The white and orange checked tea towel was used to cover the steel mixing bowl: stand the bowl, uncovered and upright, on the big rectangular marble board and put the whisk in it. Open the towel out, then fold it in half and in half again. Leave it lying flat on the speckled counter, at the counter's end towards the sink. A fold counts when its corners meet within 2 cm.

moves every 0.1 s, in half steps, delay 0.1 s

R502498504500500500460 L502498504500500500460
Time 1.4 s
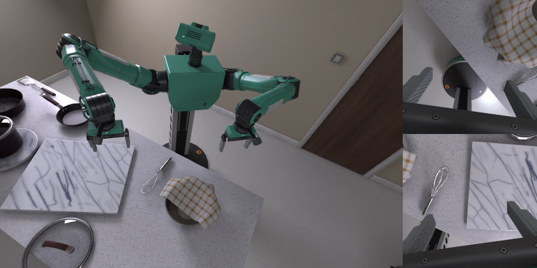C547 R433669376500600500404500473110e383612454 L558670391501600500404501474110e621627459

R505504508498498498460 L496508506496504500460
R507516512496496498460 L489524511490508503460
R511530519492492497466 L477544516484516503460
R516544527487488493500 L469560520478522504462
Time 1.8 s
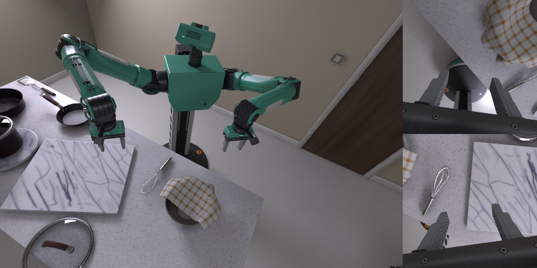C547 R434672377501600498404500471055e381613455 L556673392500600496403499477053e623628459

R518558535485486491500 L463570523474524504500
R521566539483486489500 L462574525474524504500
R523568539483484489500 L462572525474526504500e522530502
R525568538483482489500 L462572525474526506500e518530501
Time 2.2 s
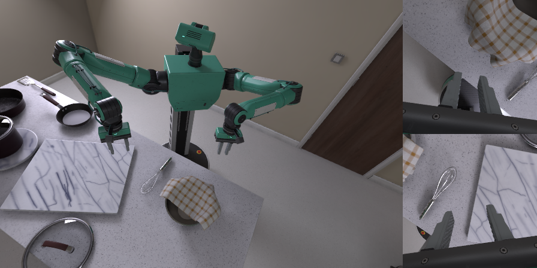C547 R438684384508599488408503461050e373622459 L548688396495598479400494495025e628634460

R525570538483482489500 L462572525472526506500
R525568540481484489500 L462572525474526506500
R525568540483484489500 L460570525474526504500
R525568540483482489500 L462570525474526504500
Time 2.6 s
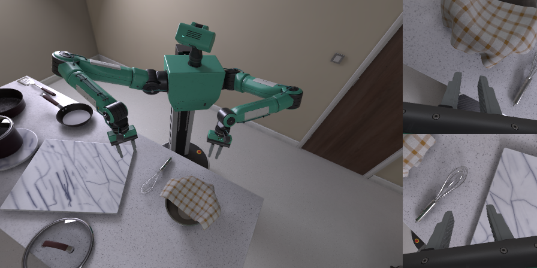C547 R443699391518596476414504450050e363637463 L540703401485592463402491516025e632641460

R523566539483482489500e465618516 L462570525474524506500
R523564539483484489500e471654516 L463566523476524506500
R523562537485484491500e483684517 L463564523476524504500
R525564538483484491500e496690530 L464566525474524504500
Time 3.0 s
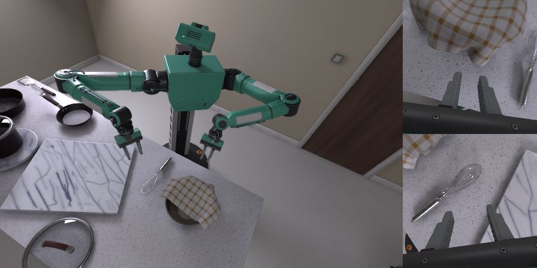C547 R448713398528590468421503439050e356663467 L531718406474583450407492535025e633651458

R523564539483484491500e507664548 L462568527474524504500
R521558537485486491500e512626555 L462568527474526504500
R518546531487488493500e511584549 L464560527476524504500
R514536523490492495500 L471550522480518503500
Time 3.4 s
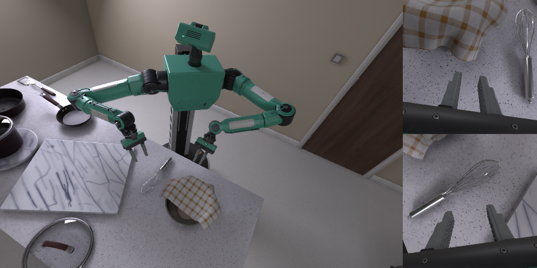C547 R452726405538584462428501431050e357698476 L523732411462572442415497552025e633665455

R509520515494494496500 L481532515486512503500
R505508508
hold
hold
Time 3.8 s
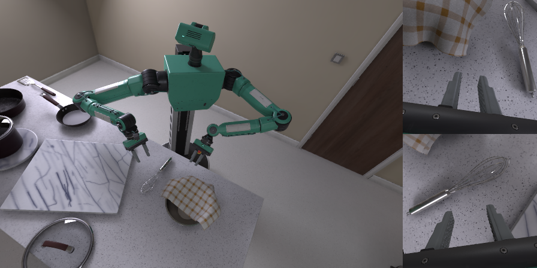C547 R454730407541582460430500428050e358707482 L519738413457567440419500558025e633676455

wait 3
R502496504 L502498504
R504496506
hold
L502498502
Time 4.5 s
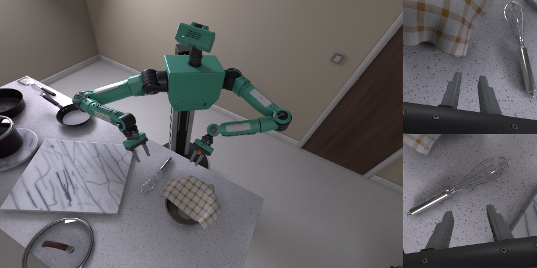C547 R454730408541582460430500428050e358706482 L520737413457567440419500558025e633675455

R500498502
R500498502500500500510
R504496496504504494500
R509494487507512487500
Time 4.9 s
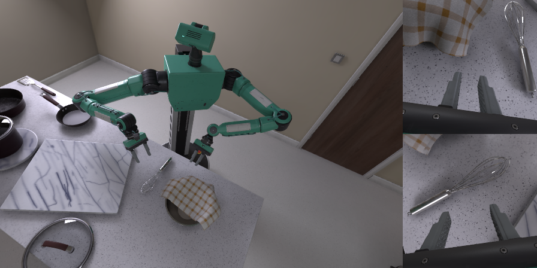C547 R454730408541582460430501429060e358706482 L520737413457567440419500558025e633675455

R514492477513518481500
R518490473514520477500
R518488471516520475500
R518488471516522475500
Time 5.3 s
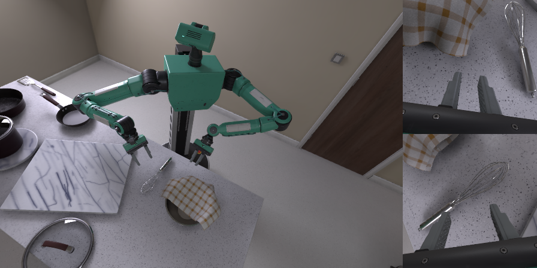C547 R457729402548579462423517439060e359707478 L520737413457567440419500558025e633675455

R518488471516522477500
R518488471516522477500
R518488471516522475500
R518488471516522475500
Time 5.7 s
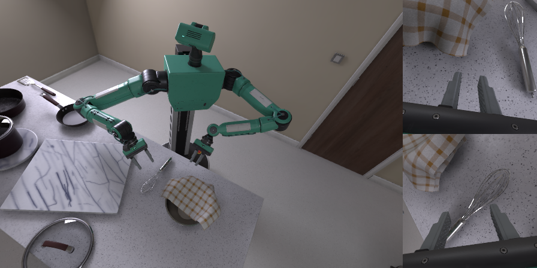C547 R461727395556575464419538454060e362710474 L520737413457567440419500558025e633675455

R518488469516522475500
R518488469516520475500
R518488469516520475500
R518488469516522475500
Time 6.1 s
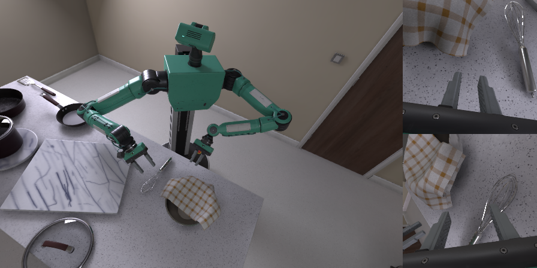C547 R464725389563569463422555470060e366717470 L520737413457567440419500558025e633675455

R518488471516522475500
R518488471516522475500
R518486469516522475500
R516486469516522477500
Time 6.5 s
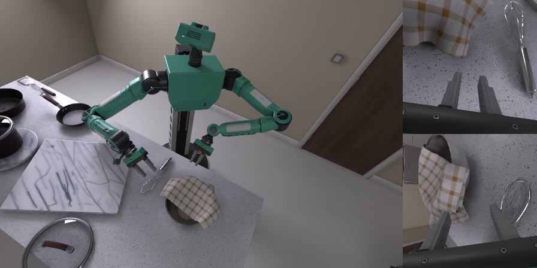C547 R468723381569561461432573492060e371723467 L520737413457567440419500558025e633675455

R516488469516522477500
R518488469516522475500
R518490469516522475500
R516492471516520475500
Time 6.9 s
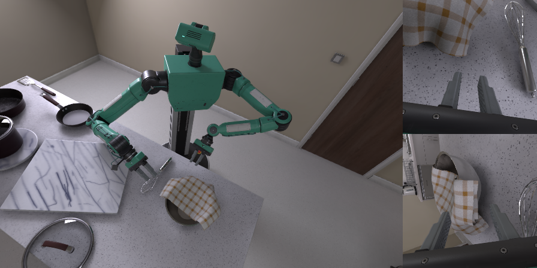C547 R472721374573553457446584512060e377729464 L520737413457567440419500558025e633675455

R520502473513516479500
R526512470509514485500
R528522474
R523526482
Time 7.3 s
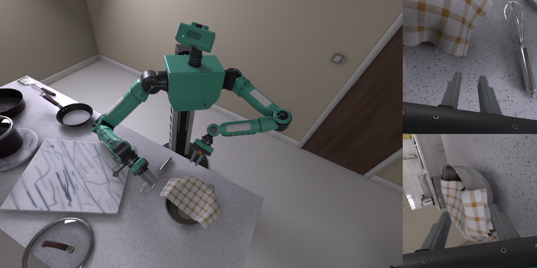C547 R476722368574547453460588525060e384736461 L520737413457567440419500558025e633675455

R516518493
hold
R502498504500500500500
hold
hold
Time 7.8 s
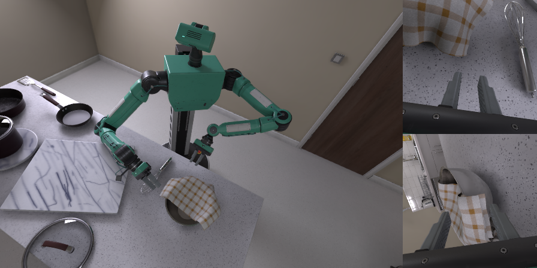C547 R479726366574547453460588525060e387738460 L520737413457567440419500558025e633675455

R508502497
R519506491
R529508486
R533508486
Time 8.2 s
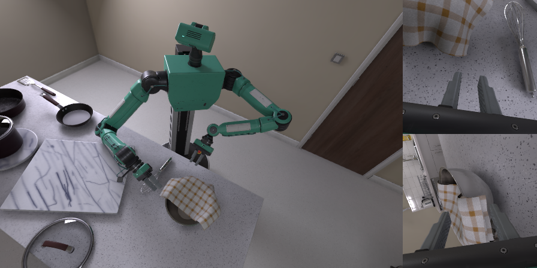C547 R481727364574547453460588525060e388739459 L520737413457567440419500558025e633675455

R529508486500502498500
R529508486
R502502498500500500500
R500500502
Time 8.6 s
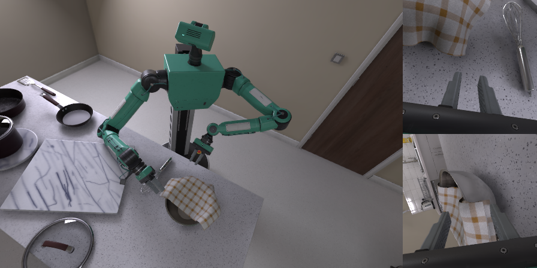C547 R484728362573547451460588525060e392739456 L519737414457567439419500558025e632675455

R502498504
hold
hold
R498502498500500500500
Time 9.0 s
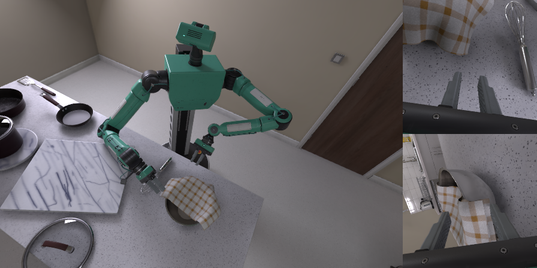C547 R484728362573548452459588524060e392740456 L521737414457567439419500558025e633676455

Re488488497
Re482480495
Re478474496
hold
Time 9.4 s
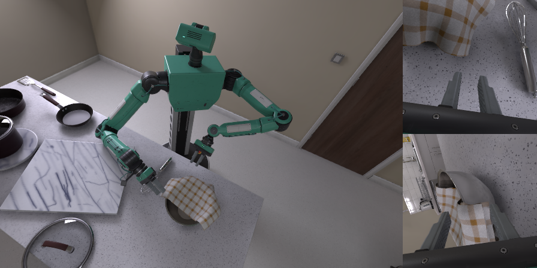C547 R484729361573548452459588525060e390738455 L520738413457567440419500558025e633676455

hold
hold
hold
R502498502 L504500502
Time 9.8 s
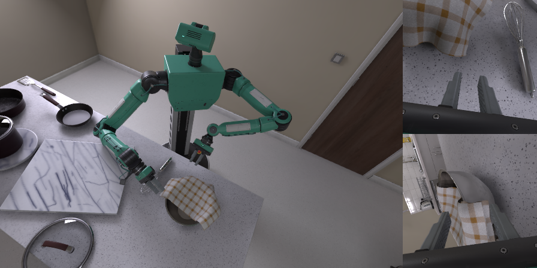C547 R484728362573548452459588525060e388736455 L519737413457567440419500558025e633675455

Re481476491
Re457444485
R498498502e449426481
Re453424481
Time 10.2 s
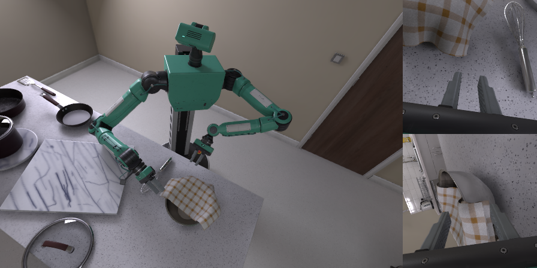C547 R484728362573548451459588524060e383730454 L520737413457567440419500558025e633675455

Re459424481
R500498504e467428480
Re473432482
R498498504e479438483
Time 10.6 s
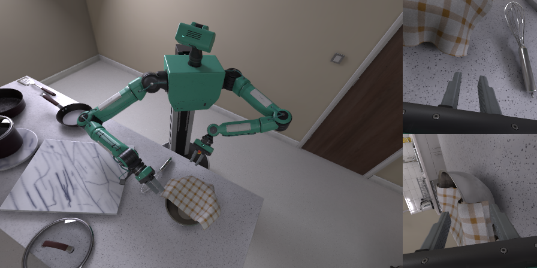C547 R484728362573548452459588524060e374714451 L520737413457567440419500558025e633675455

R498498502500502500500e485442483
Re489446483
Re491450485
Re495454484
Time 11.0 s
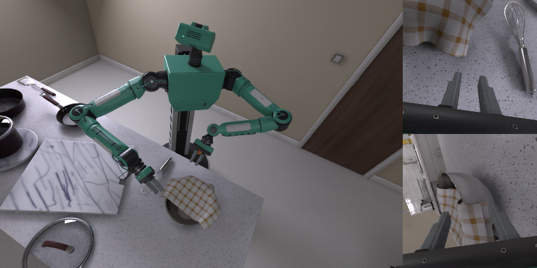C547 R483728362573548451459588524060e370702448 L520737413457567440419500558025e633675455

R500498504e495456486
Re497458486
R500498502e501466486
Re501464486
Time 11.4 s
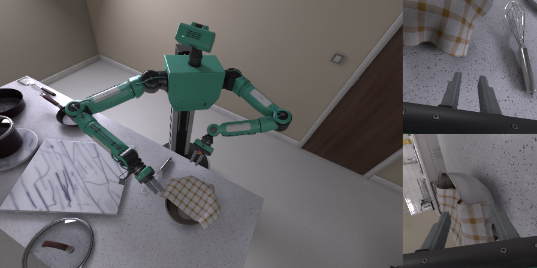C547 R483728362573548451459588524060e368692445 L520737413457567440419500558025e633675455

Re501468488
R502498504500500500500e501464488
Re503468488
Re503466488
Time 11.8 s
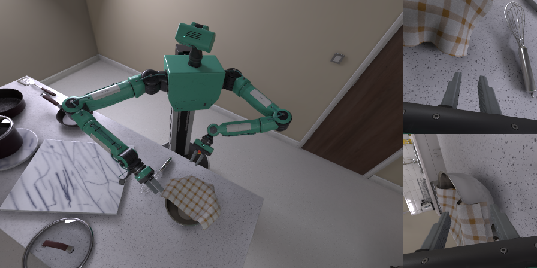C547 R483728362573548451459588524060e368684443 L520737413457567440419500558025e633675455

R500498504502500500500
hold
R502498502500500500500
R502498502
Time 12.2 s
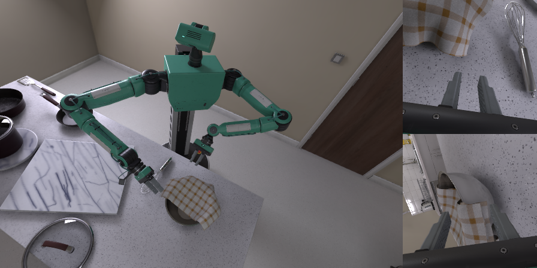C547 R483728362573548452459588525060e368680442 L520737413457567440419500558025e633675455

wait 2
R508498503500500498500
R518500503502500496500
R524500500
R526500496e518502477
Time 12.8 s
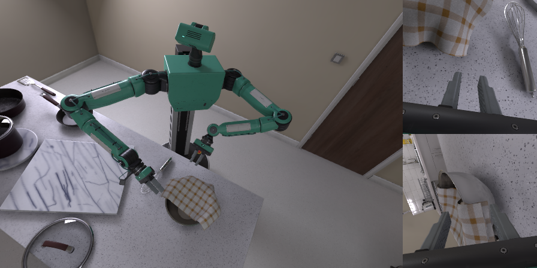C547 R485728362574547452460588525060e369681441 L520737413457567440419500558025e633675455

R524500496
R520500495500500500500
R514498497
R508490499500500500492
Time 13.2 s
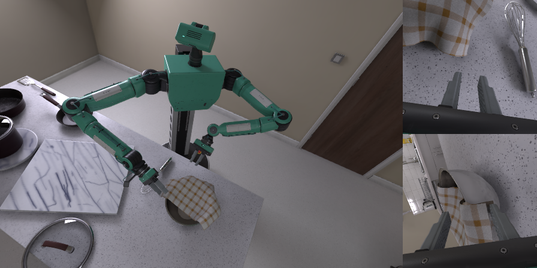C547 R489729360574547452460588525060e372681438 L520737413457567440419500558025e633675455

R504484502
R500480506500500500482
R496482506
R493486509500500500480
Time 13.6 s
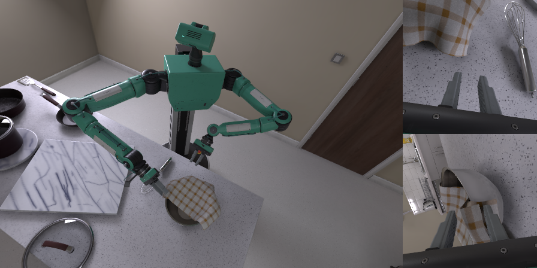C547 R490727360574547452460588526034e372681437 L520737413457567440419500558025e633675455

R491494509
R491500511500500500486
R493504509
R495506508
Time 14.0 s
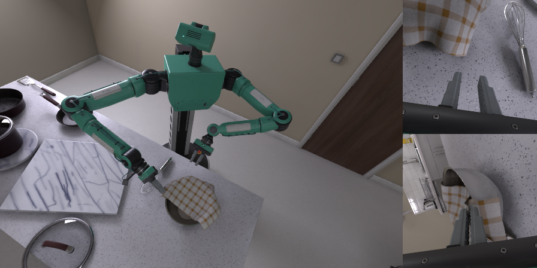C547 R488725361574547452460588526002e371680439 L520737413457567440419500558025e633675455

R496504506
hold
R502488504
R506472502
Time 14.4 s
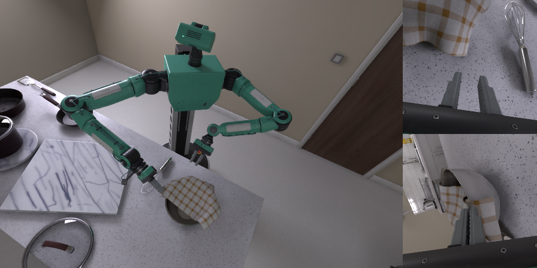C547 R487726362574547452461588526002e370680440 L520737413457567440419500558025e633675455

R510452499
R512434499
R514426497
R512426497
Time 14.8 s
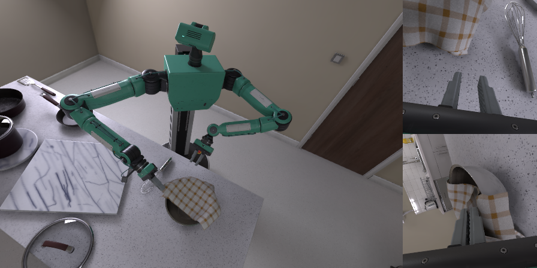C547 R488718361574547452460588526002e370678440 L520737413457567440419500558025e633675455

R512436499e503480492
R508450499498498498500
R506470500
hold
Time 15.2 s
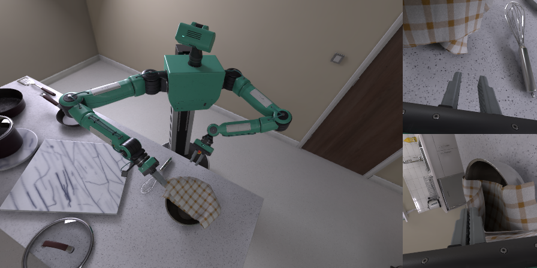C547 R490705360574547452461588525002e370674439 L520737413457567440419500558025e633675455

hold
hold
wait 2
R502476506
R502452506
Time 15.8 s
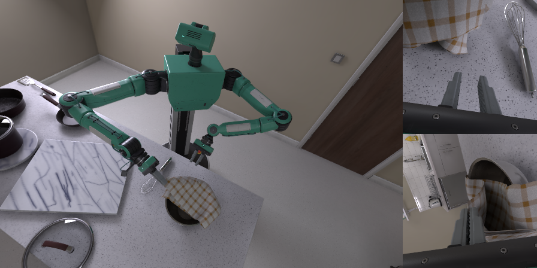C547 R490704360575546453461589525002e371674439 L520737413457567440419500558025e633675455

R502420506
R505400508
R505388510
R505384508e509468489
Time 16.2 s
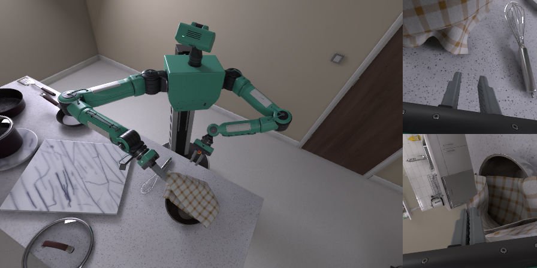C547 R490690361575547452461589525002e371671439 L520737413457567440419500558025e633675455

R503382508e513462487
R503382508
R501384510
R501384510
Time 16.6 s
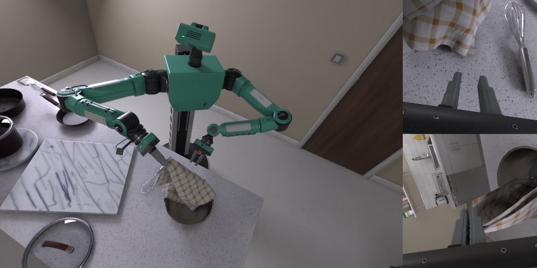C547 R490666362574547452461588525002e372664437 L520737413457567440419500558025e633675455

R497382510
R495382512e521458485
R493384515500500502500e521454487
R491384517e527450484
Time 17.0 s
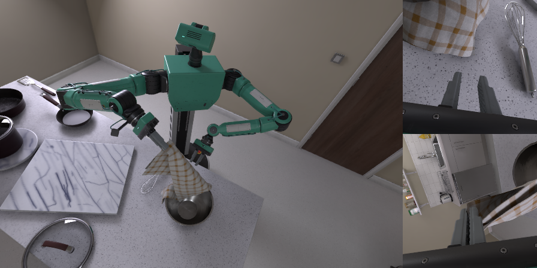C547 R489642363574547452461588525002e376657434 L520737413457567440419500558025e633675455

R487386517502500502500
R485384517502500504500
R483388517
R483388519500500504500 L500498504500500500540
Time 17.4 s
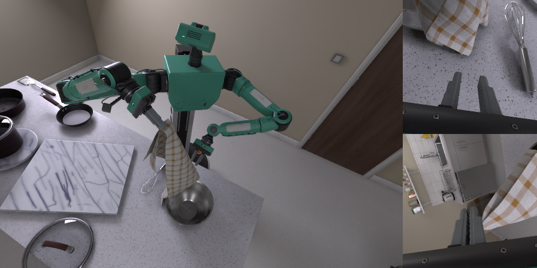C547 R486618366573549453459587527002e381647431 L520737413457567440419500558025e633675455

R479388521502500504500e536438494 L496492506500498500540
R478386524502500504500e536432500 L489482513498498500536
R475388522500500504500 L481474519498496502500
R477388522500500504500 L476466524498494502500
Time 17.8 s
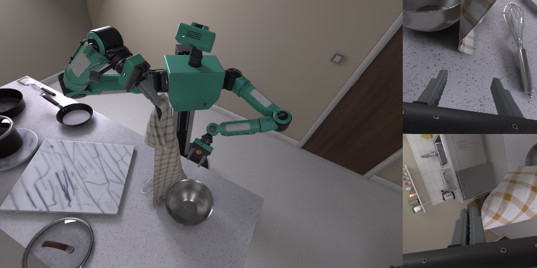C547 R482596370572552454456585529002e388635430 L519736414457567439418500557070e632675454

R477388522502500504500 L472460526498494502500
R477388522502500504500 L468456528496494502500
R477390522e555422516 L470460530496494502500
R481400521500502504500e556424522 L474464526498494500500
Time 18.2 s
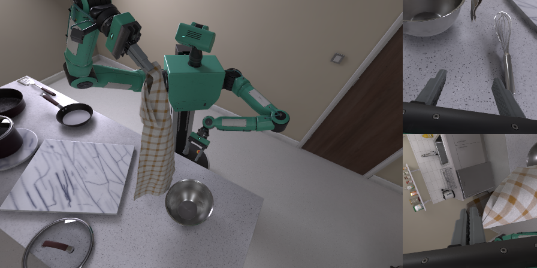C547 R477575373571555455454584530002e398621430 L514729418459566437416500555070e626673450

R485420519e549438519 L481472519498496500500
R491446513500500502500e539458513 L489480513
R496474504 L496492506500498502500
hold
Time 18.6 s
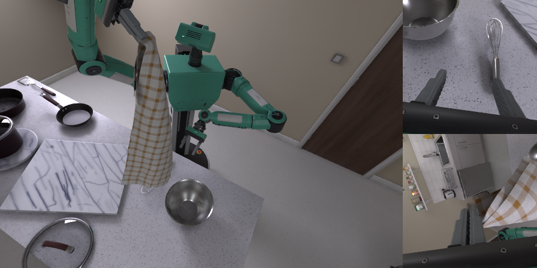C547 R473556377569557456452582531002e407608435 L509723423461564434414500551070e621671447

L500500502
hold
hold
hold
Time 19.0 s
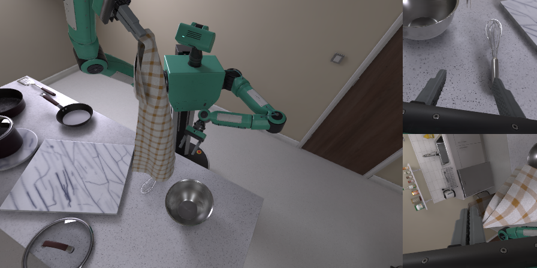C547 R473555377569557456452582531002e408607435 L508723423461564434414500551070e620672446

R504496506 L502498504
R505496508
hold
hold
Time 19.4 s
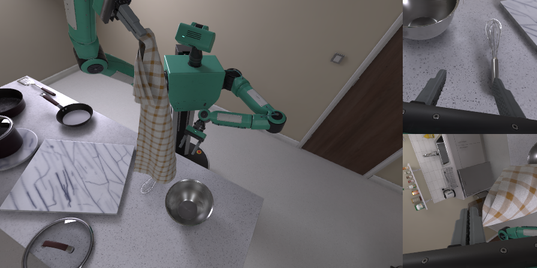C547 R473555377569557456452582531002e408607435 L508723423461564434414500551070e621672446

R502498504
hold
hold
hold
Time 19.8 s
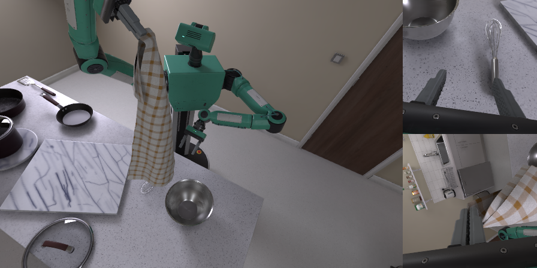C547 R473555377569557456452582531002e408607435 L508723423461564434414500551070e621672446

hold
hold
hold
hold
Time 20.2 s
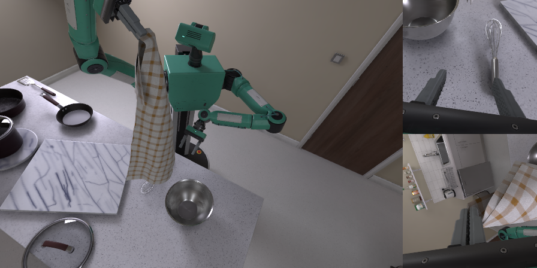C547 R473555377569557456452582531002e408607435 L508723423461564434414500551070e621672446

hold
hold
hold
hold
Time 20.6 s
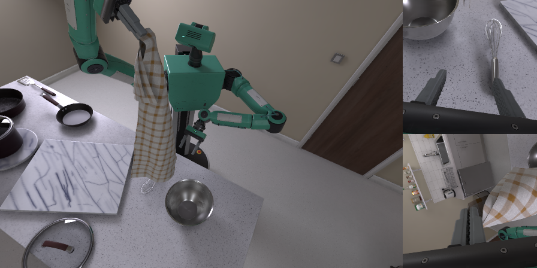C547 R473555377569557456452582531002e408607435 L508723423461564434414500551070e621672446

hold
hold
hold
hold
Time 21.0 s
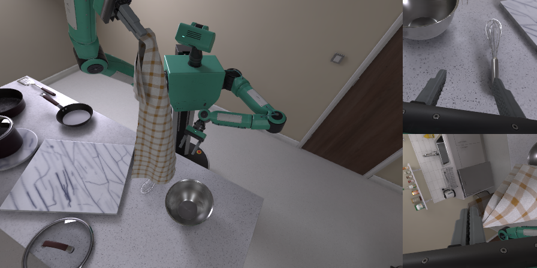C547 R473555377569557456452582531002e408607435 L508723423461564434414500551070e621672446

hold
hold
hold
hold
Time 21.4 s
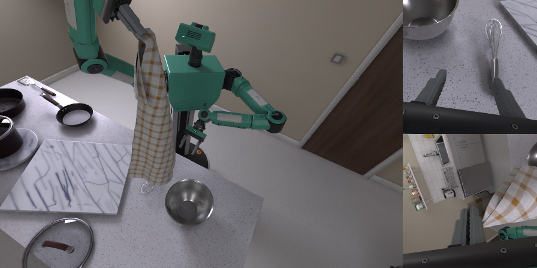C547 R473555377569557456452582531002e408607435 L508723423461564434414500551070e621672446

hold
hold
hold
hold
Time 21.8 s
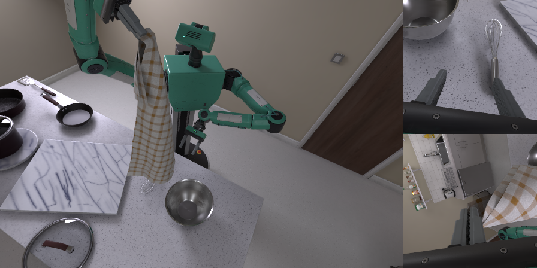C547 R473555377569557456452582531002e408607435 L508723423461564434414500551070e621672446

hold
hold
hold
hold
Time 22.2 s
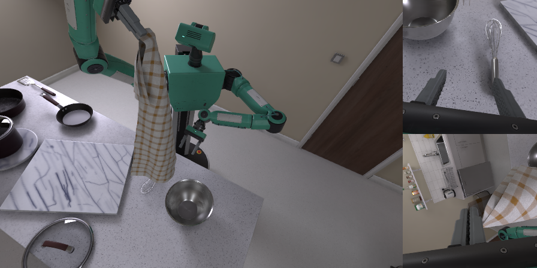C547 R473555377569557456452582531002e408607435 L508723423461564434414500551070e621672446

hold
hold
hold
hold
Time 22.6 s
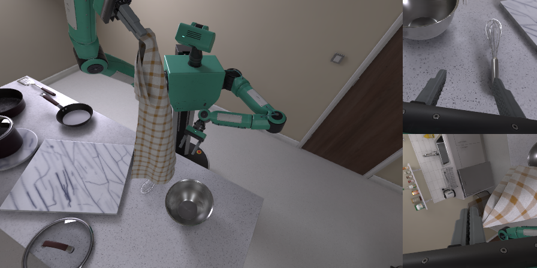C547 R473555377569557456452582531002e408607435 L508723423461564434414500551070e621672446

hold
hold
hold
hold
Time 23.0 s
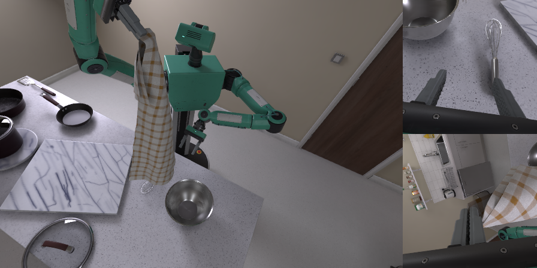C547 R473555377569557456452582531002e408607435 L508723423461564434414500551070e621672446

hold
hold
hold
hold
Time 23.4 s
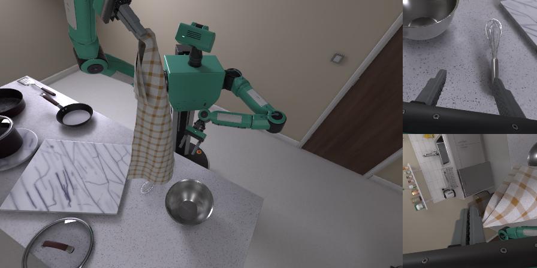C547 R473555377569557456452582531002e408607435 L508723423461564434414500551070e621672446

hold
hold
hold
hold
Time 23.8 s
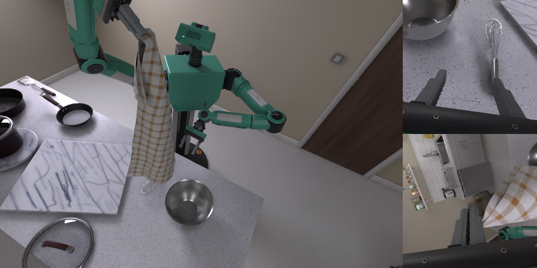C547 R473555377569557456452582531002e408607435 L508723423461564434414500551070e621672446

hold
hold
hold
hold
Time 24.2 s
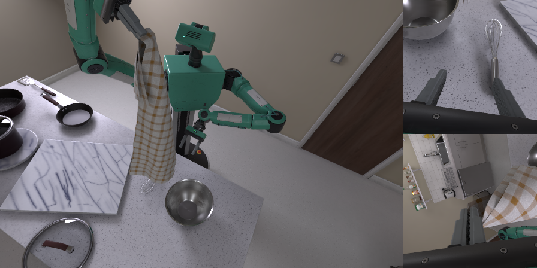C547 R473555377569557456452582531002e408607435 L508723423461564434414500551070e621672446

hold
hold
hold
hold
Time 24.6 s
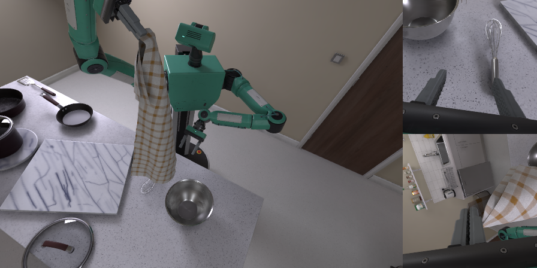C547 R473555377569557456452582531002e408607435 L508723423461564434414500551070e621672446

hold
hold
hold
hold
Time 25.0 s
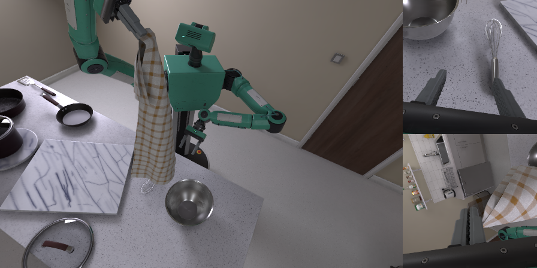C547 R473555377569557456452582531002e408607435 L508723423461564434414500551070e621672446

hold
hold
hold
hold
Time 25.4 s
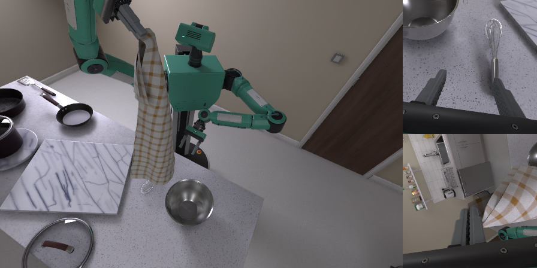C547 R473555377569557456452582531002e408607435 L508723423461564434414500551070e621672446

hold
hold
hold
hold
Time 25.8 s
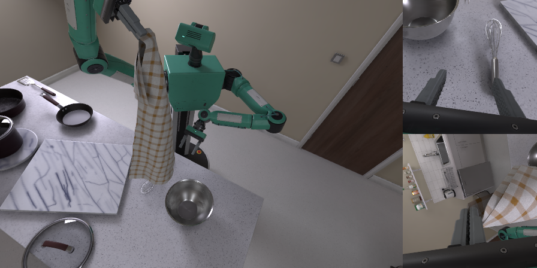C547 R473555377569557456452582531002e408607435 L508723423461564434414500551070e621672446

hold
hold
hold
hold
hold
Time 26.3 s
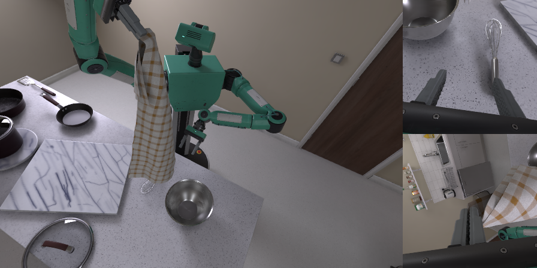C547 R473555377569557456452582531002e408607435 L508723423461564434414500551070e621672446

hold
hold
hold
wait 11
L495492490498498500470
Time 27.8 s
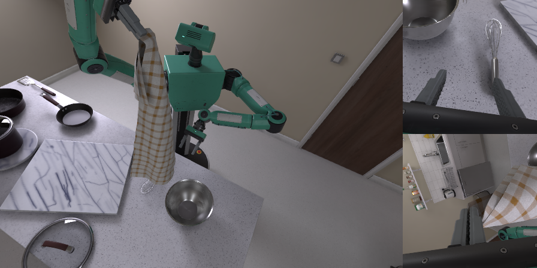C547 R473555377569557456452582531002e408607435 L508723423461564434414500551070e621672446

L486484475496494500500
L477474455494488502500
L470464440492486503500
L465458428492484503500
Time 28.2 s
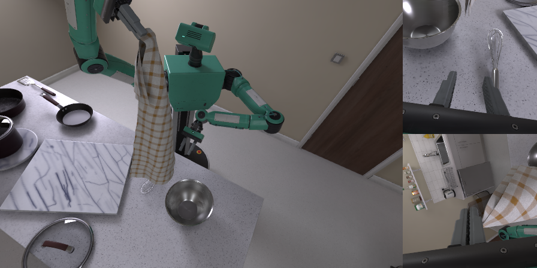C547 R473555377569557456452582531002e408607435 L505720418463562431412500547040e617671444

L465456424490482505500
L465460430490482505500
L470464438492486505500
L477470453494490502500
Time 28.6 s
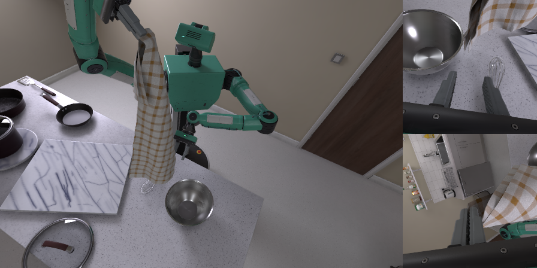C547 R473555377569557456452582531002e408607435 L497711401472557423406500535040e606668440

L486478469494492502500
L495488486
hold
hold
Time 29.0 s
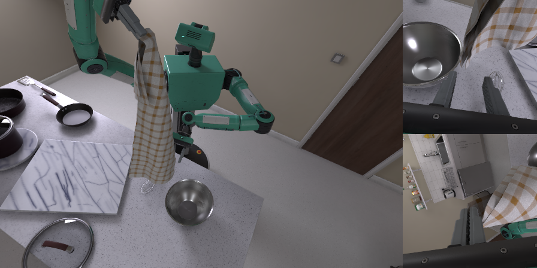C547 R473555377569557456452582531002e408607435 L494708395474554420405500530040e600666438

hold
L500498504
hold
L500498500496498500490
L495504490488496503500
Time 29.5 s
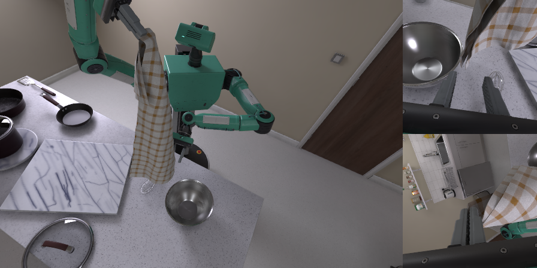C547 R473555377569557456452582531002e408607435 L494708395474554420405500531040e600666438

L491510481478494505500
L484514475470492508500e465508490
Re504500498 L480514475466490508500e429418489
L483508479468492508500e390342498
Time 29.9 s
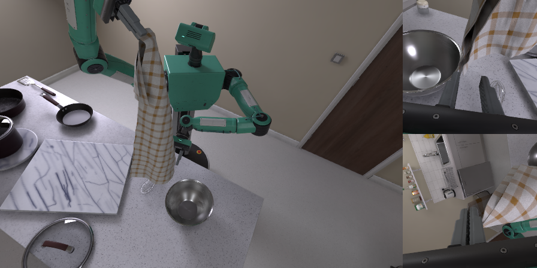C547 R473555377569557456452582531002e409607435 L492710391476542413404500526030e596669436

L491500483474494506500e382342510
L499502492488496503500e429420511
Le476472506
R510498503500500502500
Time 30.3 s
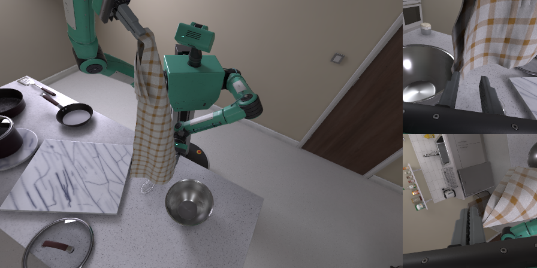C547 R472555377569557456452582531002e408607435 L489712387479525406402501522030e576643437

hold
hold
hold
hold
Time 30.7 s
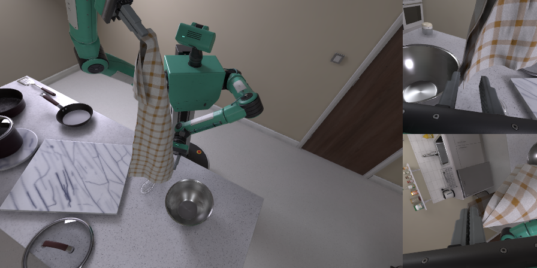C547 R474555377569558456451582531002e409606435 L490712386479526406402500522030e576642438

R502498504 L498498504
L498498502
hold
hold
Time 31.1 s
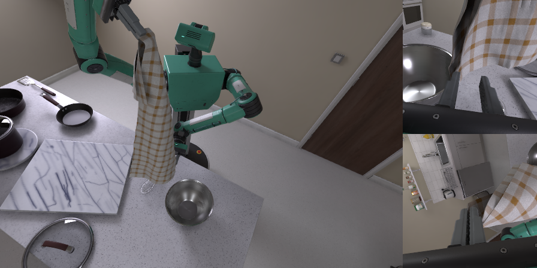C547 R473555377569557456452582531002e409606435 L489712387479526406402500522030e576642437

hold
hold
hold
hold
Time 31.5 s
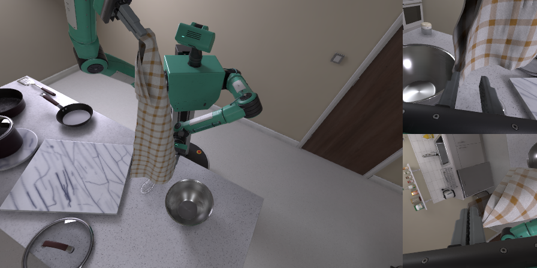C547 R473555377569557456452582531002e409606435 L489712386479526406402500522030e576642437

hold
hold
hold
hold
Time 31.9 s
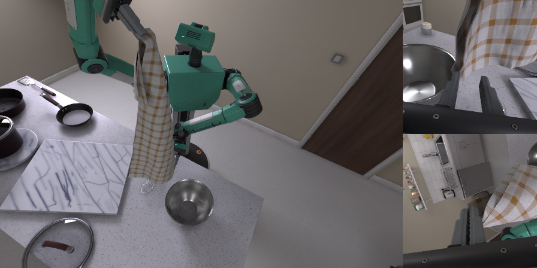C547 R473555377569557456452582531002e409606435 L489712386479526406402500522030e576642437

hold
L502496502
L504494494
L505494484
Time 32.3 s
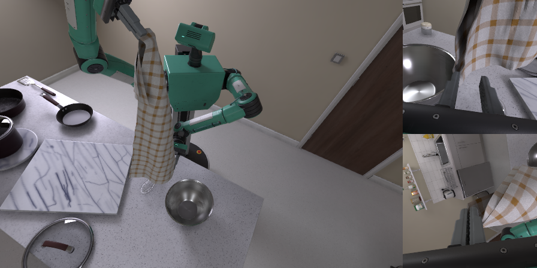C547 R473555377569557456452582531002e409606435 L489712386479526406402500522030e576642437

L505496480
L503498480
L497502480
L493506482
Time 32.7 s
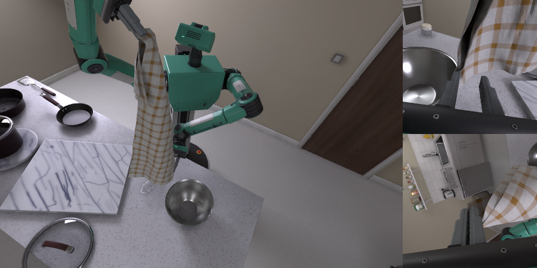C547 R473555377569557456452582531002e409606435 L489711383479526406402500522030e576642437

L491512487
L491514489e480506497
L491516489e474504498
L491514491e478504498
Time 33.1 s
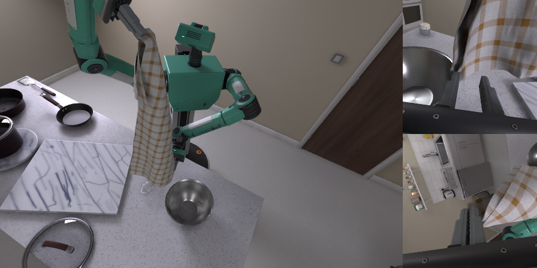C547 R473555377569557456452582531002e409606435 L487714378479526406402500522030e574644437

L496508496e488504499
hold
hold
hold
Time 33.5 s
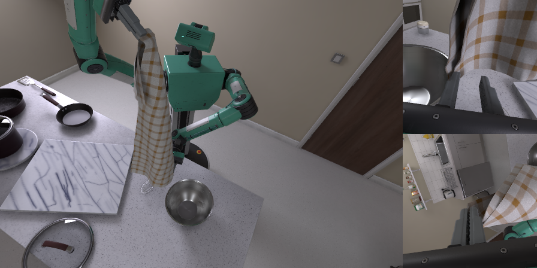C547 R473555377569557456452582531002e409606435 L486717377479526406402500522030e571644437

hold
hold
L502498502
L504498502
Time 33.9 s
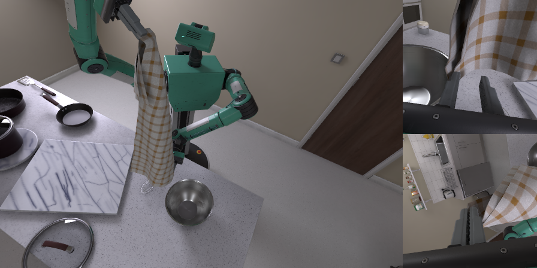C547 R473555377569557456452582531002e409606435 L486716377479526406402500522030e571644437

L506498502
hold
hold
hold
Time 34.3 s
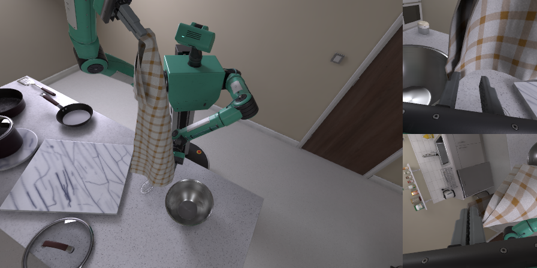C547 R473555377569557456452582531002e409606435 L486716377479526406402500522030e571644437

hold
hold
hold
hold
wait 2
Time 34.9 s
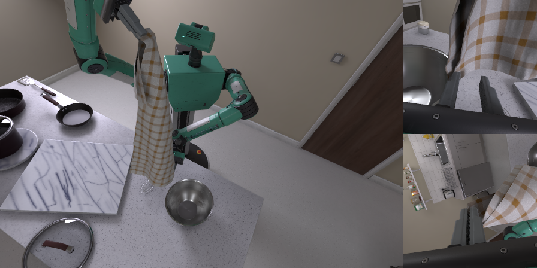C547 R473555377569557456452582531002e409606435 L486716377479526406402500522030e571644437

hold
hold
hold
hold
hold
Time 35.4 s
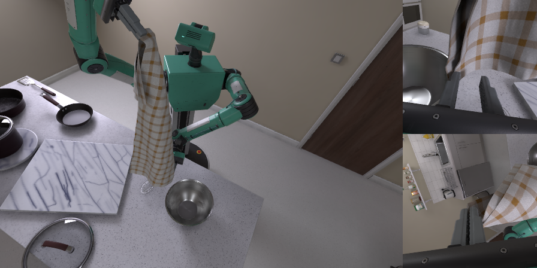C547 R473555377569557456452582531002e409606435 L486716377479526406402500522030e571644437

hold
hold
hold
hold
L503496508
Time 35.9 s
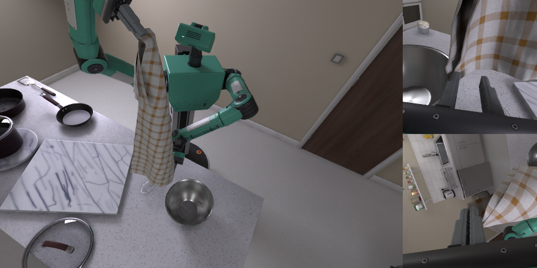C547 R473555377569557456452582531002e409606435 L486716377479526406402500522030e571644437

L505494512
L507494516
L509494515
L509492515
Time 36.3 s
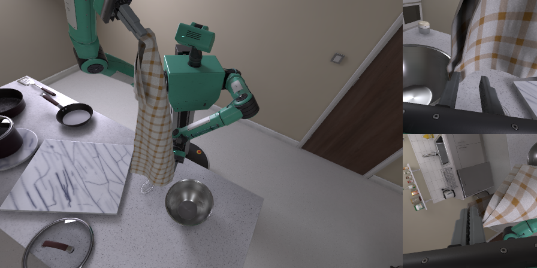C547 R473555377569557456452582531002e409606435 L487716378479526406402500522030e572644437

L507492514
L507494516
L507494516
L507492514
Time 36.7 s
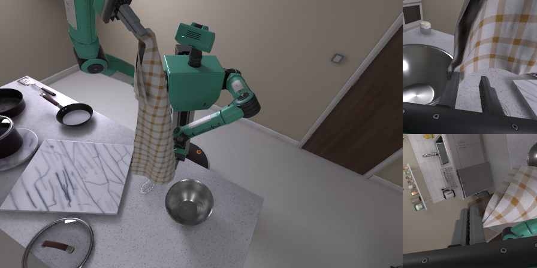C547 R473555377569557456452582531002e409606435 L489715381479526406402500522030e573642437

L507492514
L509494513
L507494516
hold
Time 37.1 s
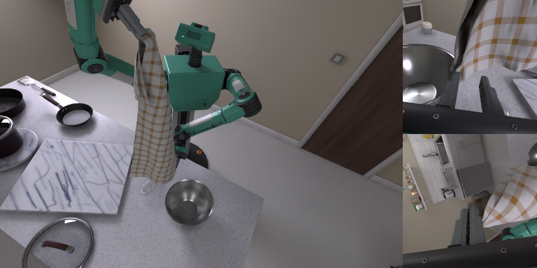C547 R473555377569557456452582531002e409606435 L490714383479526406402500522030e574641438

hold
L502498502
hold
hold
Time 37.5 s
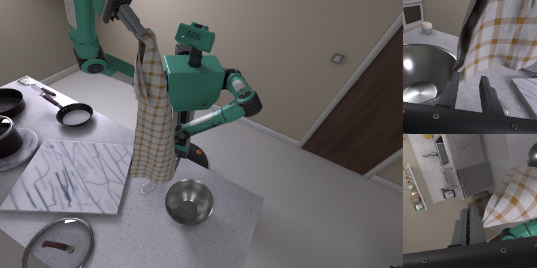C547 R473555377569557456452582531002e409606435 L490714384479526406402500522030e575641438

hold
hold
hold
hold
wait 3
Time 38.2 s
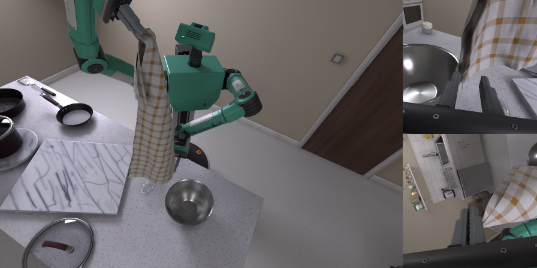C547 R473555377569557456452582531002e409606435 L490714384479526406402500522030e575641438

L503498510
L503498516
L503498520
L503498518
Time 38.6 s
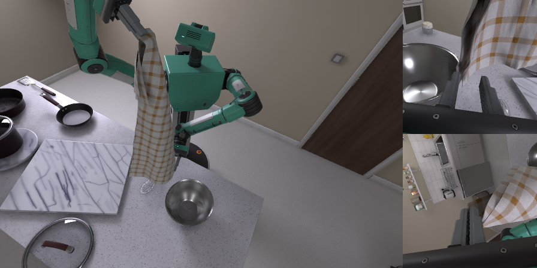C547 R473555377569557456452582531002e409606435 L490714386479526406402500522030e575641438

L503498512
L502498506
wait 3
L502498502
L500498494
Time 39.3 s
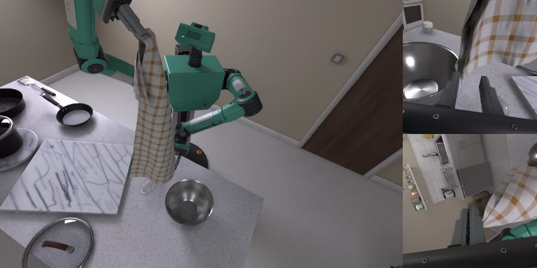C547 R473555377569557456452582531002e409606435 L491714387479526406402500522030e575640438

L497498486
L493500482
L491504483
L491506485
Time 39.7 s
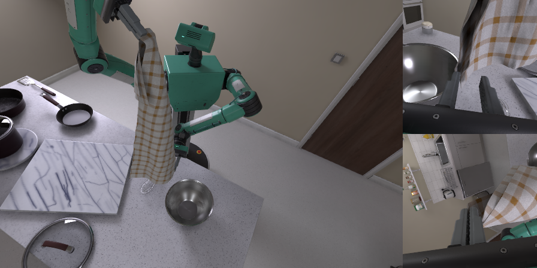C547 R473555377569557456452582531002e409606435 L490714385479526406402500522030e574641438

L491508485
L491510485e482508497
L493510486e482506497
L496506494e488502499
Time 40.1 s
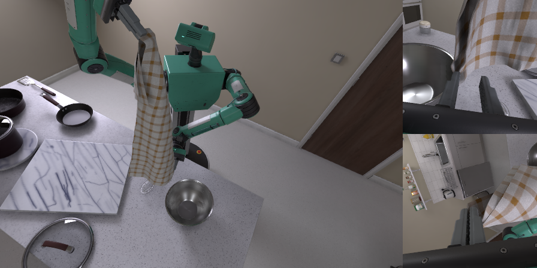C547 R473555377569557456452582531002e409606435 L487716381479526406402500522030e572643437

hold
hold
hold
hold
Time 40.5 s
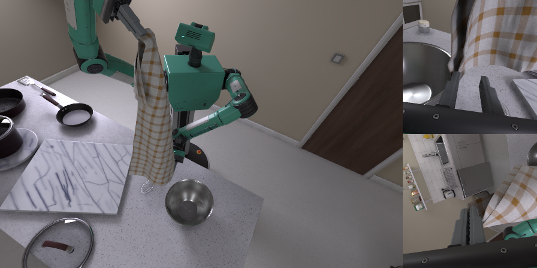C547 R473555377569557456452582531002e409606435 L487717380479526406402500522030e570643437

hold
hold
hold
hold
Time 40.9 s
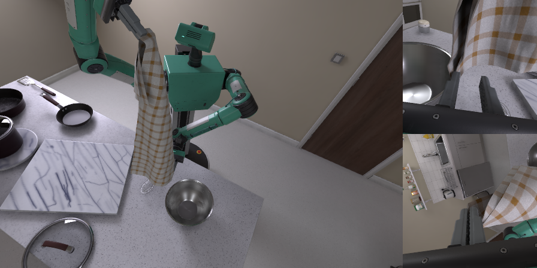C547 R473555377569557456452582531002e409606435 L487717380479526406402500522030e570643437

hold
hold
hold
hold
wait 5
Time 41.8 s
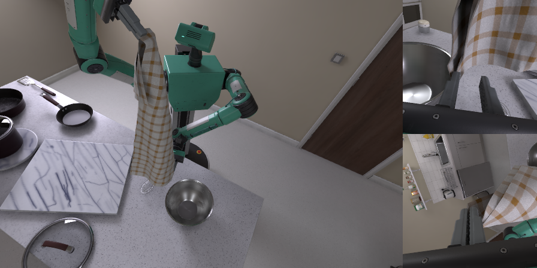C547 R473555377569557456452582531002e409606435 L487717380479526406402500522030e570643437

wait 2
L504494506
L507492512
L507492514
L507492516
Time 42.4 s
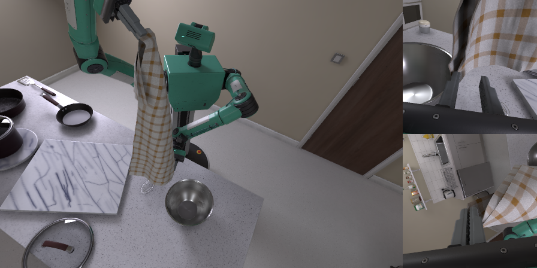C547 R473555377569557456452582531002e409606435 L487717381479526406402500522030e571642437

L509490513
L509490513
L507492514
L507492514
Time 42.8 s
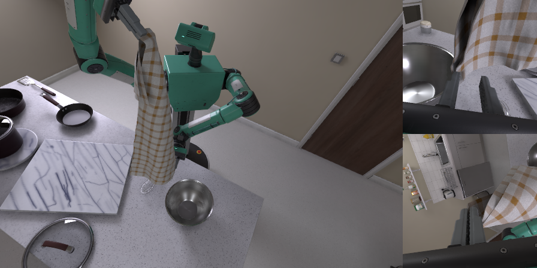C547 R473555377569557456452582531002e409606435 L489715383479526406402500522030e572641438

L507492516
L509492515
L507494514
L507494512
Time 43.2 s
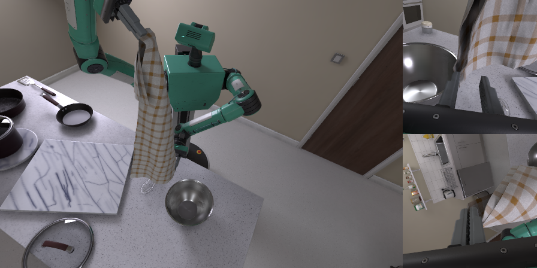C547 R473555377569557456452582531002e409606435 L490714385479526406402500522030e573639438

L505496510
L502496506
hold
hold
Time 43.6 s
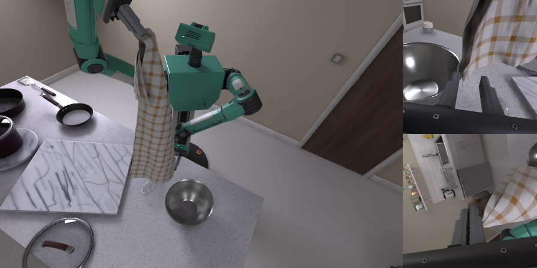C547 R473555377569557456452582531002e409606435 L491714387479526406402500522030e574639438

hold
hold
hold
hold
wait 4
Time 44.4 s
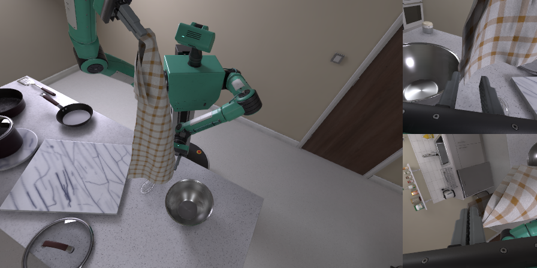C547 R473555377569557456452582531002e409606435 L491714387479526406402500522030e574639438

hold
hold
hold
hold
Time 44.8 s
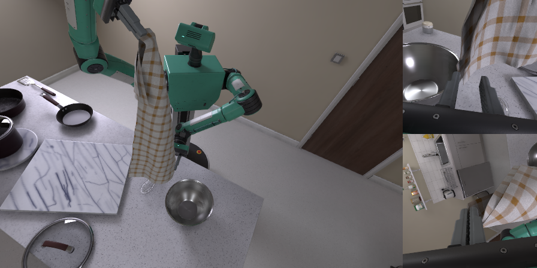C547 R473555377569557456452582531002e409606435 L491714387479526406402500522030e574639438

hold
hold
hold
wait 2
L502498494
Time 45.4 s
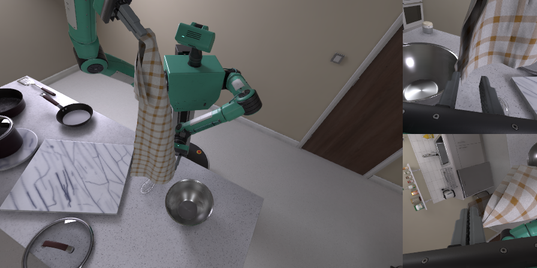C547 R473555377569557456452582531002e409606435 L491714387479526406402500522030e574639438

L503498484
L503498480
L503500480498500502500
L501502480
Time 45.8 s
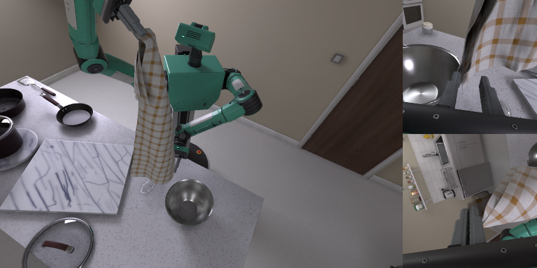C547 R473555377569557456452582531002e409606435 L491714383479526406402500522030e574639438

L501502482500500500500e492502499
L499504482e486496501
L497506482e484500499
L495510484e484508497
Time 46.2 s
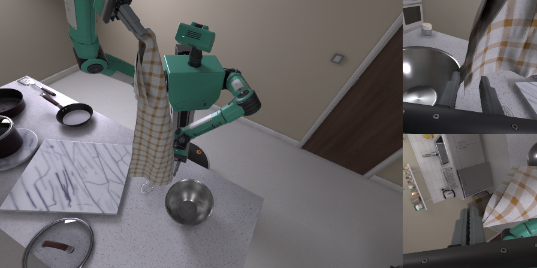C547 R473555377569557456452582531002e408606435 L490715378479526406402500522030e573639438

L493508488e486510497
L494506494e490510497
Le496506498
hold
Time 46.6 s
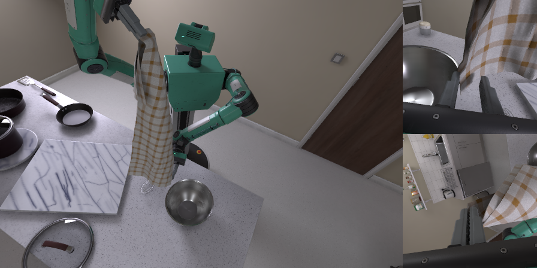C547 R473555377569557456452582531002e409606435 L489717376479526406402500522030e570641438

hold
L502498504
hold
hold
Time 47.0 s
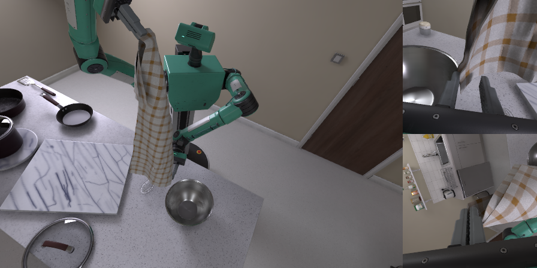C547 R473555377569557456452582531002e409606435 L489717376479526406402500522030e570641438

L504498504
hold
hold
L500498502
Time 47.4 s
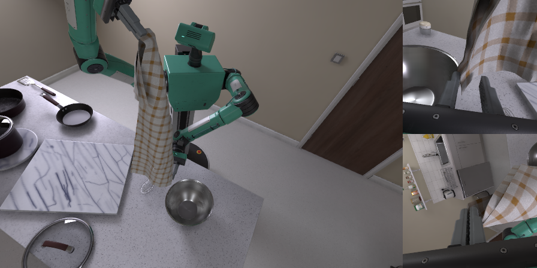C547 R473555377569557456452582531002e409606435 L489717376479526406402500522030e570641438

hold
hold
hold
hold
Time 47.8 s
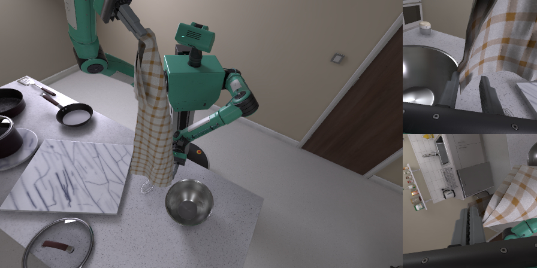C547 R473555377569557456452582531002e409606435 L489717376479526406402500522030e570641438

hold
hold
hold
hold
L500500496
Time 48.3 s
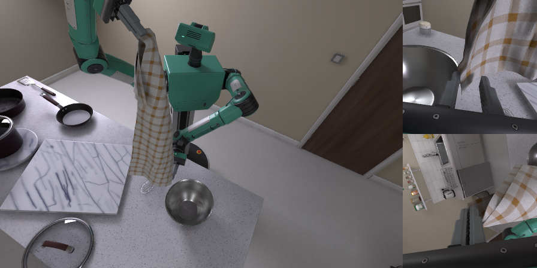C547 R473555377569557456452582531002e409606435 L489717376479526406402500522030e570641438

L495502490500500500488
L495502490
L495500492500500500481
L498500496
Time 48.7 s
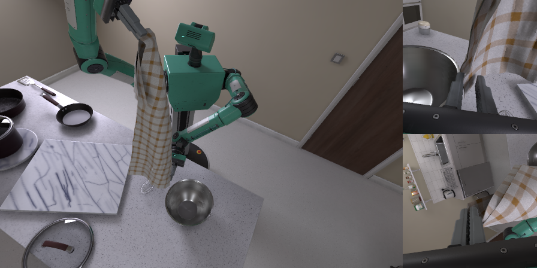C547 R473555377569557456452582531002e409606435 L488718374479526406402500522007e569642437

hold
L502498500
L504496502
L513488507500496500500
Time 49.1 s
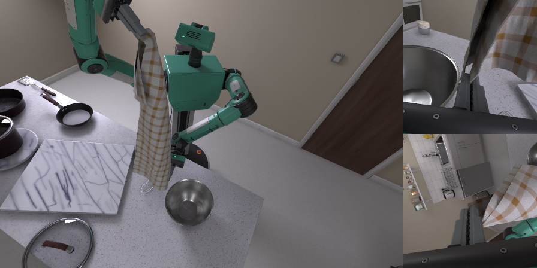C547 R473555377569557456452582531002e409606435 L488718373479526406402500522002e569642437

L525476514502492500500
L540462521506488500500
L550454525508486499500e527452518
L554452526508484499500e527450520
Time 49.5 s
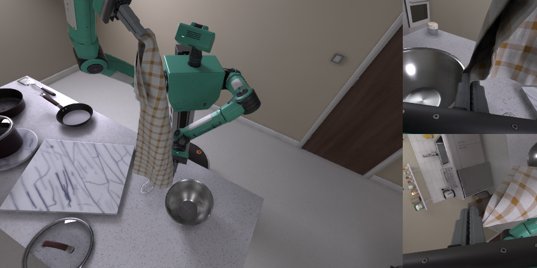C547 R473555377569557456452582531002e409606435 L493713375485529405401500516002e572638439

L552454527508484499500e527454520
L542462521506486500500
L529474516504490500500
L517488509
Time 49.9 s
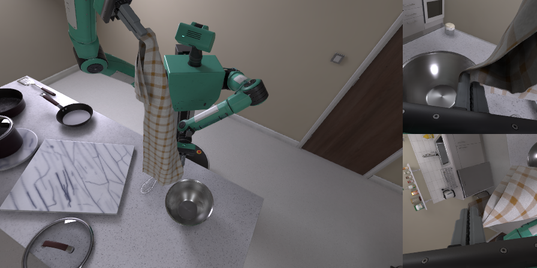C547 R473555377569557456452582531002e408606435 L503704380494533406400500506002e578628443

hold
hold
hold
hold
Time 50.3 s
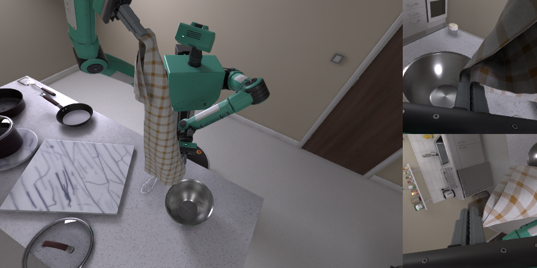C547 R473555377569557456452582531002e408606435 L504704380496534406400500505002e579627444

hold
L500496502
hold
hold
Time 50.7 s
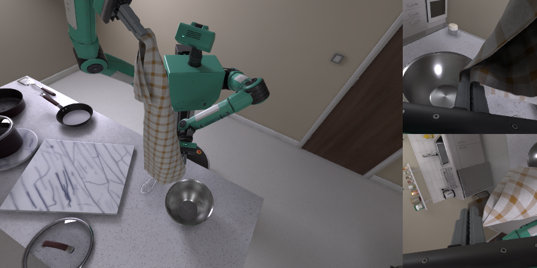C547 R473555377569557456452582531002e408606435 L504704380496534406400500505002e579627444

L502496504
hold
hold
hold
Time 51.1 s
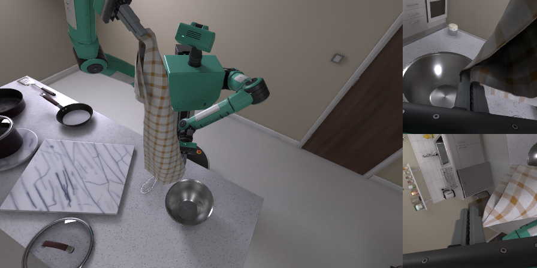C547 R473555377569557456452582531002e408606435 L504703380496534406400500505002e579626444

hold
hold
hold
hold
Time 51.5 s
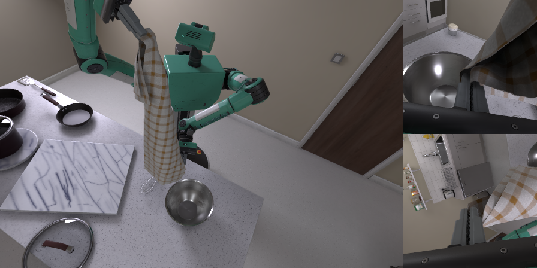C547 R473555377569557456452582531002e408606435 L504703380496534406400500505002e579626444

hold
hold
hold
hold
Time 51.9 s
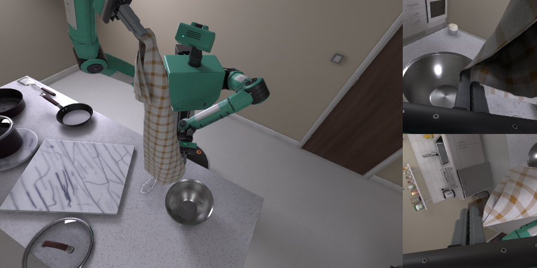C547 R473555377569557456452582531002e408606435 L504703380496534406400500505002e579626444

hold
hold
hold
hold
hold
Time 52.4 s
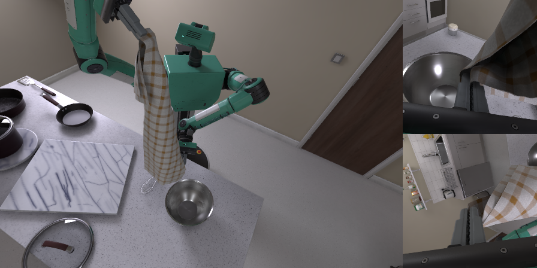C547 R473555377569557456452582531002e408606435 L504703380496534406400500505002e579626444

hold
hold
hold
R510506503 L514482505503496508500
R516516501 L527466508505492518500
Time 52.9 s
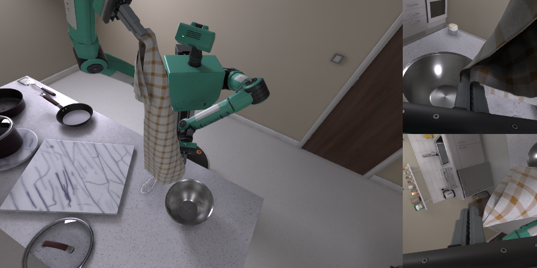C547 R473555377569557456452582531002e408606435 L504703380496534406400500505002e579626444

R522522500 L543446511508490528500
R524524500 L551436513508488532500
R522524500502500502500 L555430514508488536500
R522524500 L553430514508488536500
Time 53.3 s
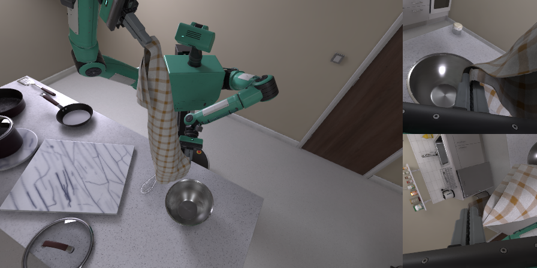C547 R477559376569557456452582531002e407609433 L511694381496538408401483498002e591623448

R520522501 L553430514510488535500e581484543
R520522499 L553428512510486535500e577484545
R520524499 L553424510510486535500e575488547
R520524501500500502500 L553424508510486535500e571494545
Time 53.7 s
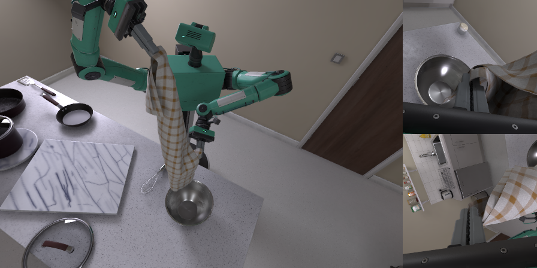C547 R480564375568558456451581531002e406612431 L521681383494543410408463489002e609619457

R520524501 L552422504508488536500e567496547
R520524501 L552420500508488536500e559498546
R522534498 L550418499508486536500e553500542
R524542498502500502500 L550416495506484536500e545500539
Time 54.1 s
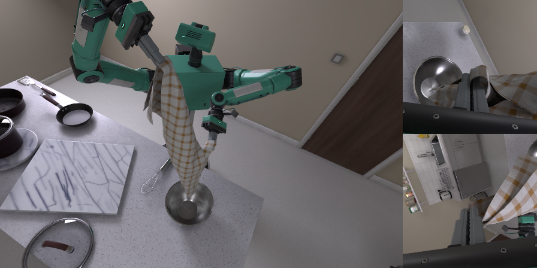C547 R485570374568559456450581532002e404615430 L533664384490548413424440475002e623617467

R530560498 L547414491504482534500e534498532
R536578498502500504500 L547412489502480534500e528498528
R538590497 L547412485500480532500e520498523
R540592497502500504500 L547410481500480532500e513496519
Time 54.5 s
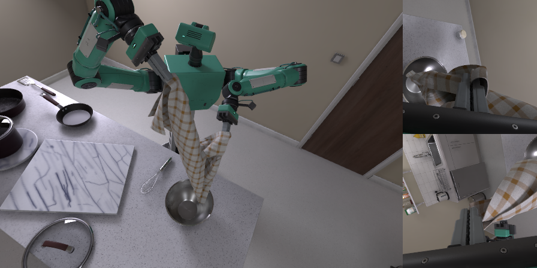C547 R490583373567560456449580532002e401622427 L543646382489550414444425464002e631616474

R540594497 L547406479500480534500e509494515
R542594497502498504500 L547404477500480534500
R540594497502498504500 L546404475500480532500
R540592495504500504500e497532486 L546402475500478532500
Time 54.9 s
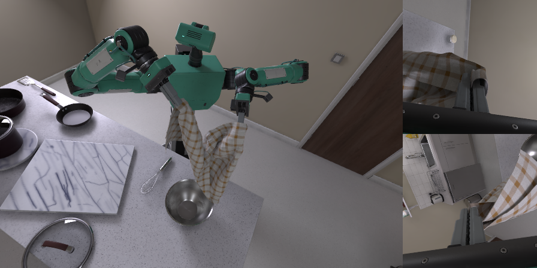C547 R499603372566562457448579533002e397630425 L552627376490548413469415457002e633615478

R538590495e497530488 L546402475500478534500
R534580498502500502500e501526488 L544402475500480534500
R526562500 L544402475500480532500
R518540501500500502538 L544402473500480532500
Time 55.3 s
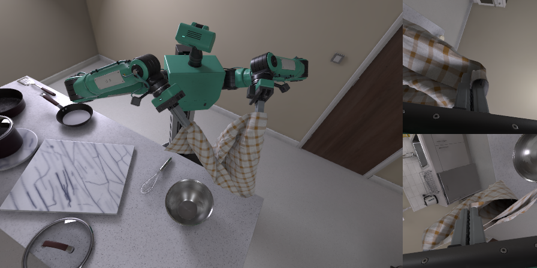C547 R506622370565564458447577535002e396637422 L561607370492547412497412453002e630612479

R508520501 L546402475500480532500
R500508506500500502532 L546402475500480534500
R487510513 L546402475500478534500
R469524520 L544404475500478532500
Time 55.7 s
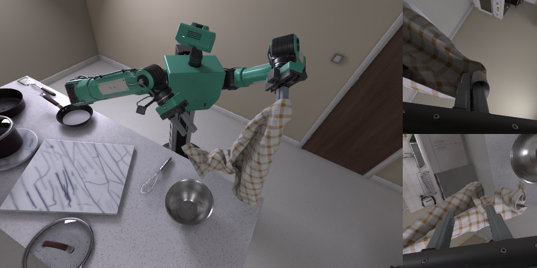C547 R509628370564564458446577535049e396639421 L569590364493547412520414453002e624608476

R452546527 L540408475500480530500
R442568530 L537418477500480530500
R453590523507500510500 L533456480502480530500
R469608512513500521500e479526509 L529496482502482528500
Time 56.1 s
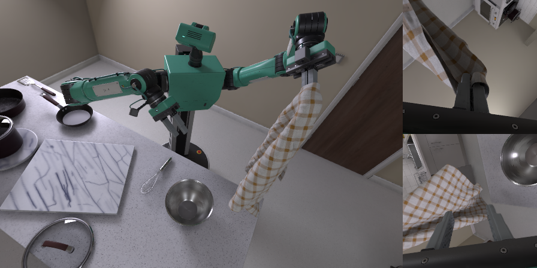C547 R500637374564564458446577535050e387645426 L579569358495547412548424457002e610603472

R488616503518500527500e500514496 L525530486502486524500
R498616500518500525500e507514489 L522548493503490520500
R500616500516502525500 L512548497503492514500
R494614500516502525500 L502538500503494512500
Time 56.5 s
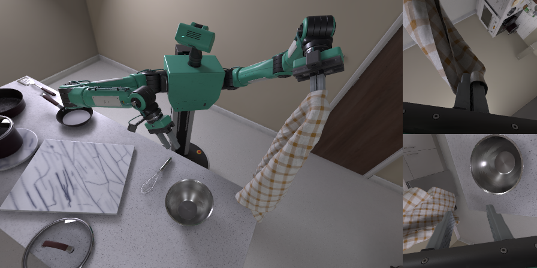C547 R495661375553578466435563543050e384650427 L583572354496549413565435461002e611605470

R488614499516502525500 L498522502
R490612497516500523500
R492616499516500525500e528518474
R494614498516502525500e530514474
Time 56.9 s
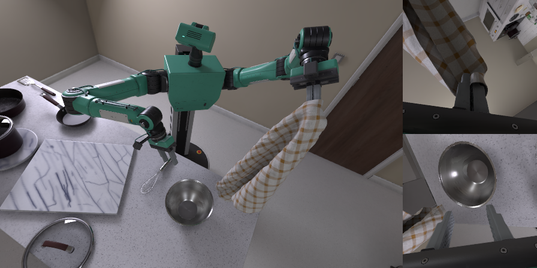C547 R493685374538589475426546549050e387655423 L583578353496550413569439462002e615607470

R494608498516502523500
R494602500513502521500 L502498506
R494578500511500517500
R496552502507500512500
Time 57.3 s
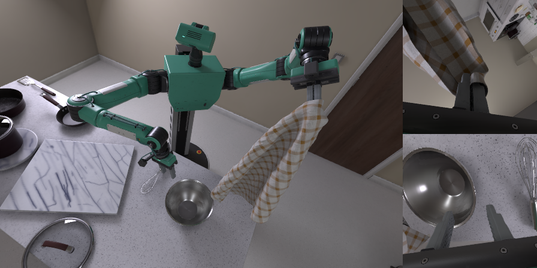C547 R492708373522596485421527554050e393659418 L584578353496550413569439462002e615607470

R498524502
R500506504500500502500
hold
hold
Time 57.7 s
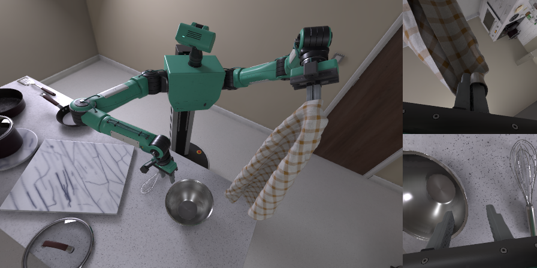C547 R491716373517598488419521555050e395661416 L583578353496550413569439462002e615607470

R502498502
hold
R500498500
R500498500
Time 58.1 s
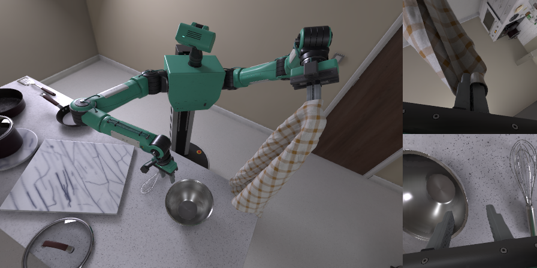C547 R491716373517598488419521555050e395661416 L584578353496550413569439462002e615607470

R500498500
hold
hold
hold
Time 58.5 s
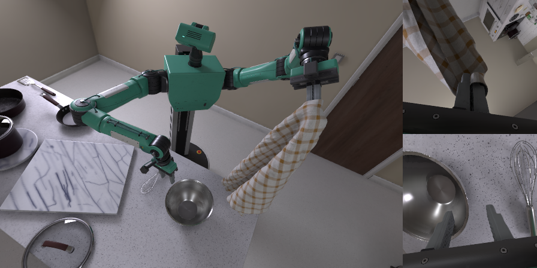C547 R491716372517598488419521555050e395661416 L583578353496550413569439462002e615607470

hold
hold
hold
hold
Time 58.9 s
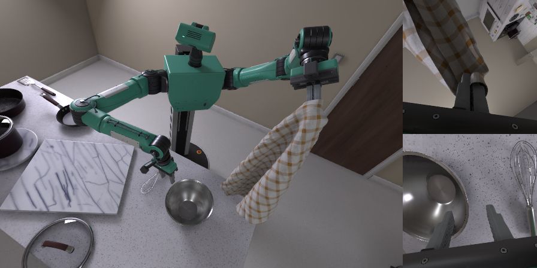C547 R491716372517598488419521555050e395661416 L583578353496550413569439462002e615607470

hold
hold
hold
hold
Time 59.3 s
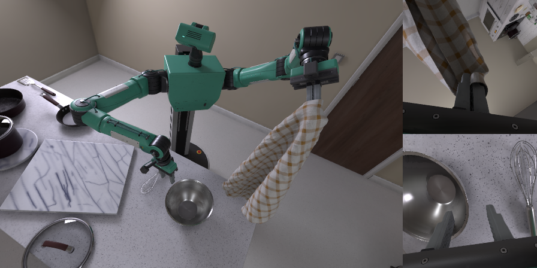C547 R491716372517598488419521555050e395661416 L583578353496550413569439462002e615607470

hold
R508518499
R516538495e519510487
R522556493
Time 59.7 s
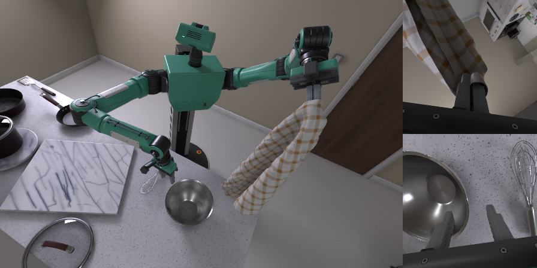C547 R492717372517598488419521555050e395662416 L583578353496550413569439462002e615607470

R523562490
R520564493
R514554495
R510546497
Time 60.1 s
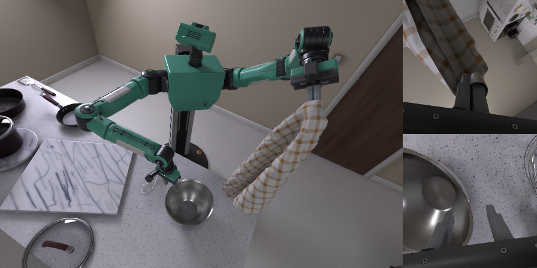C547 R496730370517598489419521555050e400666413 L584578353496550413569439462002e615607470

R508540499
R506522500
hold
hold
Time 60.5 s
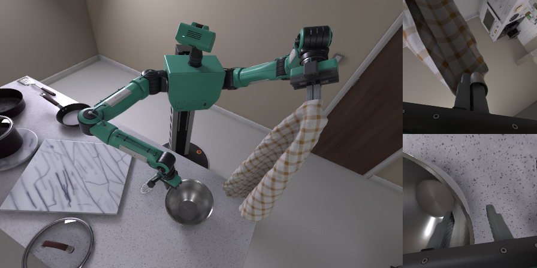C547 R498738369517598488419521555050e402670412 L583578353496550413569439462002e615607470

R500498502500500500460
R500498502500500500460
R500498502500500500460
R500498502500500500476
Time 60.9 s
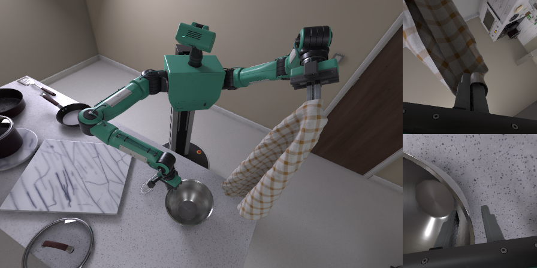C547 R498738369517598488419521555024e402670411 L584578353496550413569439462002e615607470

Re506494498
hold
hold
hold
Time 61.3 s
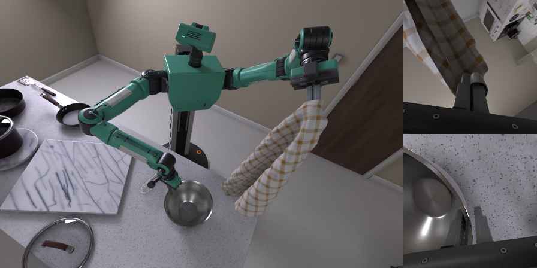C547 R498739369517598489419520555015e402669411 L584578353496550413569439462002e615607470

hold
hold
R500494502
R500480504
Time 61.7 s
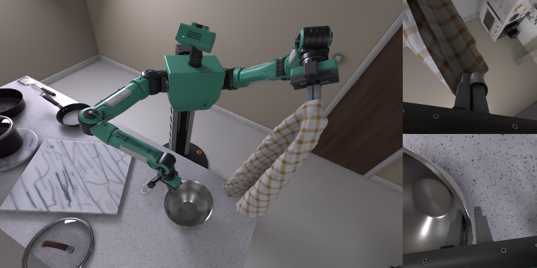C547 R498739369517598489419520555015e403669411 L584578353496550413569439462002e615607470

R498464506
R496446506
R494432506
R494428506
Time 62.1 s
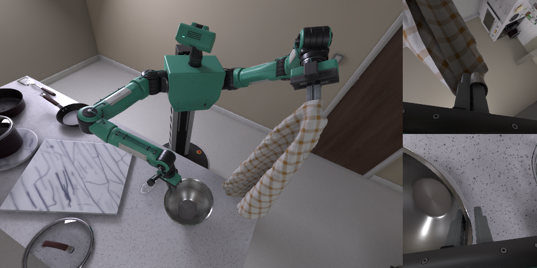C547 R497733369517598489419520555015e401667412 L584578353496550413569439462002e615607470

R496430506e496472504
R496444506e496476504
R498458504
R500478504
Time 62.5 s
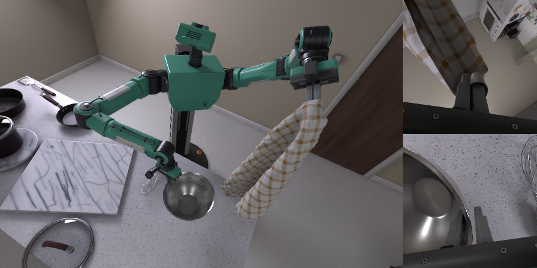C547 R496719370517598489419520555015e400662413 L583578353496550413569439462002e615607470

R500488502
hold
hold
R502496504498500498500
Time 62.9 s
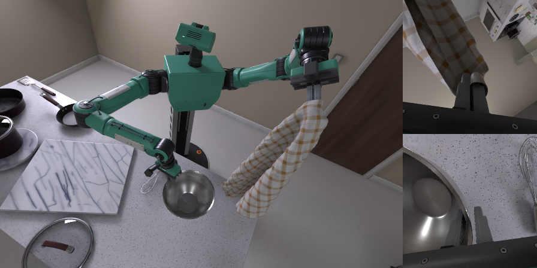C547 R495717370517598489419520555015e400661414 L584578353496550413569439462002e615607470

hold
hold
hold
R480496507 L490482501495504492500
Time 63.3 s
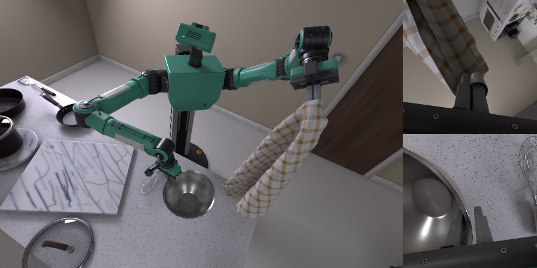C547 R496717370517598489419520555015e399661414 L583578353496550413569439462002e615607470

R457496513 L480466497491510483500
R427496523 L468452498486514475500
R408496528 L462446497482516471500
R394494531e418506566 L462444497482516471500
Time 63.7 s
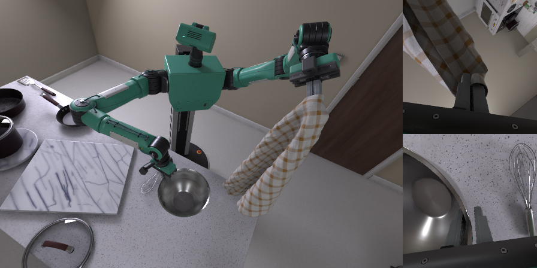C547 R488717372517598489419520555015e392662418 L580573352496546411560430461002e611605469

R394494531 L462446495482516471500
R394496533498502498500 L464452496482518471500
R396496533 L462458499482518469500
R394496533 L464468502486516469500
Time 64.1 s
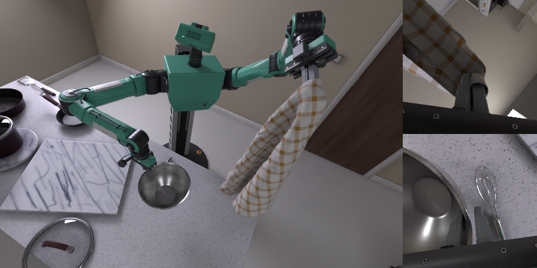C547 R468716378517598488419521555015e375664434 L572563351493537407541416464002e603603468

R394494531 L464478506490516467500
R394496531 L464486508492516466500
R394496531 L463490509492516464500
R394496533 L463492511492516464500
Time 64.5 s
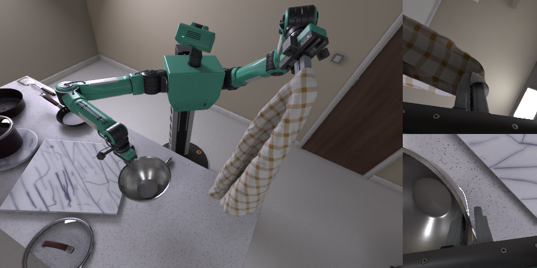C547 R442716385517598488419521555015e362668453 L563557350489530405513406469002e599602467

R394494531 L461494511492516464500
R392494531498500498500 L461496511492516466500e488494497
R394496531 L459498511494516466500
R392496531e484520581 L459498513494516464500
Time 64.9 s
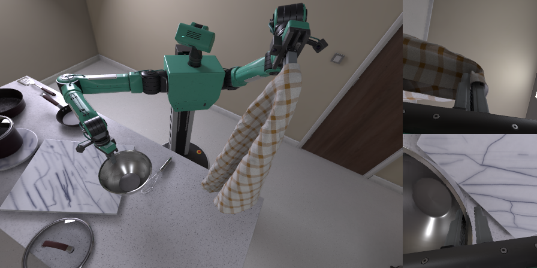C547 R420716391518598488419521555015e354671473 L554556352485527405486404475002e598601467

R394496531e489524573 L459498513492516466500
R394494531 L461498511492516466500
R396494531 L463498511494516466500
R394496531 L461498511494514466500
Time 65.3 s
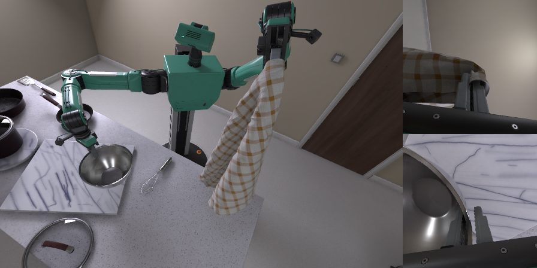C547 R399716396518598489419521555015e351676490 L546556353482526405463409482002e596600467

R394496531498500500500e500516552 L459496513492514466500
R392496531 L459498513492516464500
R394496531 L465500512492516464500
R394496531498502500500 L471504512494516466500
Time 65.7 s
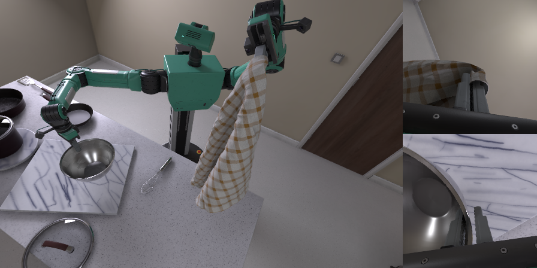C547 R374716403518598489419521555015e350679502 L536556355478526406438422493002e592599467

R398498531e502506528 L477510514494514466500
R414514528e501508518 L489528517496512470500
R435530520e501508514 L499544520500510476500e532508502
R465546512e503508512 L513552521505508480500
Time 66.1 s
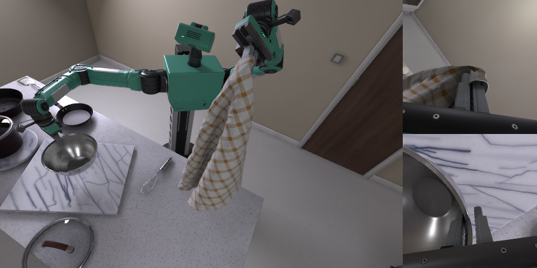C547 R353717409518598488419521555015e351680509 L531559357475528407421439503002e592600467

R488554505 L523552520505506484500
R500552504 L527554520503504484500
R502538504 L523552520503504486500
R502524502 L519546519503504486500
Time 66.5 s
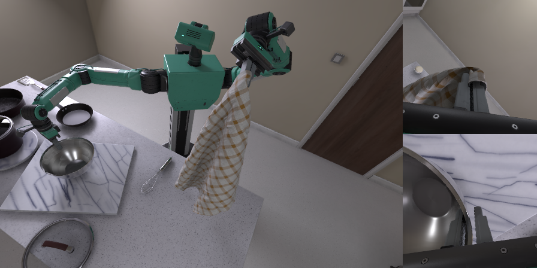C547 R348729410517598489419521555015e351680511 L534571360475533409414449505002e604602468

R500520502498500500530 L517538517503504488500
R502510502 L511520511
R502502504
hold
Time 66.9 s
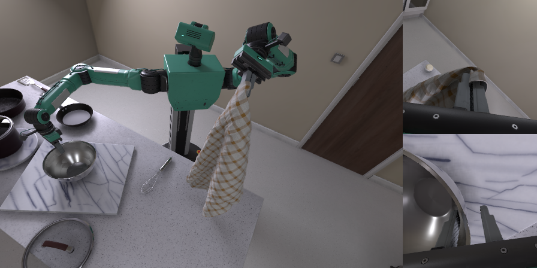C547 R348734410517598488419521555043e351680511 L538579363475537411410456507002e610604470

L500498504
hold
hold
hold
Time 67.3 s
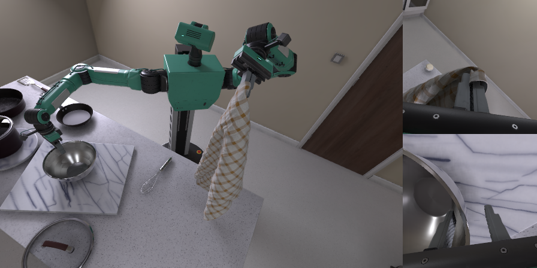C547 R348734410517598488419521555045e351680511 L537579363475537411410456507002e610604470

hold
hold
hold
R500496504
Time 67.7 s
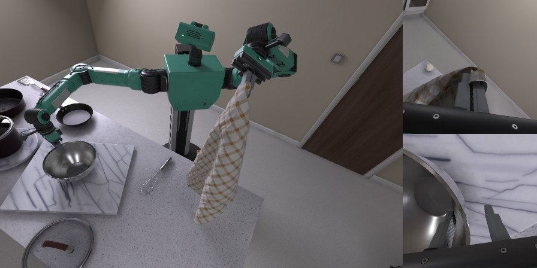C547 R348734410517598488419521555045e351680511 L538579363475537411410456507002e610604470

hold
hold
hold
hold
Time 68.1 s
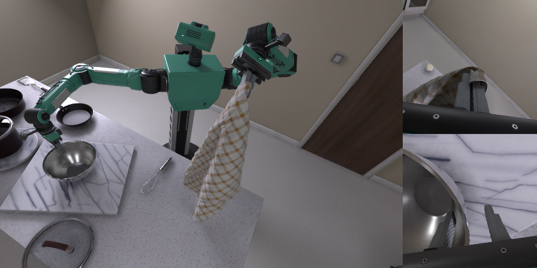C547 R348733411517598488419521555045e351680511 L537579363475537411410456507002e610604470

R498476502
R496454504500500500506
R503428508e500502498
R519418513502498502500e500504498
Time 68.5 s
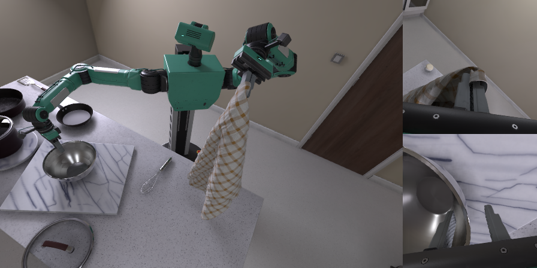C547 R347729411517598488419521555049e351680511 L537579363475537411410456507002e610604470

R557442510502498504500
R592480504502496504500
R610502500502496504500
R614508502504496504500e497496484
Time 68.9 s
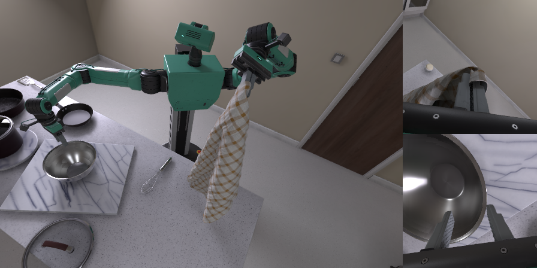C547 R355718412516598489418519555051e351680511 L537579363475537411410456507002e610604470

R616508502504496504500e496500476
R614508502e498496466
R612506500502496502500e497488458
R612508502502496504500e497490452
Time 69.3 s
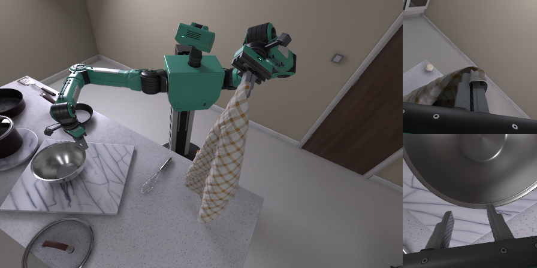C547 R378720412512599491416515553051e351679507 L537579363475537411410456507002e609604470

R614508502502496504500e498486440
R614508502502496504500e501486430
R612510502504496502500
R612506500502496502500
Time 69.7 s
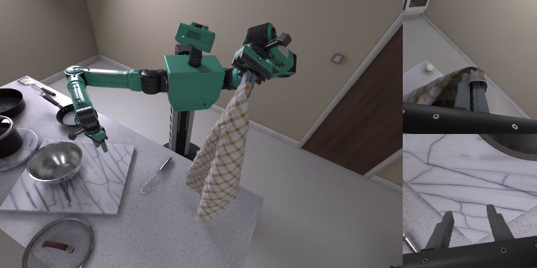C547 R404723412509599494415511551051e350676496 L538579363475537411410456507002e609604470

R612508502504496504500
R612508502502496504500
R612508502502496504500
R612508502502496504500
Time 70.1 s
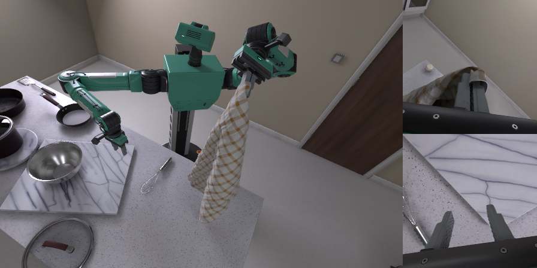C547 R427725411506600496413508549051e353672475 L537579363475537411410456507002e610604470

R610508502502496504500
R610508502502498504500
R610506502502498504500e570482381
R612508502504496504500e584480380
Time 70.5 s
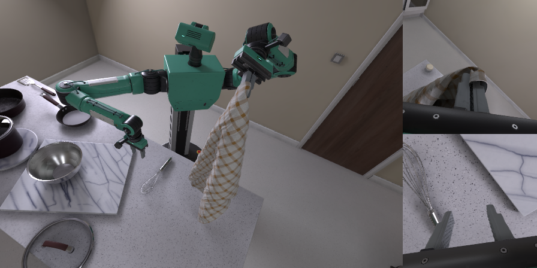C547 R450727411503600497412504547051e363669450 L537579363475537411410456506002e610604470

R608506501e591486392
R600506501502496502500e584494408
R576504503e572494433
R552502502500498502500
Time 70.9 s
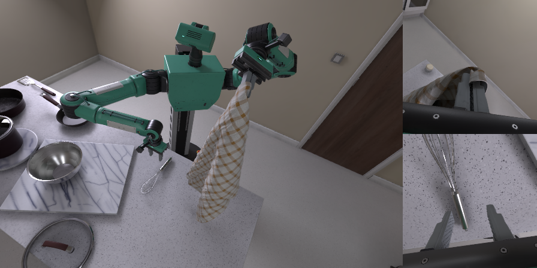C547 R473729411501600500411501545051e380666428 L538579363475537411410456506002e609604470

R526500502
hold
hold
hold
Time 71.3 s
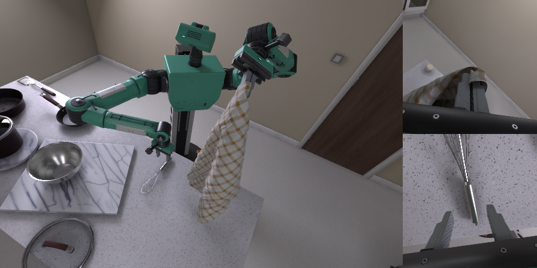C547 R480730411500600500410500544051e387665422 L537579363475537411410456507002e609604470

hold
hold
hold
hold
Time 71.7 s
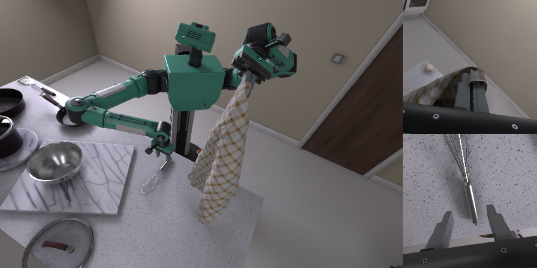C547 R480730411500600500410500544051e387665422 L537579363475537411410456507002e609604470

hold
hold
hold
hold
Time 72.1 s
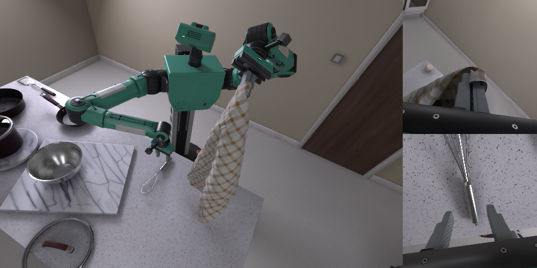C547 R480730411500600500410500544051e387665422 L537579363475537411410456507002e609604470

hold
hold
hold
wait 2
R502514502 L507488516506496504500
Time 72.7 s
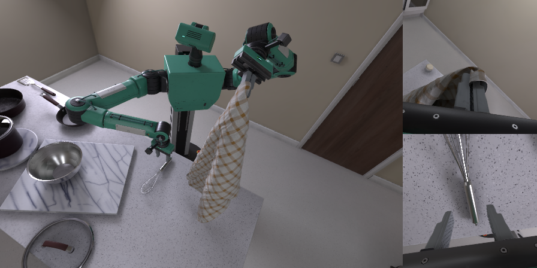C547 R480730411500600500410500544051e387665422 L537579363475537411410456507002e609604470

R502534502 L514476527515492509500
R500558502 L519466539521486515500
R500570500 L521464543525484516500
R500568500 L521462545525484516500
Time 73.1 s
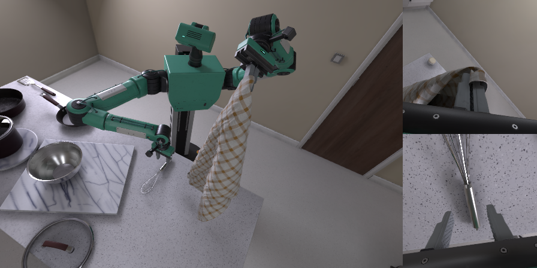C547 R480736410500600500410500544051e387668421 L540575367478544413413451497002e607601471

R500558502500500500500 L521466543525484516500
R500548502e510516493 L523468543525482516500
R500540502 L523472545525482516500e463478509
R502534502 L519476543523480516500
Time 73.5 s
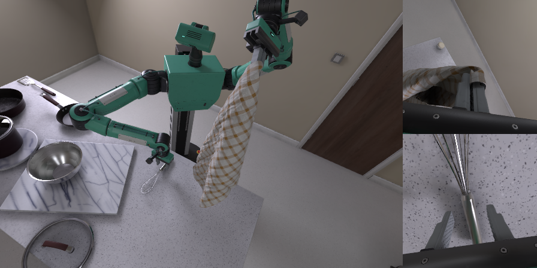C547 R480749410500600500410500544051e389674420 L543569374481556419420444480002e601596474

R502528502500500500470 L519480541521478519500
R500518504 L518486535519478519500
R500506502500500500460 L518488531517476519500
R502498502500500500473 L516492531515474521500
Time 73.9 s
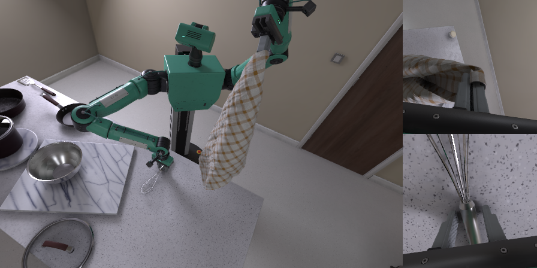C547 R480756410500600500410500544027e390676420 L548564382485567427433439457002e595592477

L516494531515474519500
R502498502 L518494531517476519500
R500496502 L516494531517476521500
R500482502 L514496533515474521500
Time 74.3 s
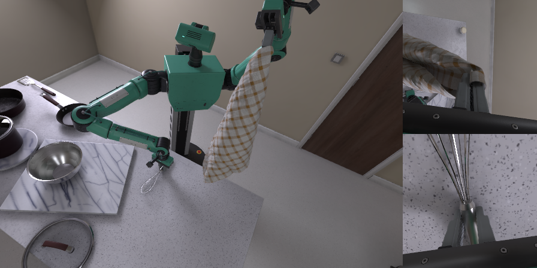C547 R480756410500600500410500544019e390676420 L551563388488574433451437439002e592590479

R502464504 L516496533515474519500
R502444504 L516496533517476519500
R502436502 L516496531517476519500
R500442502 L512498527513480517500
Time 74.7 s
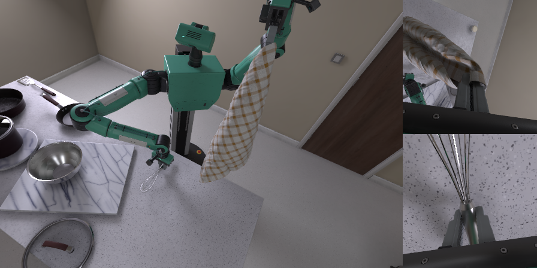C547 R480750410500600500410500544019e389674420 L554562393489580440472440425002e591589480

R500458502 L510498523511484513500
R502476502 L507498516507490508500
hold
hold
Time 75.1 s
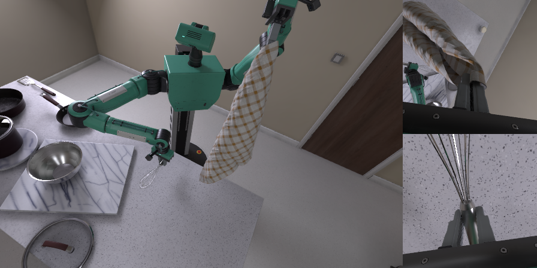C547 R480741410500600500410500544019e388670421 L555562397488583446487444418002e589588481

hold
hold
hold
L504498506
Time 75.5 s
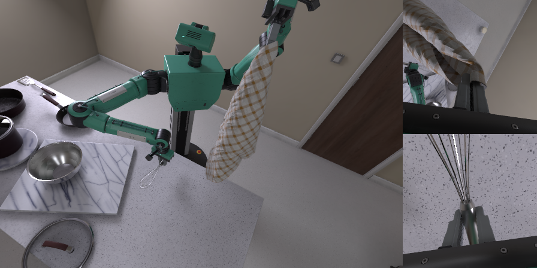C547 R480741410500600501410500544019e388670421 L555562397488583446487444418002e589588481

L505500508
hold
hold
hold
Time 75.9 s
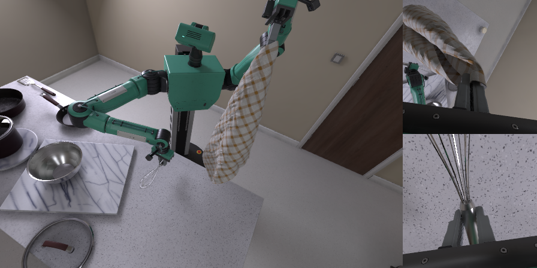C547 R480741410500600501410500544019e388670421 L556562397488583446487444418002e590588481

hold
hold
hold
hold
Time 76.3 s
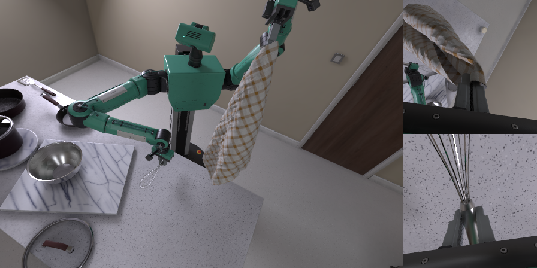C547 R480741410500600501410500544019e388670421 L556562397488583446487444418002e590588481

hold
hold
hold
hold
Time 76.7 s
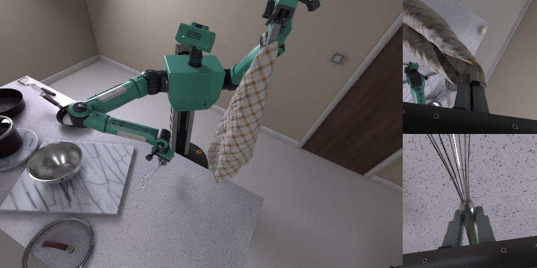C547 R480741410500600501410500544019e388670421 L556562397488583446487444418002e590588481

hold
hold
hold
hold
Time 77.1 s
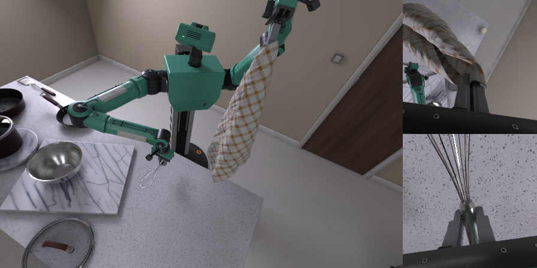C547 R480741410500600501410500544019e388670421 L556562397488583446487444418002e590588481

hold
hold
hold
R492482503 L502498506501490508500
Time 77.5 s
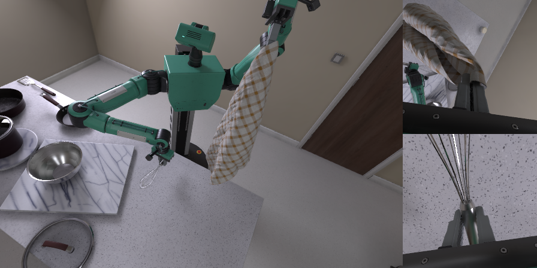C547 R480741410500600501410500544019e388670421 L556562397488583446487444418002e590588481

R480464503 L502498506503480514500
R468442502 L502498506503472518500
R458426503e458472537 L500498506505470520500
R450416501e457468543 L502496506505468520500
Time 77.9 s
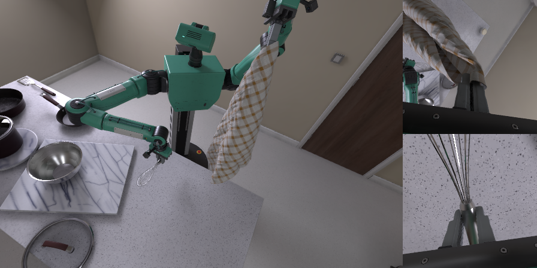C547 R476735410500600500410500544019e384668424 L556562397488583446502445416002e590588481

R446414502 L502498506505468520500
R440418502500500500500 L502498506504466522500
R430426503500498500500 L504498506504466522500
R420440503502490500500 L504498506505468522500
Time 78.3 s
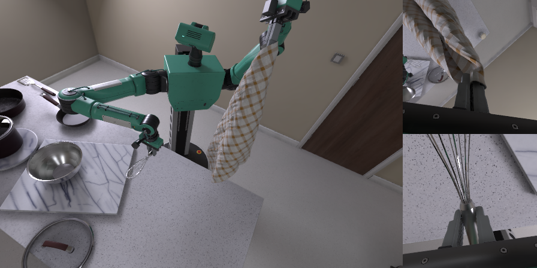C547 R464718410500600500410500544019e374663435 L555562398488583446528451418002e590588481

R412452502506482502500 L502498506505468522500
R406468502508476503500 L502498504505468520500
R404480503510470503500 L502498504503468520500
R400490503510468501500 L502500506504466522500
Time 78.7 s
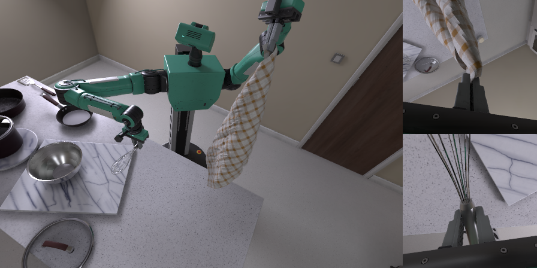C547 R446708410500600504406498534019e363665450 L556562398489584446554460426002e589587481

R398496505510470501500 L505498508504466522500
R396498505510470503500 L505498508505468522500
R398498503508470503500 L502498506505468520500
R398500501508470503500 L502498504505468520500
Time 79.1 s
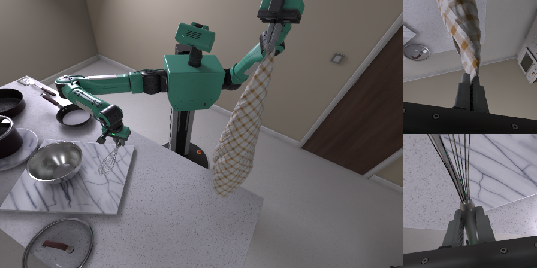C547 R424706411497599512401496512019e356669465 L556562398489584446575472440002e590587482

R396500503510472503500 L502498504505468520500
R398500503510472503500 L502498504504468522500
R400498503508470503500e491512539 L502498504504468522500
R414498502506474504500e494504528 L504498506503472518500e494498502
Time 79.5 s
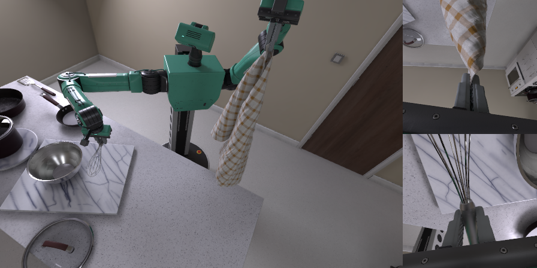C547 R403707411493598519401495491019e353672476 L556562398489584447590486459002e589587482

R430496503506480504500e493494521 L502498506503478514500
R438496502506482504500e497482516 L502498506503480512500e502494500
R432496501506480504500e497478520 L504500506503478514500e496500496
R414498500506476504500e498476524 L504500504503472518500
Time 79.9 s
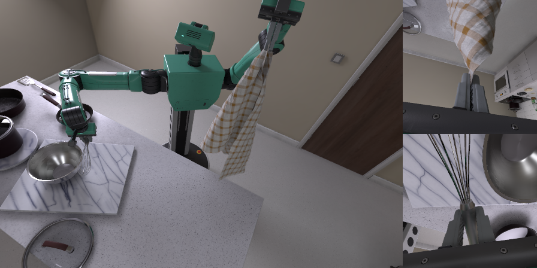C547 R386707411488597522404494474019e352671482 L556562398489584447597497475002e590586483

R400496501508472503500e498480522 L502498504503470520500
R396496503508472503500e498484522 L500498504505468520500
R396496503510470503500 L500498506505468522500
R394498503510470503500 L502498506504466522500
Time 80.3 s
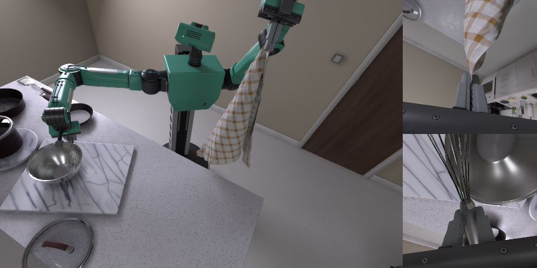C547 R367707411483595526410496457019e351667487 L556562398489584447599510496002e589586483

R400498503508470503500 L504498504504468522500
R406496502508472503500 L504500504503468520500
R420496501506476504500 L502500504503470520500
R442498500504484502500 L502498506503474516500
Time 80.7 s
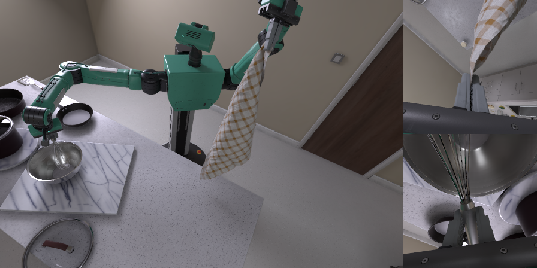C547 R346707411476593529421499439019e351665489 L556562398489584447595525519002e589586483

R466498500502490502500 L502498506503482512500
hold
R498496502
R502496504
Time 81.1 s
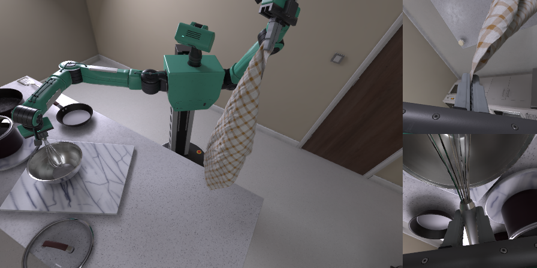C547 R337707411473592529426500432019e351664489 L556562398489584446589532532002e589586484

hold
hold
hold
hold
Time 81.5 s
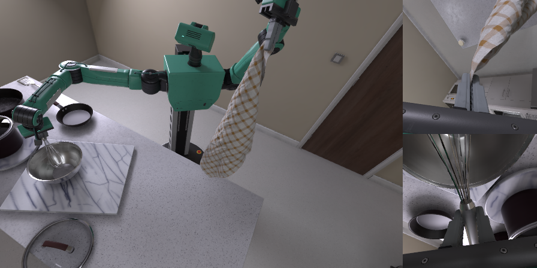C547 R337707411473592529426500432019e351664489 L556562398489584446589532532002e589586484

hold
hold
hold
hold
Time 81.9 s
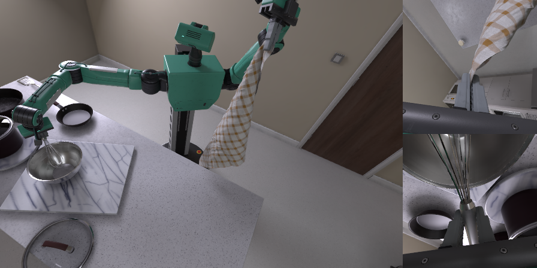C547 R337707411473592529426500432019e351664489 L556562398489584447589532532002e589586484

hold
hold
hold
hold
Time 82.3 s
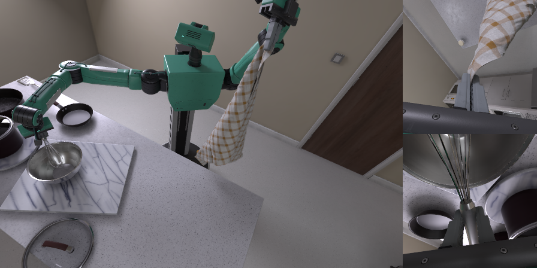C547 R337707411473592529426500432019e351664489 L556562398489584447589532532002e589586484

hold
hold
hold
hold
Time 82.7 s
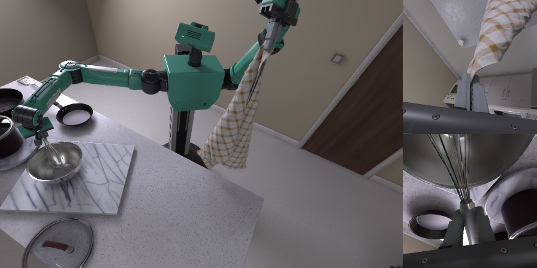C547 R337707411473592529426500432019e351664489 L556562398489584447589532532002e589586484

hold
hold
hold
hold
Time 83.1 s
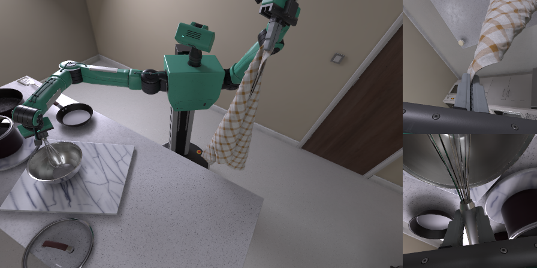C547 R337707411473592529426500432019e351664489 L556562398489584447589532532002e589586484

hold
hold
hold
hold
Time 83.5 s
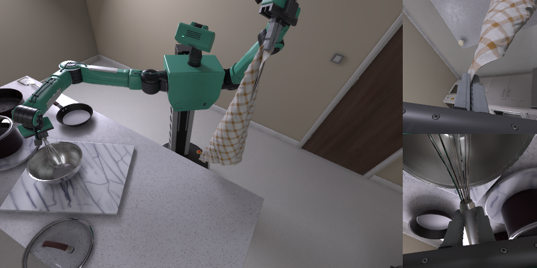C547 R337707411473592529426500432019e351664489 L556562398489584447589532532002e589586484

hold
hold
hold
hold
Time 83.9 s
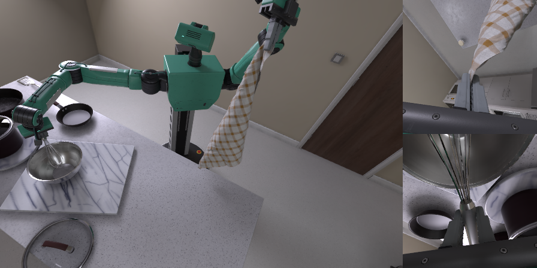C547 R337707411473592529426500432019e351664489 L556562398489584447589532532002e589586484

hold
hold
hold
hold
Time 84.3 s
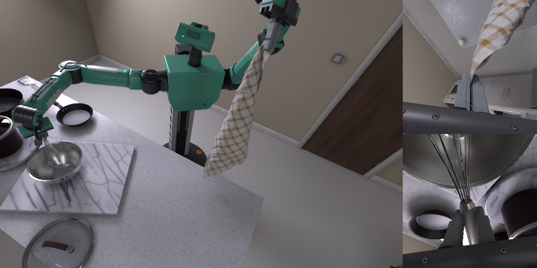C547 R337707411473592529426500432019e351664489 L556562398489584447589532532002e589586484

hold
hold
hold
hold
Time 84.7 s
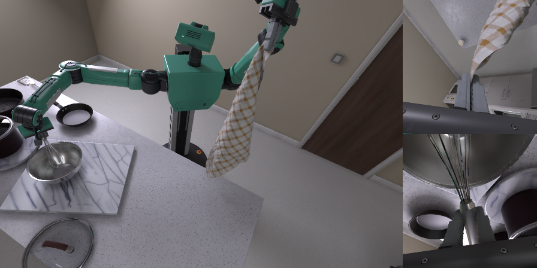C547 R337707411473592529426500432019e351664489 L556562398489584447589532532002e589586484

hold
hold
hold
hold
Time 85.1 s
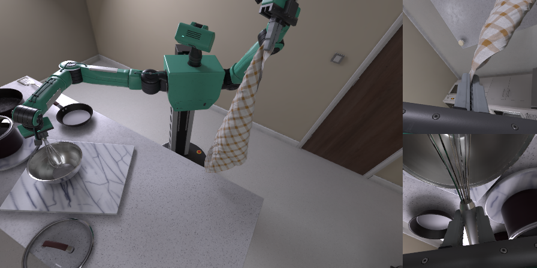C547 R337707411473592529426500432019e351664489 L556562398489584447589532532002e589586484

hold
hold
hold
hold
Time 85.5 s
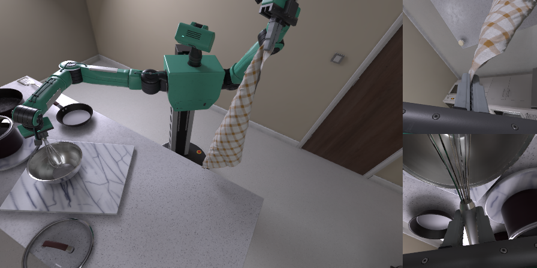C547 R337707411473592529426500432019e351664489 L556562398489584447589532532002e589586484

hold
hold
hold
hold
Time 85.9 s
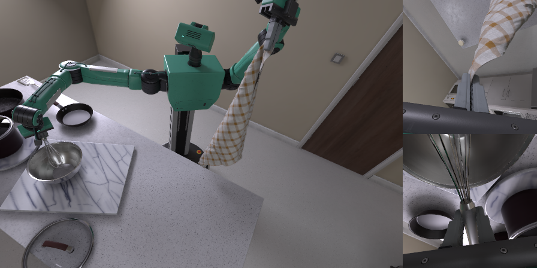C547 R337707411473592529426500432019e351664489 L556562398489584447589532532002e589586484

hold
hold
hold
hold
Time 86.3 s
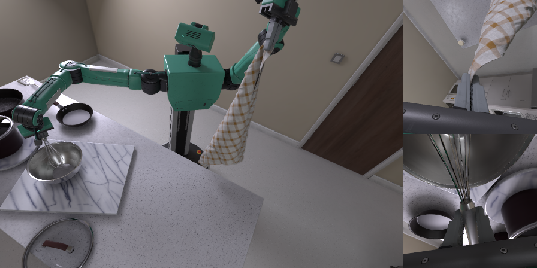C547 R337707411473592529426500432019e351664489 L556562398489584447589532532002e589586484

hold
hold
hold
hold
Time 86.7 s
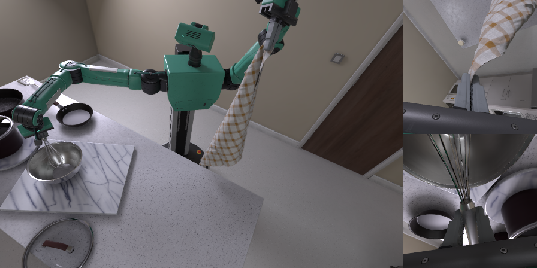C547 R337707411473592529426500432019e351664489 L556562398489584447589532532002e589586484

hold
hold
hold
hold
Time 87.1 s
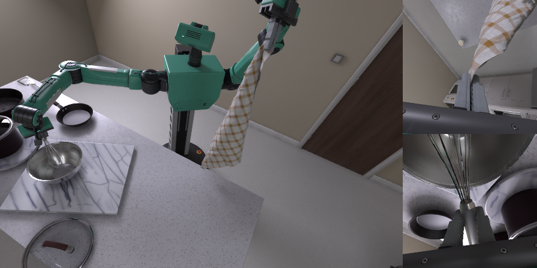C547 R337707411473592529426500432019e351664489 L556562398489584447589532532002e589586484

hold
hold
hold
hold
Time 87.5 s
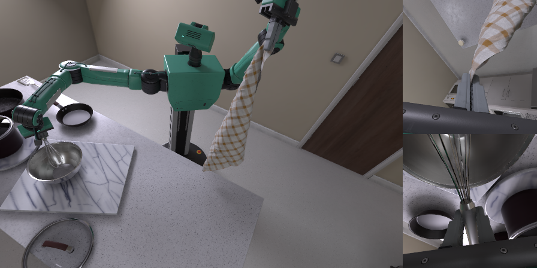C547 R337707411473592529426500432019e351664489 L556562398489584447589532532002e589586484

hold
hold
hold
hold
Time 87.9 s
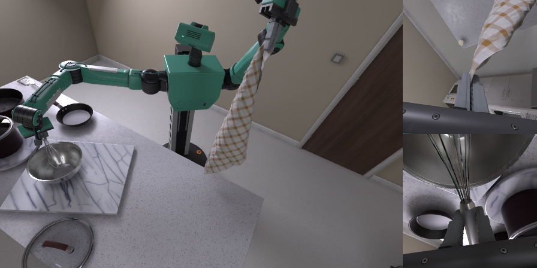C547 R337707411473592529426500432019e351664489 L556562398489584447589532532002e589586484

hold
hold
R504516500 L500498504500492504500
R504538496 L500498504499484510500
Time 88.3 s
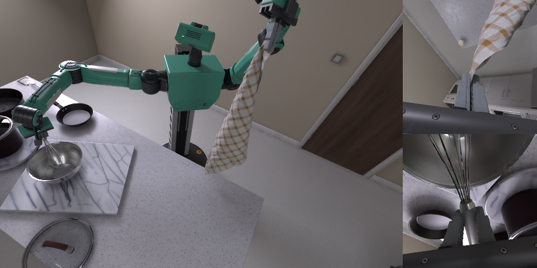C547 R337707411473592529426500432019e351664489 L556562398489584446589532532002e589586484

R505556492 L498498504499476512500
R505560492 L500498504499474514500
R506552496 L498498504499472514500
R504538498 L498498504499472516500
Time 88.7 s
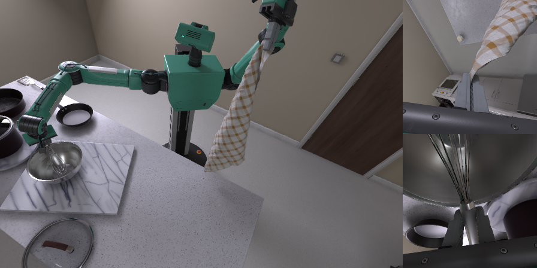C547 R338719409473592529426500432019e351664488 L555562398491583444579540546002e590586485

R502526502 L498498504497472516500
R502522504500500500510 L500498504497472516500
R502514504500500500507 L500498504499472514500
R502504502500500500509 L498498504499472514500
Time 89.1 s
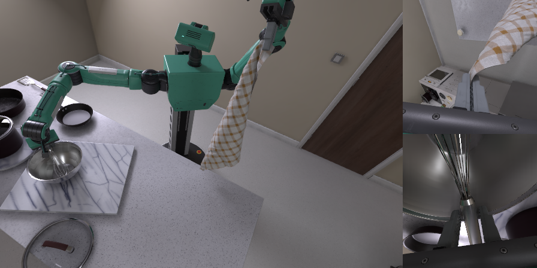C547 R338725409473592530426500432029e351664487 L554562398493581441564549560002e591585486

L496500502499472514500
R500494502 L498500502499472516500
R504476500 L498498502499472516500
R510456495e499512492 L496498502499472516500
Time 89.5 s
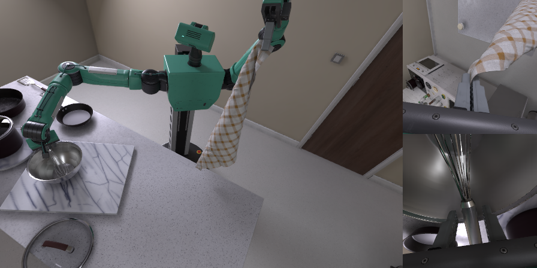C547 R338725408473592530426500432038e351664486 L553562397497580440545555571002e590584487

R517430489 L496500504497472514500
R527416484498500498504 L494500504497472514500
R555426488493500492500 L496500502499472514500
R584448494487502487500 L494502500497472514500
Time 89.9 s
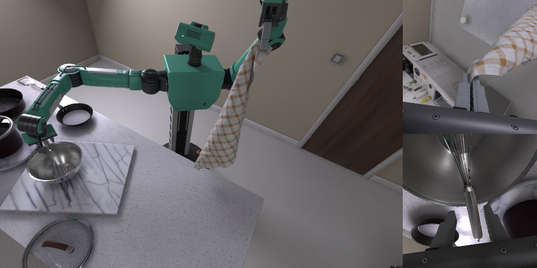C547 R342711405474592528426500432042e351666485 L552562397501579438524560577002e589583488

R604474499481502481500 L490502501493472511500
R613492504478502477500 L490500501488472507500
R617500508478504477500 L488500501486472503500e481492513
R619502508478504477500 L486502499486472503500e477492514
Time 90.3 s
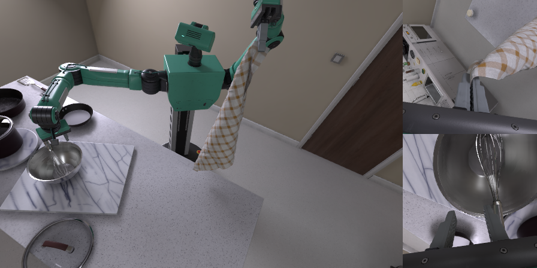C547 R363707405487598516426500433042e351666487 L550563396508576435505565576002e588582489

R621502506478504475500 L484502497486472503500
R619502504478502475500 L486502495486472503500
R618504502478502475500 L486504495484472503500
R619506504478502475500 L486506497484472503500
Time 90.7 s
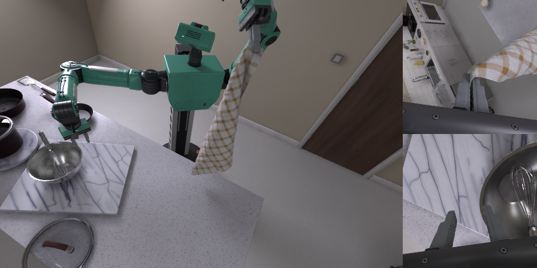C547 R387707405502600500425502434042e350666491 L546564395521569431489572568002e583580492

R619508504480502475500e500506500 L486506499486472505500
R618510502480500475500e500512494 L486506499486472505500
R618512500480496473500 L488508499486472503500
R618514500482494473500 L490512499486474503500
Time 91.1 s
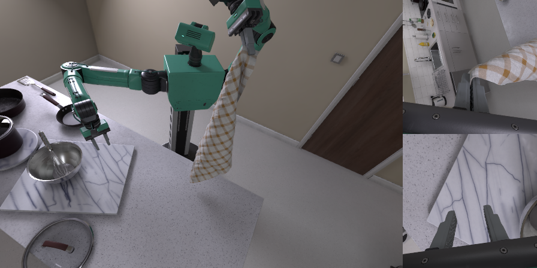C547 R411709405518597486425504434042e350668492 L543566393533562429474578557002e578579494

R618516500482494475500 L490516501490480503500
R618516500482494475500 L490522501492490501500
R618516500482492475500 L492530501496496500500
R616518500482492475500 L494532500496498500500
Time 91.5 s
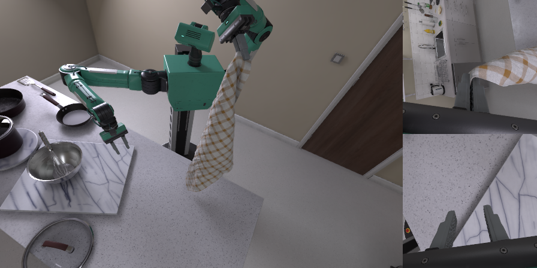C547 R435713405536590475429508430042e351668488 L540570392541558430467581548002e574579494

R610518498482494475500 L498534500
R602516499484494477500 L498534500496500500500
R582512502487496481500 L500532502
R556506502491496487500 L500526504498498500500
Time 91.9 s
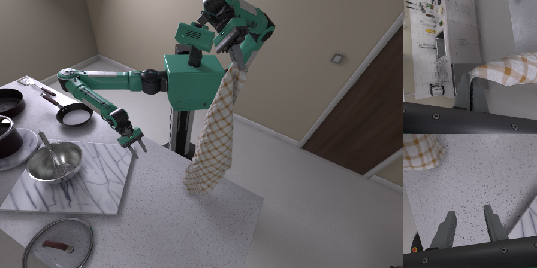C547 R456717404551580467435511425042e352669478 L539578392541556429467583546002e577578495

R528502504 L500514504
R510500503498500498500
hold
hold
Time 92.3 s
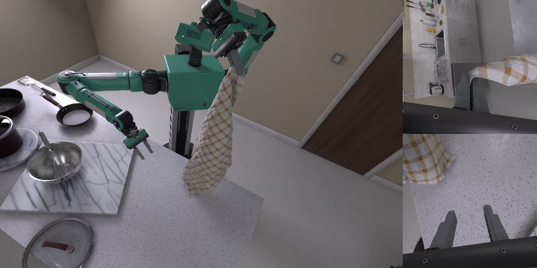C547 R461717404554577465436511424042e353670474 L539581391542556429467583546002e578578496

hold
hold
hold
hold
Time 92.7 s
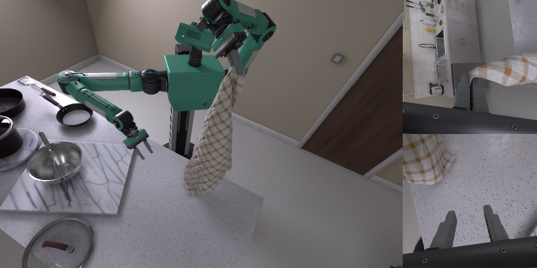C547 R462717404554577465436511424042e353670474 L539581391542556429467583546002e578578496

hold
hold
hold
hold
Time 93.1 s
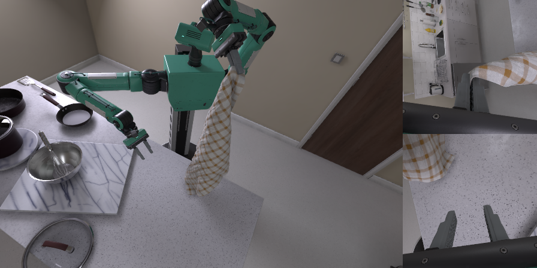C547 R461717404554577465436511424042e353670474 L539581391542556429467583546002e578578496

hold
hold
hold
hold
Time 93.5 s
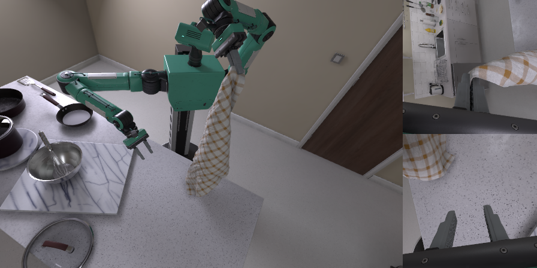C547 R461717404554577465436511424042e353670474 L539581391542556429467583546002e578578496

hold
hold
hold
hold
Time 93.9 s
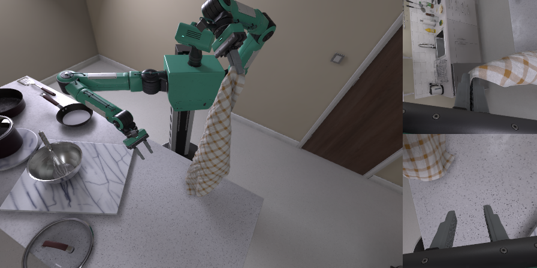C547 R461717404554577465436511424042e353670474 L539581391542556429467583546002e578578496

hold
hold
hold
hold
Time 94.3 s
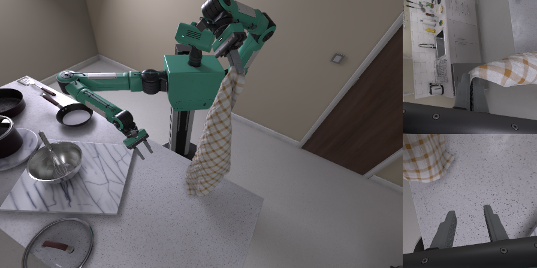C547 R461717404554577465436511424042e353670474 L539581391542556429467583546002e578578496

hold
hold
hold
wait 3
L514482501500496500500
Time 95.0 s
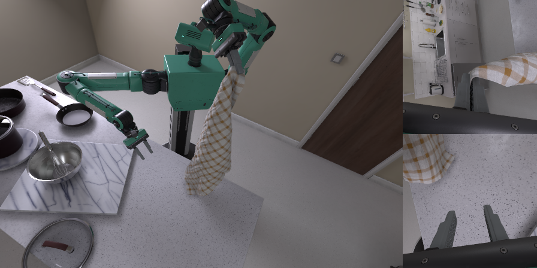C547 R461717404554577465436511424042e353670474 L539581391542556429467583546002e578578496

L528466496500492500500
L546454493502486500500
L561452490502482500500
L575464485500476502500
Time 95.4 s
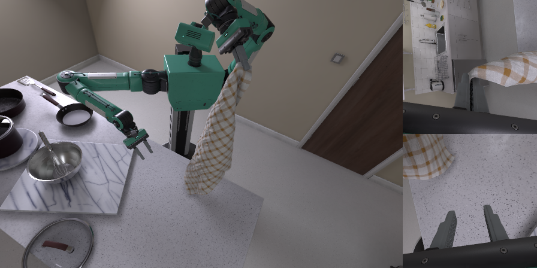C547 R461717404554577465436511424042e353670474 L544575390546557432465582545002e576579494

L585480482498470502500
L589494480498468502500
L589498480498470502500
L587502480498470502500
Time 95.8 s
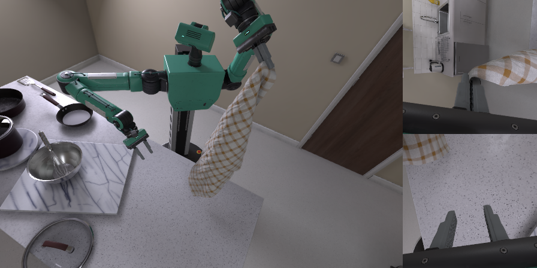C547 R461718404554577465436511424042e353670474 L560570385557558442455581537002e573582488

L585502482498470502500
L587502482498470502500
L585502480498472500500
L573508477498474500500
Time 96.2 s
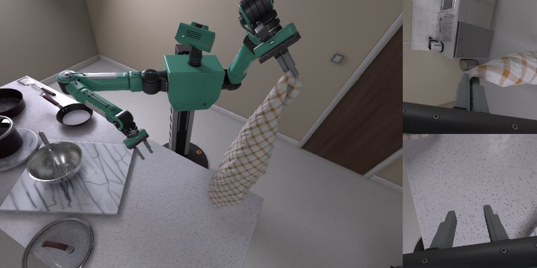C547 R461717404554577465436511424042e353670474 L578571380567559455447581526002e573587479

L552516474498480498500
L510528469500496494500
L472536468501512492500
L450540471501518492500
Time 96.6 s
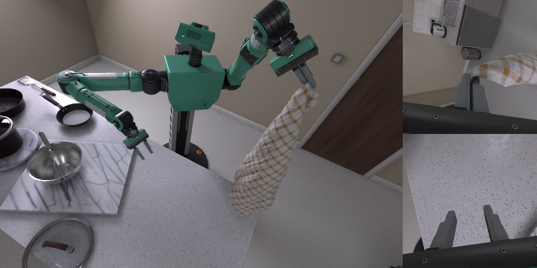C547 R461718404554577465436511424042e353670474 L589573374573558464445581519002e570594469

R504496504 L446540474501520492500
R516498499504508502500 L446544468501520492500
R532502492510518503500 L445548464499522492500
R545504489514526505500 L441556460497526492500e514506495
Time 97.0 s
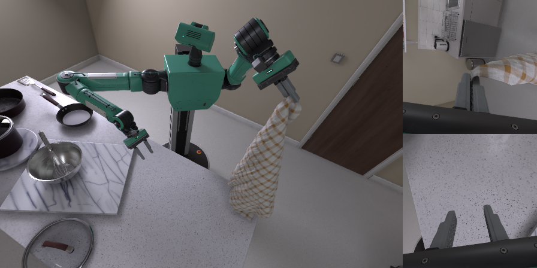C547 R462717404553577465434512426042e354670472 L577583367571553454454585528002e570593470

R551506488519530507500 L437558460496530494500e518504497
R553504490519530507500 L435560462494530494500
R553502490517532507500e551508400 L433560462493530492500
R551502490517532507500 L431562463493530492500
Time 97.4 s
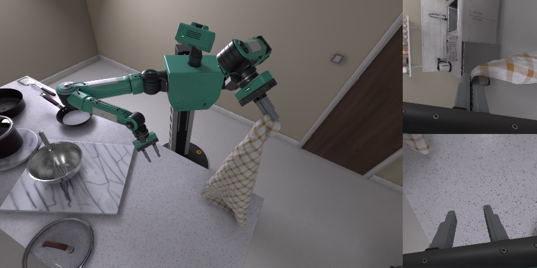C547 R472719401543583465420517442042e361674454 L563596358563549440465587534002e573593470

R551502488517532507500 L431560461495530492500
R553504490518532505500 L431562461495532492500
R553504490518532505500 L433562460496532494500
R554504492519532507500 L433562460494532494500
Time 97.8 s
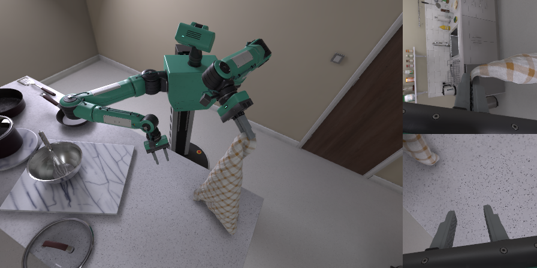C547 R483720398531589467408519465042e374675434 L548609349551543426477590537002e573596467

R554502492517530507500 L433560458492532495500
R553502490517530507500 L433562456492532497500
R553502490517532507500e574496443 L433562456494534496500
R553504490516532505500e577494449 L435562456494534496500e507552453
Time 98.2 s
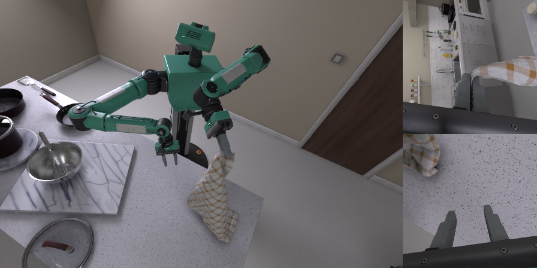C547 R494720396520594472402518489042e390676420 L534623340534538414489592536002e572601462

R554502492516532505500 L437560456492534497500e514568447
R554502492519532507500 L439560456492532497500e514578443
R554500492519530507500 L441554460492530497500e512578445
R554502492516530505500 L452544471494526498500e513572453
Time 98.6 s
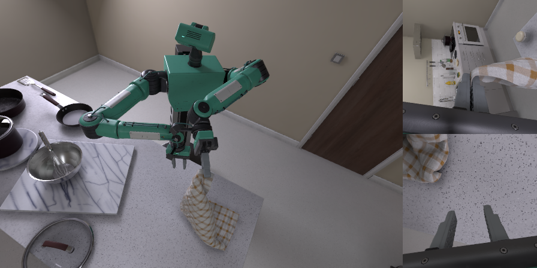C547 R505721393511598481402513514042e406674410 L520636330513534407499594534002e574612452

R554502494516532505500 L467530482496518498500e510560465
R554500494516532505500 L485512493e505540480
R554500494516530505500 Le499518492
R548500495514526505500 L500496506500502500500
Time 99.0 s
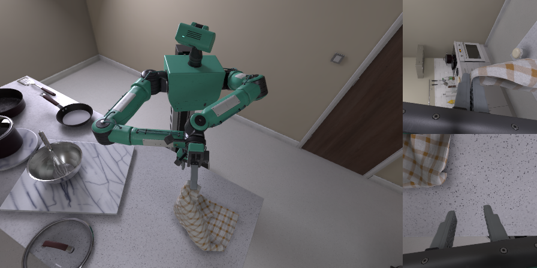C547 R516722391503600492407506537042e420675404 L512643325501531405504595531002e576623445

R538500495510520505500
R520500499506512502500 L502498504
hold
R500498502
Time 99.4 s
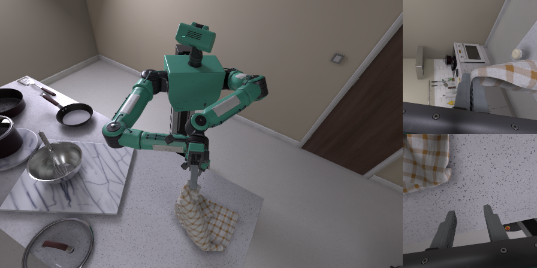C547 R523723390500600500414500551042e430675401 L512643325500531405504595531002e577623445

hold
hold
hold
hold
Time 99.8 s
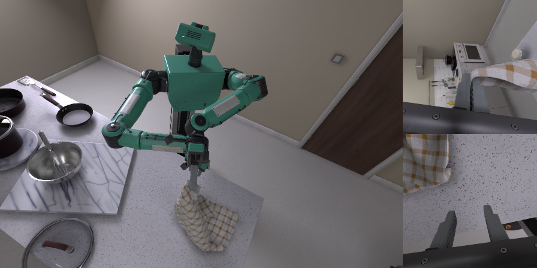C547 R523723390500600500414500551042e430675401 L512643325500531405504595531002e577623445

hold
hold
hold
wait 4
R511506489500506500500
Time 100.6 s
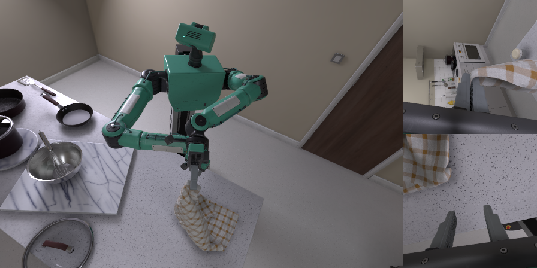C547 R523723390500600500414500551042e430675401 L512643325501531405504595531002e577623445

R524518470500512502500
R541532449500518502500
R553542432500522502500
R559546424500526500500
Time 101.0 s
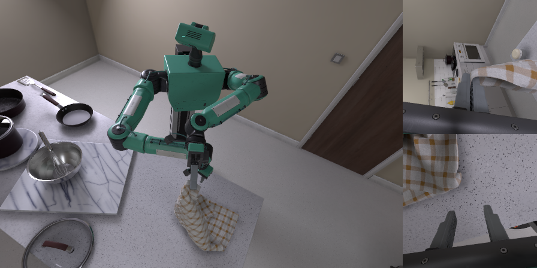C547 R529728382500600501419499559042e436677400 L512643325501531405504595531002e577623445

R561548422500528500500e586516496
R561548422498528500500
R561548420498528500500
R559548424498528502500
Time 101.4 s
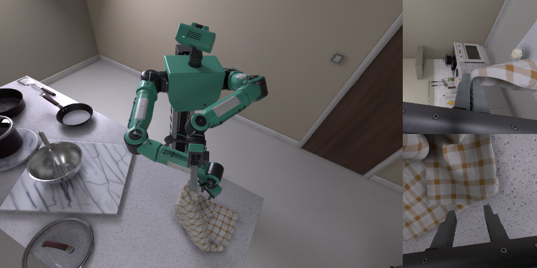C547 R540737367499600502430498572042e452681400 L512643325500531405504595531002e577624445

R553544430498526502500
R541540449498518500500
R524536468498512500500
R511532485
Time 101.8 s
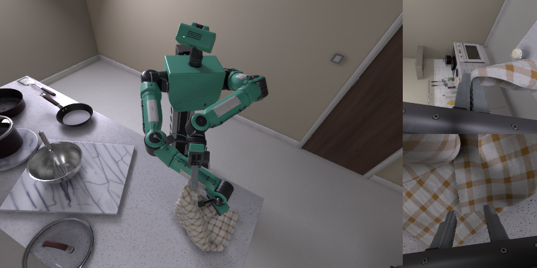C547 R551748352498600503445497583042e472685403 L512643325501531405504595531002e577623445

R504534496
R500534500498500498500
R500530502
R500516502
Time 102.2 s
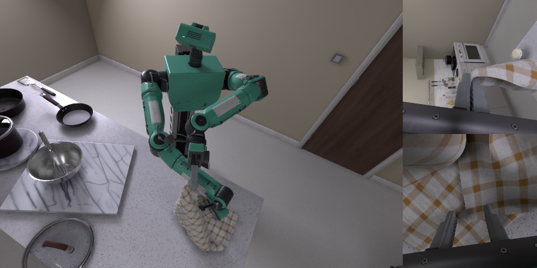C547 R552755351499600502446497584042e477689404 L512643325501531405504595531002e577623445

R500504504
hold
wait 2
R498498506500500500490
R495498510500500500490
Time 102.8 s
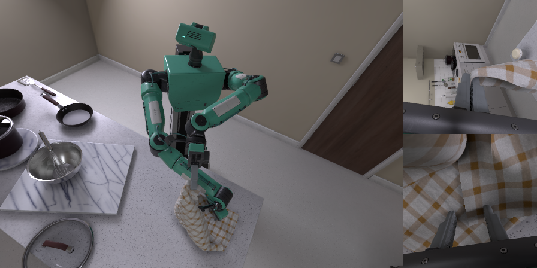C547 R552756351499600502446498584042e477690405 L512643325501531405504595531002e577623445

R495498510500500502490
R495500510500500502490e506496500
R497498512502500502490
R495498512504500502490
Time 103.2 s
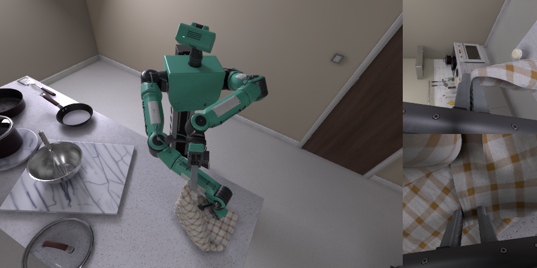C547 R551756352498600502446497584022e475690404 L512643325500531405504595531002e577623445

R495500510508500505490
R495498508511500507493
R497498508508500505494
hold
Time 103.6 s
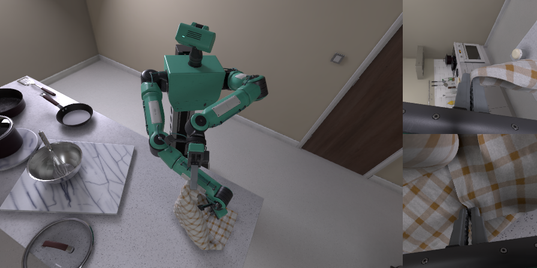C547 R551756354495600507446491584005e478689405 L512643325501531405504595531002e577623445

hold
R498500504
R498488506498500498500
R497472508
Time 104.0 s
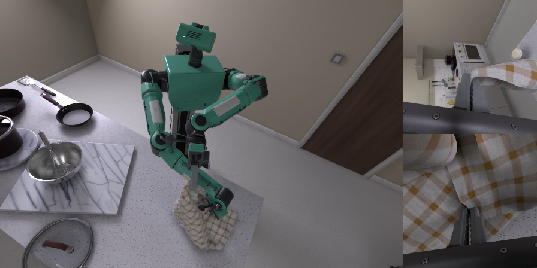C547 R550755354494599509447489584004e478689405 L512643325500531405504595531002e577623445

R495452510496500496500
R495442510494500496495
R495446510494500496500
R499460508496500498500
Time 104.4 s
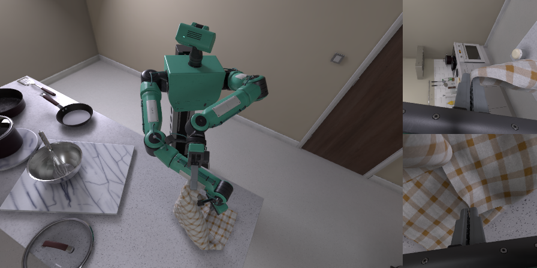C547 R549746355496600505446494584002e472686403 L512643325500531405504595531002e577623445

R500478504
hold
R500498504
hold
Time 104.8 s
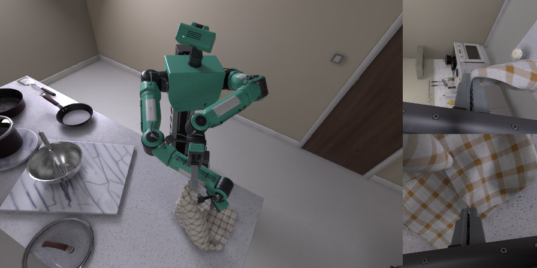C547 R549743356497600504446495584002e470684402 L512643325501531405504595531002e577623445

hold
hold
hold
R500498502
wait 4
R481492513500492500500e480494495 L508496501498502496500
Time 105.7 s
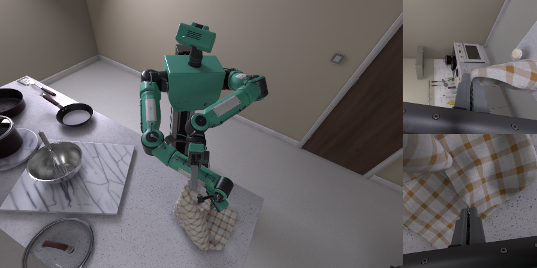C547 R549743356497600504446495584002e469684402 L512643325500531405504595531002e577623445

R462486525498484500500e451490489 L518492497
R436474538498474502500 L527488490498504494500
R421470552498468502500 L533488486498506494500
R410464556498462502500 L541486483495506492500
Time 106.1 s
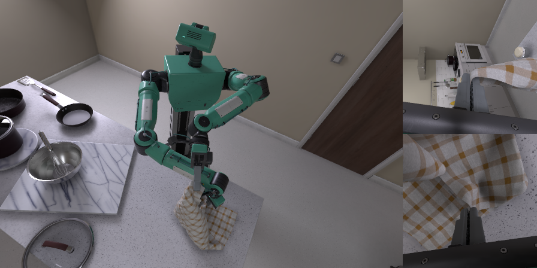C547 R542740360496600502438496578002e459682400 L515642323500530405507595530002e578623446

R406462559498460504500 L543486485495506492500
R406462559498460504500e400478507 L541486485495506492500
R406462561498460504500 L545486483495504492500
R408462558498460504500 L543486485495504492500
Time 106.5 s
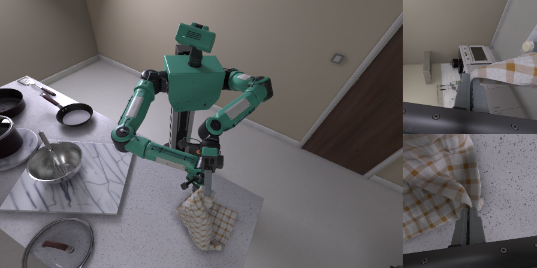C547 R523733371494600498419496559002e436678400 L523640319497528404513595527002e584624446

R409458552498460504500 L541488485495506492500
R413452544498460504500 L541486485495506492500e514506499
R416444536498460504500 L541486485495506492500
R419436524496460506500 L537486487495506492500
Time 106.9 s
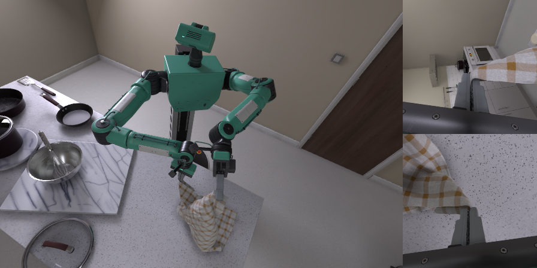C547 R504725381493600495406495534002e416674405 L531638315495525403519595524002e588625446

R421430515497460510500 L537488489495504492500
R426420503497462512500 L537486487497504492500
R429414493499462512500e458458525 L535488490498504494500
R433408485499462512500e462442527 L535488490498504494500
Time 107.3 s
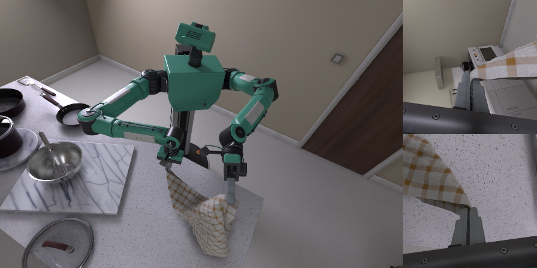C547 R487711384489599490401490507002e402667412 L539635311493523403525594521002e590626446

R435404482497462512500e462434531 L533488490498504494500
R435402480497462510500e464424537 L535486490498504494500
R435404480497462510500e467430538 L534488492498504494500
R437404480495462512500e472442536 L534488492495504492500
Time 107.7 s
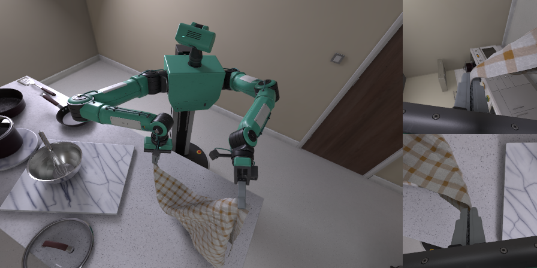C547 R473692380485598485404482480002e393654419 L545633308491522403530594519002e592628446

R438406480495462512500e474450536 L532490492495504492500
R440406476497462512500e478450536 L532492492498504494500
R444408476497464510500e484446535 L530492492498504494500
R452416477497466512500e490452531 L533494490498504494500
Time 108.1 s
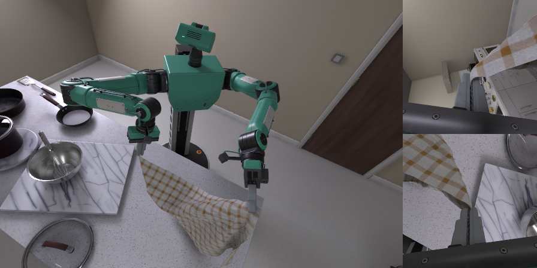C547 R459672375482596478414474456002e387642427 L552631305489521403535592516002e594629445

R458426479497470514500e498456524 L537494489498504494500
R462430479497472514500e503458520 L537496489496504494500
R462430477497472514500e504456522 L539498489496504494500
R464430476497470514500e507458520 L537498489496504494500
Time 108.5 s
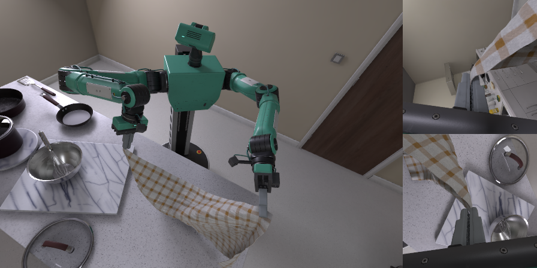C547 R450656370479594473429466438002e385633433 L559630302487520403539591513002e595633444

R466430476497470516500e511458517 L537498489495504492500
R466428474497472516500e513464513 L535500490495504492500
R466430474497472514500e513474507 L535500490498504494500
R473442480497476512500e510484501 L530500494498504494500
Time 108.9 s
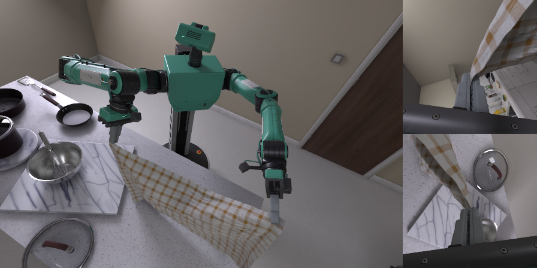C547 R442642364475591467447459426002e386624438 L566630298485518403543590510002e595639442

R479456485497482510500e510488499 L524502496
R490474495498490506500 L514498503
hold
hold
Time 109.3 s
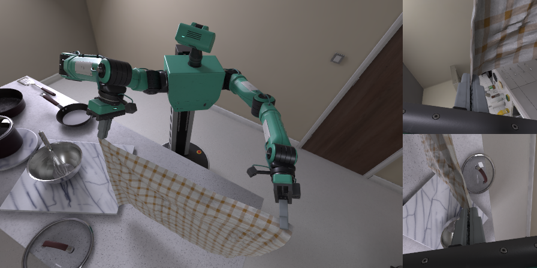C547 R437633361474589463459455420002e387622439 L571631295484517403546589508002e592643440

R502498504
hold
hold
hold
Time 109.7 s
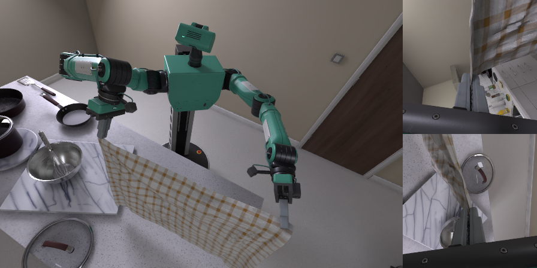C547 R437633361474589463460455420002e387622439 L571630295484517403546589508002e592643440

R504496504
hold
hold
hold
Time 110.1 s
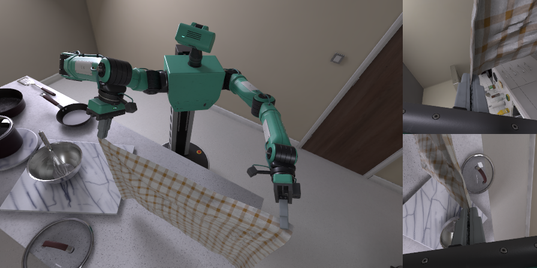C547 R437633360474589463460455420002e388621439 L571630295484517403546589508002e592643440

hold
hold
hold
hold
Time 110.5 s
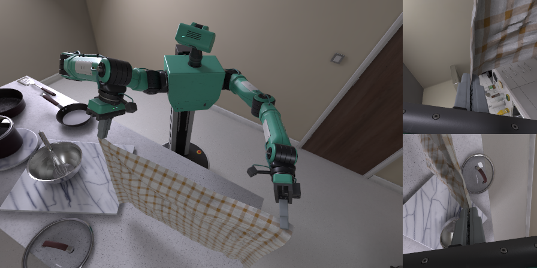C547 R437633360474589463460455420002e388622439 L571630295484517403546589508002e592643440

hold
hold
hold
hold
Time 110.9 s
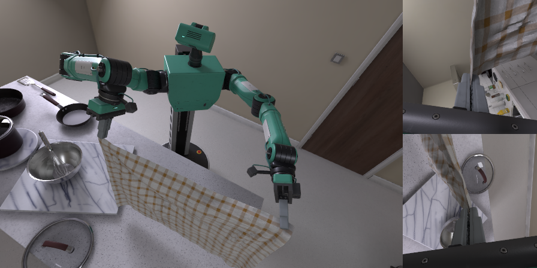C547 R437633360474589463460455420002e388622439 L571630295484517403546589508002e592643440

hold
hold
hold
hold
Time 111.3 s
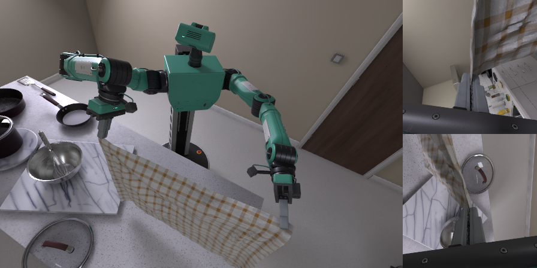C547 R437633360474589463460455420002e388622439 L571630295484517403546589508002e592643440

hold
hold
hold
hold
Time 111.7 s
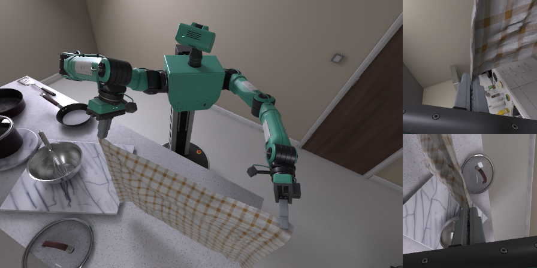C547 R437633360474589463460455420002e388622439 L571630295484517403546589508002e592643440

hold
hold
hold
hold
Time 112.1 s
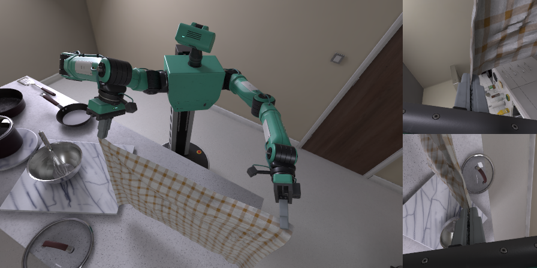C547 R437633360474589463460455420002e388622439 L571630295484517403546589508002e592643440

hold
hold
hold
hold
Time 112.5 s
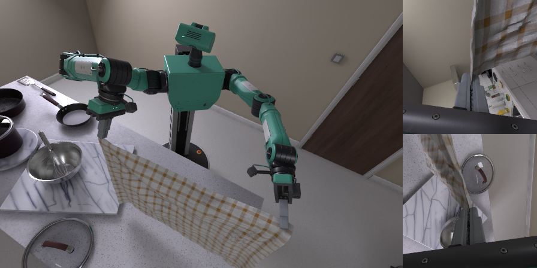C547 R437633360474589463460455420002e388622439 L571630295484517403546589508002e592643440

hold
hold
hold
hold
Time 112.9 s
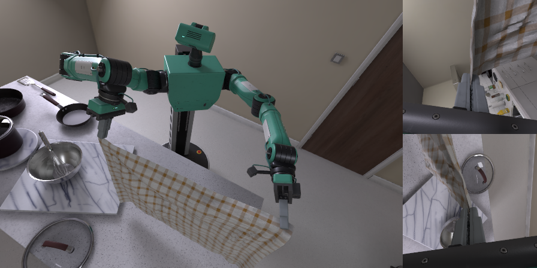C547 R437633360474589463460455420002e388622439 L571630295484517403546589508002e592643440

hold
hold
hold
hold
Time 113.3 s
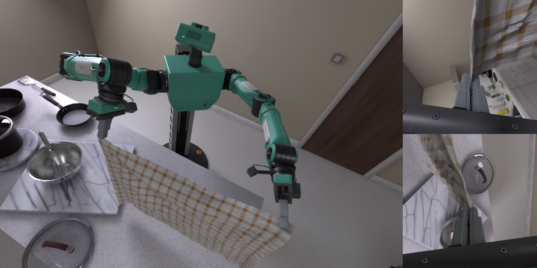C547 R437633360474589463460455420002e388622439 L571630295484517403546589508002e592643440

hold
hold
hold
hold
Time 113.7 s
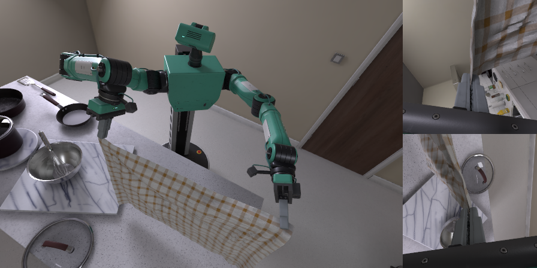C547 R437633360474589463460455420002e388622439 L571630295484517403546589508002e592643440

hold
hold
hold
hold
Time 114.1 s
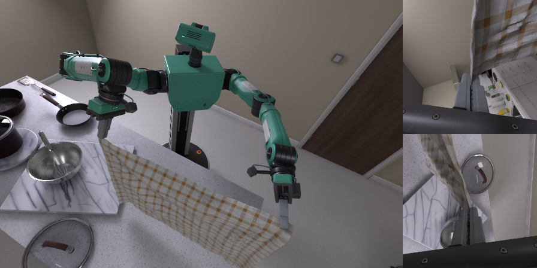C547 R437633360474589463460455420002e388622439 L571630295484517403546589508002e592643440

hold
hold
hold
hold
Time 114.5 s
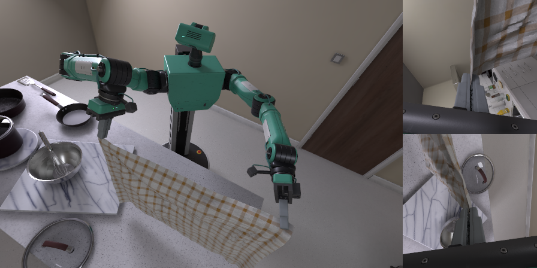C547 R437633360474589463460455420002e388622439 L571630295484517403546589508002e592643440

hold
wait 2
R505514514502500498500 L505514518500502500500
R510532527504500496500 L512532529502502500500
R519548541507498491500 L523550543504502500500
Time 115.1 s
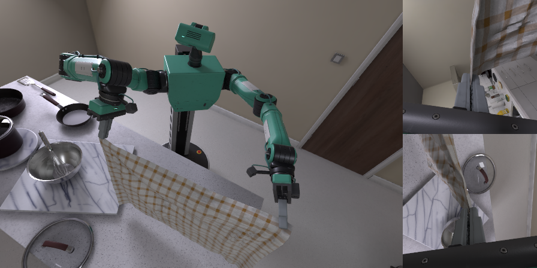C547 R438635362475590464459456420002e387622439 L571633297483518403546589508002e594642440

R526556554511498489500 L526560556508504501500
R533560572515498487500 L533564574514504503500
R542558583519500485500e480522505 L540560585522504502500
R546558591521500485500e482518507 L544558593524504502500
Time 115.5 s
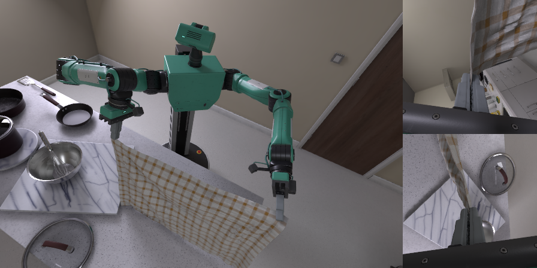C547 R443647373483594471457466416002e382628440 L577646308482525405545588514002e613639448

R546558591521500487500e484520503 L544560593526504500500
R546566587521498489500e488522499 L542570587526502500500
R542572579523500490500e492522497 L538574580526500498500
R539578575524500492500e495522492 L537580576526500498500e547508541
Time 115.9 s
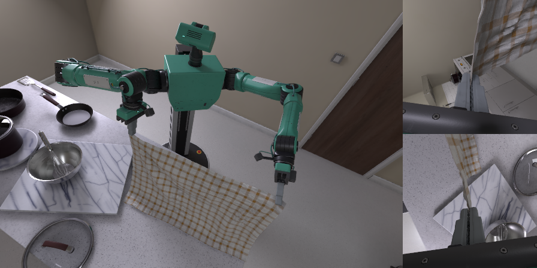C547 R452661391491598484455482413002e377633442 L587659326480541411544585529002e631637461

R539580573522500493500e497522490 L537582574526500498500e543510539
R539580575522500495500e499520490 L537580574524500498500e543514535
R537580576522500495500e501520488 L535582574524500498500e538518533
R537580574522500493500e503520486 L537582574524500498500e534518534
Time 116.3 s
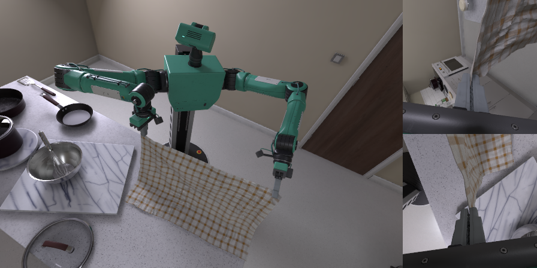C547 R459676404495600498454495411002e376637441 L593674339481554418545579541002e641639470

R537580574522500493500 L537584574526500498500
R537578574522502493500 L535582574524500498500
R537578574522502495500 L535584574524500498500
R537578572522500495500 L535584572524498498500
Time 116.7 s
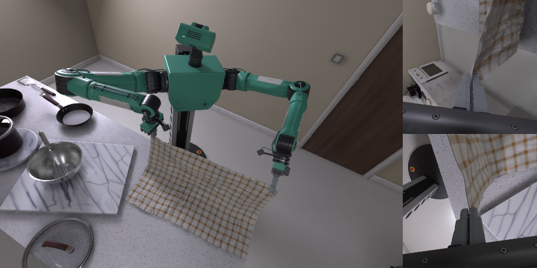C547 R468695420500599514454513412002e377642438 L602694355482569430546569555002e649643478

R537580572520500495500e520516471 L535582572526498498500
R537580572520500495500e528514466 L535584572528498496500
R535578572520500497500e533516460 L535584572530498494500
R535580570520500499500 L535584572532498494500
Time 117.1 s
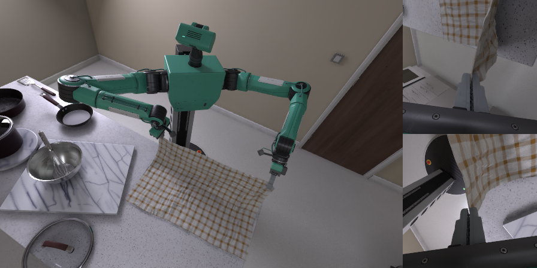C547 R474710433503596526454525415002e381645432 L609709368484579441547559566002e655647485

R535580570520500501500 L537586572532498494500
R535580568518500499500 L535584570530498494500e506516506
R533578568518500499500 L533582568530498494500e504516502
R528574560516502499500 L528578562528498494500e502518496
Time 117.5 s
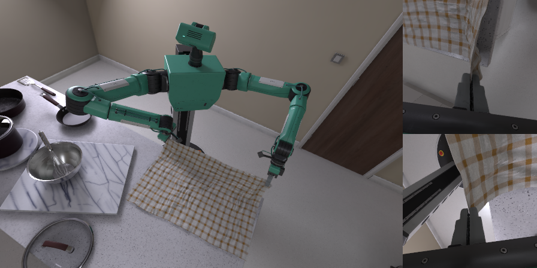C547 R483730449503591541455538419002e391651421 L617730384489591461548539578002e657651488

R524570553514500501500 L526574554526498494500e497516488
R521568545514500501500 L521570547524498494500e495520482
R519564539512500501500 L517566541522498495500e497532482
R514552531508500499500 L514556533520498495500e499540486
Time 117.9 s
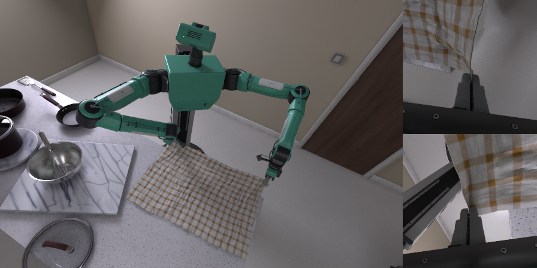C547 R488745459502586551454546424002e402660412 L623745394493597478548523585002e658654487

R510538523506500500500 L512540525514498495500e499532490
R505520514 L505520516508498497500
hold
hold
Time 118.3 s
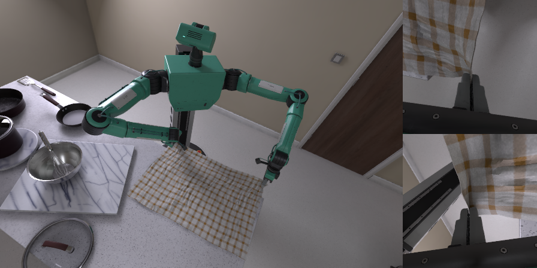C547 R490752463502584554454549426002e408666409 L625753398495599486548514587002e658660486

hold
L500498500
hold
hold
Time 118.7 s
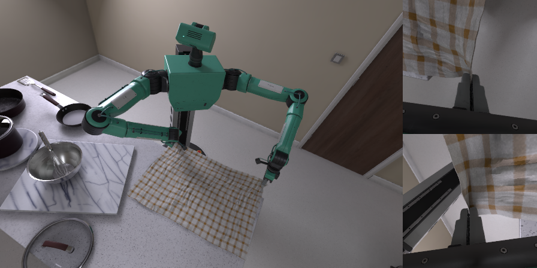C547 R490752463502584554454549425002e408666409 L625753398495599486548514587002e658660486

R496500500
hold
hold
hold
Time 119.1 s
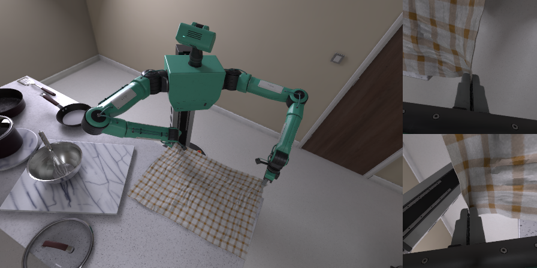C547 R490752463502584554454549426002e407666409 L625753398495599486548514587002e658660486

hold
R498478504502500500500 L498478502
R498454504 L496454500498500500500
R498428504e487456511 L494428498
R498412504500500502500 L494414498496502500500
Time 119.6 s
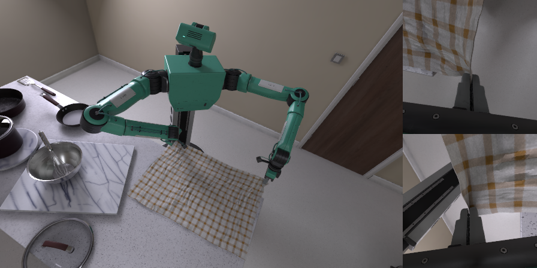C547 R490746463502584554454549426002e406664410 L625747398495599485547515587002e658658487

R498404504 L494406498496502500500
R498404504 L494408498496502500500e499466512
R498404504502498502500 L492408497496502502500e497464510
R496404500 L489408493496502502500
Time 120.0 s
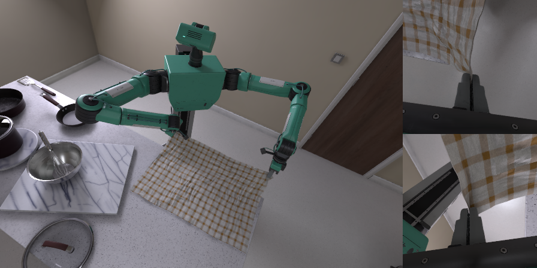C547 R490726464501584554454548426002e402653413 L624729397495598482549518585002e659652491

R489412483496500500500e470456530 L482412475494502502500
R477422459488500497500e451458543 L473416454490502501500
R464434436480500495500e437476550 L459424431488502501500
R452448421474502496500e434490555 L452436415486502503500
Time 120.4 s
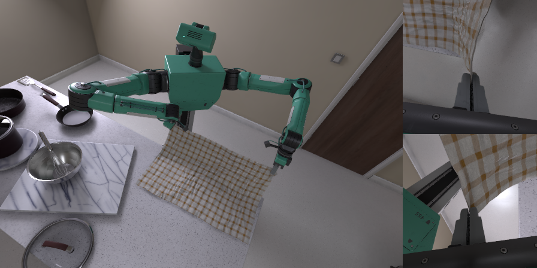C547 R487709458501587549454544423002e396644420 L620711390493597477550523584002e657645491

R448468411472502496500 L447456405484504503500
R450492407470500496500 L449482405484504503500
R454522413472500496500 L454514411484504501500
R458550421476502498500 L458544421486502501500
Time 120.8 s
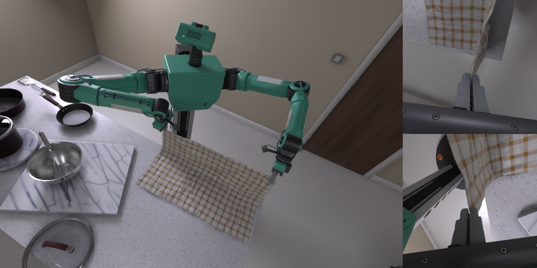C547 R476704439505595530455529416002e382644431 L609704371490594468551533580002e649643478

R463572432478502498500 L465566430488502501500
R468580438480500497500e479534515 L468576438488502501500
R470580444480500499500 L470578442488502501500
R472576448482500499500 L472574448490502501500
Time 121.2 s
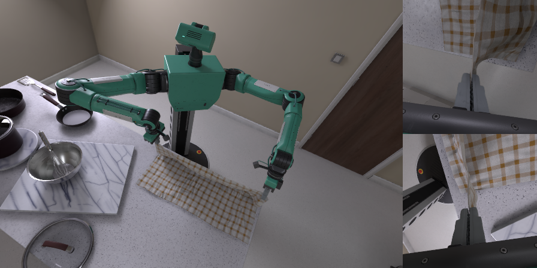C547 R469718425507598517455518413002e374653436 L601718356489591461552539576002e641650466

R477560457486502499500 L479558459492502501500
R484542471490502499500 L486540471494502500500
R491520487492500501500 L493520486
R498506498
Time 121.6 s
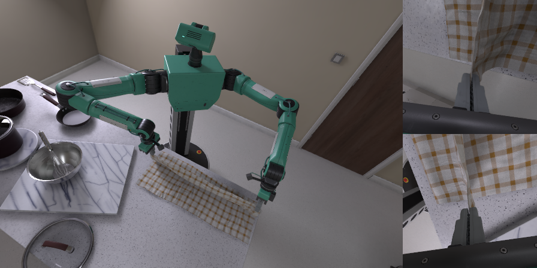C547 R464729417508599509454512412002e372658439 L597728348488590457553542574002e635658458

L502498504498500500500
hold
L502498504498500500500
hold
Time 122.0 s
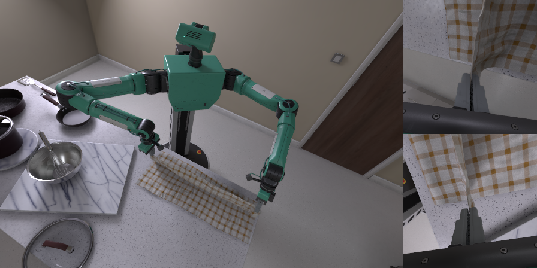C547 R464730416508599507454510412002e371659439 L597729347488589457553543573002e635659457

R502498502
hold
hold
R502498502 L500498502
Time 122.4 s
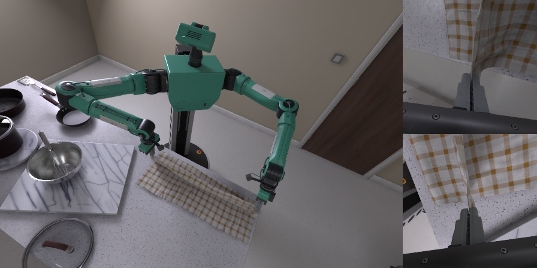C547 R464730416508599507454510412002e371659439 L597729347488589456553543573002e635659458

hold
hold
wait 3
R493508486498498502500 L495508492494500502500
R488522467496498502500 L493520478488498505500
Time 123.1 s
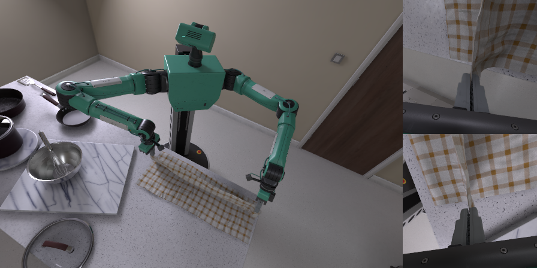C547 R464730416508599507454510412002e372658438 L597729347488589456553543573002e635659458

R480536447494496504500 L487534463483498509500
R475544434492496507500e511504483 L485542455479496509500
R471550426492496507500e519502479 L483548451477496512500
R471550426492496507500 L483544451477496512500e472548476
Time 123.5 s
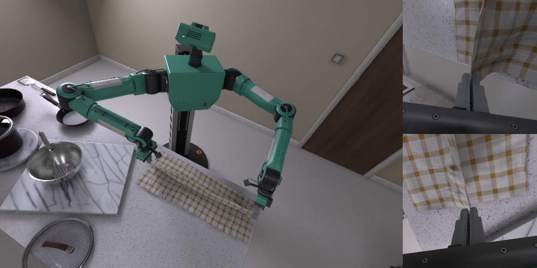C547 R461737406505600505456506410002e373660437 L594736340484583447549553569002e633665455

R473546434492494507500 L485542457479496509500e473550482
R476542442492494507500 L487536461481496509500e473548484
R483538455 L488536469e469554482
R488534469 L490534475494500502500e464550478
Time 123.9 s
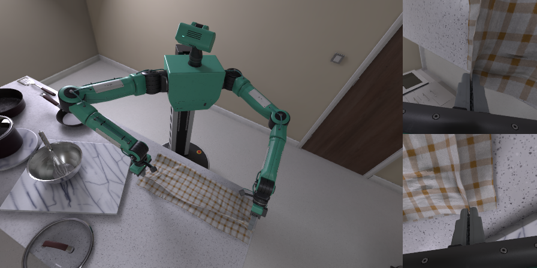C547 R455747391500600501459501409002e376661433 L590745330480574435542566562002e628675451

R490528477 L489530479
R491524481498500500520 L491524483498500500520
R493514486 L493508488
R497502492498500500519 L498490494500500500519
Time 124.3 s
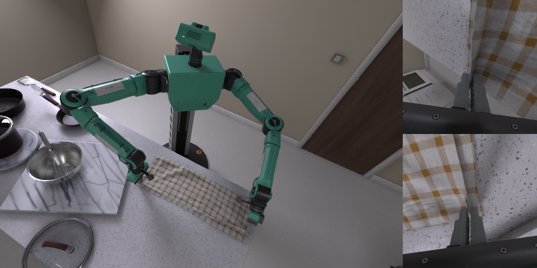C547 R452754385500600500460500408015e378663430 L588752325479572434542568560015e621683448

R498496496 L500480498
R498494496 L498484498
R495490488 L493482488
R493484482 L491480483
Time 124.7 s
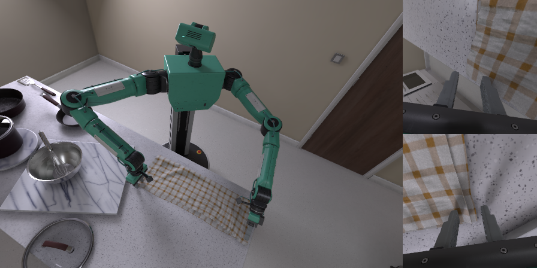C547 R452755384500600500460500408034e378663430 L587750323479572434542568560034e620682447

R491480481 L491480483
R493478482 L493480484
R497470492 L498476496
R502460502500500500500 L502470506
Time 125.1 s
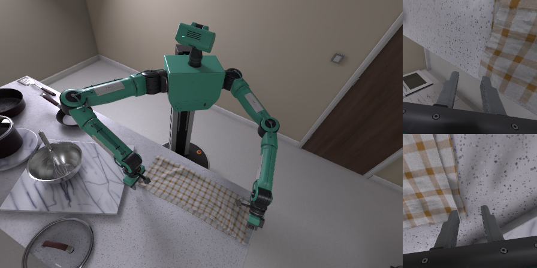C547 R450752379500600500460500409034e378662431 L585747319479572434542568560034e615682444

R505442508 L507458514
R505432510 L505454516
R503438508e500480504 L503458514
R502456506 L503470510
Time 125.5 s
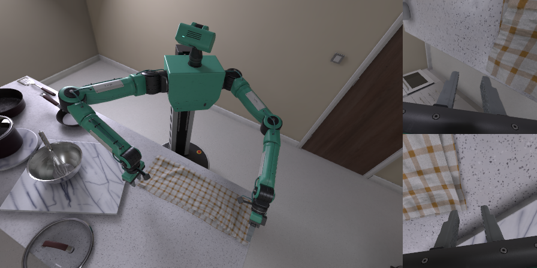C547 R450741379500600500460500409034e376660433 L586739320479572434542568560034e618677446

R502476504 L502484506
L500494504
hold
hold
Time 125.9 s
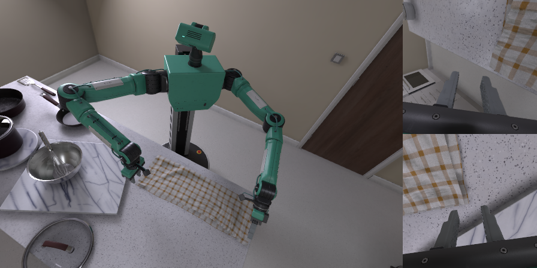C547 R450735380500600500459500409034e375658434 L586736321479572434542568560034e620675446

hold
hold
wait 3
R500498504498492502512 L483498517498504496512
R500500506496484504500 L466498532497508492500
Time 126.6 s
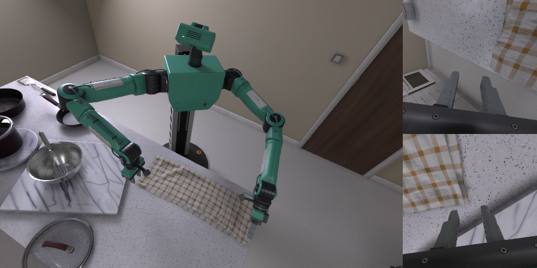C547 R450735380500600500460500408034e375658434 L586736321479572434542568560034e620675446

R501500508496476506500 L446496554497516488500
R499500508495472508500 L430496567497520484500
R501500508495470510500 L419500576495524482500
R499502508495470510500 L415502578495524482500e500452504
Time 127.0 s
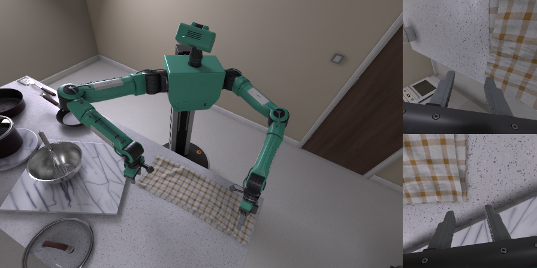C547 R450736381495600496477495403046e376658434 L574736332478572435555564553046e624667449

R499502508495470508500 L415502578497524482500
R499502508495470508500 L413500578497524482500
R501502508495470508500 L415502578497524482500
R501502508495470508500e510490493 L417502578495524482500
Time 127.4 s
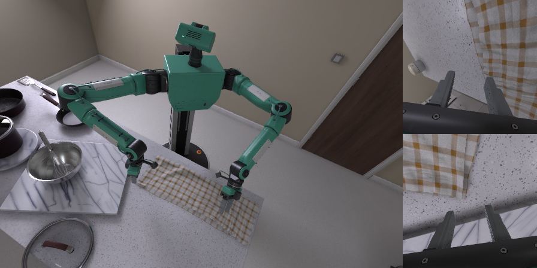C547 R449736382490599491499491400046e376658433 L556736348476573436571558539046e624658450

R501500510495470510500e508490493 L417502578495526482500e481486491
R501498508495470510500 L417502578497526480500e475484488
R501500508495470508500 L415500578497524480500e469484484
R500502506495470508500 L413502578497524482500e463488481
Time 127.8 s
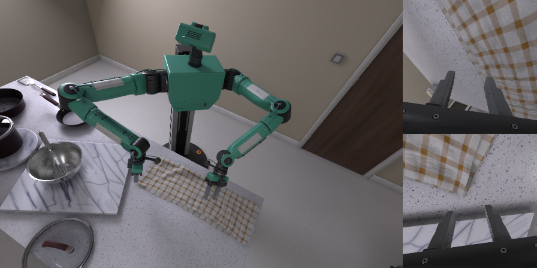C547 R449737383486598485521488403046e377657433 L539737364475574438585548523046e621655449

R501502508495470508500 L417502576495524482500e461488481
R503502508495470508500e500510498 L417502578495524482500e452486479
R501500508495470508500e496520500 L417502578497524482500e444484478
R501500508495470508500e496516500 L415500578497524480500e436484476
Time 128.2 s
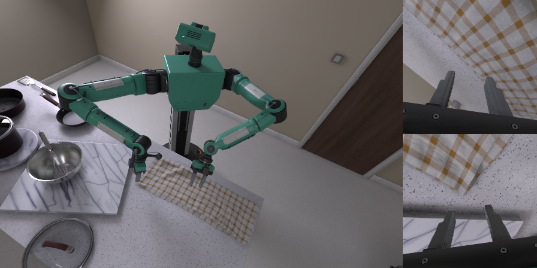C547 R449738384484596479540487409046e376657433 L523738378474575439592539509046e613652445

R501500508495470508500 L413500578495524480500e434484476
R500500506495470508500 L415502578495524482500e424486477
R502500506495470510500 L417502578497524482500e420482479
R503502508495472510500 L417502578497524482500e415482482
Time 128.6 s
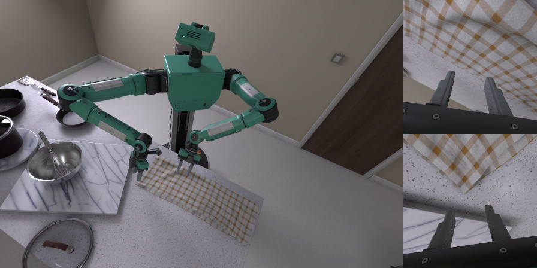C547 R449738385483594471562488422046e375659434 L504738396474577441596524489046e599649440

R503502508495470508500 L417500578495526482500e409484486
R503500508495470508500 L417500578495526482500e405484490
R503500508495470508500e491514509 L417500578495524480500e401488493
R503500508495470508500e489522509 L417502578497524482500e402494497
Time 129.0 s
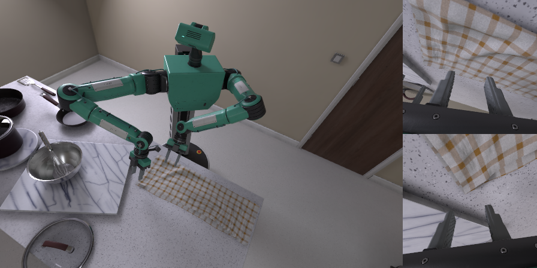C547 R449739386484592464578490438046e374659435 L486739412474578443595510471046e581644437

R501502508495470508500 L419502576497524482500e421526493
R503500508495472508500 L427502571495522484500e443560488
R504500506494476506500 L446502556497516488500e467572486
R504498504496482506500 L464500537497512492500e475556492
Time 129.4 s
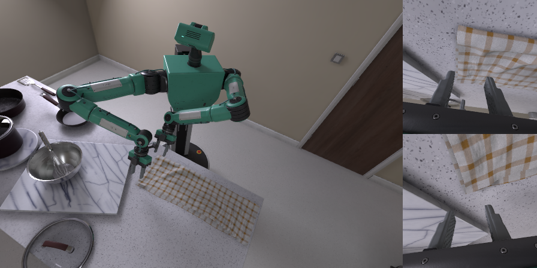C547 R449740387486590459588493454046e372663437 L472739426475579444590499457046e564649436

R502500504498490504500 L481500519e490534495
L493498509500502498500
hold
hold
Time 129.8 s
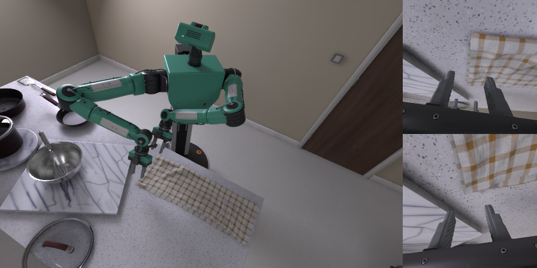C547 R450740388487589456592495462046e372662438 L466739430475580445588494452046e561656435

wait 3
L502498502
hold
hold
L502500502
hold
R500506502 L504508502
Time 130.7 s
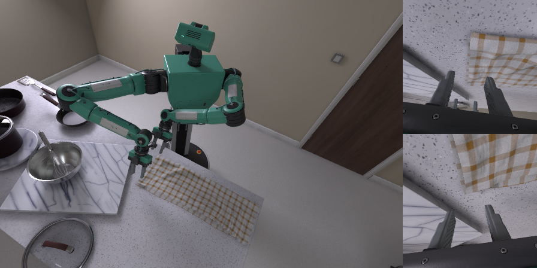C547 R450740387487589456592495462046e372663438 L467740430475580445588494452046e561656435

R502526502 L506526504502500498500e506528496
R502540502 L506540504504500498500e510556493
R502542500 L504544502504500498500e512560493
R502540500e505528492 L504542502
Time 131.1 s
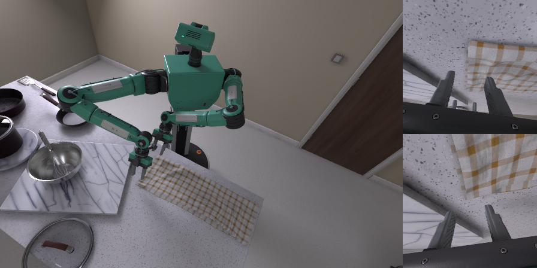C547 R450745387487589456592495462046e373664436 L467744430476581446588494452046e562662434

R502536502 L504538504e504542498
R498534504 L502534506e510554499
R500528502 L502528502500500500500e514552499
R502522504 L502524502
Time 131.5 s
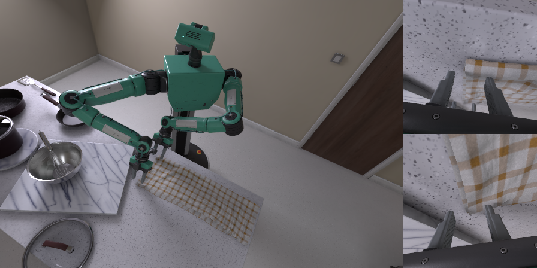C547 R450753387487589456592494462046e374668435 L468753430476581447588494452046e563672433

L502510500500500500500
R502506504 L500504502
hold
hold
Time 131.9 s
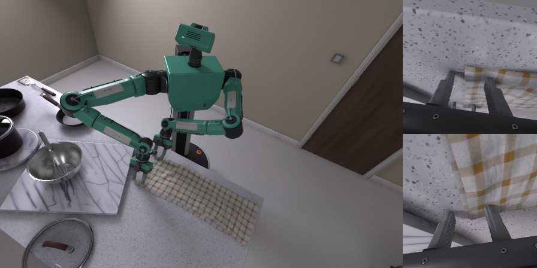C547 R450755387486589456592495462046e374670434 L468755430476581447588495452045e564677433

R506504502500500496489 L506504500500500498489
R512502499500500494477 L510506497500500496477
R518502495497500492500 L516506493498500494500
R518502495497502492490 L519506491497500492490
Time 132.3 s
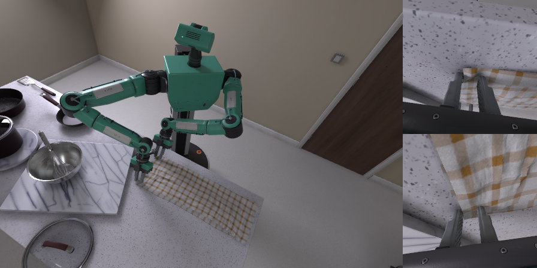C547 R451755387488589455592493462023e374670434 L468755430477581447587494452023e564676433

R518502495497500490490 L521504489495498488490
R514502495495500488493 L518504493495498486493
R514502495493500484493 L518504493493500484493e488498501
R514500493493500484500 L516504495493500486495e490504501
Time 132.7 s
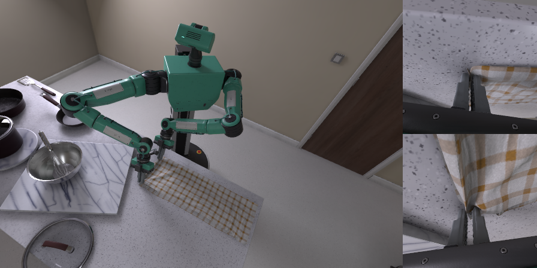C547 R454755386494588453591486462008e374671434 L471755429483581444587485452004e563674433

L512504497495500490500e498514500
R506502498498500496500 Le504520500
R504502498500500498500e502496498
Re502496498 Le504508500
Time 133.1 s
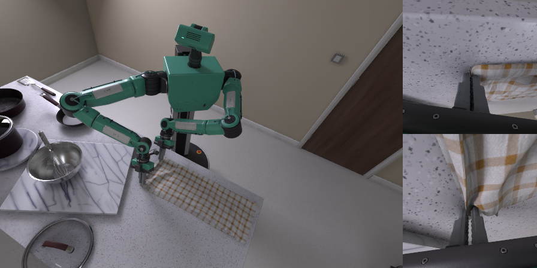C547 R456755385499587451590479462006e373672436 L473755428486580441586479453002e562676433

R500490500502500504500 L502492502504500504500
R500474502505500510495 L502476504507500508500
R502456500505500514500 L504458502509500513500
R504446504507500518500 L504448502507498518500
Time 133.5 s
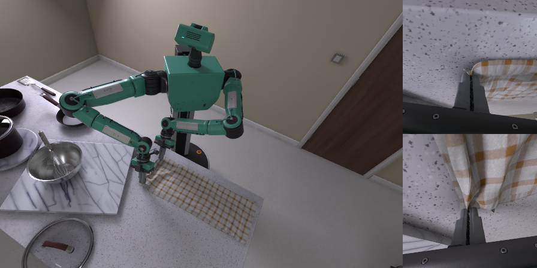C547 R455752385496588453591484462002e373670435 L473752427484581444586484452002e565676433

R504452504505500516500 L502452504507500516500
R502464502505500512500 L500464504505500512500
R500482502 L500480502
R500492502
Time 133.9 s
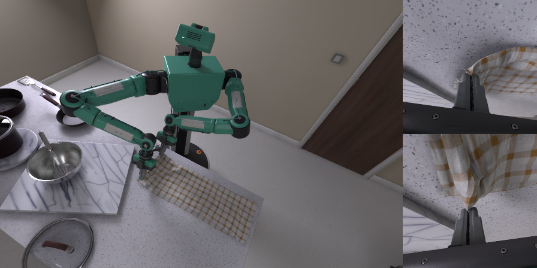C547 R456743385487589456592494461002e376666432 L473744428476582447588494452002e572674433

hold
hold
hold
R497510512498504502500 L502508504496500502500
R490524523496510500500 L502518506492500505500
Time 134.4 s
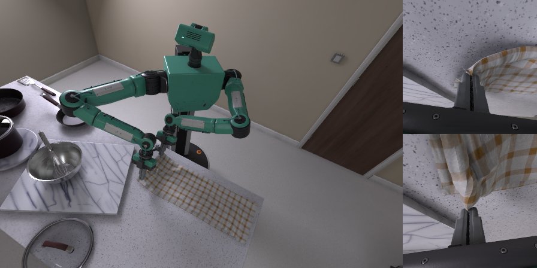C547 R456743385487589456592494461002e376666432 L473743428476582447588494452002e573674433

R486532531496512500500 L501520508490502507500
R486534531498510500500 L501516508490502507500
R490532525500506500500 L500510506
R491526517500504500520e500506500
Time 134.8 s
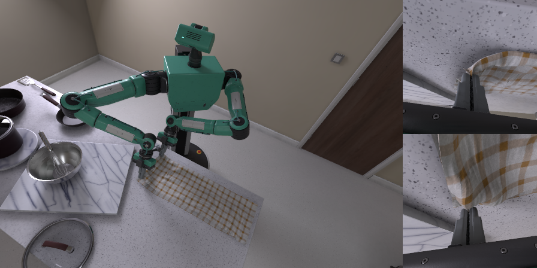C547 R453749390484588455589493455002e376669433 L473747428473577443587495452002e573677433

R493512511
R496500506500500500534
R496496506
R496496506
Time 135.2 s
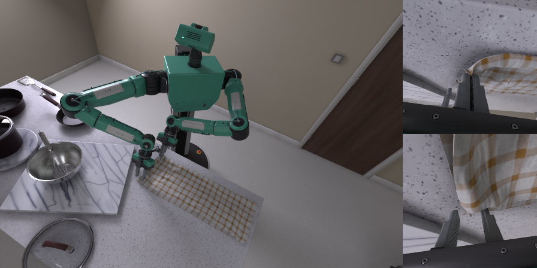C547 R451753392484588456588493454043e375670433 L473748429472577442587495452002e573678433

R496502504498500498500
R498508500498500496500
R498512500498500494500
R500512500498500494500
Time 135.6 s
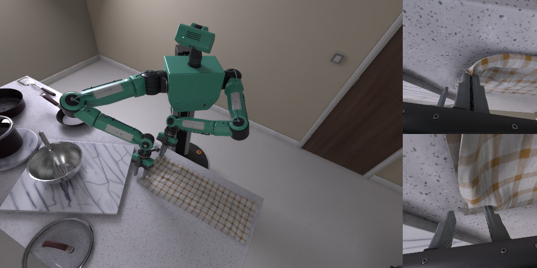C547 R450754392485588455588491454044e374670435 L473748429472577442587495452002e573678433

hold
hold
R502506502500500500500
hold
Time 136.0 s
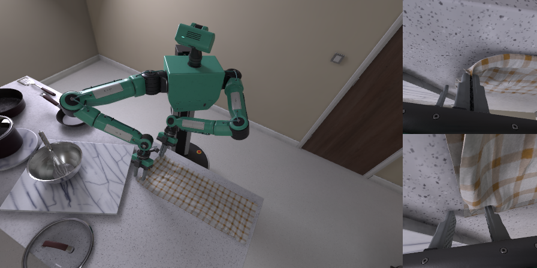C547 R450755392487588454588489454044e373671436 L473748429472577442587495452002e573678433

hold
R504504500500500500492 L500488502
R508506497500500500484 L500478502
R514504495 L500474500
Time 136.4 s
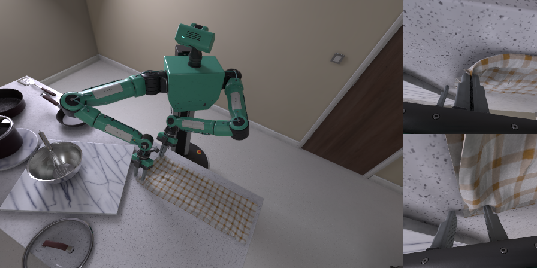C547 R450755392486588454588490454037e373671435 L473747429472577442587495452002e573678433

R514504495498500496491 L502476500
R516504493497500492500 L502484502
R514502493497500492500
hold
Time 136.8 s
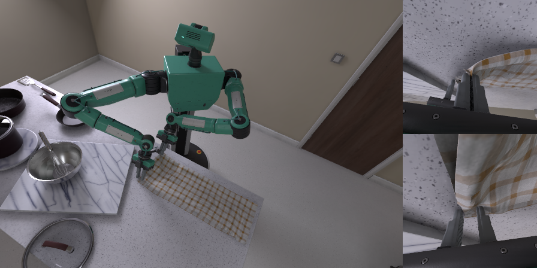C547 R452755391486588454588489454021e374671434 L473743429473577442587495452002e573675433

R508504495498498496500
hold
hold
R510504495498500498490
R514504493498500500490
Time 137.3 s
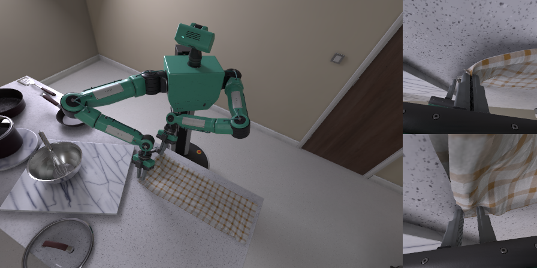C547 R452755391488588454588488454021e374671434 L473743429473577442587495452002e573675433

R515502491500500498494
R514502493500500496494
L500498502
R502502502
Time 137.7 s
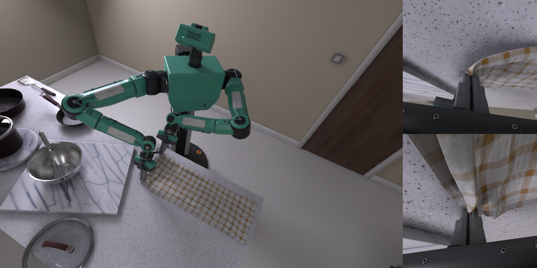C547 R455755389488588453588487454003e376671432 L473743428472577442587495452002e573675433

hold
hold
R500488498500498504500
R498474494502498506500
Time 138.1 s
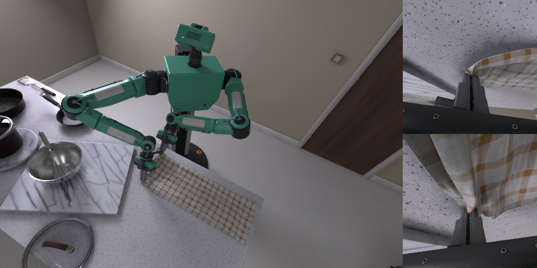C547 R455755389489588453588486454003e376671432 L473743428472577442587495452002e573675433

R497458488503498508500
R495450488505498508500
R497452490503498508500e504476498
R498462494502498506500e506480498
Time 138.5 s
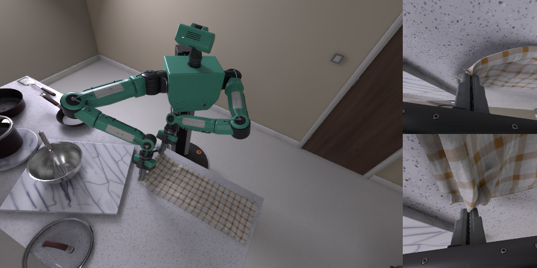C547 R454746387485588455589492455002e376668432 L473743428472577442587495452002e573675433

R500478496
hold
hold
hold
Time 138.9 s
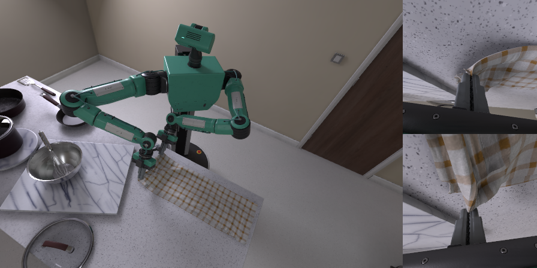C547 R454743386484588456590495456002e376665432 L473743428472577442587495452002e573675433

hold
R499508508500502502500
R497518514
R495526518
R495530518500502500500
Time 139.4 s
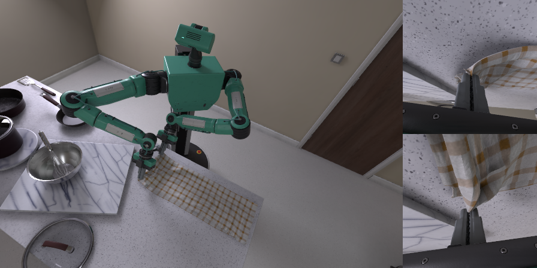C547 R453746387483588456589495455002e377666432 L473743428472577442587495452002e573675433

R495526518
R497520516500502502512
R497512512
R494504506500500500525
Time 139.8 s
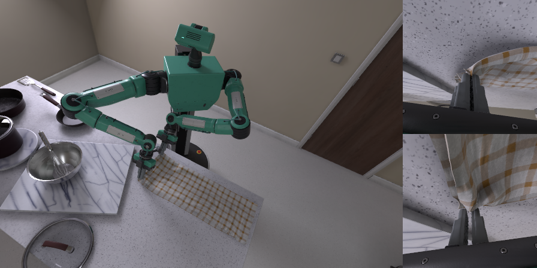C547 R452751390482588457589496454007e377669431 L473743428472577442587495452002e573675433

R489500509
R485496511
R489496509
hold
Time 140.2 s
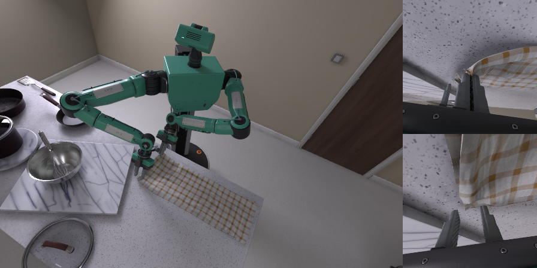C547 R449751392482588457589495454032e374669434 L473743428472577442587495452002e573675433

hold
hold
R502506504
R502514504 L500498504
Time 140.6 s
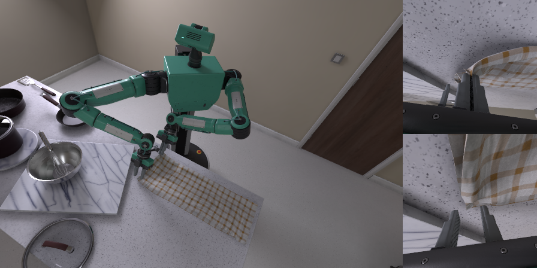C547 R449751392482588457589496454032e374669434 L473743428472577442587495452002e573675433

R502520504
R504518502500500502491
R506510500
R508504499500500500491
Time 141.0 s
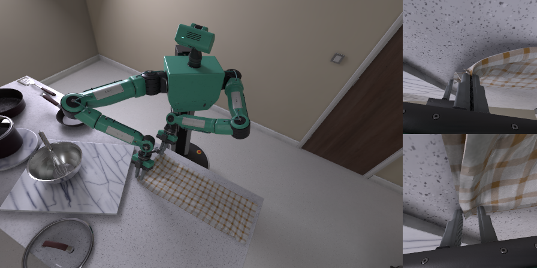C547 R450755392481588457589496454023e375671433 L473743428472577442587495452002e573675433

R510504497
R510502497500500498493
R514502495500500498493
R514504495
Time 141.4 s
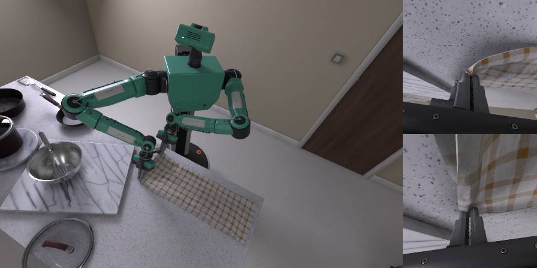C547 R452755391482588456589495454004e376671432 L473743429472577442587495452002e573675433

R510502497500500500495
hold
hold
R502500502
R502488498e504490498
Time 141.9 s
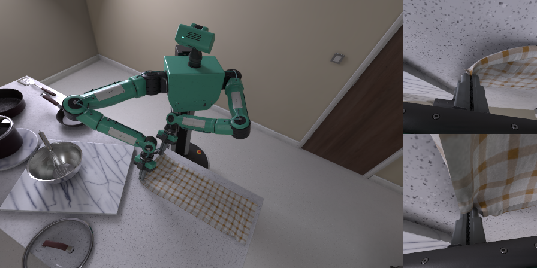C547 R453755390482588456589495454002e378671430 L473743428472577442587495452002e573676433

R504472494
R503458490500498500500
R503450490
R501454490
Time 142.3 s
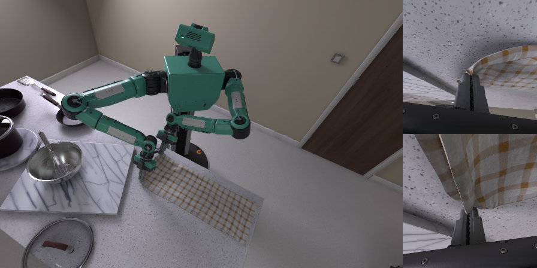C547 R453750388483588456589495454002e377668431 L473743428472577442587495452002e573675433

R501462492500498500500
R502478494
hold
hold
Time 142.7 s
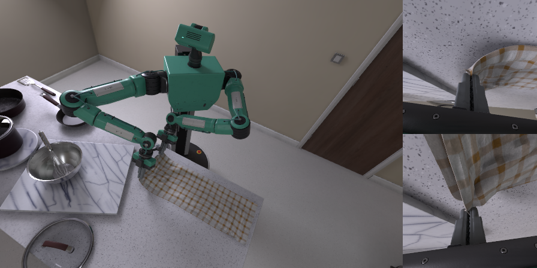C547 R454743386483588456589495455002e376666432 L473743428472577442587495452002e573675433

hold
hold
R502476504 L502478502e500482500
R502452504 L502452504
R504420504 L504420504
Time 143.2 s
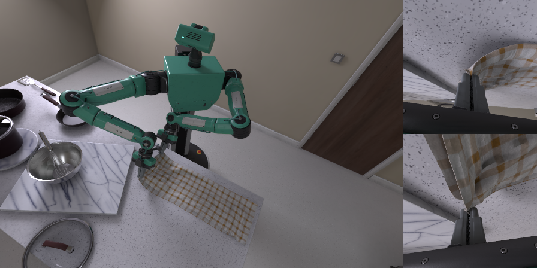C547 R454740386483588456589495455002e376665432 L473740428472577442587495452002e573674433

R506400504 L506400504
R506386504e495462512 L506386504e515432507
R506384504e497460512 L506382504e517430507
R504380504e499462512 L506380504e515434509
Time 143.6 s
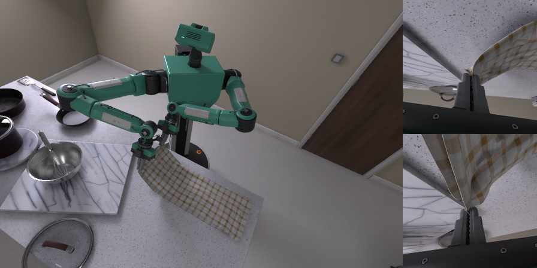C547 R454723387483588456589495455002e374659435 L474723429472577442587495452002e576663434

R504382502e501464508 L504380504e515438511
R506382502e504462506 L504382504e513440513
R510388499e512460499 L512386501e519446515
R535406490e537452477 L537406489502498502500e547462517
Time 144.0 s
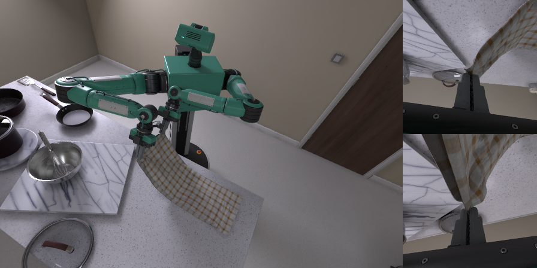C547 R455695387483588456589495455002e374651437 L475695429473577442587495452002e579649436

R562430474500500504500 L566432475504498502500
R590458462500500506500 L594460462506498504500
R603480455500502506500 L607480457508498503500
R603498453500502504500 L607498457508498501500
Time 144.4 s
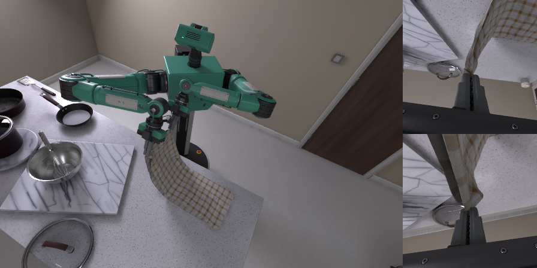C547 R466683382481588457589497455002e386641429 L486683424473578444588496452002e593644440

R599510455502502504500e602476441 L603512459508498499500
R593526456e601488447 L597528459506498500500
R593540458 L597542459
R587558458 L591558460
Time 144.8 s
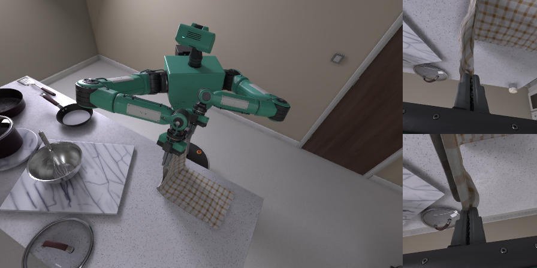C547 R489687371478588459588500453002e408635416 L510687412473581448589500453002e615651446

R581566458 L588568462
R577574461 L584576464
R575576461e588534466 L580576466e563554544
R575576461 L580576466
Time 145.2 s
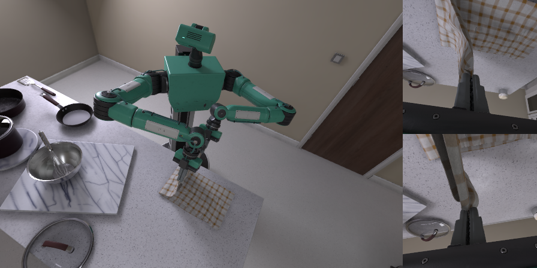C547 R507701362478589459589500454002e425640408 L527701404473581448589500453002e631663454

R575574461 L580574466
R573576461 L580576466
R573576459 L580576464
R569574459 L578574465e533540540
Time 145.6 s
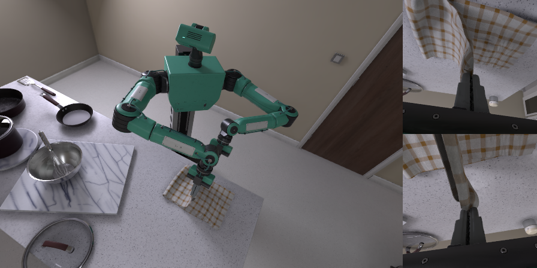C547 R523717354478589459589500454002e444649402 L544717396472581448589500453002e642674463

R564568462496500502500 L572568469e529532536
R548552471 L557554478e520524527
R531536478 L537536487e511514515
R511514487 L518514495e504504506
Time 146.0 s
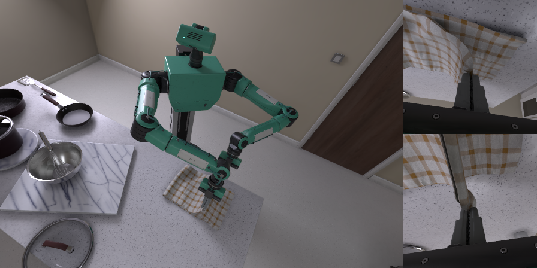C547 R537730348477588459589501454002e461659401 L557730389472580448588500453002e648681471

L504504500e500502500
Le496504496
hold
hold
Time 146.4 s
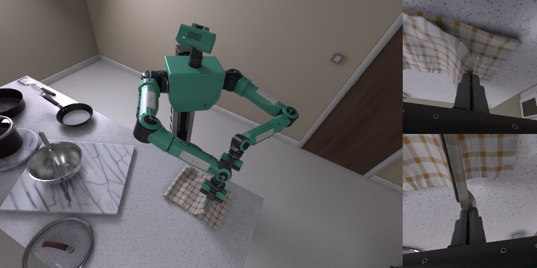C547 R538731347478588458589500454002e464660401 L559731388472581448589500454002e649681472

R503512488 L510512495
R517526481 L523526486
R532544472 L541542477
R540552467498500500500 L548550471
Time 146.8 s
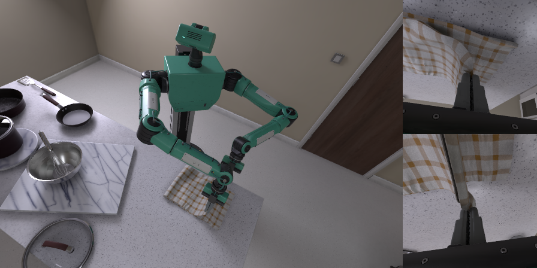C547 R542735345478588459589501454002e467663401 L562735386472581448588500453002e650683473

R538552467 L548554473
R532546472 L540548475
R524538476 L531540482e496510496
R517534479e552532521 L525534486
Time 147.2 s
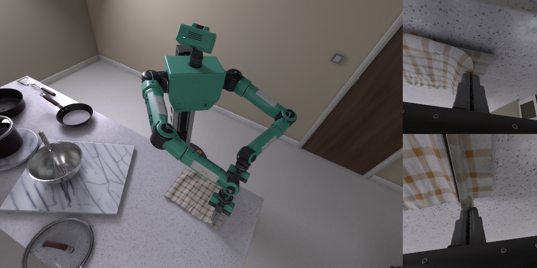C547 R551746339478589459589501454002e480673404 L571746379472581448588500453002e651688475

R513528483e547530519 L521530489
R509522485 L517526491
R501516490 L510516497
hold
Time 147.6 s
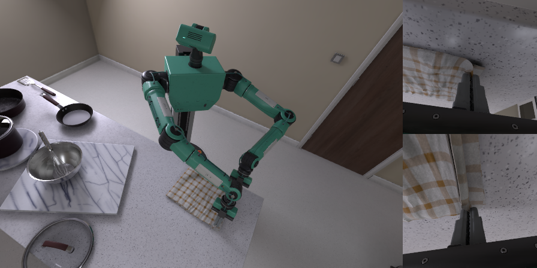C547 R555752337478588459589500454002e489678407 L576752376472580448589500453002e650689476

R490500497498500500500
hold
L496500502
R490500495 L494502500
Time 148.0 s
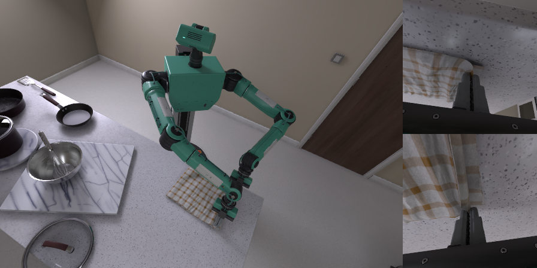C547 R555752337478588458589500454002e490679408 L576752376472580447589500454002e651690476

R490502495500500500520 L490502499502500498520
L492500499
R494500494498500500529 L498496498502500500525
R500496496 L502494498500500500500
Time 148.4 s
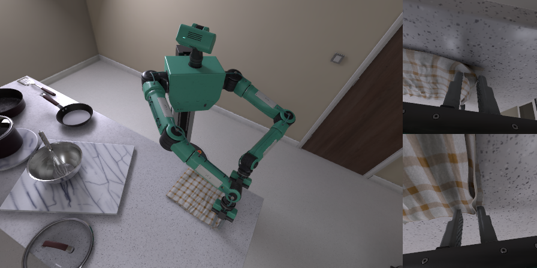C547 R555753336478588458589500454032e490680408 L575753376473581448589500454032e650690475

R506494498 L506494498
R514490495 L516490493
R521486491500500500526 L525484488500500500526
R520472493 L532470492
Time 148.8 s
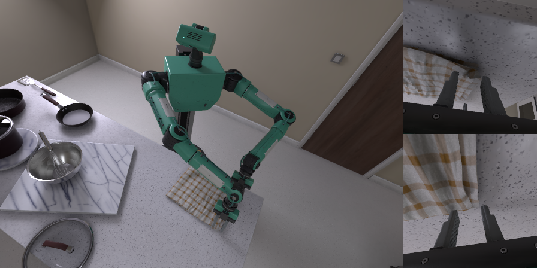C547 R558752334478588458589500454045e493680409 L578751374473581448589500454045e650689475

R512456499 L532454502
R500432506 L533430512
R493420515 L533416520
R487414519e475446486 L536412522e513478517
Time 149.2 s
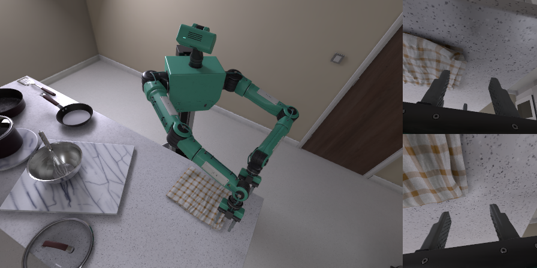C547 R560742334478588458589500454060e497678411 L586741375473581448589500454060e653685479

R489420519e483448491 L536416522e518464527
R493438513 L527436516e513464519
R495458508 L519454511
R494480506 L506480506
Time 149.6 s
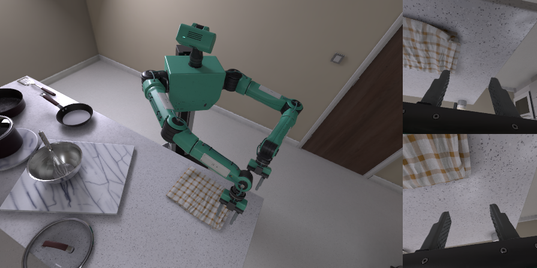C547 R559727336478588458589500454060e491666408 L593726378473581448589500454060e658677485

L500492502
hold
hold
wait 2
L496496500
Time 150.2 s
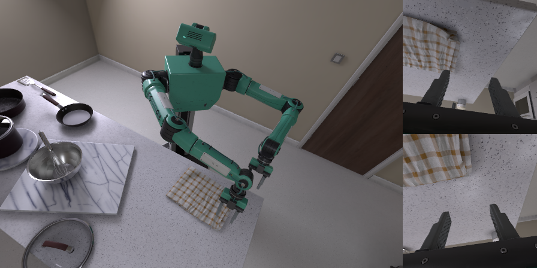C547 R559726337478588458589500454060e490664408 L594724379473581448589500454060e659676486

R492496503 L492496501
hold
hold
hold
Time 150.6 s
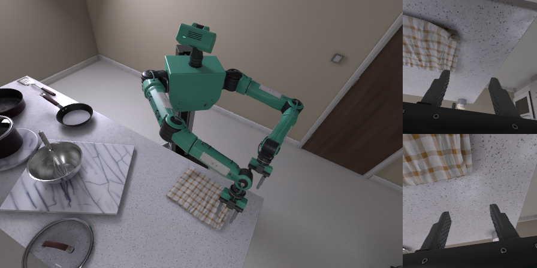C547 R558725337478588458589500454060e489664407 L593724379473581448589500454060e659676486

hold
R481496511502500498500 L490508501506490498460
R461490519504500498500 L480520499512482497460
R436482524506502498500 L470528496518476495460
R422480531506500496500 L468532496520472493472
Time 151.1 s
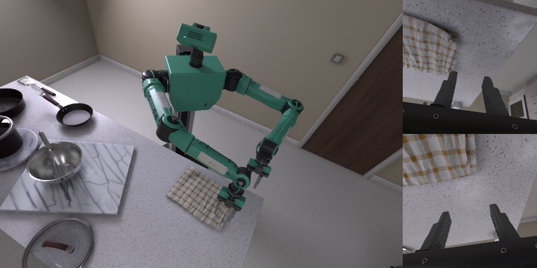C547 R555725338479589459589500454060e484662405 L591726378477583450591501459028e657676483

R412476536508500495500 L468534498520470493500
R407476540508500495500 L468534500520472495500
R405474543510500495500e395476491 L470534500522472495500
R407476542510500497500e400476499 L468534500522470495500e454498439
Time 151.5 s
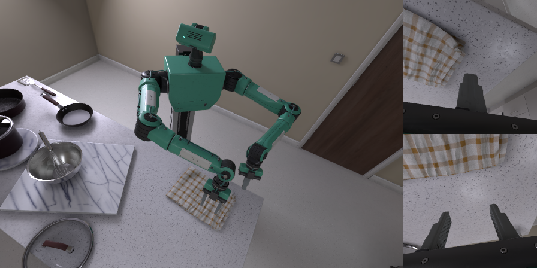C547 R538721345481591462589499454060e461657401 L585734377490591459598501479000e650676473

R410476538508502497500 L468532500522470493500
R418478536508502497500 L468530500520472493500
R436482528506500498500 L470534500520472495500
R457488519506500498500 L472536502520472495500
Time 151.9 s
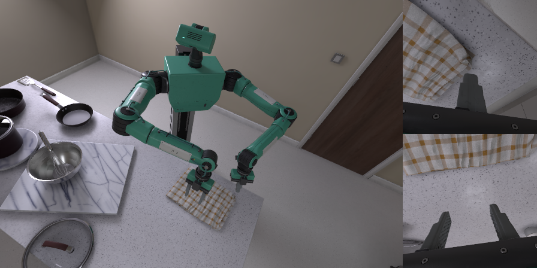C547 R520716353483593467589500453060e441652402 L579741377502596472600498500000e640676462

R479494509 L480532501514480497500
L488530501508488497500
L496532502
L498532502
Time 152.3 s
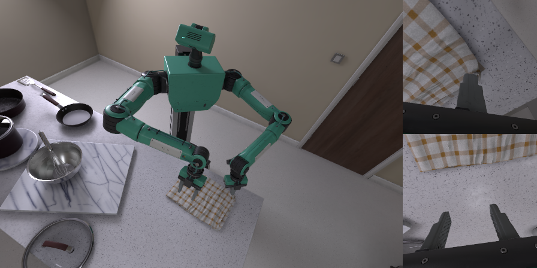C547 R514715355485594470589500454060e434652403 L574748377508598484599495514000e633679455

L498530502
L500528504500500500513
L506516504
L512502503500500500514
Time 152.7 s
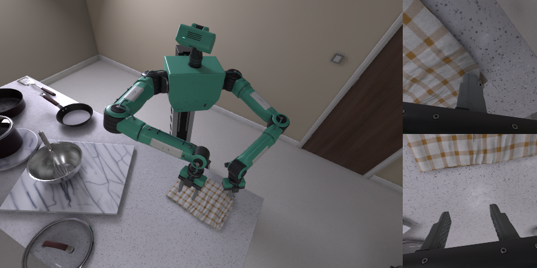C547 R514715355484594470589500453060e434652403 L574755377508598484599494515006e631682454

R500498504 L512498503
L510500503498500502505
L508500503499500508500
L506500504499500510500
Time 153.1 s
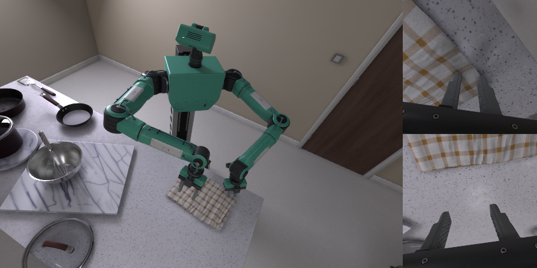C547 R514715355484594470589500454060e434652403 L576756377507598484599495515025e633683456

L504500504499500508500
L500498502498500504500
L500484502
L500468502500500500535
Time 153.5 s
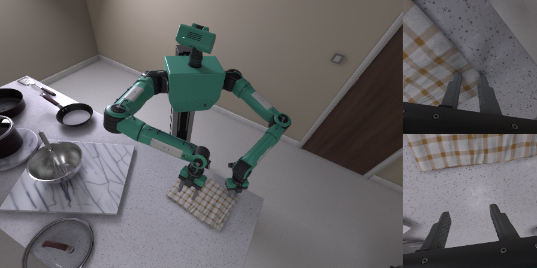C547 R514715355484594470589500453060e434652403 L577756377502599483599501515025e635684458

L502454502
L508446503
L520432503500500496500
L530424502502500494500
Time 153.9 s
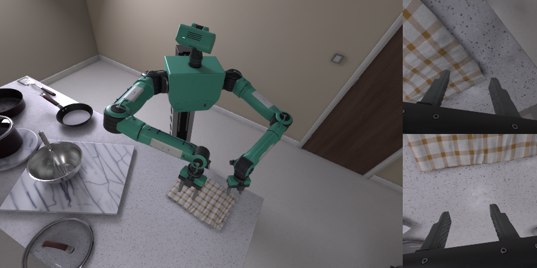C547 R514715355484594470589500453060e434652403 L578748377502599483599501515060e637680458

L532420502502500494500
L530426504502500494500
Re508504497 L524444504502500494500e502466504
L516462503
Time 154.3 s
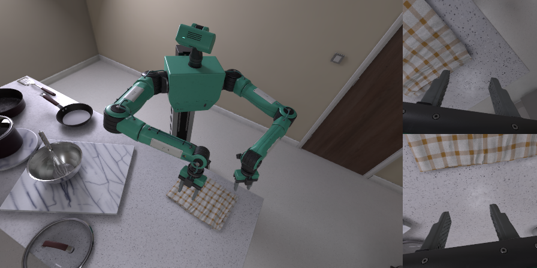C547 R514715355484594470589500453060e434652403 L585732378506598484599496515060e639672460

L508480501500500498500
hold
hold
hold
hold
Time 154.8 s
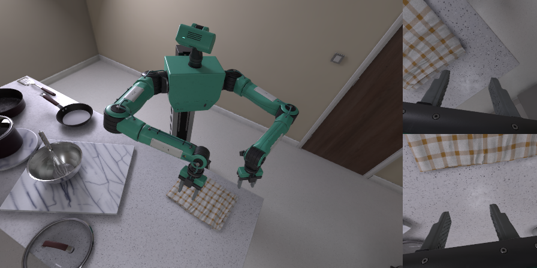C547 R514715355484594470589500453060e434652403 L587727378508598484599495515060e640669461

R500498502
R502498502
L500498502
R500498502
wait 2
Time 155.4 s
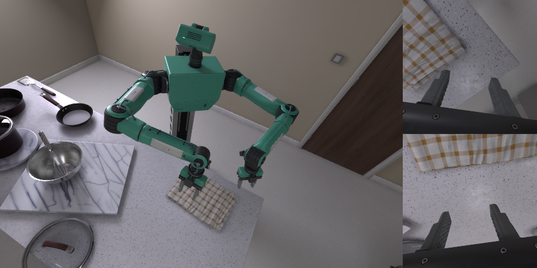C547 R514715355484594470589500453060e434652403 L587727377508598484599495515060e640669461

hold
hold
hold
hold
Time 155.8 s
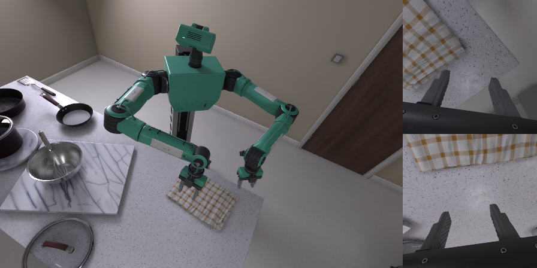C547 R514715355484594470589500453060e434652403 L587727378508598484599495515060e640669461

hold
hold
hold
hold
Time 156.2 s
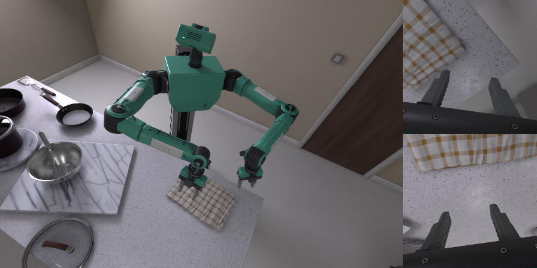C547 R514715355484594470589500453060e434652403 L587727377508598484599495515060e640669461

done
